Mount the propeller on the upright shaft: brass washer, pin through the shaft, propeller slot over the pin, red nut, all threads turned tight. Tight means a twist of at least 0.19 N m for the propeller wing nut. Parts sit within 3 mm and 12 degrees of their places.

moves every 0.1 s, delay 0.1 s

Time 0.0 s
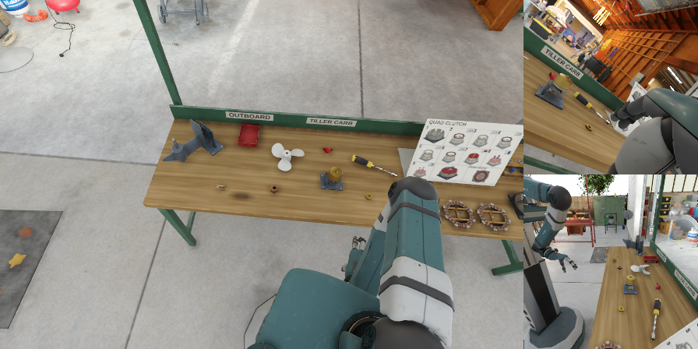C559 R576729304517588544541453578096t515488623i521606624m504606625e585633313 E527559

hold
Rm500498500
Ri498500500m500481499
Ri496500500m500456485
Ri495500500m501446462
Rm502461457
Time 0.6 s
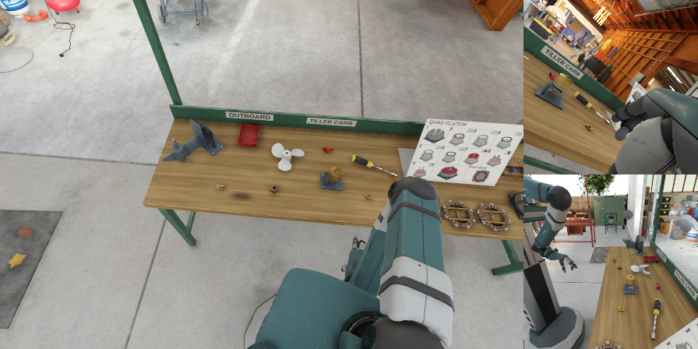C559 R576729304517588544541453578085t515488623i518605624m504571616e585633313 E527559

Ri498500500m502484470
Rm501496488
Rm500499493
Rt500501500i500499500
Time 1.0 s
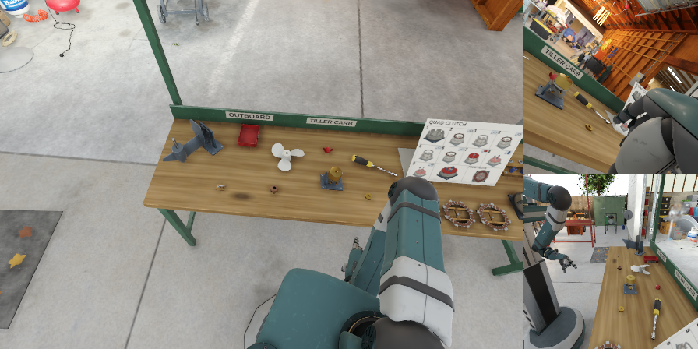C559 R576729304517588544541453578072t515488623i516605624m506544578e585633313 E527559

R503500504500501501500t500512501i500489501
R507501510499502502500t500513501i500487501
R513503519498503503500t500513499i500486495
R519504528497504505500t500511493i500486487
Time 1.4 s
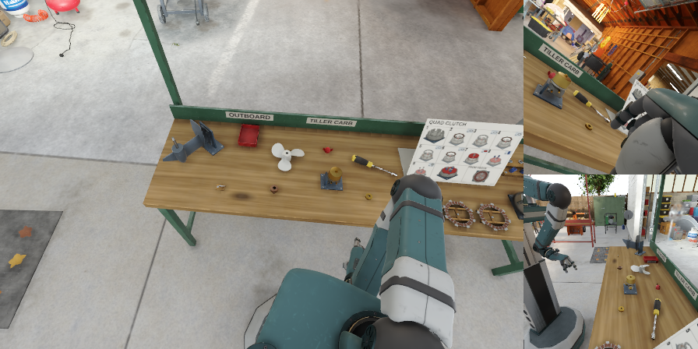C559 R578730307516589543544454577054t515500624i516593625m506544575e585631313 E527559

R525505537496505507500t500513485i500487484
R531505544495506508500t501510485i501490489
R535506548495506509500t501509489i501497495
R536506550495506509500t500504495i500498498
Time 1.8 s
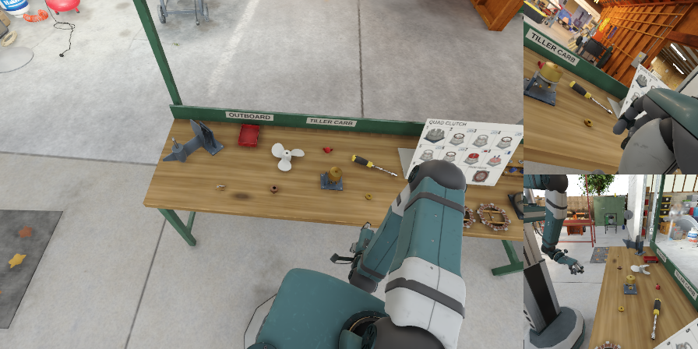C559 R589733323510592537554464576030t516515609i516576609m506544575e589617313 E527559

R535506550495506510500t500503498
R536506550495507510500i500498499
R536506549495506509500t500504499i500496499m500500498
R536507549495506509500t500501500i500499500m500500499
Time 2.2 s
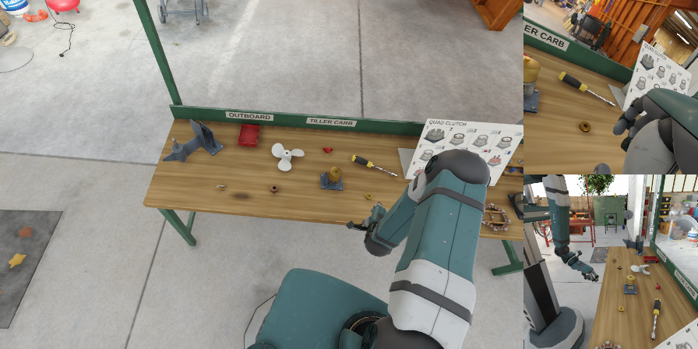C559 R603736345499595530565478572025t516519606i516574607m506544574e591605312 E527559

R536507549495506509500i500501501m501500500
R536507549495506509500m500500501
R535513546495506508500t500499500m500500501
R531522542495505507500
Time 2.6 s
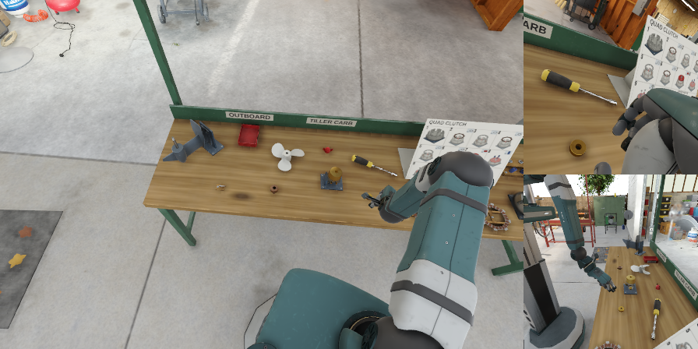C559 R618739366489597524573492567024t516520606i517574608m506544574e593606311 E527559

R523530530497504505500
R512536515499502503500
R505534504500501501500
R501527500
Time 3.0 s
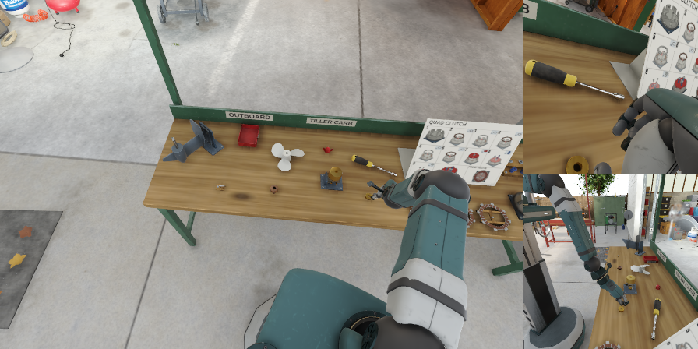C559 R626752377483597520577500564024t516520606i517574608m506544574e593622310 E527559

R500516499
R500507498
hold
hold
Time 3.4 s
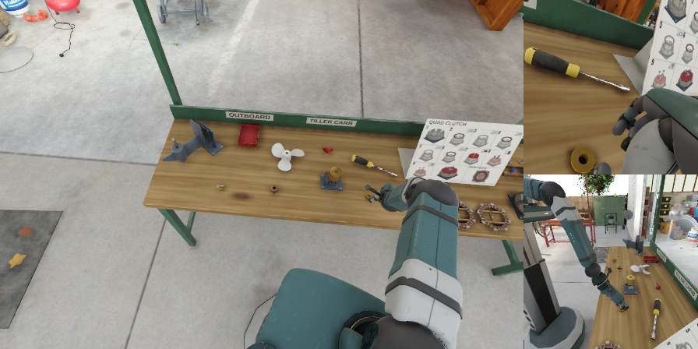C559 R626758377483597520577500564024t516519606i517574608m506544574e593630309 E527559

R499501500
R497505502500499500500
R495510505
R494514506500498500500
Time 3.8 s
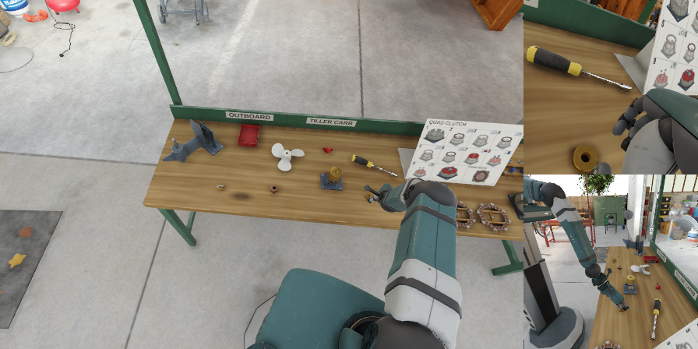C559 R625759377483597520577500564024t516519606i517574608m506544574e592632309 E527559

R493517506
R495516504500499500500
R497514502
R499512501
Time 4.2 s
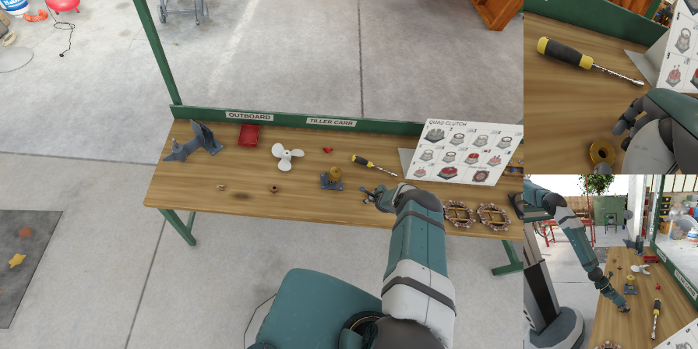C559 R623766380483597519575500566024t516519606i517574608m506544574e590640308 E527559

R500511500
R500507500
hold
hold
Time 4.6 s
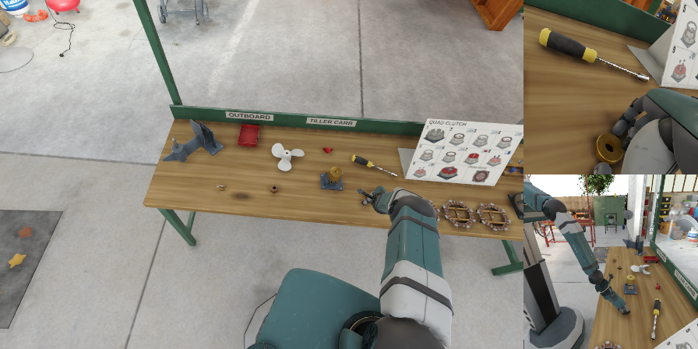C559 R623770380483597520575500566024t516519606i517574608m506544574e589646307 E527559

Rt501505500i501494500
Rt501511500i501488500
hold
Rt501508500i501495500
Rt499497499i500499498
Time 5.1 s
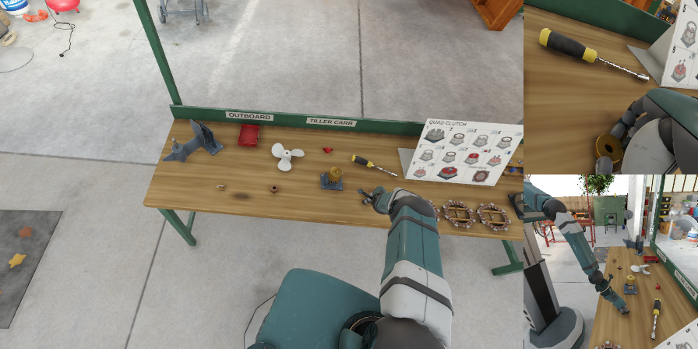C559 R623770380483597520575500566014t517526607i517567608m506544574e589645307 E527559

Rt500499498i501496497m500500497
Rt500501498i501494497
Rt500503499m500500497
Rt500505499i501494499m500500497
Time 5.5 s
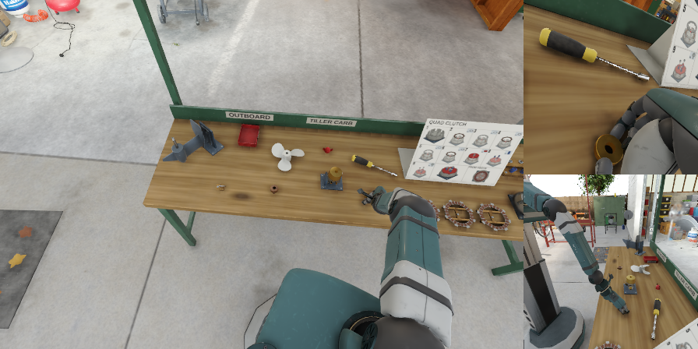C559 R622770380483597520575500566015t517524606i518565607m506544572e589646307 E527559

Rm500500497
Rm500500497
R500499500i501493497m500500497
R500492500
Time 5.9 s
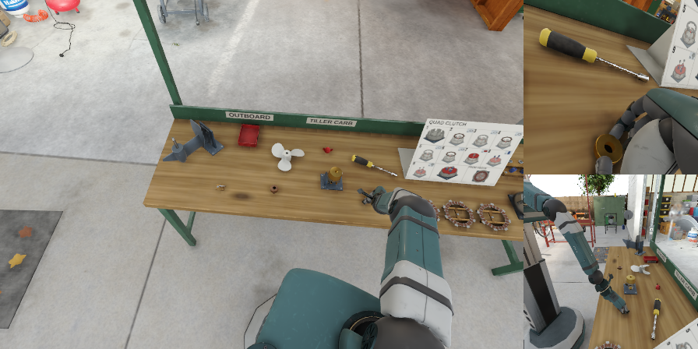C559 R623770380483597520575500566014t517526607i518566608m506544568e589645307 E527559

R500483500m500500497
R501470501
R500459501m500500497
R500448501
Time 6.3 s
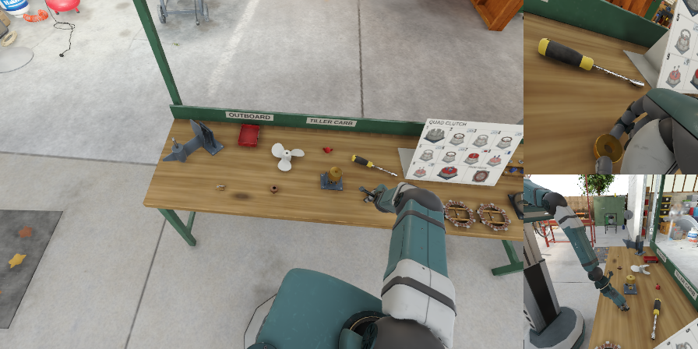C559 R623763380483597520575500566014t517526607i518566608m506544565e590637309 E527559

R500441500
R500437500m500501499
R499436500
R499436501
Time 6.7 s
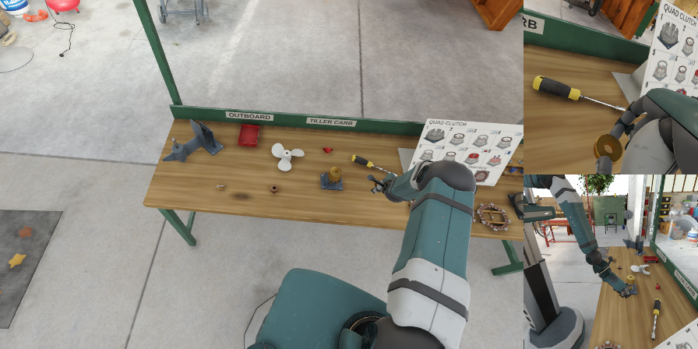C559 R623739380483596520576499566014t517526607i518566608m506544563e592611312 E527559

R499437501
R499444500
R499453500
R500466501
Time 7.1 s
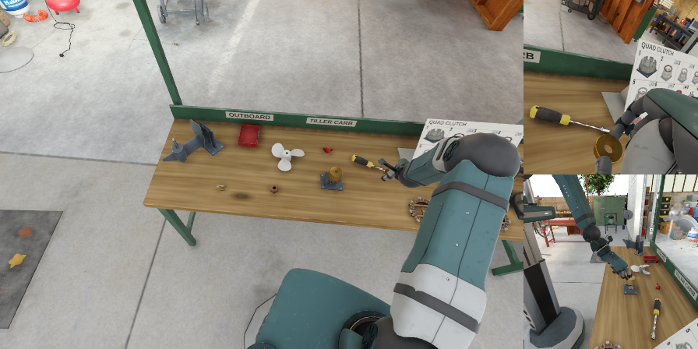C559 R623713380483596520575500566014t517526607i518566608m506545562e590588308 E527559

R500477501
R500488501
hold
hold
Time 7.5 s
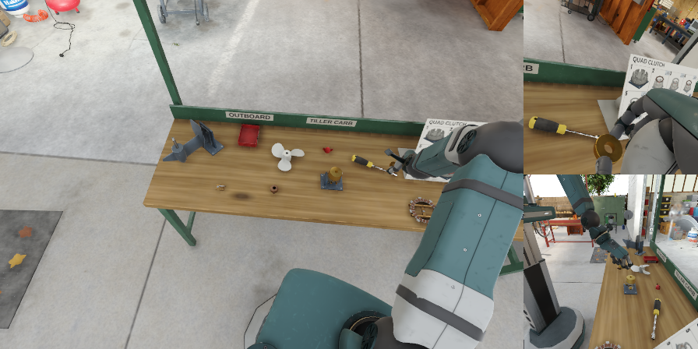C559 R623702380483597520575500566014t517526607i518566608m506545562e588579305 E527559

R500500500
hold
B500500504
B500500512
B500500521
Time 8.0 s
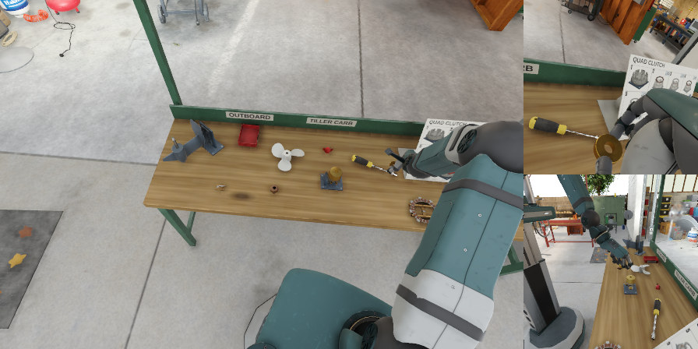C559 R623702380483597520575500566014t517526607i518566608m506545562e588579305 E527559

R499500500 B500500529
R499500500 B500500537
R499500500 B500500545
B500500552
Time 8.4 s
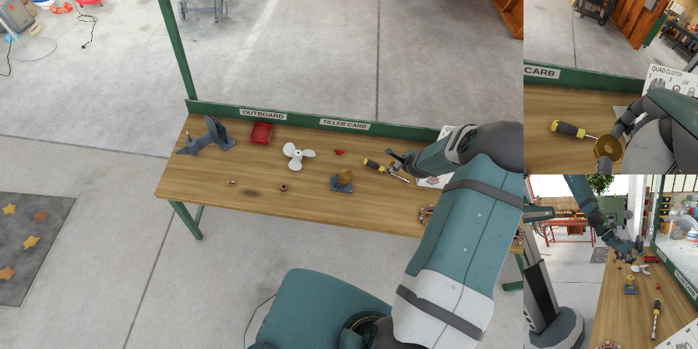C559 R622702380483597520575500566014t517526607i518566608m506545562e588579305 E527559

R499499500 B500500558
R499499500 B500500564
B500500569
B500500573
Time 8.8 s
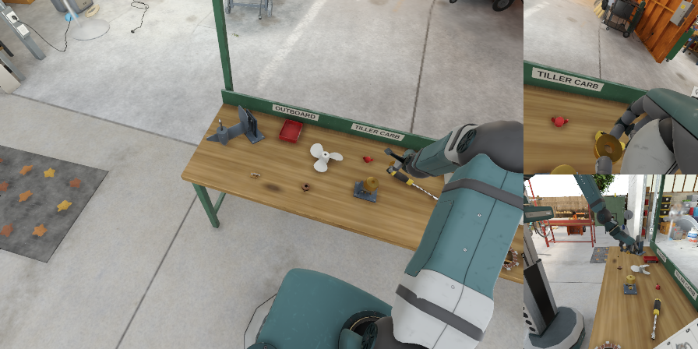C559 R622702380483597520575500566014t517526607i518566608m506545562e588579305 E527559

R499500501500499500500 B500500577
B500500580
B500500582
B500500584
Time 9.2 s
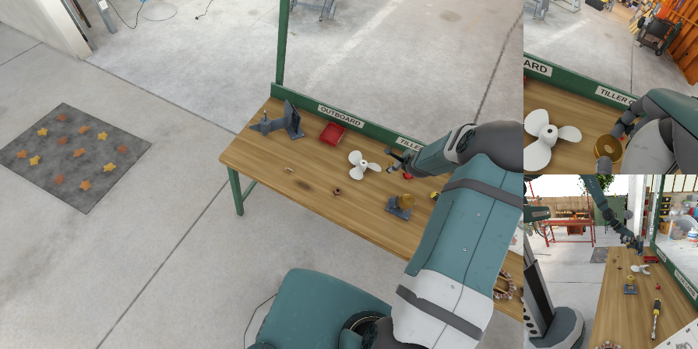C559 R622702380483597519575500566014t517526607i518566608m506545562e587579305 E527559

B500500585
B500500584
B500500582
B500500580
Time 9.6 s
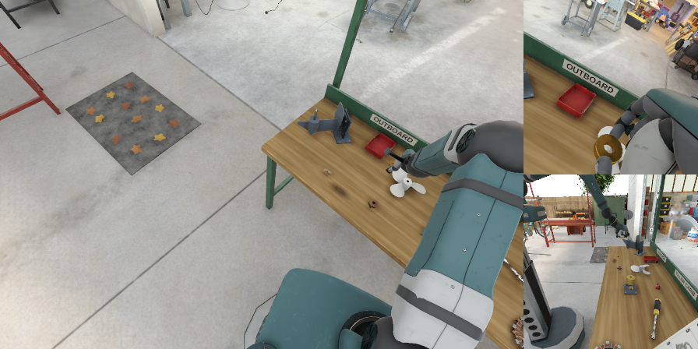C559 R622702380483597519575500566014t517526607i518566608m506545562e587579305 E527559

B500500577
B500500573
B500500569
B500500563
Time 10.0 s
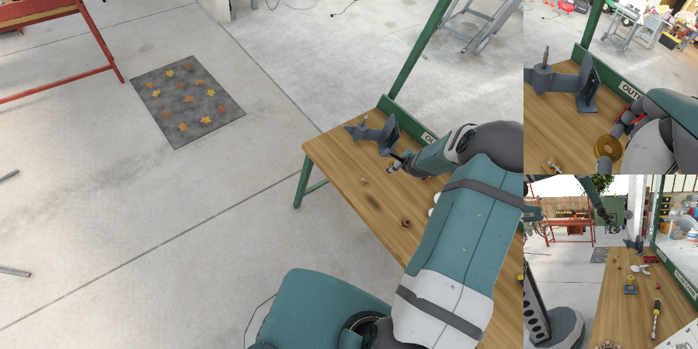C559 R622702380483597519575500566014t517526607i518566608m506545562e588579305 E527559

R501500499 B500500556
B500500550
B500500543
B500500536
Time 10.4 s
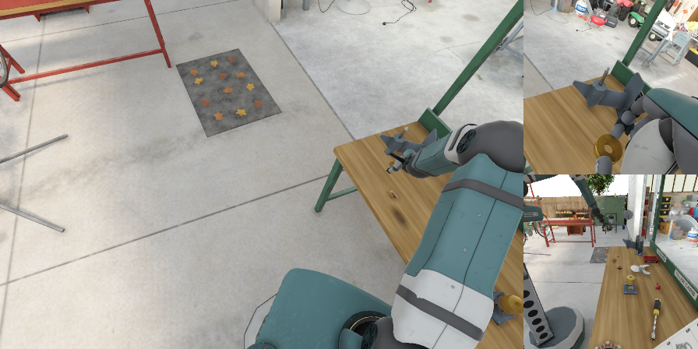C559 R622702380483597519575500566014t517526607i518566608m506545562e588579305 E527559

B500500527
R501499500 B500500519
B500500510
R501500499500500500500 B503500502
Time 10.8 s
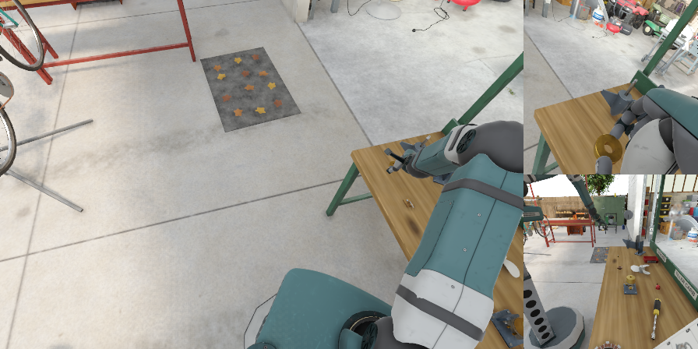C559 R622702380483597519575500566014t517526607i518566608m506545562e588579305 E527559

R501500499 B511500495
B524500489
B538499483
B549499479
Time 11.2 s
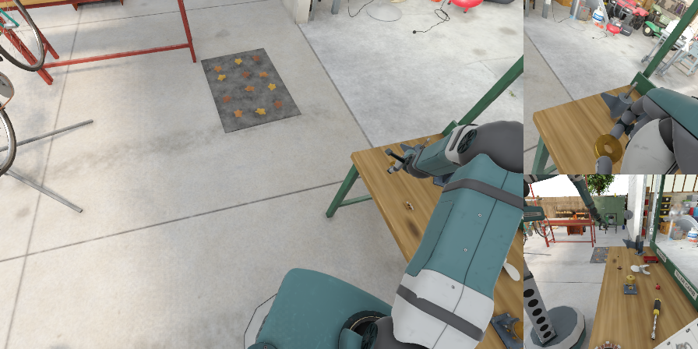C559 R623702380483597520575500566014t517526607i518566608m506545562e589579307 E527559

B557499477
B561499475
B563498473
R501500500 B561498474
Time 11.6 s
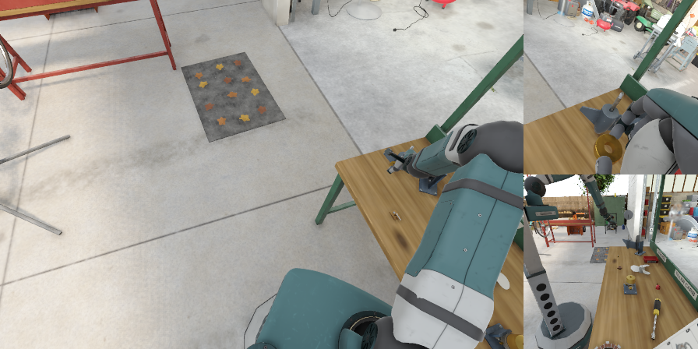C559 R623702380483597519575500566014t517526607i518566608m506545562e588579305 E527559

B557499477
B549499481
B538499484
R498498498 B526500489
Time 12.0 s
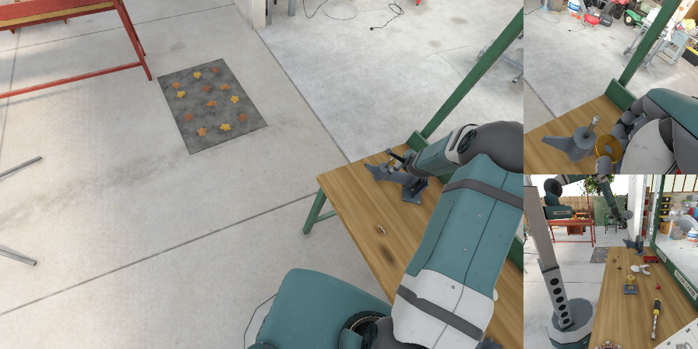C559 R622703379483597519575500566014t517526607i518566608m506545562e587579304 E527559

B512500496
hold
hold
hold
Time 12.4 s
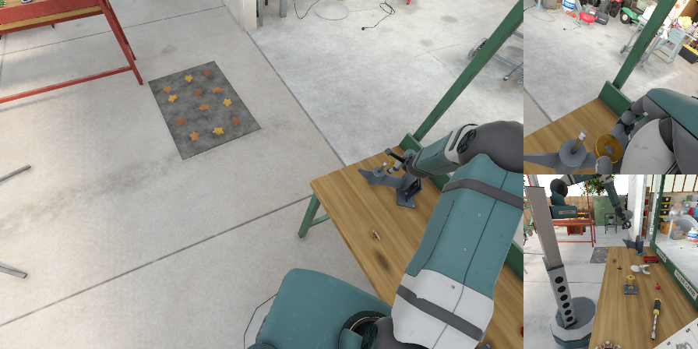C559 R622702380483597519575500566014t517526607i518566608m506545562e587579305 E527559

hold
hold
hold
hold
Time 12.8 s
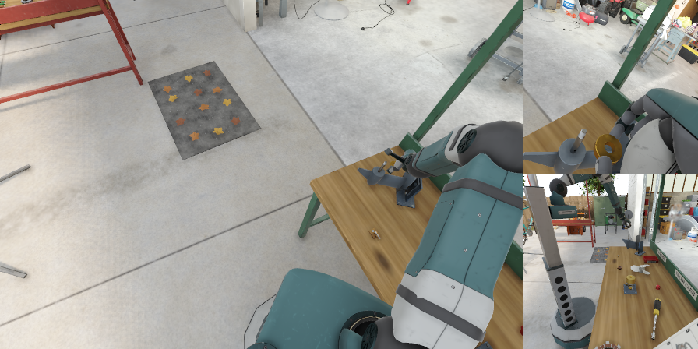C559 R622702380483597519575500566014t517526607i518566608m506545562e587579305 E527559

R501505506
R502511515500499500500
R503518523
R504521527500498500500
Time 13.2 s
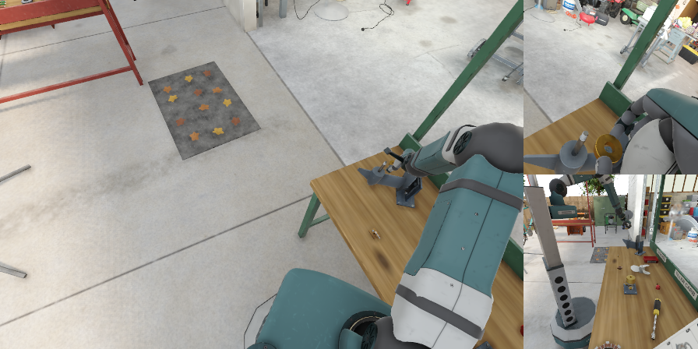C559 R623704383483597519575500567014t517526607i518566608m506545562e588582307 E527559

R504519524
R503513518501499500500
R502507510
hold
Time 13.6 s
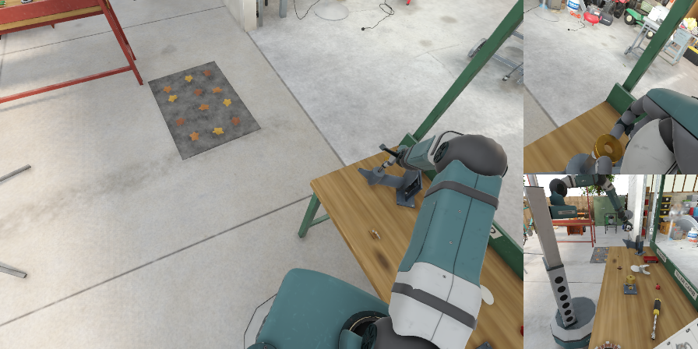C559 R624712393482597519573500568014t517526607i518566608m506545562e588594311 E527559

hold
hold
R501503501
R503507502
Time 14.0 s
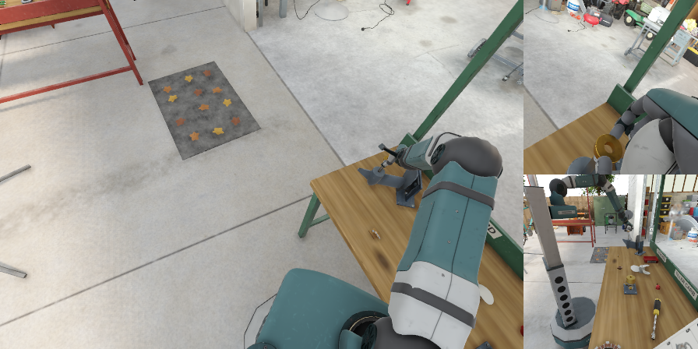C559 R625713394482597519573500568014t517526607i518566608m506545562e588595311 E527559

R503510502
R503510502
R502509502
R501508501
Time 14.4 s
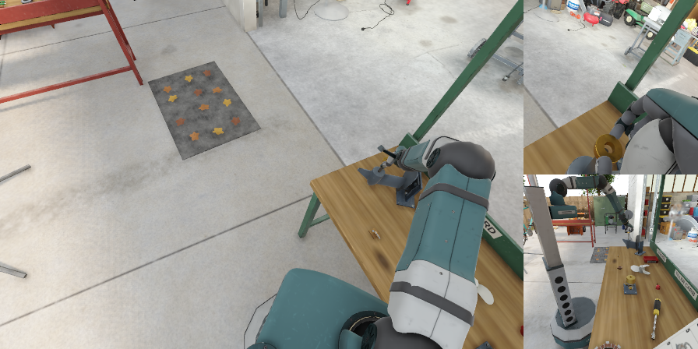C559 R626717395482597519573500568014t517526607i518566608m506545562e589600312 E527559

R501509500
R500511499
R500512500
R500514500
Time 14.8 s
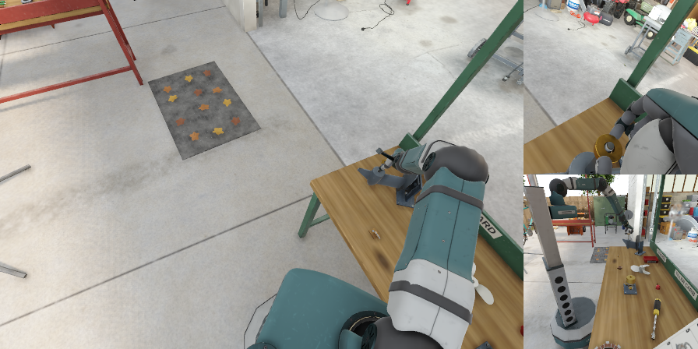C559 R626721395483597519573500568014t517526607i518566608m506545562e589604312 E527559

R500519499500500500500
R500522499
R500523500
R500522500
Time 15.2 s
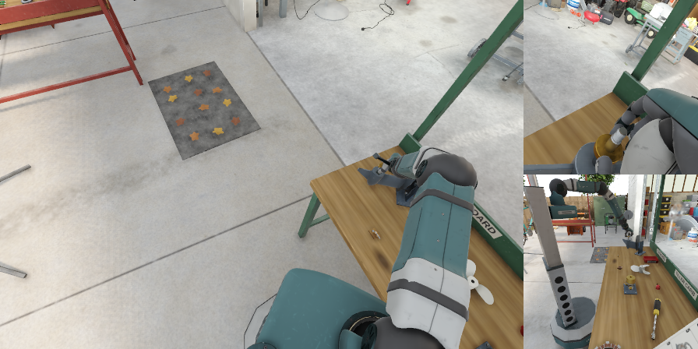C559 R626729395482597519573500568014t517526607i518566608m506545562e589611313 E527559

R500517499
R500512499
hold
R500502500
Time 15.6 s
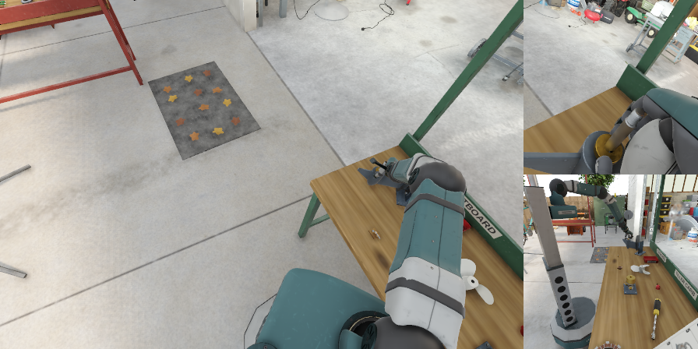C559 R626736395482597519573500568014t517526607i518566608m506545562e589618313 E527559

hold
hold
Ri500495498
Rt500501499i500498499
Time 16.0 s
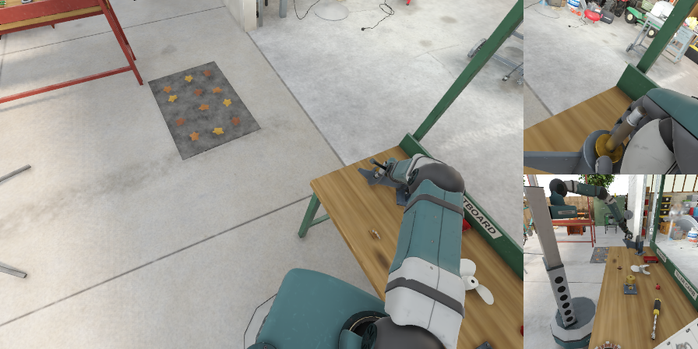C559 R626736395483597519573500568014t517526607i518566608m506545562e589619313 E527559

Rt500499500i500501500
Rt500496501i500503500
Rt499494501i500505500
Rt499493500i499507499m500499505
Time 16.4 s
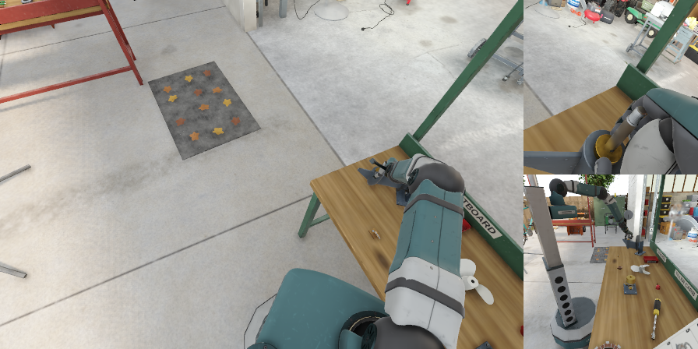C559 R626736395483597519573500568018t517523607i517569608m506545562e589619313 E527559

Rt499497499i499505499m500499506
Rm500501507
R500499499m500500506
R500493499m500500505
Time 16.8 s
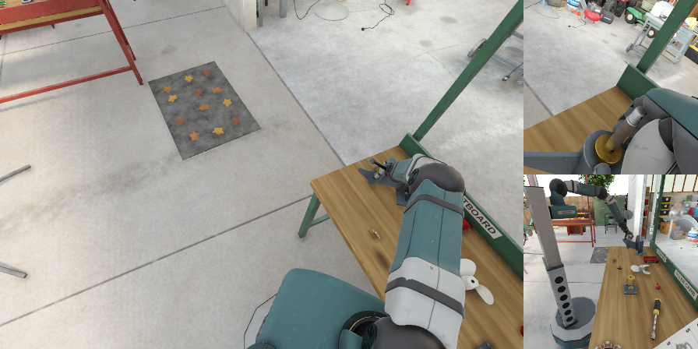C559 R626736395483597519573500568025t516519607i516574608m506544570e590619313 E527559

R500484500i500499500
R501473501m500500502
R500466500
R500462500
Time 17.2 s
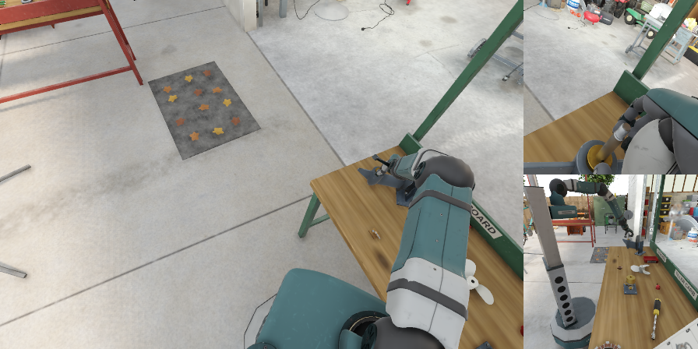C559 R626728395483597519573500568025t516519606i516574608m506544574e590612313 E527559

R500462500
R500470500
R500479500
R500490500
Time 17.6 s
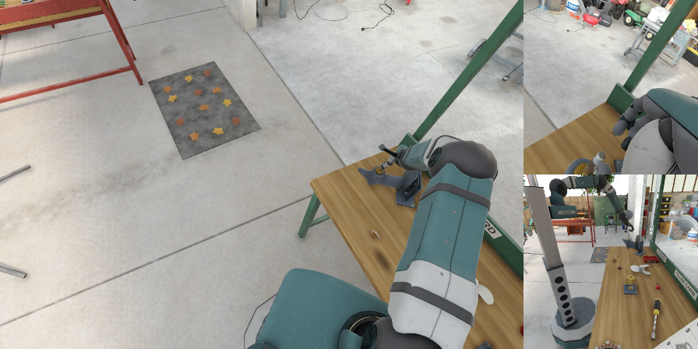C559 R626714395483597519573500568024t516519606i516574608m506544574e589599312 E527559

hold
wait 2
Rt501499504i499504506
Rt501491513i498513515
Rt501480517i499524516
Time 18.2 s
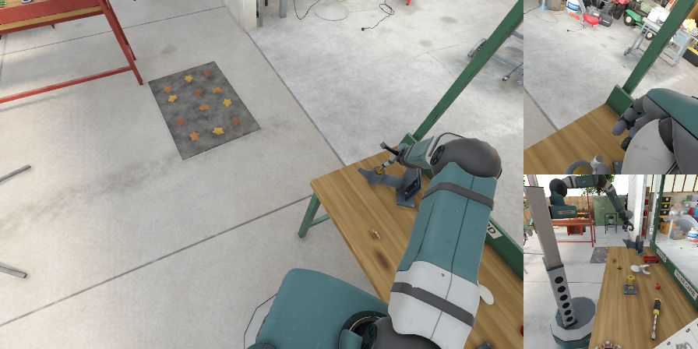C559 R626712395483597519573500568027t517518609i516577612m506544574e589596311 E527559

Rt499473511i500525508
R500499500t501480504
Rt498489499i501506499
Rt498495499
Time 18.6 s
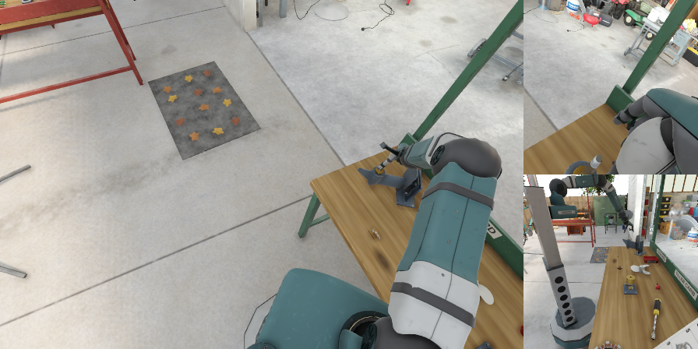C559 R626712395483597519573500568069t517491624i515605624m506544574e589596311 E527559

hold
R500499500
R500492500
R500484497t500506502i500495502
R500483484496501502500t500512502i500489502
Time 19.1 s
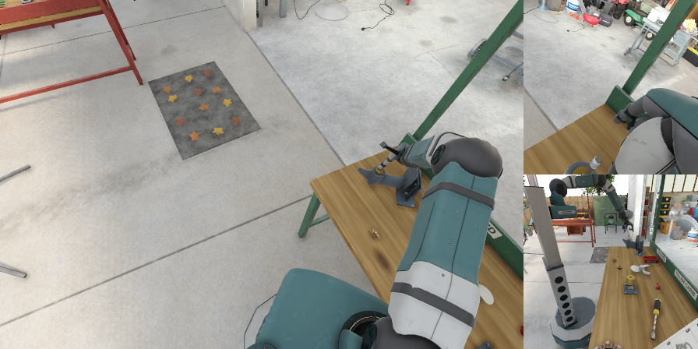C559 R626711395483597519573500568072t515487623i515605624m506544574e589595311 E527559

R501487469491503505500t500511501i500489501
R502494454486504508500t500511500i500488500
R502499444484505510500t500509499i500490499
R503503438483506511500t500510500i500489500
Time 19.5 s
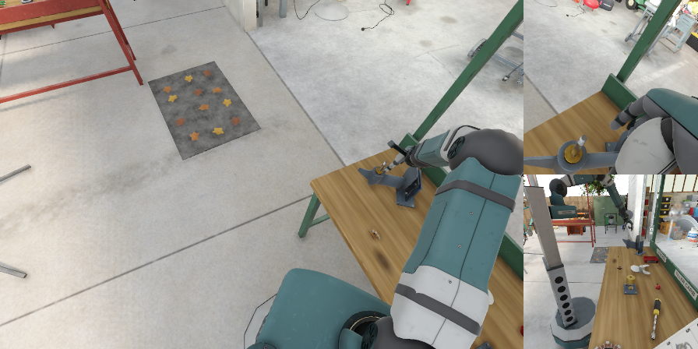C559 R626706383477597509575512565052t515501625i516592626m506544574e590585307 E527559

R503505437482507511500t500512500i500488500
R503507436482507512500t500512500i500488500
R503507438483507512500t500510500i500488500
R504506444485507511500t500509500i500488500
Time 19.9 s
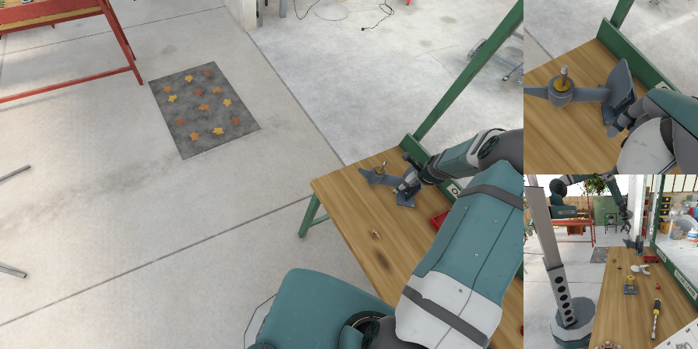C559 R626707356462592489577539551031t515514625i516577625m506544574e595578300 E527559

R503505452488507510500t500509500i500488500
R502504464490505508500t500510500i500495500
R502503476493503506500t500511500i500494500
R501501488t500503499i500495499
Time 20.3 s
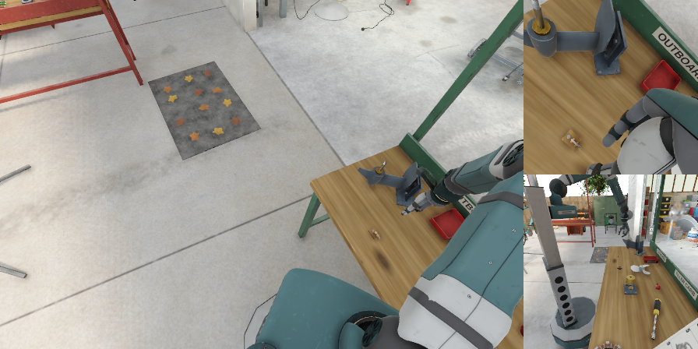C559 R627709335448582478574557535013t515526625i516563626m506544574e600577295 E527559

R500500496t500503500i500497500
Rt500503499i500497499
Rt500507498i501494498m500500498
R500501500t500501500i500499500m500499500
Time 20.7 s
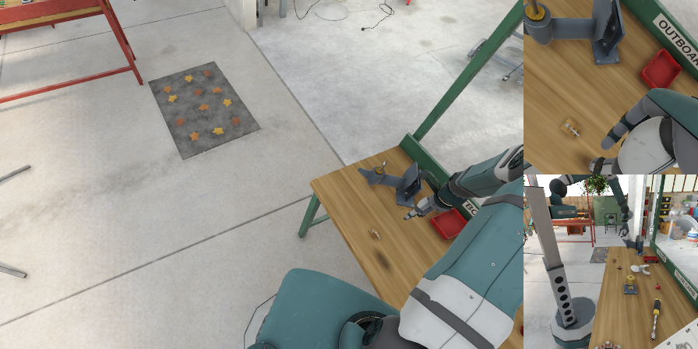C559 R627709332445580476573560533005t515532624i516559625m506544574e602578294 E527559

R500503500t500502500i500498500m500500499
R500508500t501505499i501495499m500500497e500508500
R500514500t500500501i500503501m500500501e500515500
R500519500i499505501m500500502e500520500
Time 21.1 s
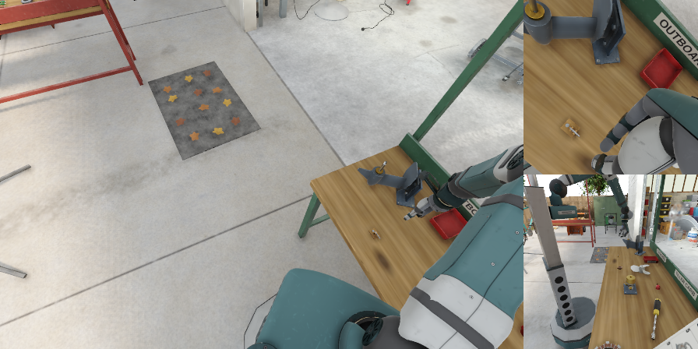C559 R627710332445580476573560533000t516536623i516555624m506544572e602578295 E527559

R500523500e501523501
R500525500e501524501
R500524500e501523501
R500520500e500520500
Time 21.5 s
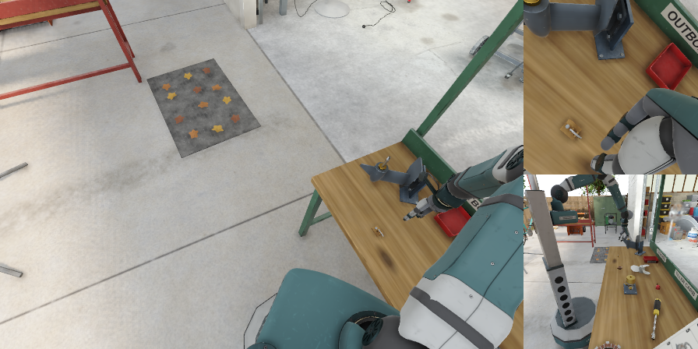C559 R627711332445580476573560532002t515534625i516559625m506544574e602579295 E527559

R500519500e500520500
R500520500e500521500
R500522500e500522500
R500522500e500522500
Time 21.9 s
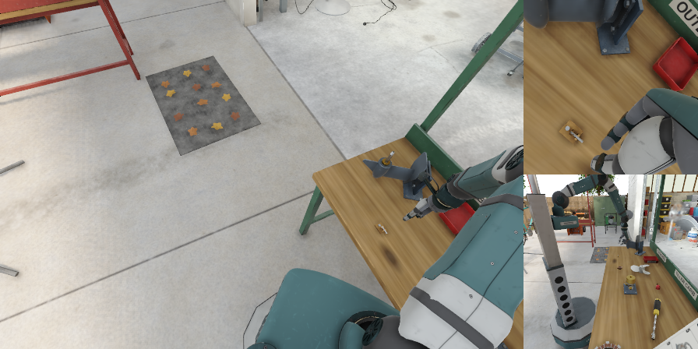C559 R627711332445580476573560533002t515534625i516559625m506544574e602579295 E527559

R500521500e500522500
R500521500e500521500
R500519500e500520500
R500519500e500519500
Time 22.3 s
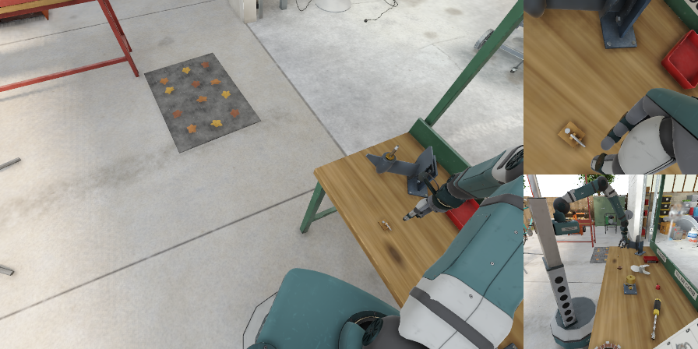C559 R627711332445580476573560533002t515534625i516559625m506544574e602579295 E527559

R500519500e500520500
R500520500e500521500
R500520500e500521500
R500521500e500521500
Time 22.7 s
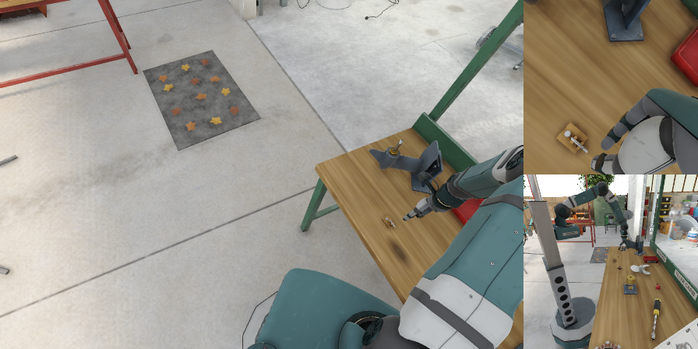C559 R627711332445580476573560533002t515534625i516559625m506544574e602579295 E527559

R500520500e500520500
R500516500e499517499
R500510500e499512498
R500505500
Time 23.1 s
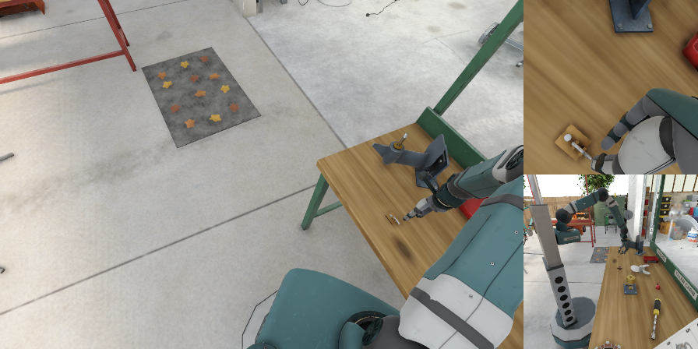C559 R627710332445580476573560533002t515534625i516559625m506544574e602578295 E527559

hold
hold
E494499
E475495
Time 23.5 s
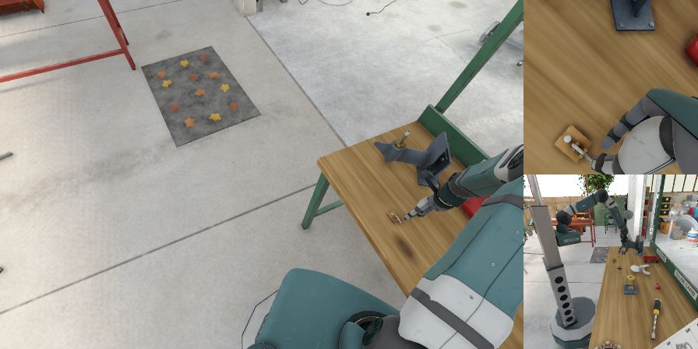C559 R627709332445580476573560533002t515534625i516559625m506544574e601578294 E527559

E445489
E412482
E382476
E362472
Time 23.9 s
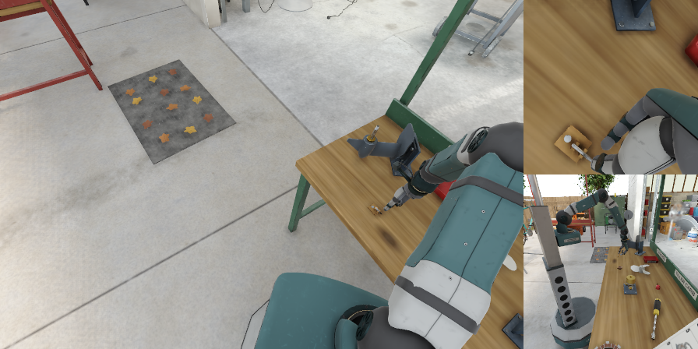C557 R606710353451580466566560545002t515534625i516559625m506544574e588578312 E517557

E352471
E355472
E370475
E397479
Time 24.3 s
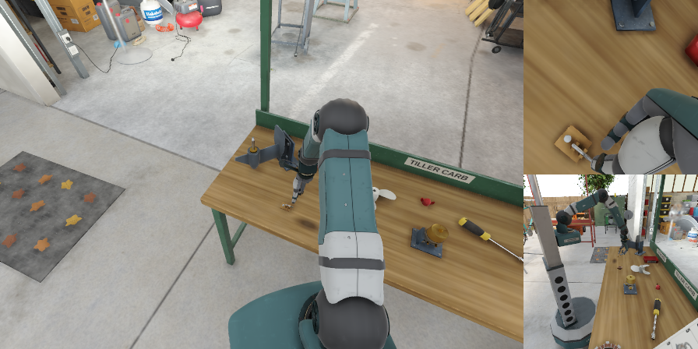C550 R518713392478580444529560575002t515534625i516559625m506544574e526581348 E482550

E432486
hold
hold
hold
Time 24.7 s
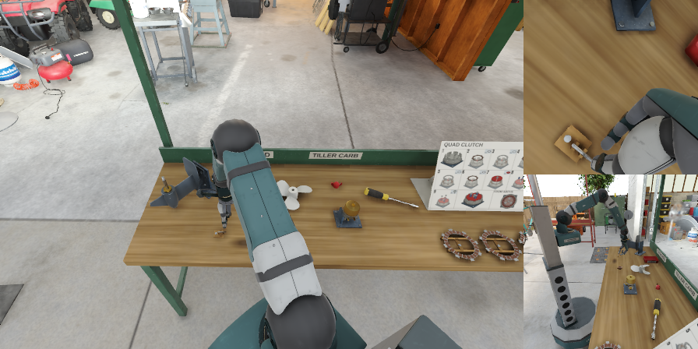C546 R459714388499580440500560580002t515534625i516559625m506544574e482582350 E462546

hold
hold
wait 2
R500504497
R501509494
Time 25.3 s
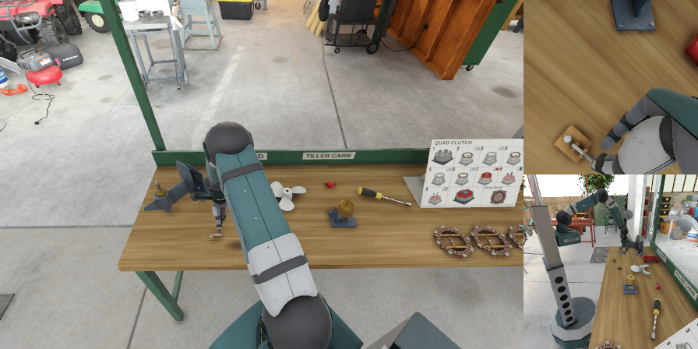C546 R456714387500580440499560580002t515534625i516559625m506544574e480583349 E461545

R501510493
R500509493499499500500
R500509493
R500508494500499500500
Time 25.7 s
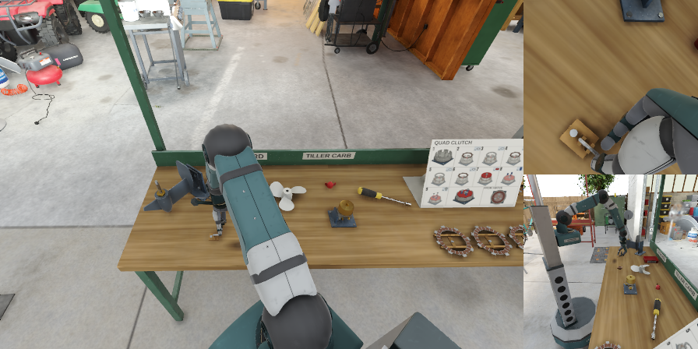C546 R456719384501580440499560580002t515534625i516559625m506544574e479584350 E461545

R500505496
hold
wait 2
Rt500507499i501496500
hold
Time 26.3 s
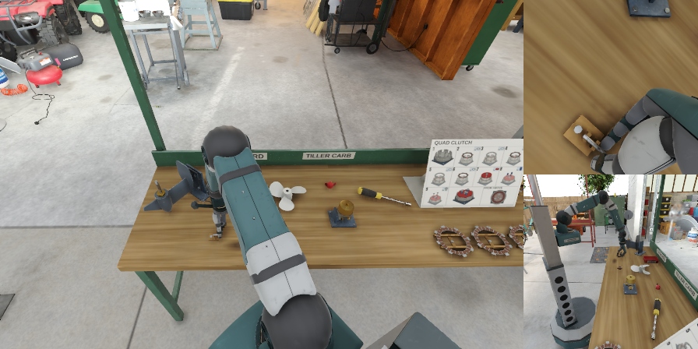C546 R456720383501580440498560580002t515534625i516559625m506544574e479585350 E461545

Rt500506500i501495500
Rt500502500
Rt500500499i500498499m500500499
Rm500500498
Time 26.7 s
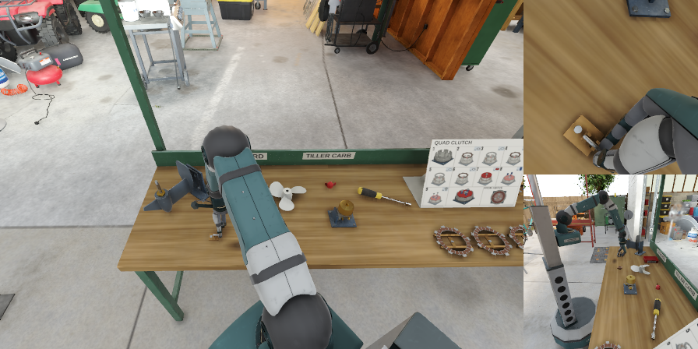C546 R456720383501580440498560580000t515539625i517556626m506544574e479585350 E461545

Rt500501499i500499499
Rm500500498
hold
hold
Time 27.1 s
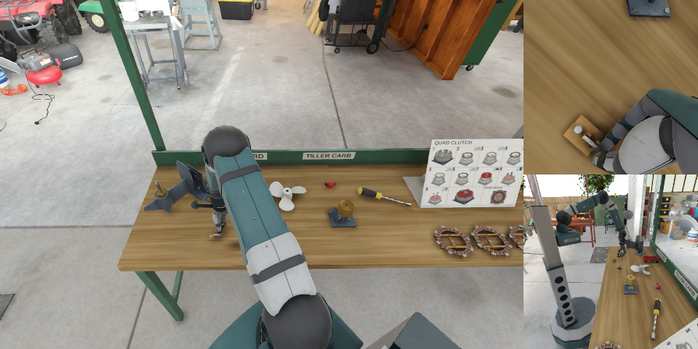C546 R456720383501580440498560580000t515539624i516556625m506544572e479585350 E461545

R500492500t500503499i500498499m500500499
R500483500t500504499i500497499m500500498
R500472500m500500497
R499462500500501500500
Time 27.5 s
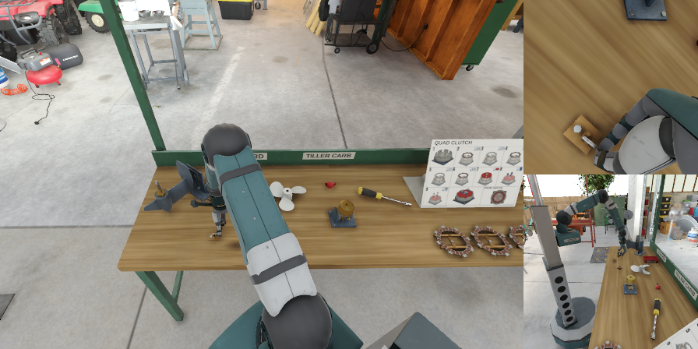C546 R456717383501580440498560580000t515539624i516555625m506544571e479583349 E461545

R492454503500504500500
R483452507500508500500
R471463513499513500500t501503499m500500499
R461478517499518500500
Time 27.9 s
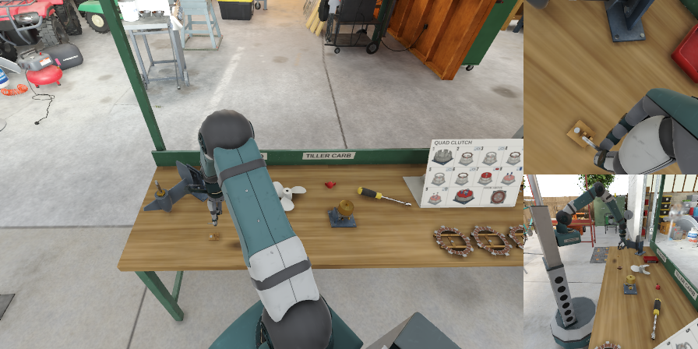C546 R452699384497580440503560580000t515540624i516556625m506544569e481571342 E461545

R456487518500520500500
R457489517500521500500
R458488516500521500500
R459489516500520500500
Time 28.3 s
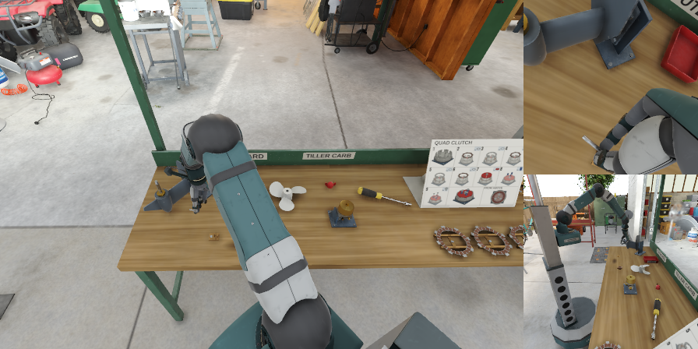C546 R435691392481580443525560576000t515540624i516556625m506544568e475574341 E461545

R463490515500518500500
R467492514500516500500
R471497513500511500500
R475502513501507500500
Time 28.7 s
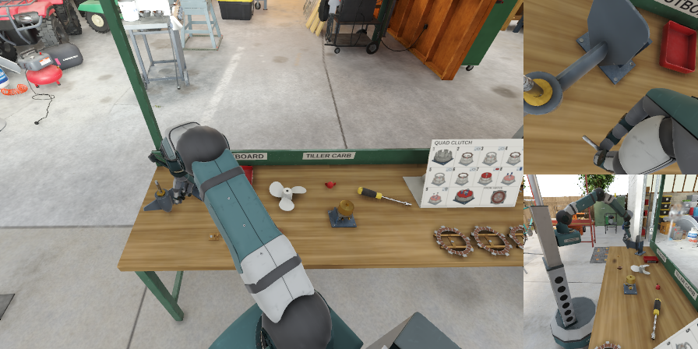C546 R418687398467580450545560566000t515540624i516556625m506544568e468581342 E461545

R480506513
R485507511
R492505506
hold
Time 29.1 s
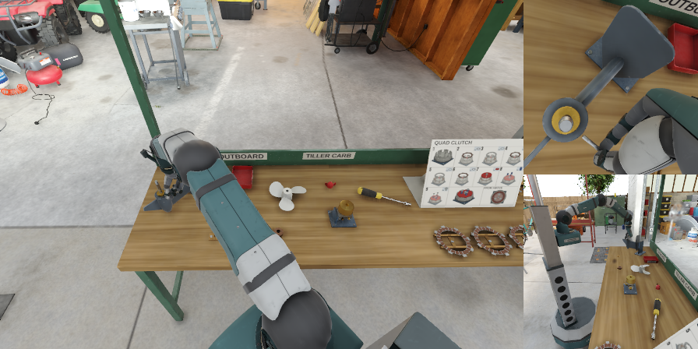C546 R409689404464580452549560563000t515540624i516556625m506544568e464591344 E461545

hold
hold
R499498502500499500500
R497498504500498500500
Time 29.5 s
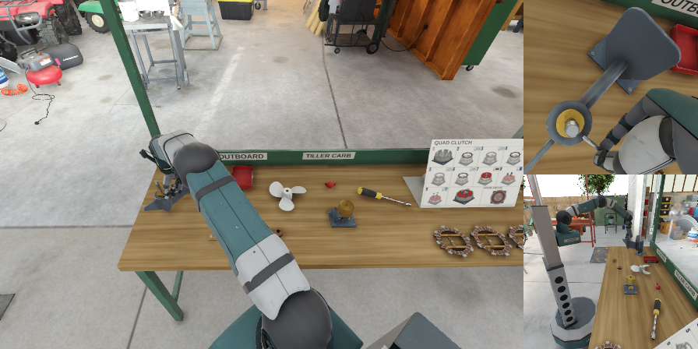C546 R408689404463580452549560563000t515540624i516556625m506544568e464592344 E461545

R496499504
R497502502
R499504501
R499504501
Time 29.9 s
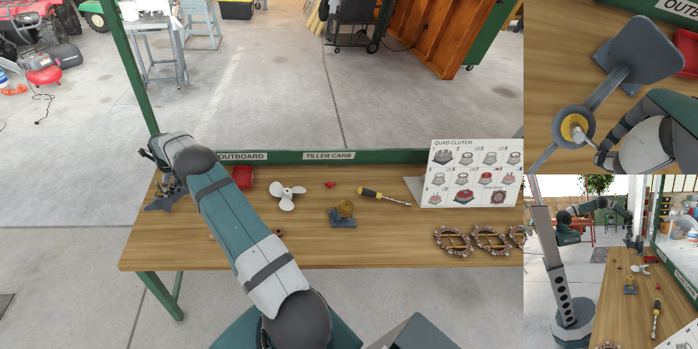C546 R407689405464580451547560564000t515540624i516556625m506544568e463594345 E461545

R499503501
R499501501
hold
R500500500
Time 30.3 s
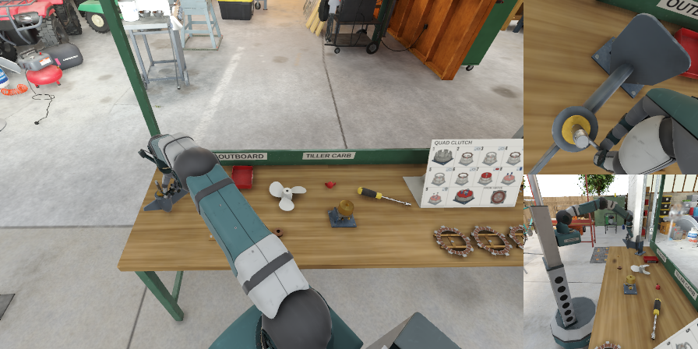C546 R406690406464580452547560564000t515540624i516556625m506544568e463595345 E461545

hold
hold
R499500501
R498500501
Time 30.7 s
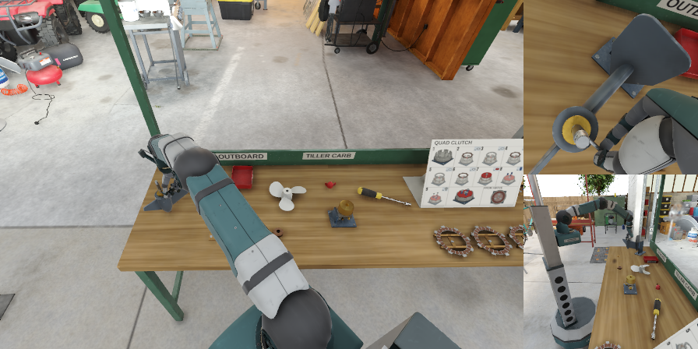C546 R406690406464580452547560564000t515540624i516556625m506544568e463596345 E461545

R497499502
hold
R499500501
R499500501
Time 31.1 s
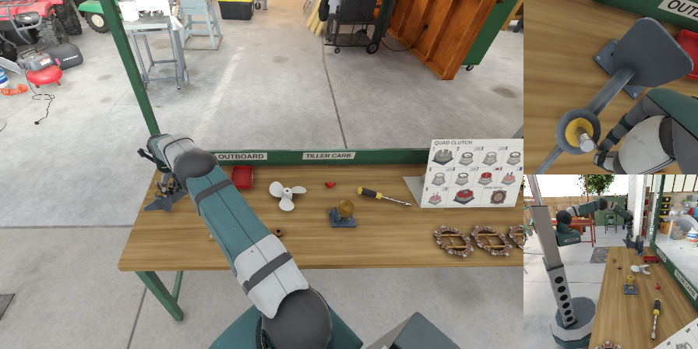C546 R405690407464580452547560564000t515540624i516556625m506544568e462597345 E461545

R498499501
R498499501
R499498501
R499497501
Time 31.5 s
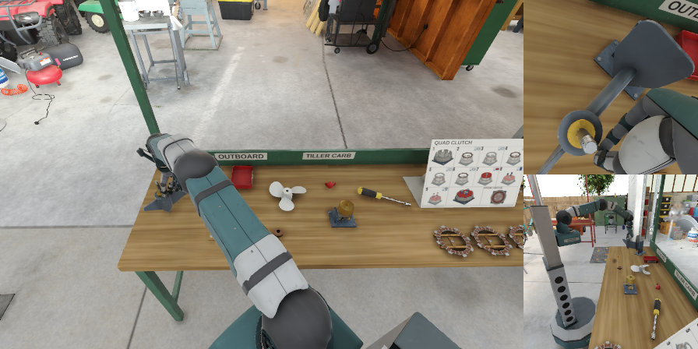C546 R405690407464580452547560564000t515540624i516556625m506544568e462598345 E461545

R499496501
R499497500
R499497501
R498499502t499503499
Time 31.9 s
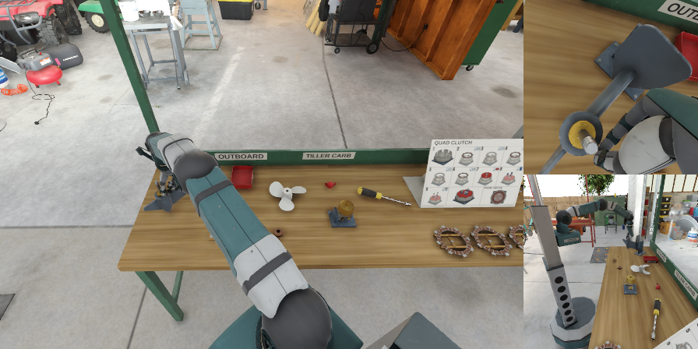C546 R404688407464580452547560564000t515540624i516556625m506544568e462598345 E461545

R497500503
R497501502t499502499
R498500501t500501500i500499500
Rt501499500i500501500
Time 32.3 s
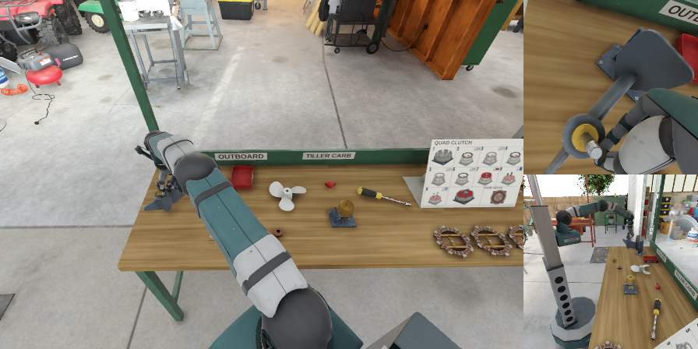C546 R403688408464580452547560564000t515540624i516556625m506544568e462600345 E461545

Rt501497500i500503500
R500500501
hold
Rt500497500m500500502
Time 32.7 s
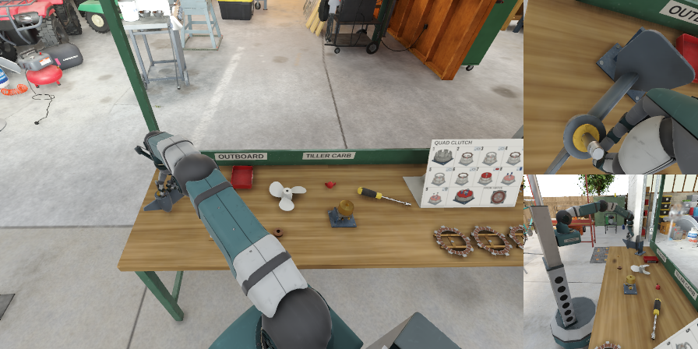C546 R403688408464580452547560564000t516537624i516558625m506544568e462601346 E461545

R500499500i500502500
R501499500i499502500m500500502
R501499501m500500502
R501499501t500499500m500500502
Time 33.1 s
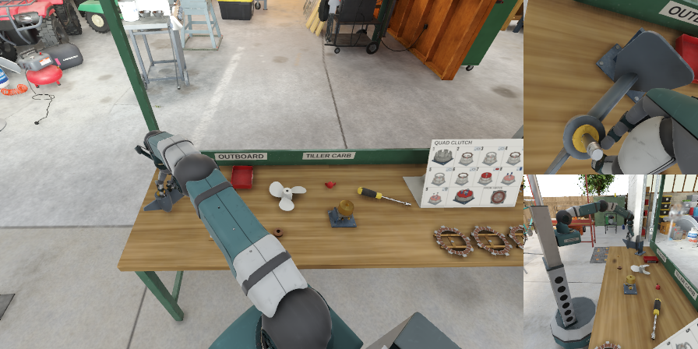C546 R403688409464580452547560564003t515534624i516560625m506544570e462600346 E461545

Rt500499501m500500502
R501499500m500500502
R504500497m500500502
R507500494
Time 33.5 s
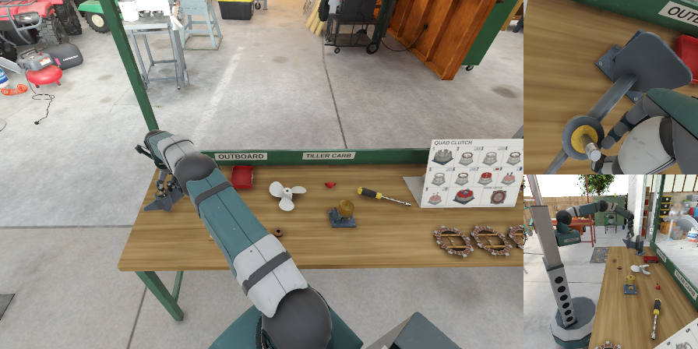C546 R404688409464580452547560564004t515533624i516560625m506544573e462600346 E461545

R507500492m500500501
R505499492
R500499492
R497500493
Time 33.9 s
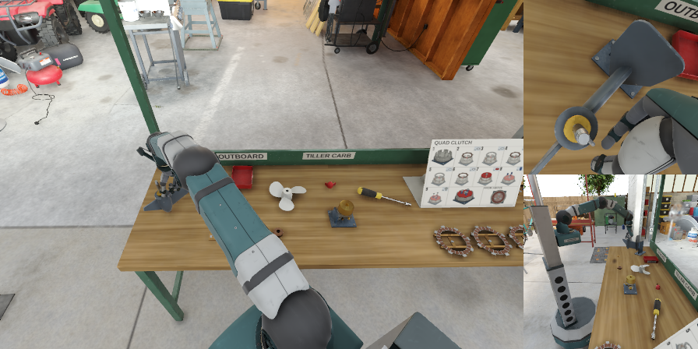C546 R406688405464580452547560564004t515533625i516560625m507544574e463594344 E461545

hold
R499500499
hold
hold
R497500500
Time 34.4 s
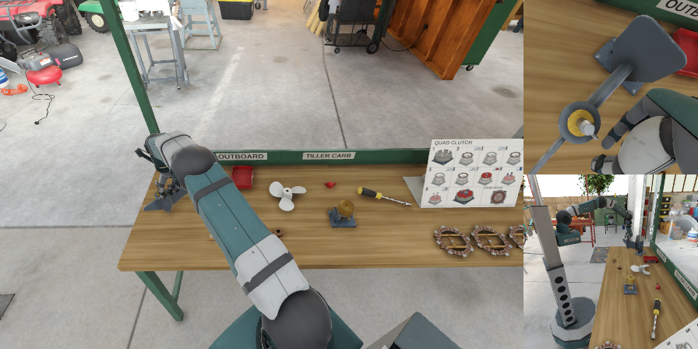C546 R405688404464580452547560564004t515533625i516560625m507544574e462593344 E461545

R495500500
R495500501
R497499502
R499499502
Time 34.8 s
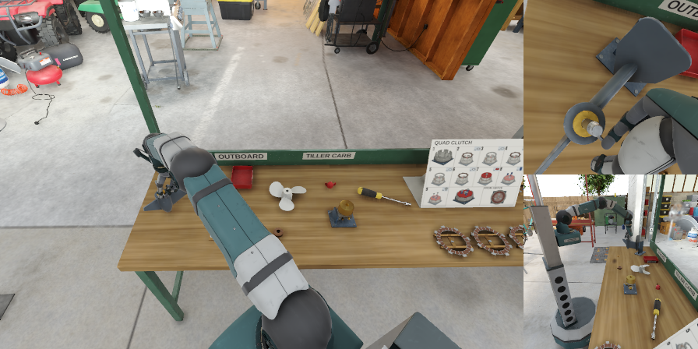C546 R403688404464580452547560564004t515533625i516560625m507544574e462595344 E461545

R499499502
R499499502
R499499502
R498499502
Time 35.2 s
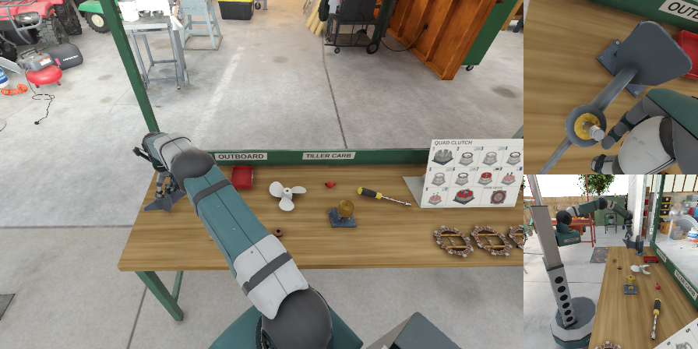C546 R403687405464580452547560564004t515533625i516560625m507544574e461596344 E461545

R497499503
R496500503
R496500503
hold
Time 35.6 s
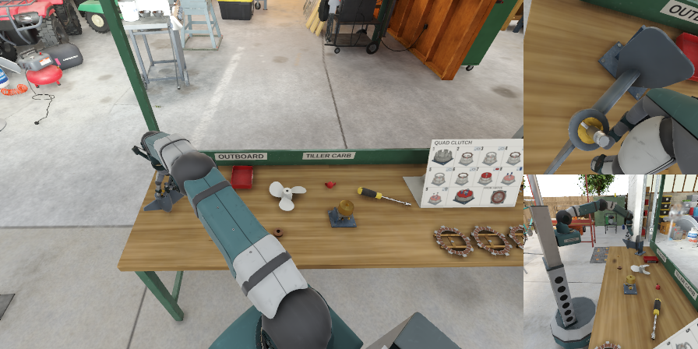C546 R402687406464580452547560564004t515533625i516560625m507544574e461598344 E461545

R500500500
R503499498
R506498495
R510495492
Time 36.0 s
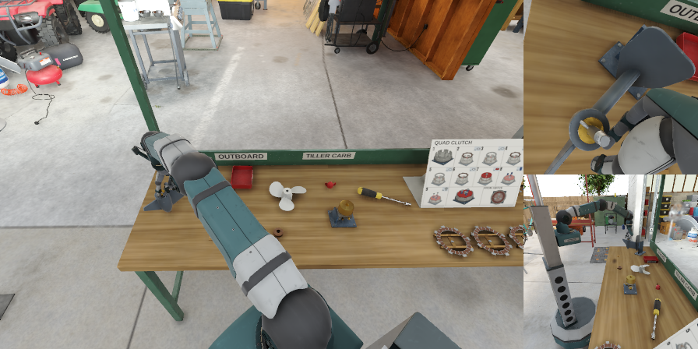C546 R402687406464580452547560564004t515533625i516560625m507544574e461598344 E461545

R512492491
R508494494
R503498498
hold
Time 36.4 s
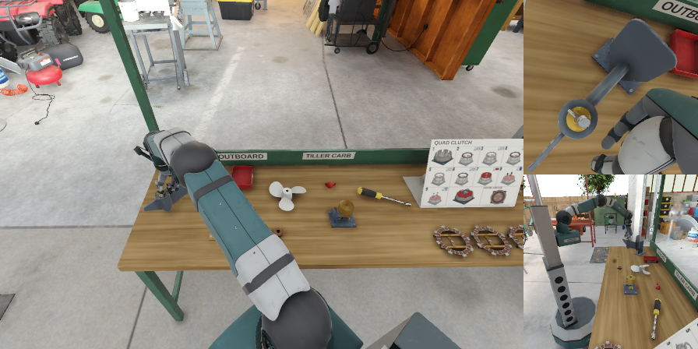C546 R406684403464580452547560564004t515533625i516560625m507544574e463590343 E461545

R500500500
R500498500
R500491500
R500482500
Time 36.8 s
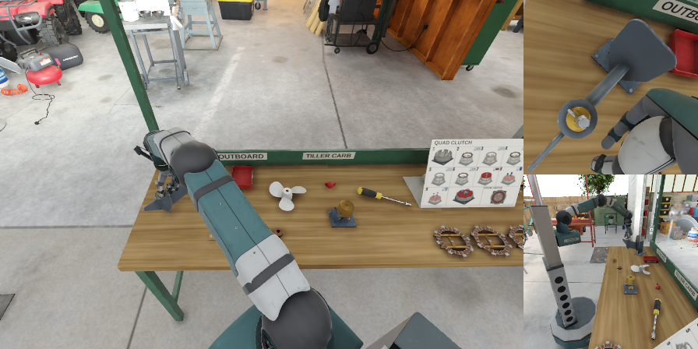C546 R406684403464580452547560564004t515533625i516560625m507544574e463590343 E461545

R500470500
R503460501t500494500i500506500
R516457504501498501500t500482500i500518500
R532461509502497501500t500481500i500519500
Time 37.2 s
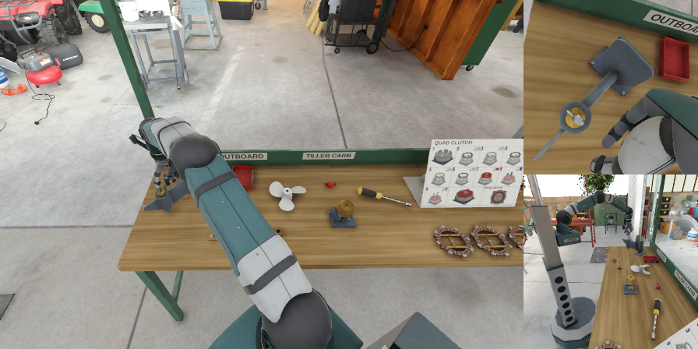C546 R407670404464580452547560565009t515530625i515564625m507544574e465584341 E461545

R548475513503496501500
R558492516503495502500
R562503517504494501500
R562508517504494501500
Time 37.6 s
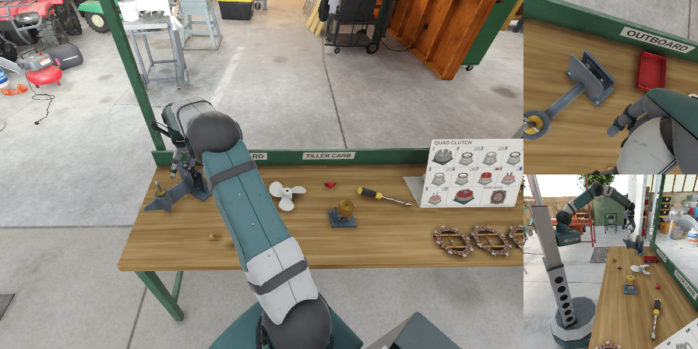C546 R428662409465581453541558570034t515514625i515580625m507544574e476571339 E461545

R561512517505495501500
R561515517505495500500
R561517516505495500500
R560517517505495499500
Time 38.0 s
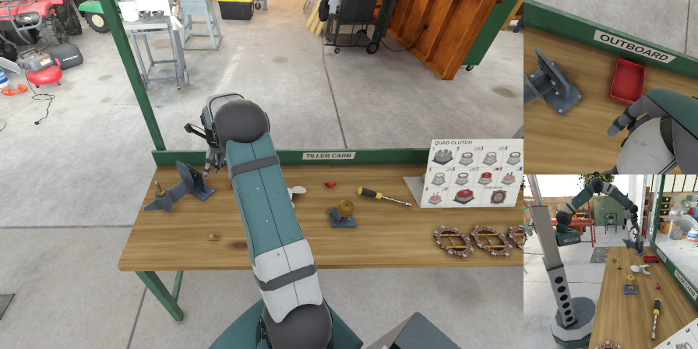C546 R454668417468584457535553577034t515513625i515581625m507544574e488566341 E461545

R560517517505495499500
R560518516505495498500
R561518516505495498500
R560518516505495497500
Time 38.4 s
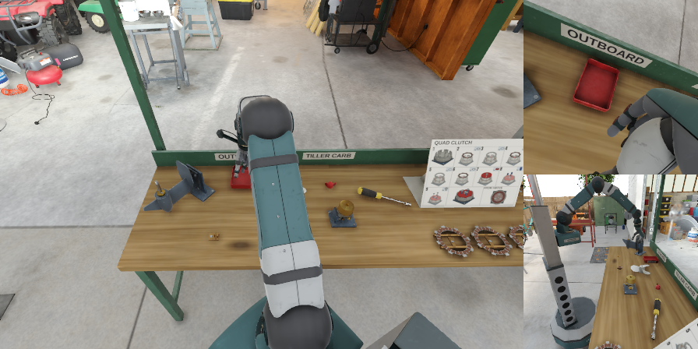C546 R480675424473588461530546583034t515513625i515581625m507544574e499567345 E461545

R560517517505495497500
R560517516505495496500
R561517516505495496500
R560518516505495495500
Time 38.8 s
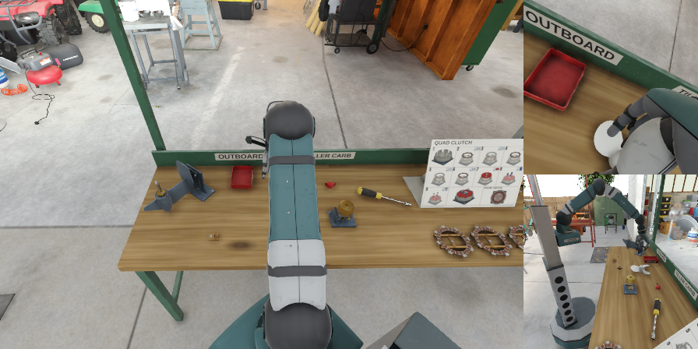C546 R505683431481592465526539588034t515513625i515581625m507544574e510572350 E461545

R560518516505494495500
R558517515504494495500
R551517514503495495500
R540519511503496496500
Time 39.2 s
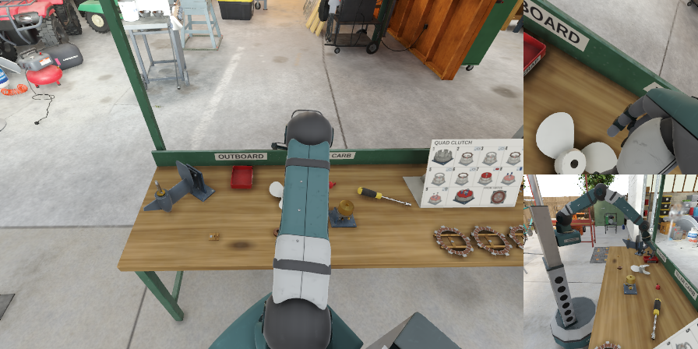C546 R530691438490595469521532592034t515513625i515581625m507544574e521580354 E461545

R524520506502497497500
R509518502
R502511500
hold
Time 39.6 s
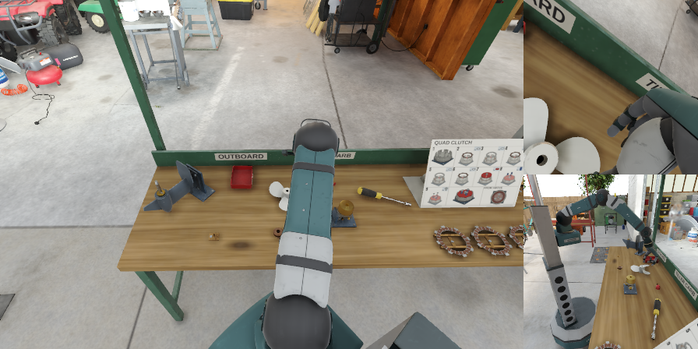C546 R539698440494595471518530594034t515513625i515581625m507544574e526588357 E461545

hold
hold
R494502496504498499500
R488504492508497498500
R481507487512495497500
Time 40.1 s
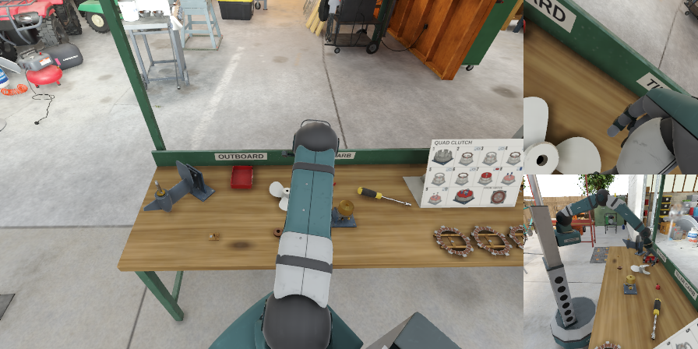C546 R538699439495596473518528594034t515513625i515581625m507544574e526587356 E461545

R476509484514493496500
R476511484514493496500
R480512487512494497500
R487514492508496498500
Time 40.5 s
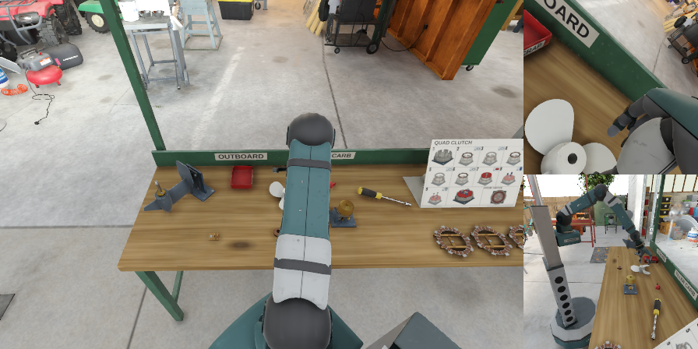C546 R529703434502600492510508599034t515513625i515581625m507544574e522580354 E461545

R493514496504498499500
R497514498
R498513499
R499513500
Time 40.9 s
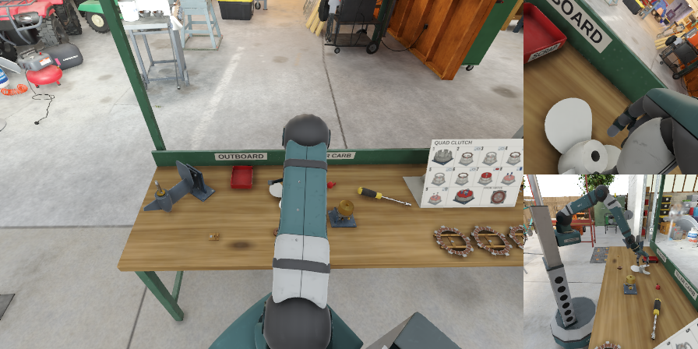C546 R526709432504600499506500600034t515513625i515581625m507544574e520582355 E461545

R499512500
R500507500
hold
hold
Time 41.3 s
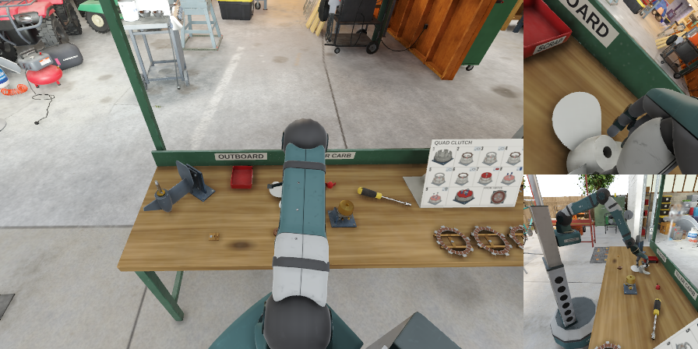C546 R525713432504600499506500600034t515513625i515581625m507544574e520586357 E461545

hold
Rt500514500i500488500
hold
Rt500512500i500488500
Rt500504498i500496499
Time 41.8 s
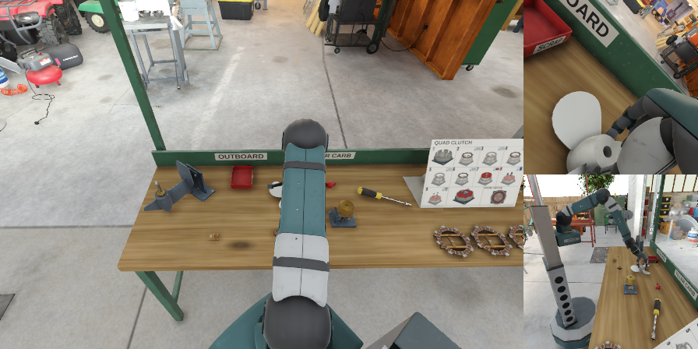C546 R526713432504600499506500600022t515521625i515573626m507544574e520586357 E461545

Rt501514496i502486497m500500497
Rt502525492i503477493
Rt502527492i503475492m500500497
Rt503528491i504473491m500500497
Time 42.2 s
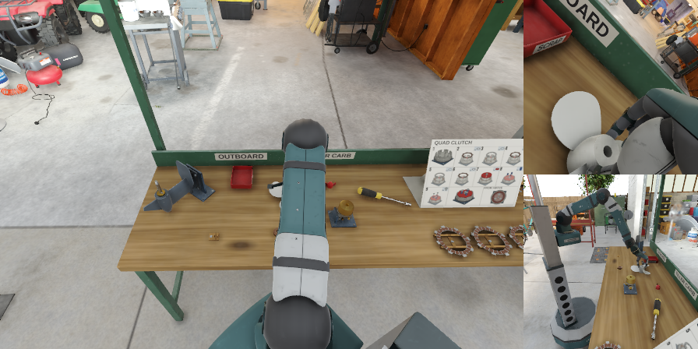C546 R526713432504600499506500600021t515522624i515572625m507544572e520586357 E461545

Rm500500497
Rm500500497
Rm500500497
R500496500
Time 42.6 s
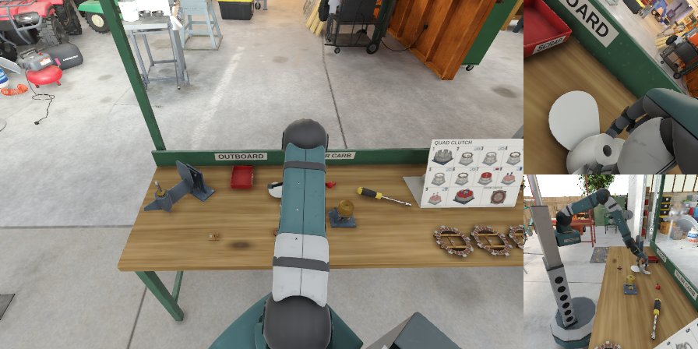C546 R526713432504600499506500600020t515523624i517572625m507544568e520586357 E461545

R500488500m500500497
R500476500
R500464500
R496453500500499500500t504527492m500501498
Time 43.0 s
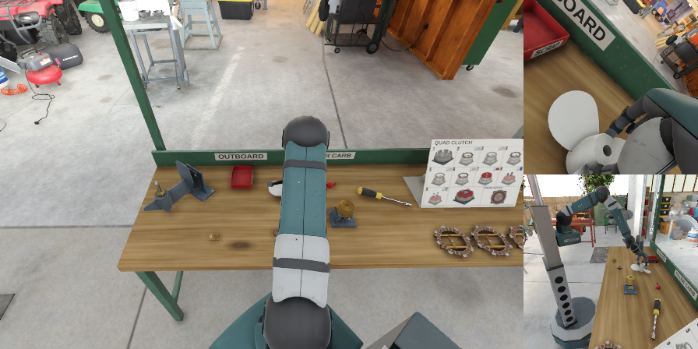C546 R526709432504600499506500600020t515523624i517572625m507544565e520582355 E461545

R489445498500498500500
R475448496500495500500
R459458493500492500500
R448467492500490500500
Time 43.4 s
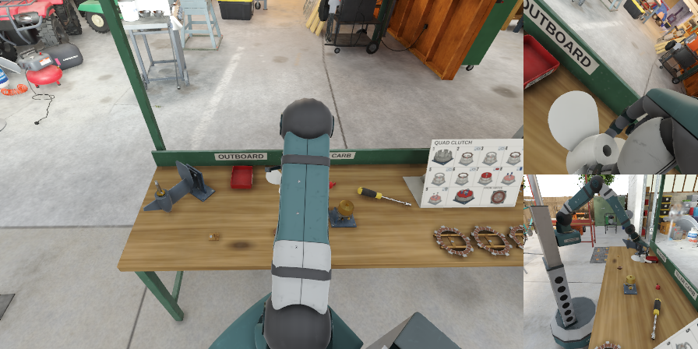C546 R520688431504600500503500600020t515523624i517572625m507545563e517567346 E461545

R443473491500490500500
R441475490499489500500
R440476490499489500500
R439476490500489500500t505528491i501473491
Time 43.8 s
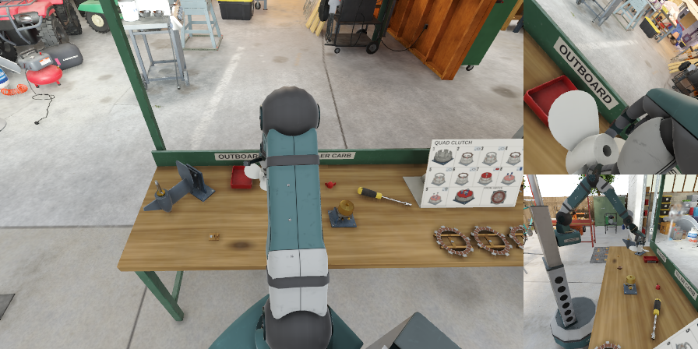C546 R498675427504600501487500599020t515523624i517572625m507545563e507559339 E461545

R439476490500489501500
R439476490500489500500
R440476490500489500500
R439477491500489500500
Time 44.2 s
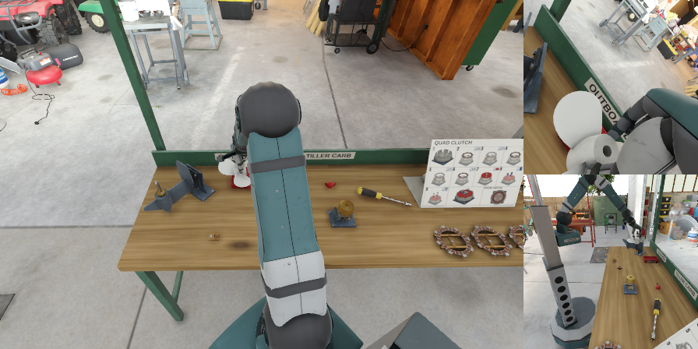C546 R473666423504600501471500596020t517523624i514571625m507545563e498554332 E461545

R438479490500489501500
R437484489500489501500
R436489489500489500500t501528492i504474492
R436494489500489500500
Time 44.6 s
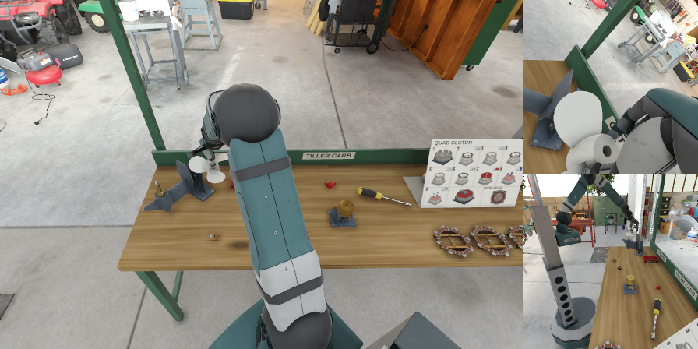C546 R448657420504600502456500590020t518523624i514571625m507545563e490553328 E461545

R436497489500489500500
R436499489500490501500
R437499489500491501500
R441499489500491501500
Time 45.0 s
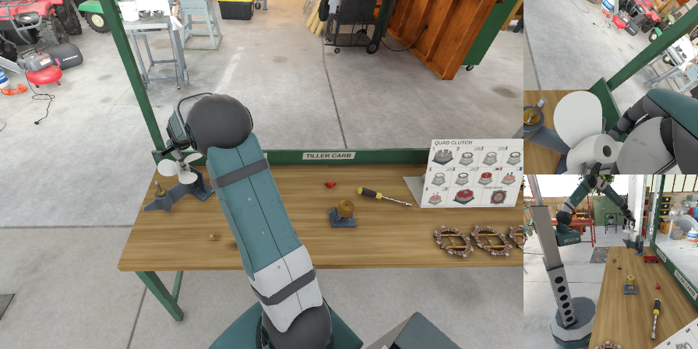C546 R421656416504600502442501581020t517523625i514571625m507545563e480558329 E461545

R449499490500492500500t501528491
R462503492500494500500
R478508495501497501500
R490509498t500527491i505473491
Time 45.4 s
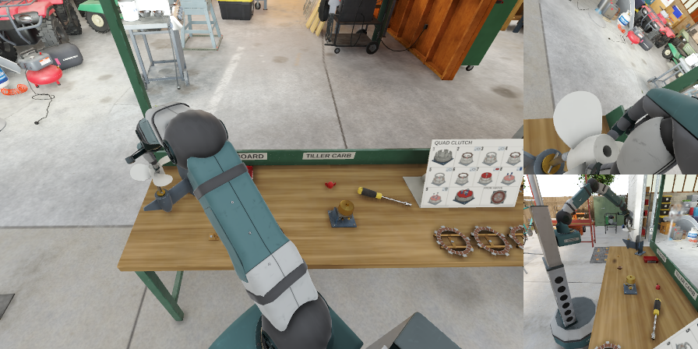C546 R400656412504600502433501574020t517523625i514572625m507545563e470565330 E461545

hold
R499500499500500500500
hold
hold
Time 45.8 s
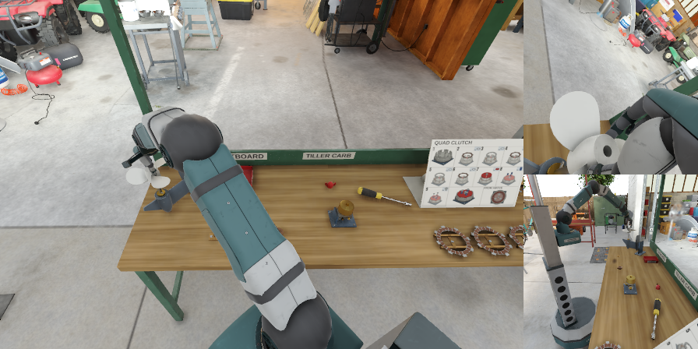C546 R397659411503600503432500574020t514523624i516572625m507545563e469567331 E461545

R501502500
R501506500500501501500
R501508499
R501508499500500500500t505527491
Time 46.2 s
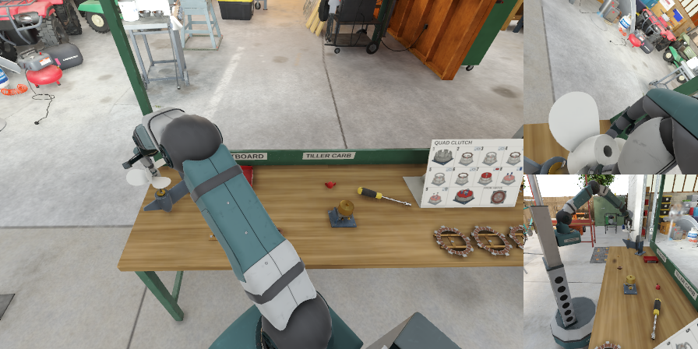C546 R397660411503600502433500574020t513523624i516572625m507545563e468567331 E461545

R500510500
R500513500
R500516500
R501518500
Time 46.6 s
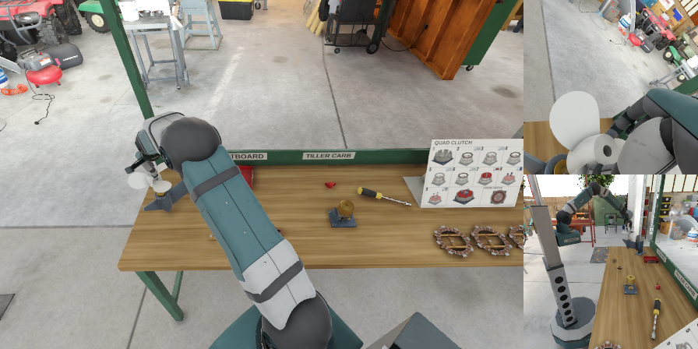C546 R397665411503600502433500574020t515523624i516572625m507545563e467569332 E461545

R500518500
R500518500
R500515500
R500510500
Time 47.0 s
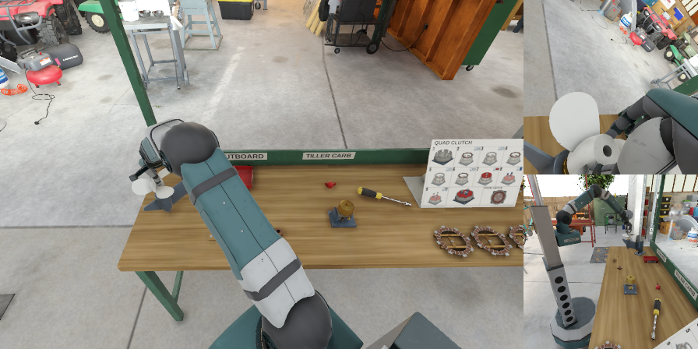C546 R397673411503600502433500574020t515523624i516571625m507545563e466573334 E461545

R500505500
hold
hold
R500500500t503521494i502480494
Rt501507499i500493499
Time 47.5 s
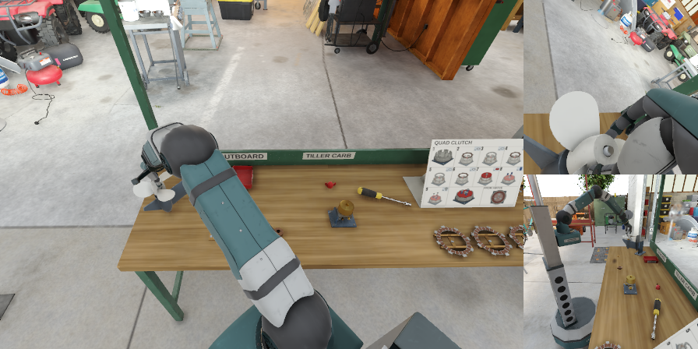C546 R397677411503600502433500574020t515523624i516571625m507545563e465575335 E461545

Rt500499500i500501500
Rt500497500i500503500
Rt500496500i500504500
hold
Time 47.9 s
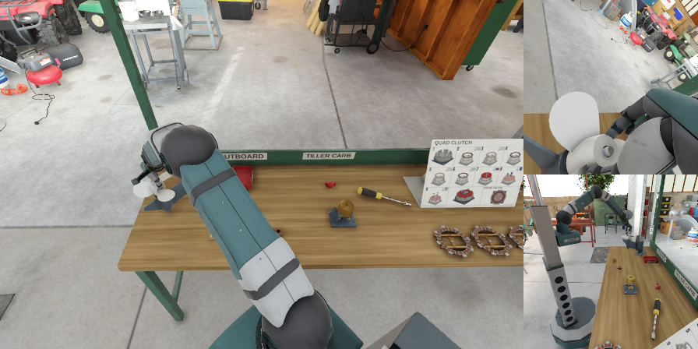C546 R397677411502600503433500574025t515520624i516574625m507545563e465575335 E461545

Rt500496500i500501500m500499502
Rt501498500m500499506
R500499500t500494500i499505500m500498507
R500493500499500499500t500485500i499516500m500499507
R500488500497500498500t500486500m500500505
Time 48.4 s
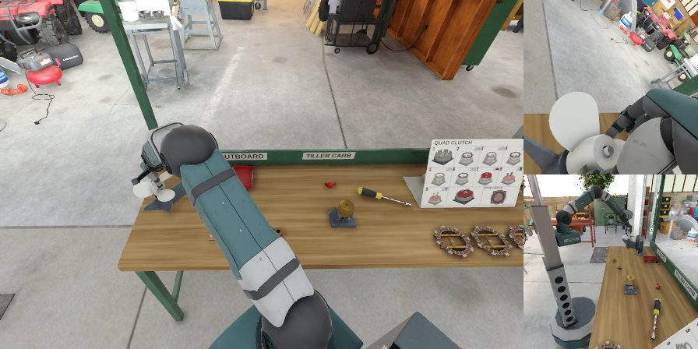C546 R397677411503600502433500574030t515515624i516577625m507544568e465575335 E461545

R499489500493500494500m500501504
R499493501487500490500
R498494502483500486500
R498495502482500485500
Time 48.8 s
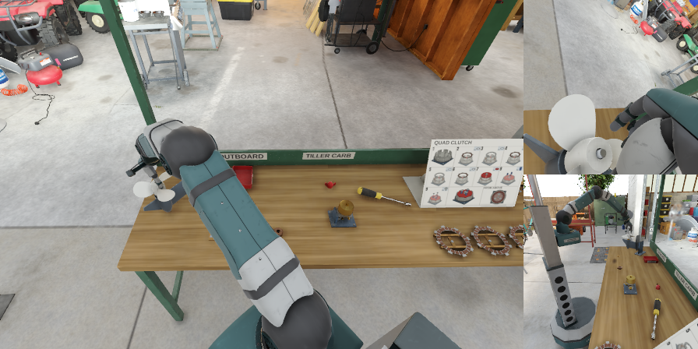C546 R397672411511599492433513573051t515502625i515592625m507544574e464577336 E461545

R499498501485500487500
R500504500489500491500
R501511499494500495500
R501516499
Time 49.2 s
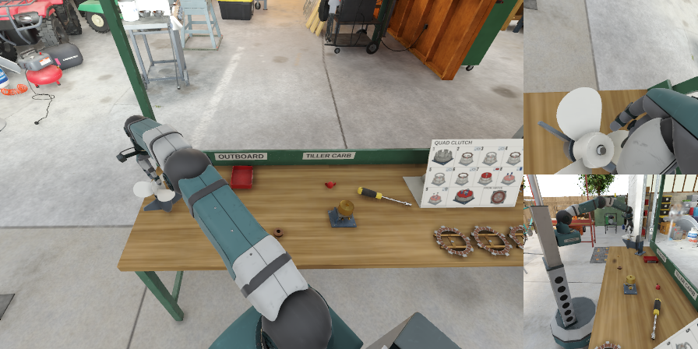C546 R398672411528591471438541567052t515501624i515592625m507544574e459595342 E461545

R500517500
R501516501500500500500
R505510504500501500500
R511504507500502500500
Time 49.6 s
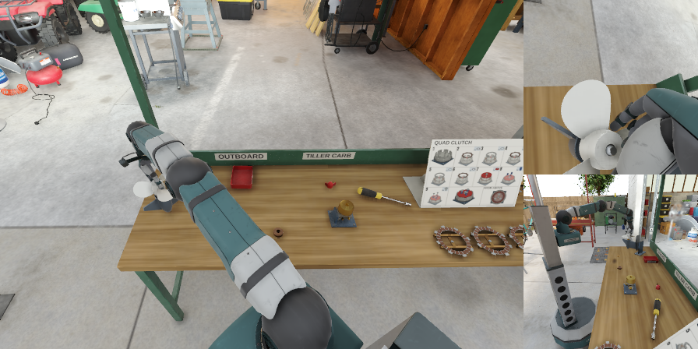C546 R398678411530590469439543566052t515501624i515592625m507544574e458601343 E461545

R515500508500503500500
R516499506500503500500
R518500503500502500500
R519500500500502500500
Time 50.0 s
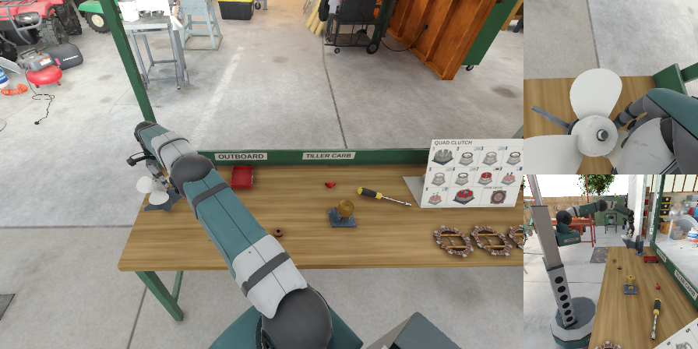C546 R403680413529590468442543569052t515501624i515592625m507544574e461599344 E461545

R520500496500502500500
R520499492500502500500
R519499488
R516500484
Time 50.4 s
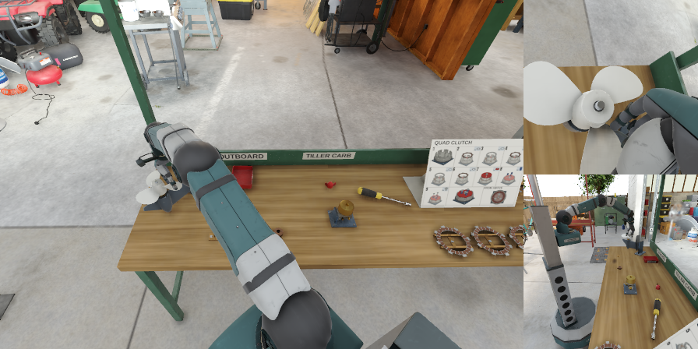C546 R411680412528590467443543570052t515501624i515592625m507544574e465589343 E461545

R511500485
R507500488
R503500491
R501500494
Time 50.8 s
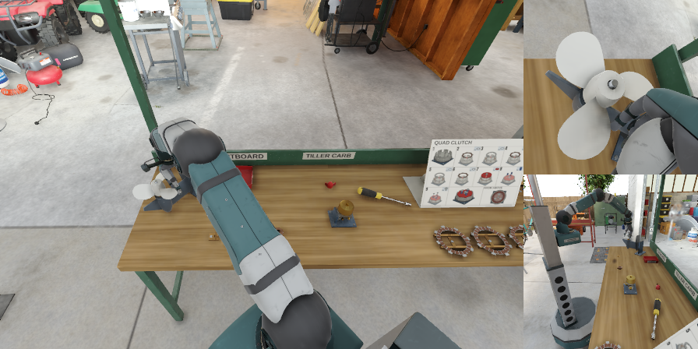C546 R417679406528590467444543571052t515501624i515592625m507544574e467580341 E461545

R501499497
R501498499
R500493501501500501500
R500486501503500502500
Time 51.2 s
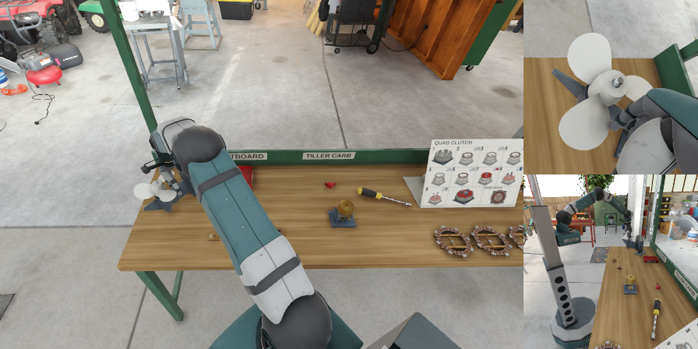C546 R417679404528590467444543571052t515501624i515592625m507544574e468578340 E461545

R500477501505500504500
R499471503508500506500t500506500i500494500
R488474509512499509500t500512500i500488500
R477483515515498511500t500511500i500488500
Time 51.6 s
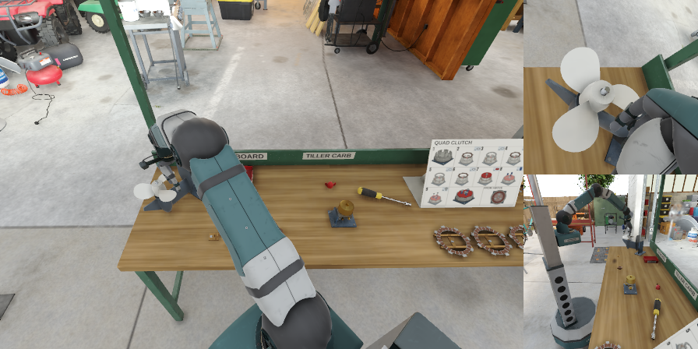C546 R417671405523594474442534574050t515503625i515591625m507544574e470571336 E461545

R472493517515498511500t500510500i500494500
R473498516513498510500t500503500i500495500
R479500512511499508500t500502500
R485501508508499506500t500502500
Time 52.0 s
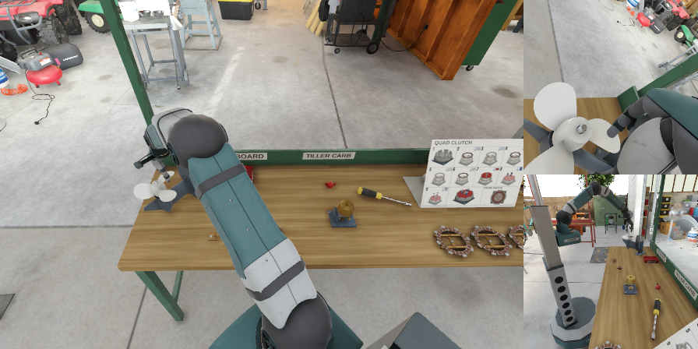C546 R406666413508600495436509576032t515515625i515579625m507544574e470569334 E461545

R492501504t500503500i500496500
Rt501512498i501488498m500500498
Rt500501500i500501500m499500500
Ri500504500
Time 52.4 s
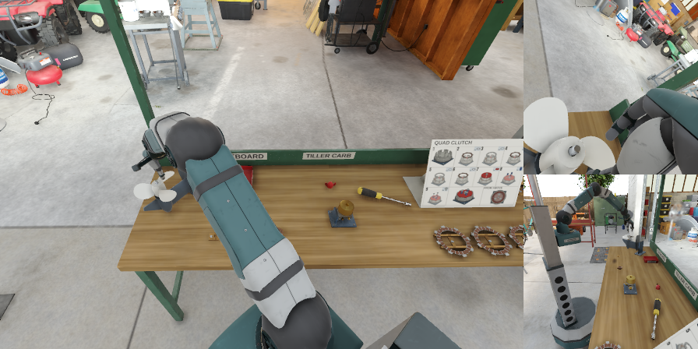C546 R401667415503600502435501576024t515519624i515572625m507544574e469570334 E461545

R501500500t500497501i500504501m500500501
R508500502500501500500
R518499504500503501500t500501500
R531499506500505501500
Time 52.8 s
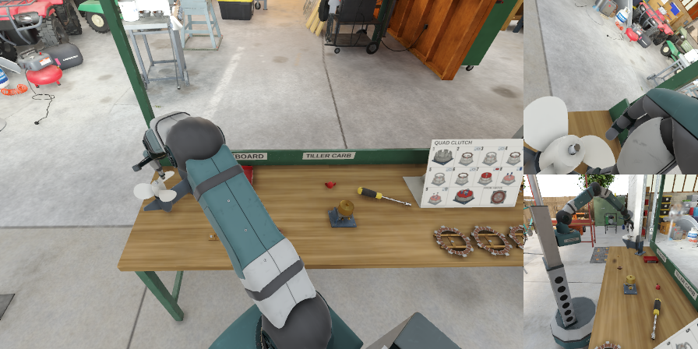C546 R403667415503600502436501576026t515519625i515575626m506544574e469570334 E461545

R542500508500507500500
R553500510500509500500
R561500512500510500500
R565502513500511500500
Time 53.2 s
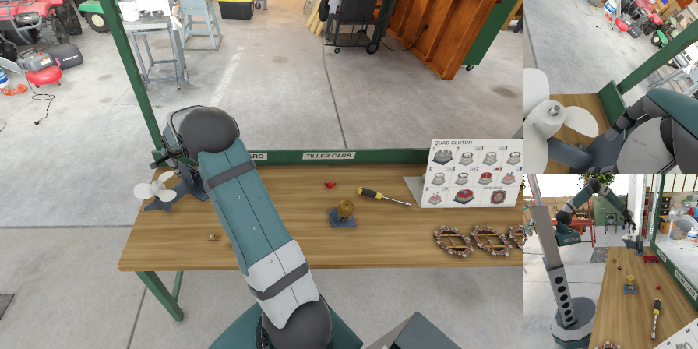C546 R419666418502600502443500582025t515519625i516574626m506544574e477564334 E461545

R565505513499512500500
R565508513499512500500
R565511513500512500500
R566513513500512500500
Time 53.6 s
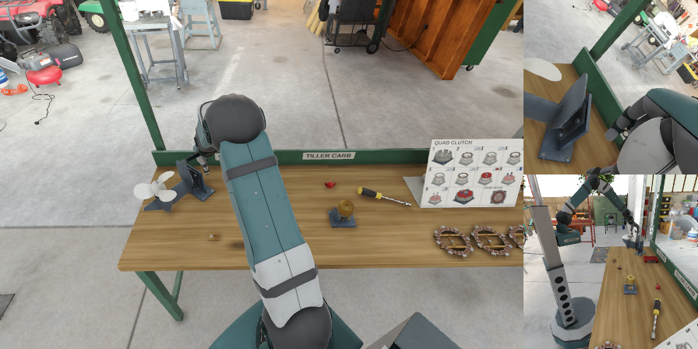C546 R446668423502600501458500591025t515519625i516574626m506544574e487560335 E461545

R566513513500512500500
R565514513500512500500
R565514513500512500500
R565514512500512500500
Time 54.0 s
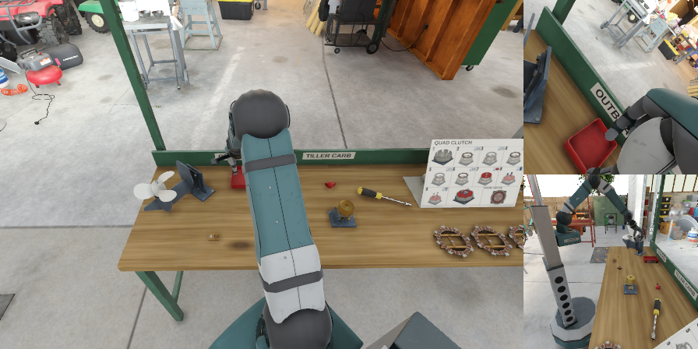C546 R473674429501600501475500597025t515519625i516574626m506544574e497560339 E461545

R566513513500512500500
R566513513500512500500
R565514512500512500500
R565513512500512500500
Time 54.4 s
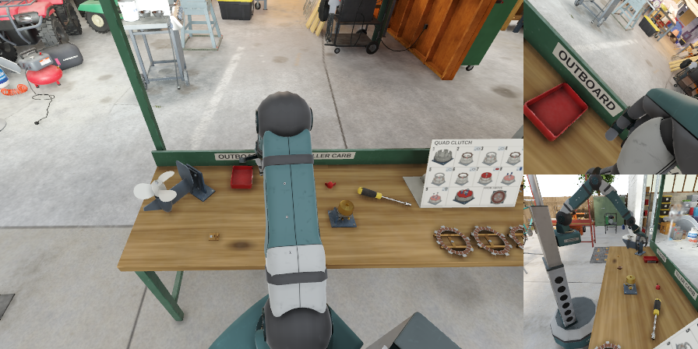C546 R500680434501600500493500600025t515519625i516574626m506544574e508564344 E461545

R565513512500512500500
R565513512500512500500
R565514511500511500500
R565514511501511500500
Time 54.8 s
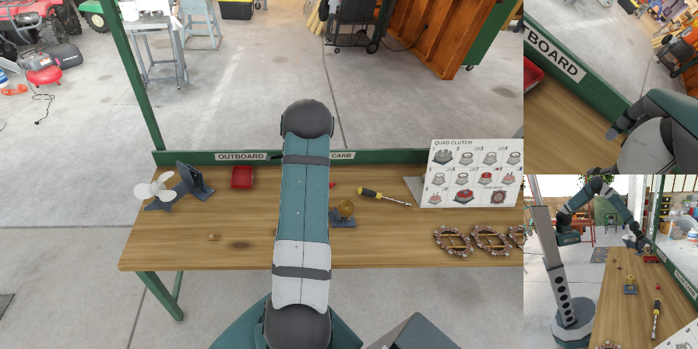C546 R527686439500600499511501599025t515519625i516574626m506544574e520570348 E461545

R565513512501511500500
R565513512500510500500
R565514511500510500500
R564515511501509500500
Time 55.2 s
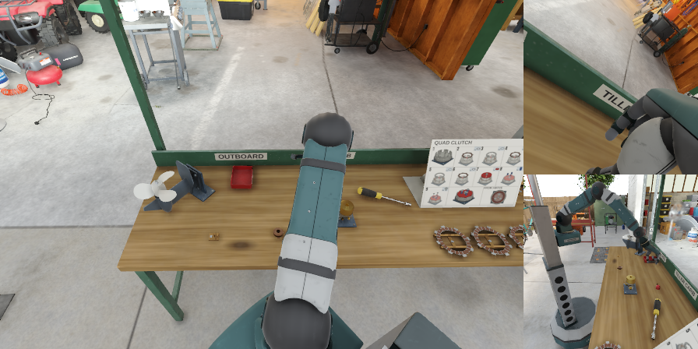C546 R553691444500600499527501596025t515519625i516574626m506544574e532580352 E461545

R561517510501509500500
R546525508501506500500
R529532505501504499500
R514530502
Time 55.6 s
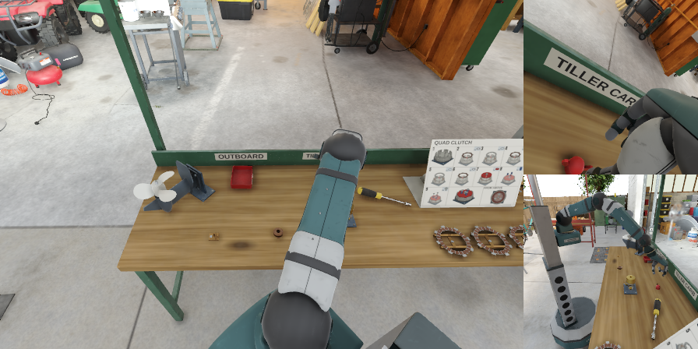C546 R577700448499600499539501592025t515519625i516574626m506544574e543595355 E461545

R505523500
R501512500
R499504499500500500500
hold
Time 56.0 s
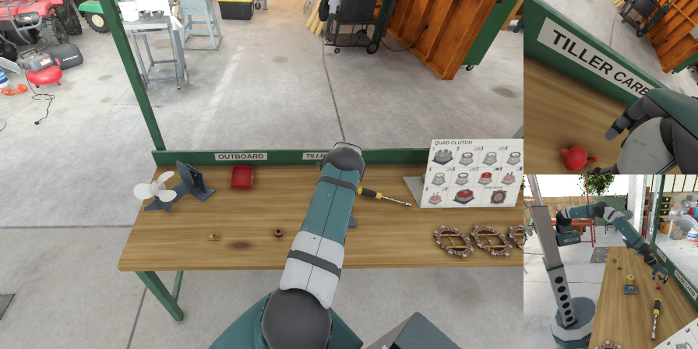C546 R581710449500600500540500592025t515519625i516574626m506544574e545605356 E461545

hold
R497506502
R495512503500499500500
R494516503
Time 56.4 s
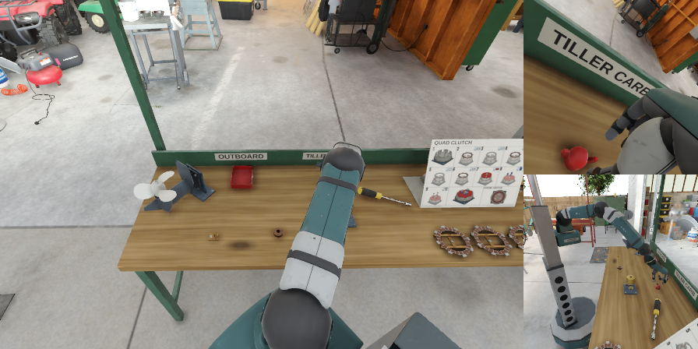C546 R581710449499600500540500592025t515519625i516574626m506544574e545605356 E461545

R495516502500499500500
R497515501
R498515501
R499514501
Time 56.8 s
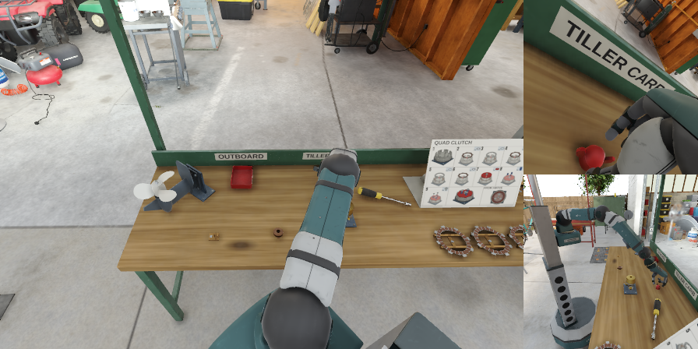C546 R579717450500600500539500592025t515519625i516574626m506544574e544611357 E461545

R500512500
R500507500
hold
hold
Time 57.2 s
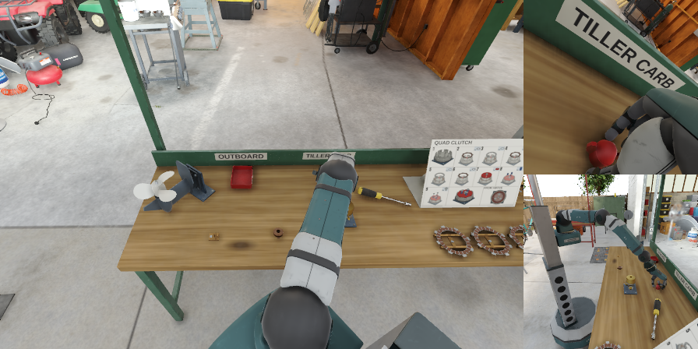C546 R579722450500600500539500592025t515519625i516574626m506544574e544616357 E461545

Rt500506500i500494500
Rt500502500i500497500
Rt500507499i500493499m500500499
Rt500505500i500494500m500500501
Rm500500501
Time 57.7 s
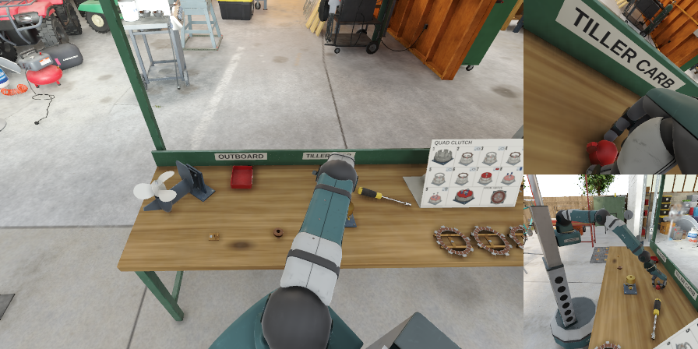C546 R579722450500600500539500592019t515523624i516570625m506544574e544616358 E461545

Rt500503500i500498500
Ri500497499m500500499
Rt500505498i500494498m500500497
hold
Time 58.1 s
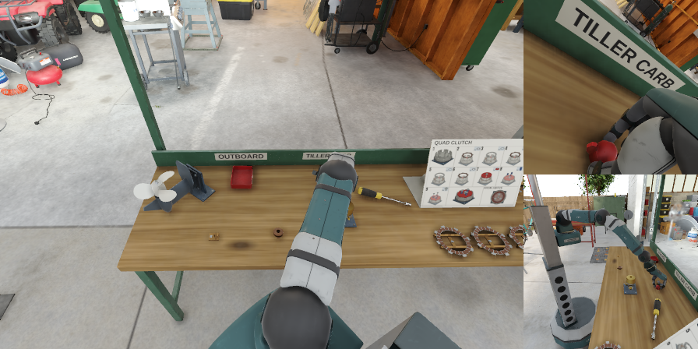C546 R579722450500600500539500592013t515527625i515566625m506544574e544616358 E461545

Rt501507498i501493498m500500497
Rt500508499m500500497
Rm500500497
Rm500500497
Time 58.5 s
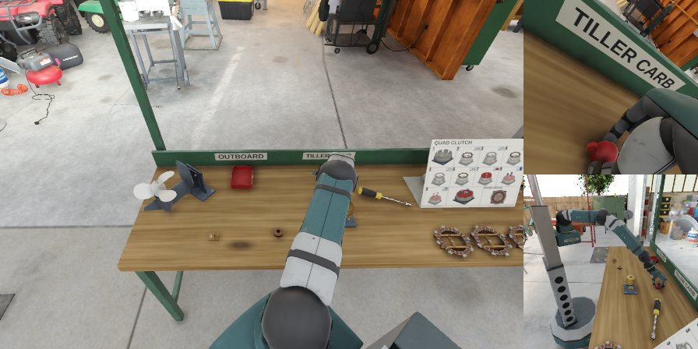C546 R579722450500600500539500592013t515527624i516565625m507544570e544616358 E461545

R500499500m500500497
R500492500
R500483500m500500497
R500471500
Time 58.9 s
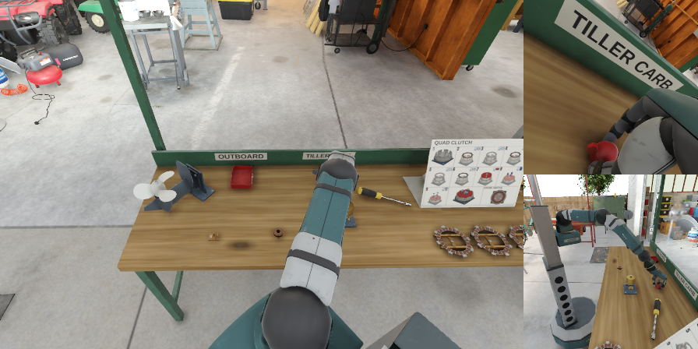C546 R578720450500600500539500592012t515527624i516565625m507544566e544615357 E461545

R498462499
R491453498500499500500
R480450496500497500500t501506499
R463460492499495500500
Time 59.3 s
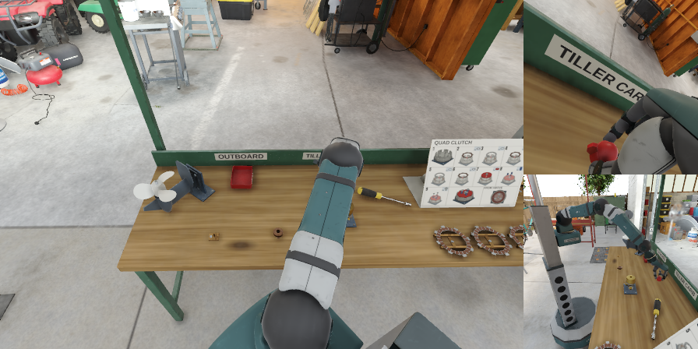C546 R576703450500600501538500593012t515527624i516565625m507544564e543601356 E461545

R449474489499493500500t501509498i501492498m500501499
R442483488499492500500t501510497i501490498
R440486488500491500500t501512497i501489498
R439487487500491500500t501512497i502487497m500500499
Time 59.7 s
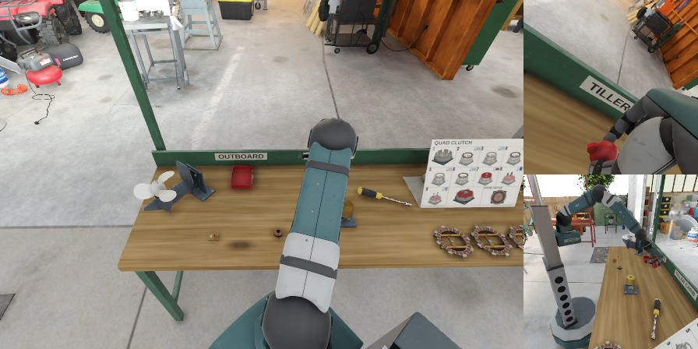C546 R555692445500600500528500596012t515528624i515565625m507545564e534583353 E461545

R438487487499490500500t501513497i502486496
R438487488499490500500t501514496
R438487488499490501500t501515496i502485496
R438487487499490501500
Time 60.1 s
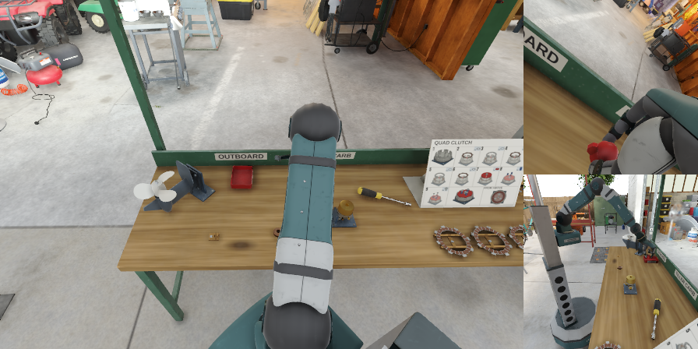C546 R530686440500600500514500599012t515528624i516565625m507545563e522572349 E461545

R438487487500489500500
R438487488500489500500
R438487488499489501500
R438487487499489501500
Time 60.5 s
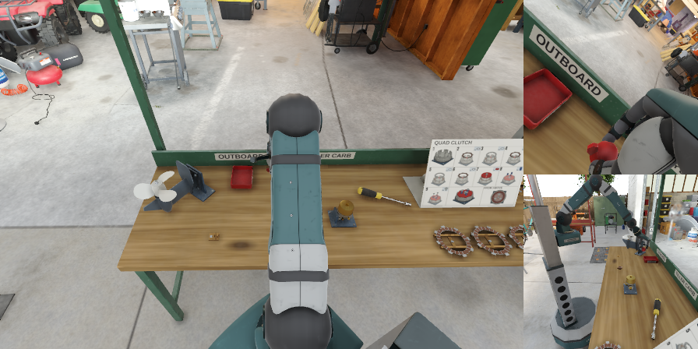C546 R504681434500600500498500600011t515528624i516564626m507545563e511565345 E461545

R438487487500489500500
R438487487500489500500
R438487487500489500500
R438487487500489500500
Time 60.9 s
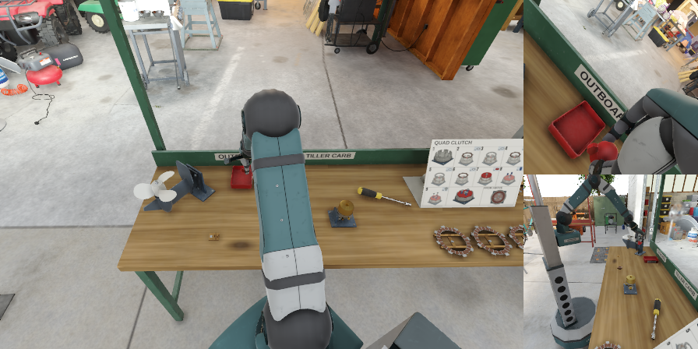C546 R479675429500600500481500598011t515528624i516564626m507545563e501561340 E461545

R438487487500489500500
R438487487500489500500
R438487487500489500500
R437489486500489500500
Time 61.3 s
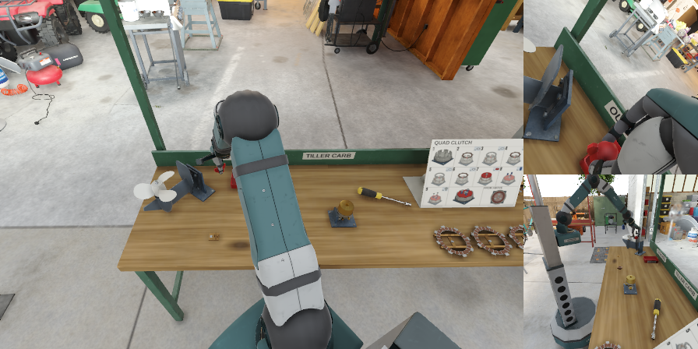C546 R453670424500600500465500594011t515528624i516564626m507545563e491559336 E461545

R437491486500489501500
R438493486500490501500
R438495486500490500500t502512497i501488496
R438498486500490500500t502514496i501486495
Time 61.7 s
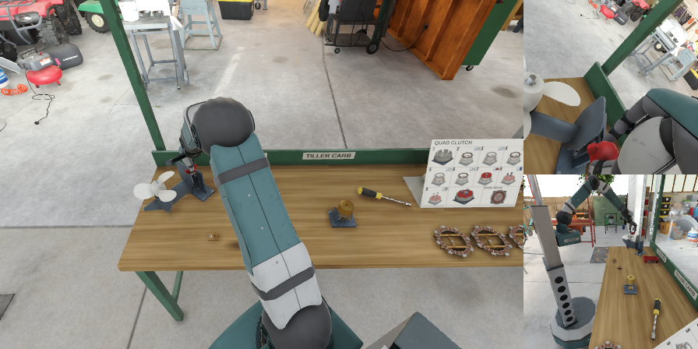C546 R427666418500600500451500587011t515528624i516564626m507545563e482561333 E461545

R439499486500491500500t501513497i501488496
R446500487500492501500t501514496i502486496
R456500489500493501500t501513497i502488497
R470504493t501511497i502489497
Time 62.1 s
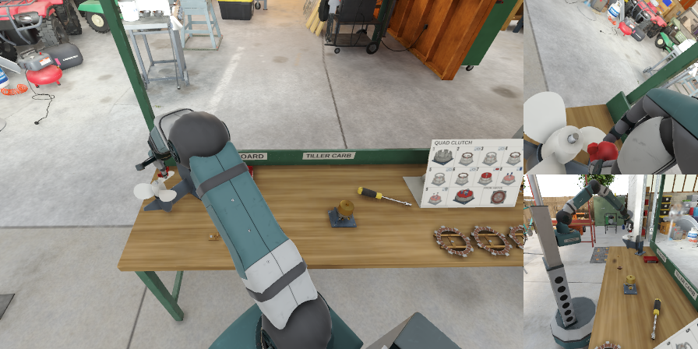C546 R404666413500600500439500580012t516528624i515564625m507545563e471567333 E461545

R483508496500498500500t500507498i501493498
R493506498
R498502499m500500501
R500500499501500501500
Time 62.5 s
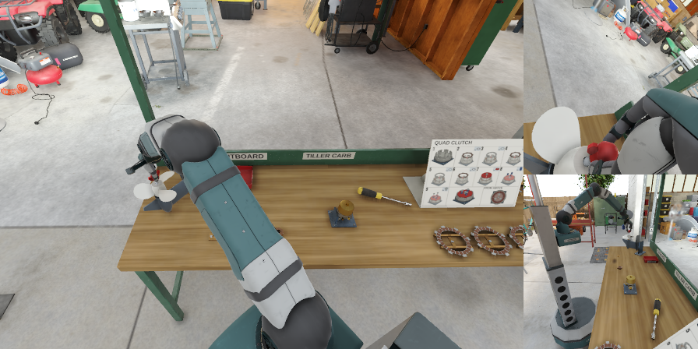C546 R397668412500600499437501578012t515528624i515565625m507545563e467571333 E461545

hold
R500500500500500500500
hold
hold
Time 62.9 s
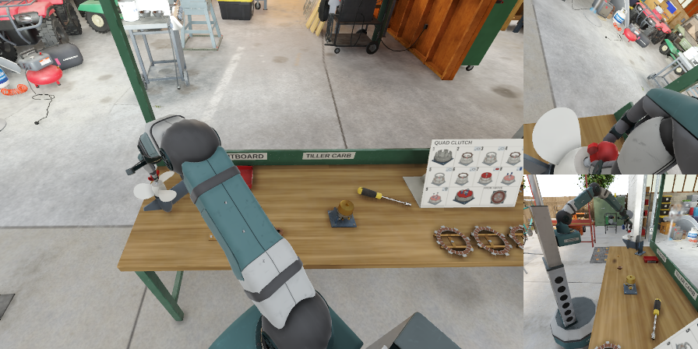C546 R397668412500600500437500578012t515528624i515565625m507545564e467571333 E461545

R500503499
R499506499
R499508499
R499507499
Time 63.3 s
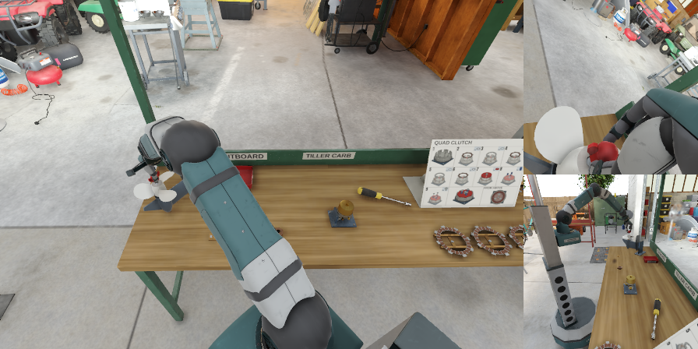C546 R397670411500600500437500578012t515528624i515565625m507545564e466571333 E461545

R500507500
R500506500
Rm500500501
R500501501i501494499
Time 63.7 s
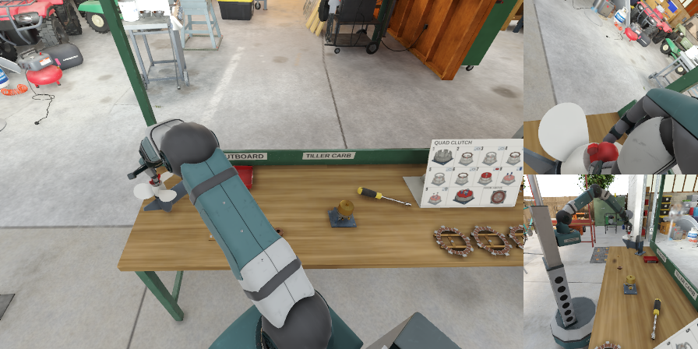C546 R397672411500600500437500578012t515527624i515564625m507545564e466573334 E461545

Rt501510498i501493498
Rt501509498
Rt500507499i501495499m500500499
Rt500502500i500498500m500500499
Rt500499500i500501500m500500501
R500501500t500497500i500503500m500500501
Rt500495500i500505500
Rt500489500i500513500m500498503
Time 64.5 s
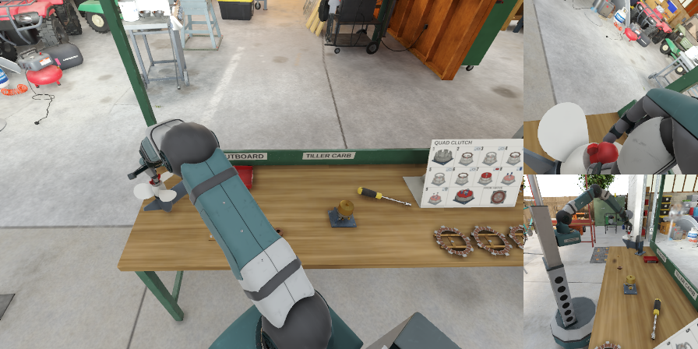C546 R397673411500600500437500578016t515524624i516566625m507545564e466573334 E461545

Rt500493500i500510500m500499507
Rm500499507
Rm499500506
hold
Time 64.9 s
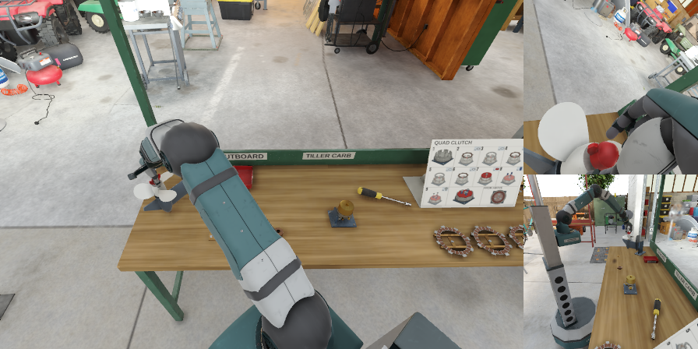C546 R397673411500600500437500578029t515516624i515577625m507543571e466573334 E461545

hold
R503497500
R506495500
R510495501500501500500
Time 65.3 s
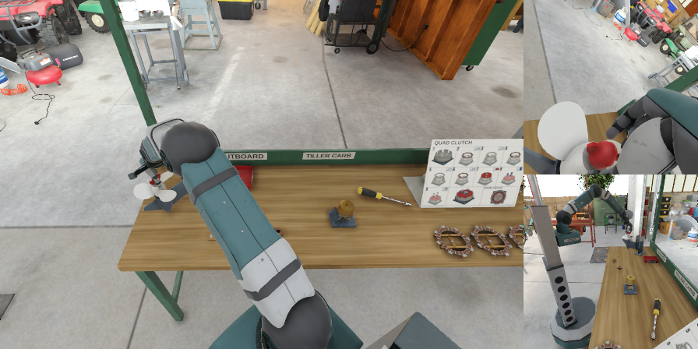C546 R398672411500600500437500578029t515516624i515577625m506543574e466572334 E461545

R512496500500502500500
R515498499
R517498497500502500500
R517500491
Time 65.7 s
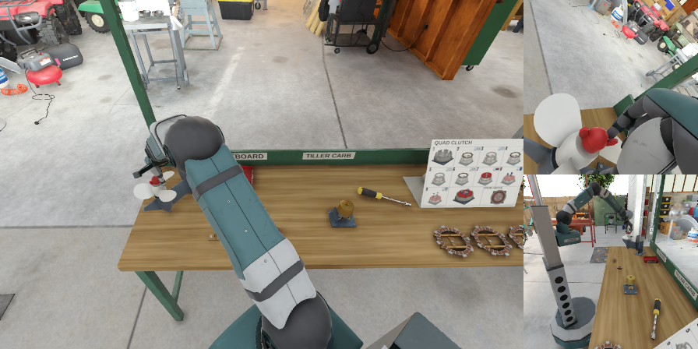C546 R403671411500600500439500579029t515516624i515577625m506543574e469569333 E461545

R515500485
R509500480500499500500
R501500479500498500500i499496500
R492501481499497499500i500495500
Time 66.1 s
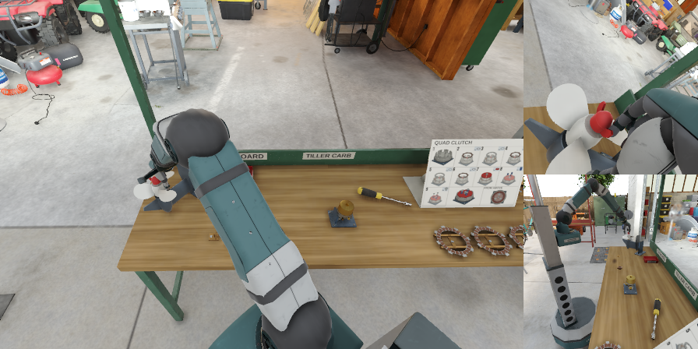C546 R408671404499600500439499579031t515516624i515581625m506543574e471564330 E461545

R485501485499496499500i501495500
R479500493500496500500i501495500
R477500500500497500500
R479501508i501498500
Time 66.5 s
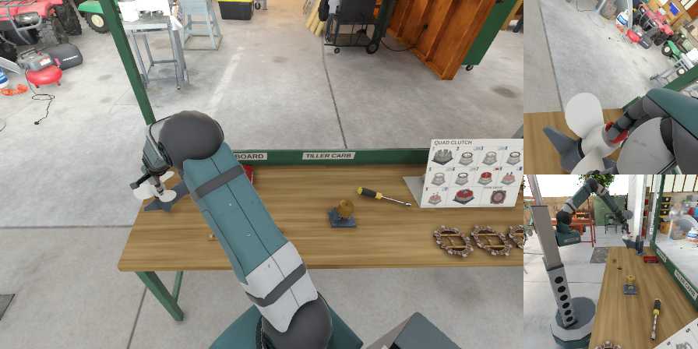C546 R402671400500600500435500576028t515516624i514575625m506543574e469563328 E461545

R484501515
R492501520500501500500i501503500
R501500522500502500500i500504500
R509500518500503500500i500505500
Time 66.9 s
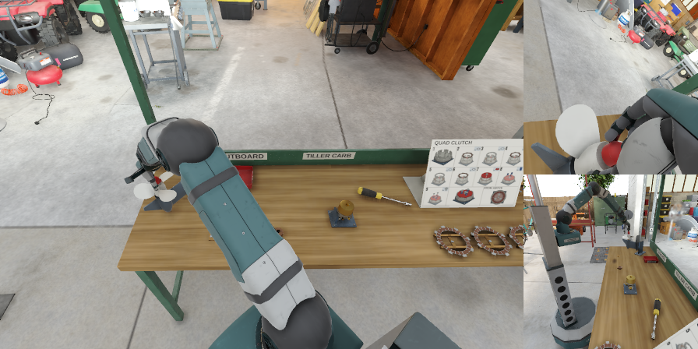C546 R397671407500600499435501576027t515516624i516573625m506543574e466569331 E461545

R516500513500504500500i499505500
R521500506
R522500499501503500500i499503500
R520500490i499501500
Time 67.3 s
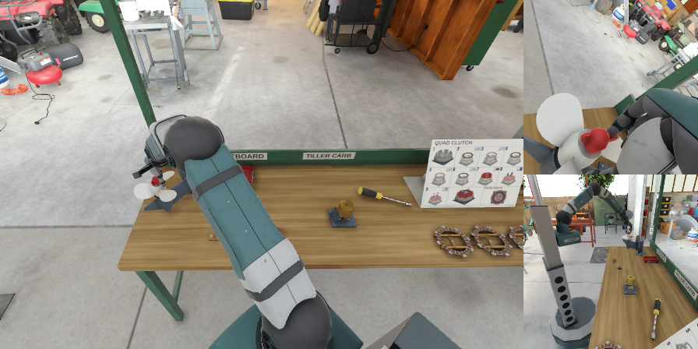C546 R403671410500600500438500579030t515516624i516579625m506543574e469569333 E461545

R515500483500500500500i499499500
R507500480i499496500
R498500480500498500500i499494500
R489500483500497500500i500493500
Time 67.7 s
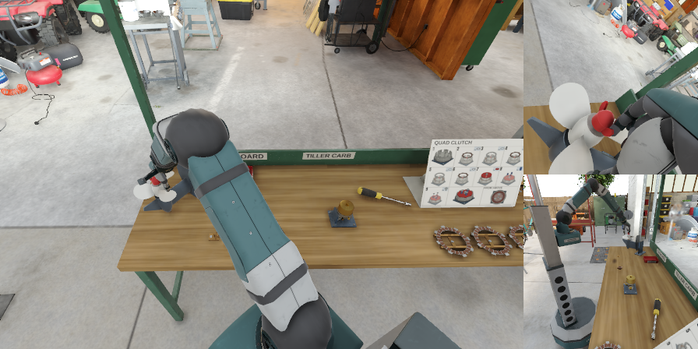C546 R408671404499600500439500579031t515516624i514582625m506543574e471564330 E461545

R482501487500496499500i501494500
R478501495500496499500i502495500
R478501502
R480500510
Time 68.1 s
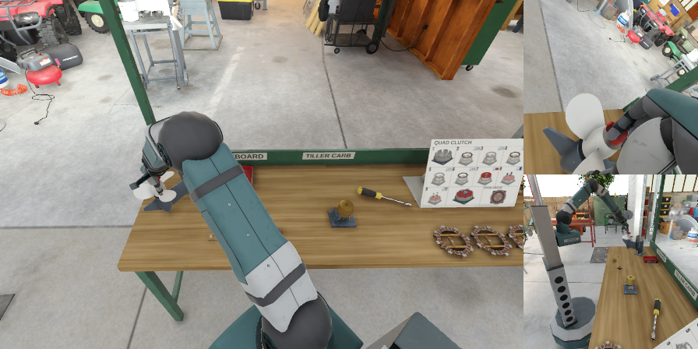C546 R401671401500600500435500576028t515516624i514575625m506543574e469564328 E461545

R485501516500500500500
R494501521500502500500i501503501
R503501521500503500500i500504501
R512500517500503500500i500504501
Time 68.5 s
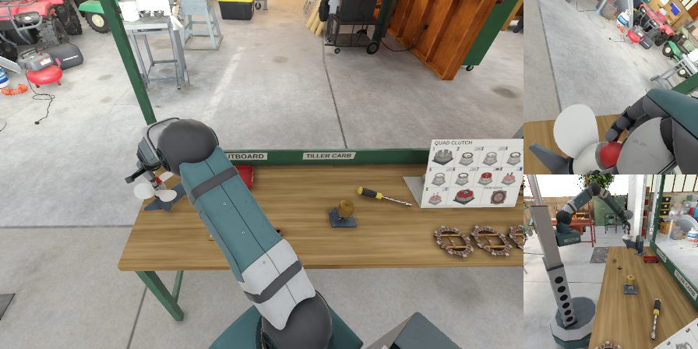C546 R397671407500600499436500577027t515516624i516574626m506543574e466569331 E461545

R518499511500503500500i499504500
R521500504500503500500
R522500496500502500500i499502499
R519500488i499500499
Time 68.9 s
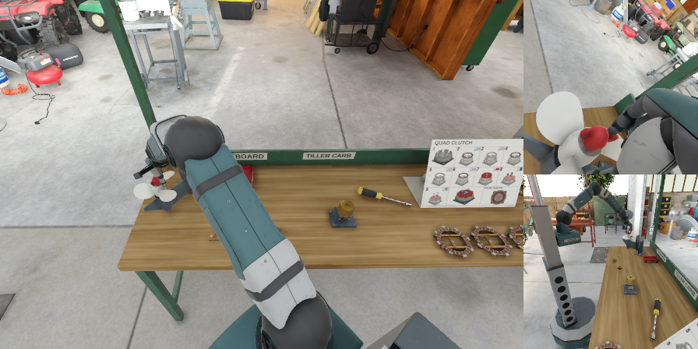C546 R404671410500600500439500579030t515516624i516579626m506543574e469569333 E461545

R513500482
R504500479500498500500i499496500
R495500480500497500500i500494500
R487500484500497500500i500494500
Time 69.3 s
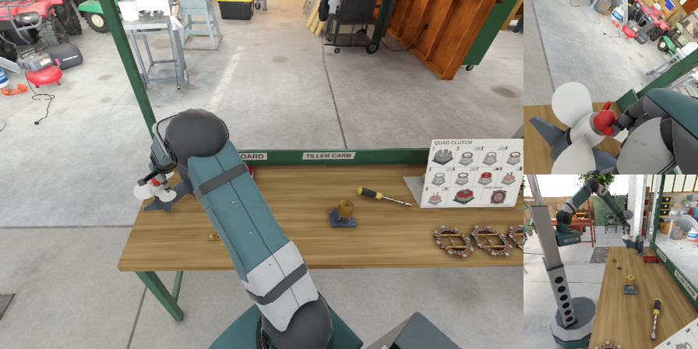C546 R407671403500600500438500578031t515516624i514581625m506543574e471564330 E461545

R480500489500496500500i501495500
R477501497i501495500
R478501505500498500500i502496500
R482501513
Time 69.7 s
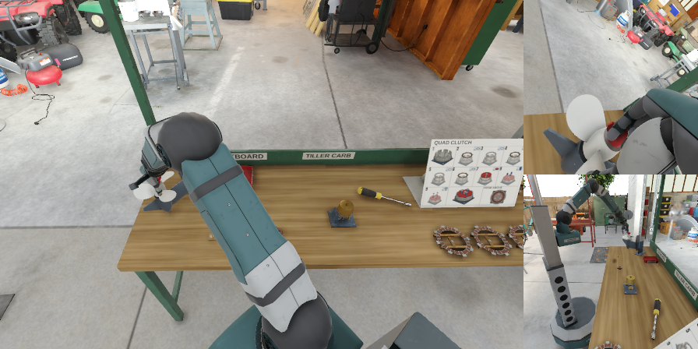C546 R400671401499600500435500576028t515516624i514575625m506543574e468564328 E461545

R488501519500500500500i501501500
R498501521500502500500i500503500
R506500520500503500500i500505501
R514500515500503500500i500505501
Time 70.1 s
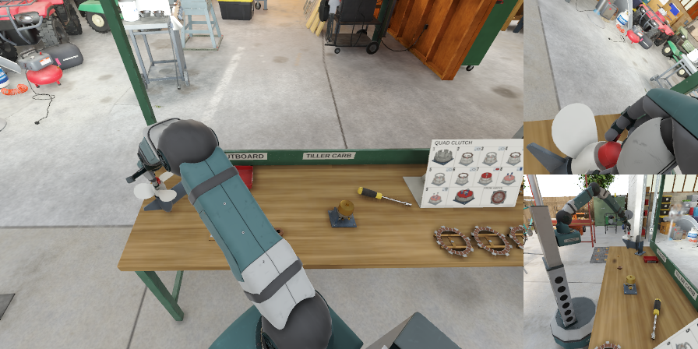C546 R397672408500600500436500577027t515516624i516573625m506543574e466570332 E461545

R519500509500503500500i499505500
R522500501500503500500
R521500493
R517500486i499499500
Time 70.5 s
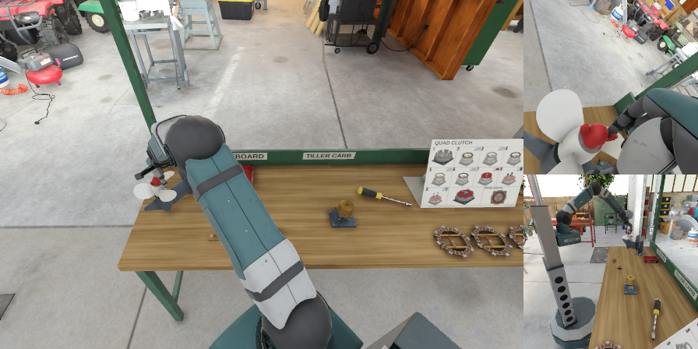C546 R405672410500600500439500579030t515516624i516580625m506543574e469569333 E461545

R510500481
R501500479500498500500i499495500
R493500480500497500500i500494500
R485500485500496500500i501494500
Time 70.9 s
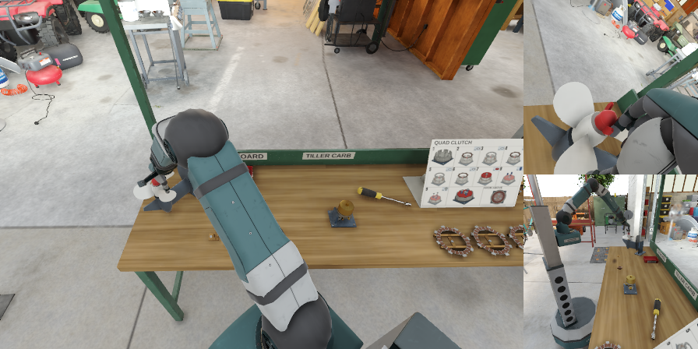C546 R407672403499600500438500578031t515516624i514581625m506543574e471564329 E461545

R478500492500496499500i501495500
R477501500499497499500i502495500
R478501508
R484501515
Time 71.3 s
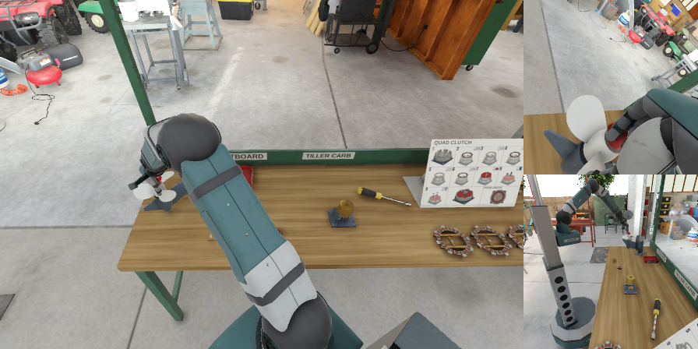C546 R400672401500600499435500576027t515516624i515574625m506543574e468565329 E461545

R490501519500501500500i501502500
R500500521500502501500i500504500
R508500519500503500500
R512500513500503500500i499505500
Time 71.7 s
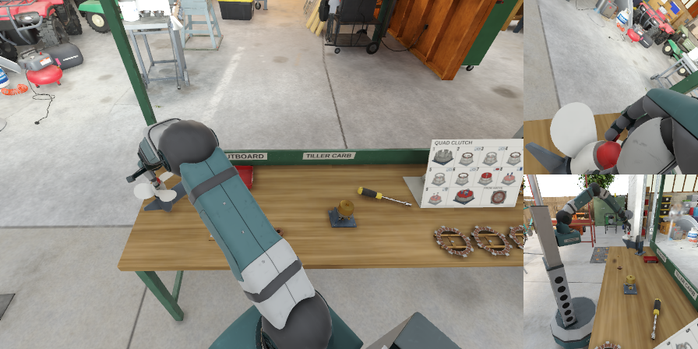C546 R398672409500600499436501577027t515516624i516574625m506543574e466570332 E461545

R513500507
R512500502501502500500i499504500
R510500501
R509500500500501500500i498501500
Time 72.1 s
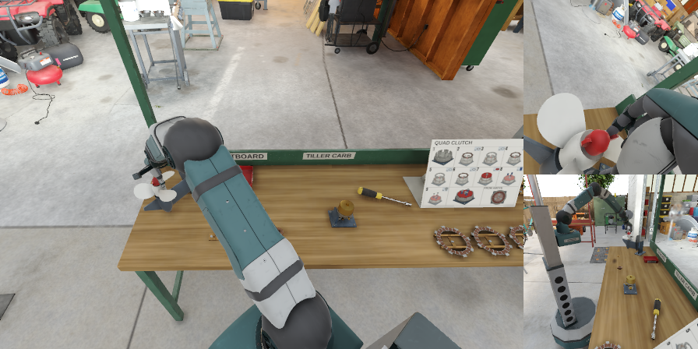C546 R402672411500600500438500579030t515516624i516579625m506543574e468570334 E461545

R509500500i498499500
R510500500i497497500
R509500500500501500500i497495500
R508500501i497492499
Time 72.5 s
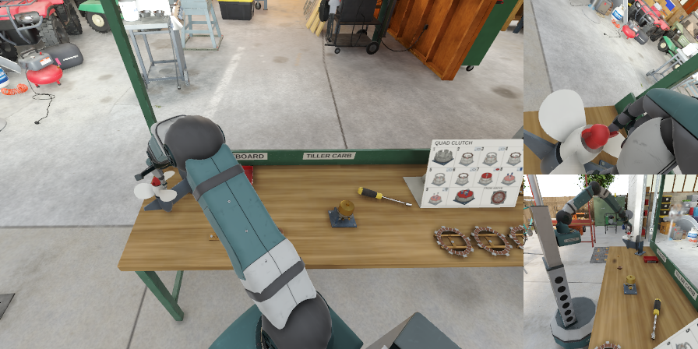C546 R404672410500600500438500579032t515516624i516584626m506543574e469569333 E461545

R508501501i497490499
Ri497488499
Ri497487499
Ri498486499
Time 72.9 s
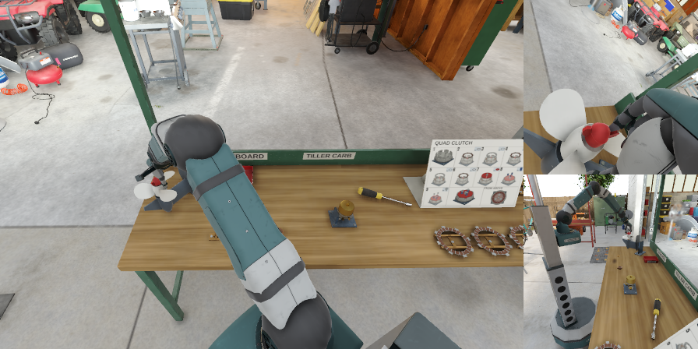C546 R404672410500600500438500579033t515516624i516585626m506543574e470568333 E461545

R508500502i498484499
Ri498483498
Ri499483498
Ri499482498
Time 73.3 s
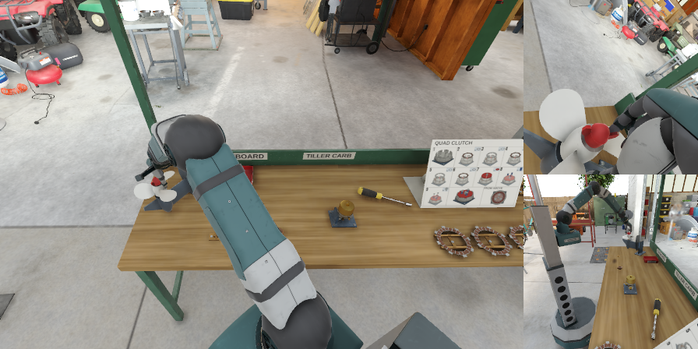C546 R404672410500600500438500579032t515516624i515583626m506543574e470568332 E461545

Ri499481498
Ri499481497
Ri500480497
Ri500480497
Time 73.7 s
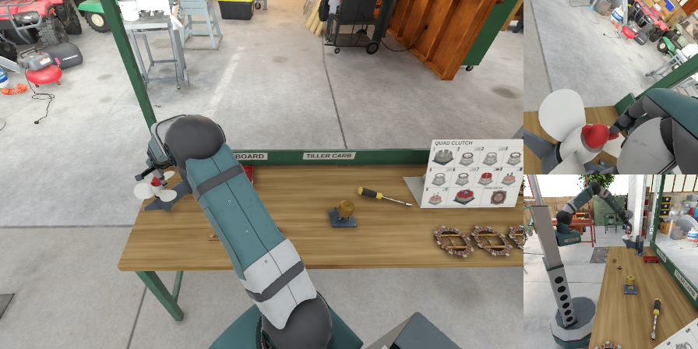C546 R404672410500600500438500579031t515516624i514581625m506543574e470568332 E461545

Ri500480497
R507499503i501479497
R503498506i501479496
R502493507i501479496
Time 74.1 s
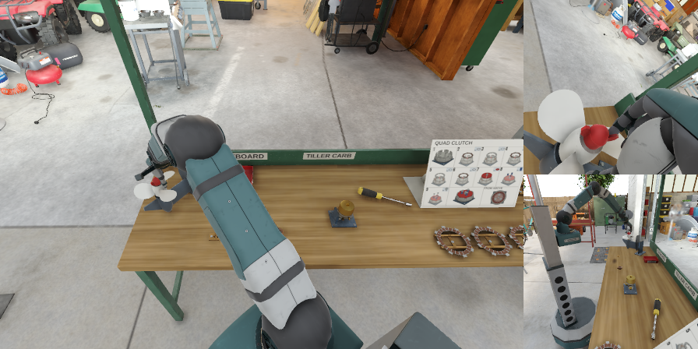C546 R404672410500600500438500579030t515516624i515578625m506543574e470568333 E461545

R504486504
R506474501i500485497
R508463497i500487497
R512459489i500503501
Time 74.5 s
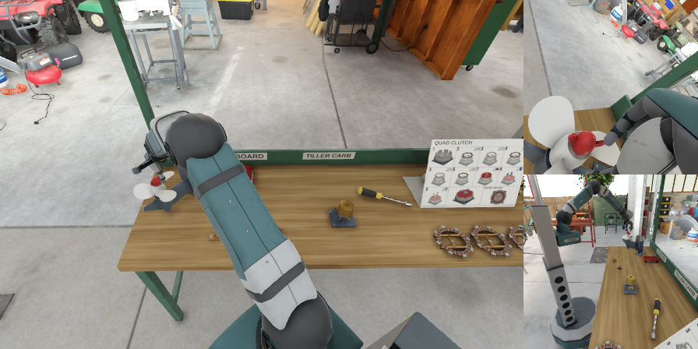C546 R403665411500600500439500579021t515516624i516562623m506543574e470567332 E461545

R520462477i499513503
R525467468i500514503
R526472467i500509501
R521479474
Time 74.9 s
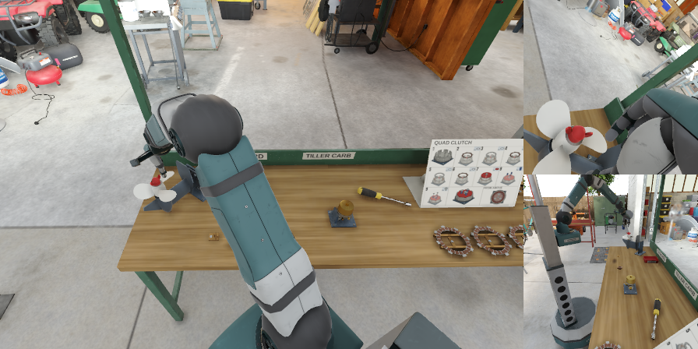C546 R412649401499600500439499579028t515516625i515575626m506543574e478554322 E461545

R515486483
R509492490
R504497495
hold
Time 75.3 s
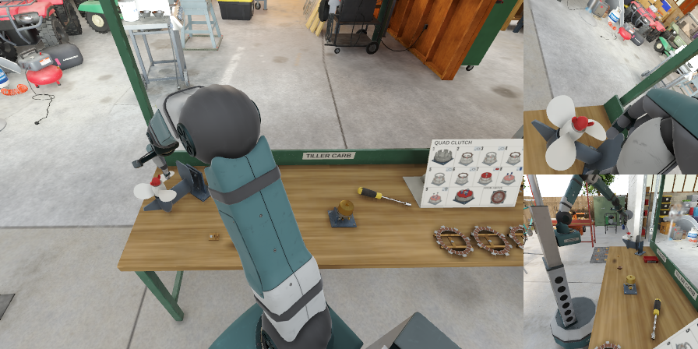C546 R418644395500600500439500579029t515516624i515577625m506543574e484546314 E461545

hold
hold
hold
hold
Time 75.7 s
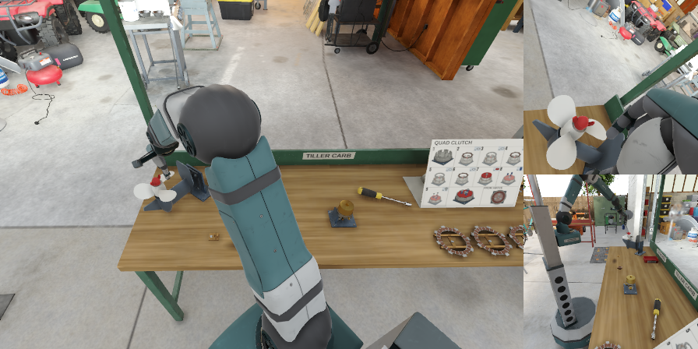C546 R418644394500600500439500579029t515516624i515577625m506543574e485546314 E461545

hold
hold
hold
hold
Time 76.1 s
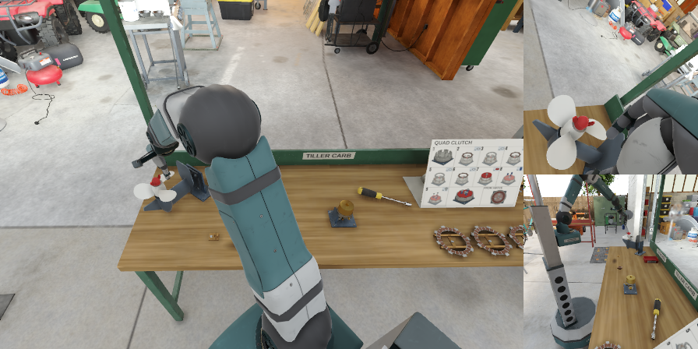C546 R418644394500600500439500579029t515516624i515577625m506543574e484546314 E461545

hold
hold
hold
hold
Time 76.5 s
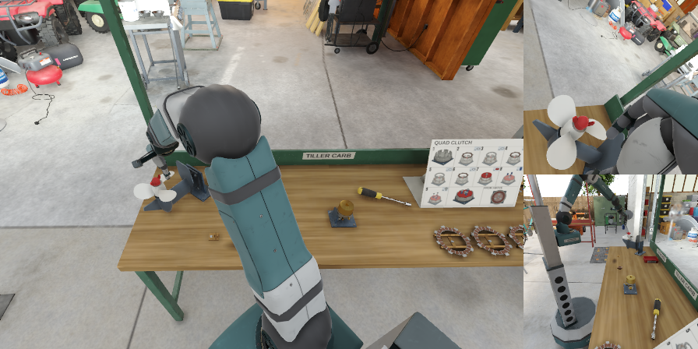C546 R418644394500600500439500579029t515516624i515577625m506543574e484546314 E461545

done
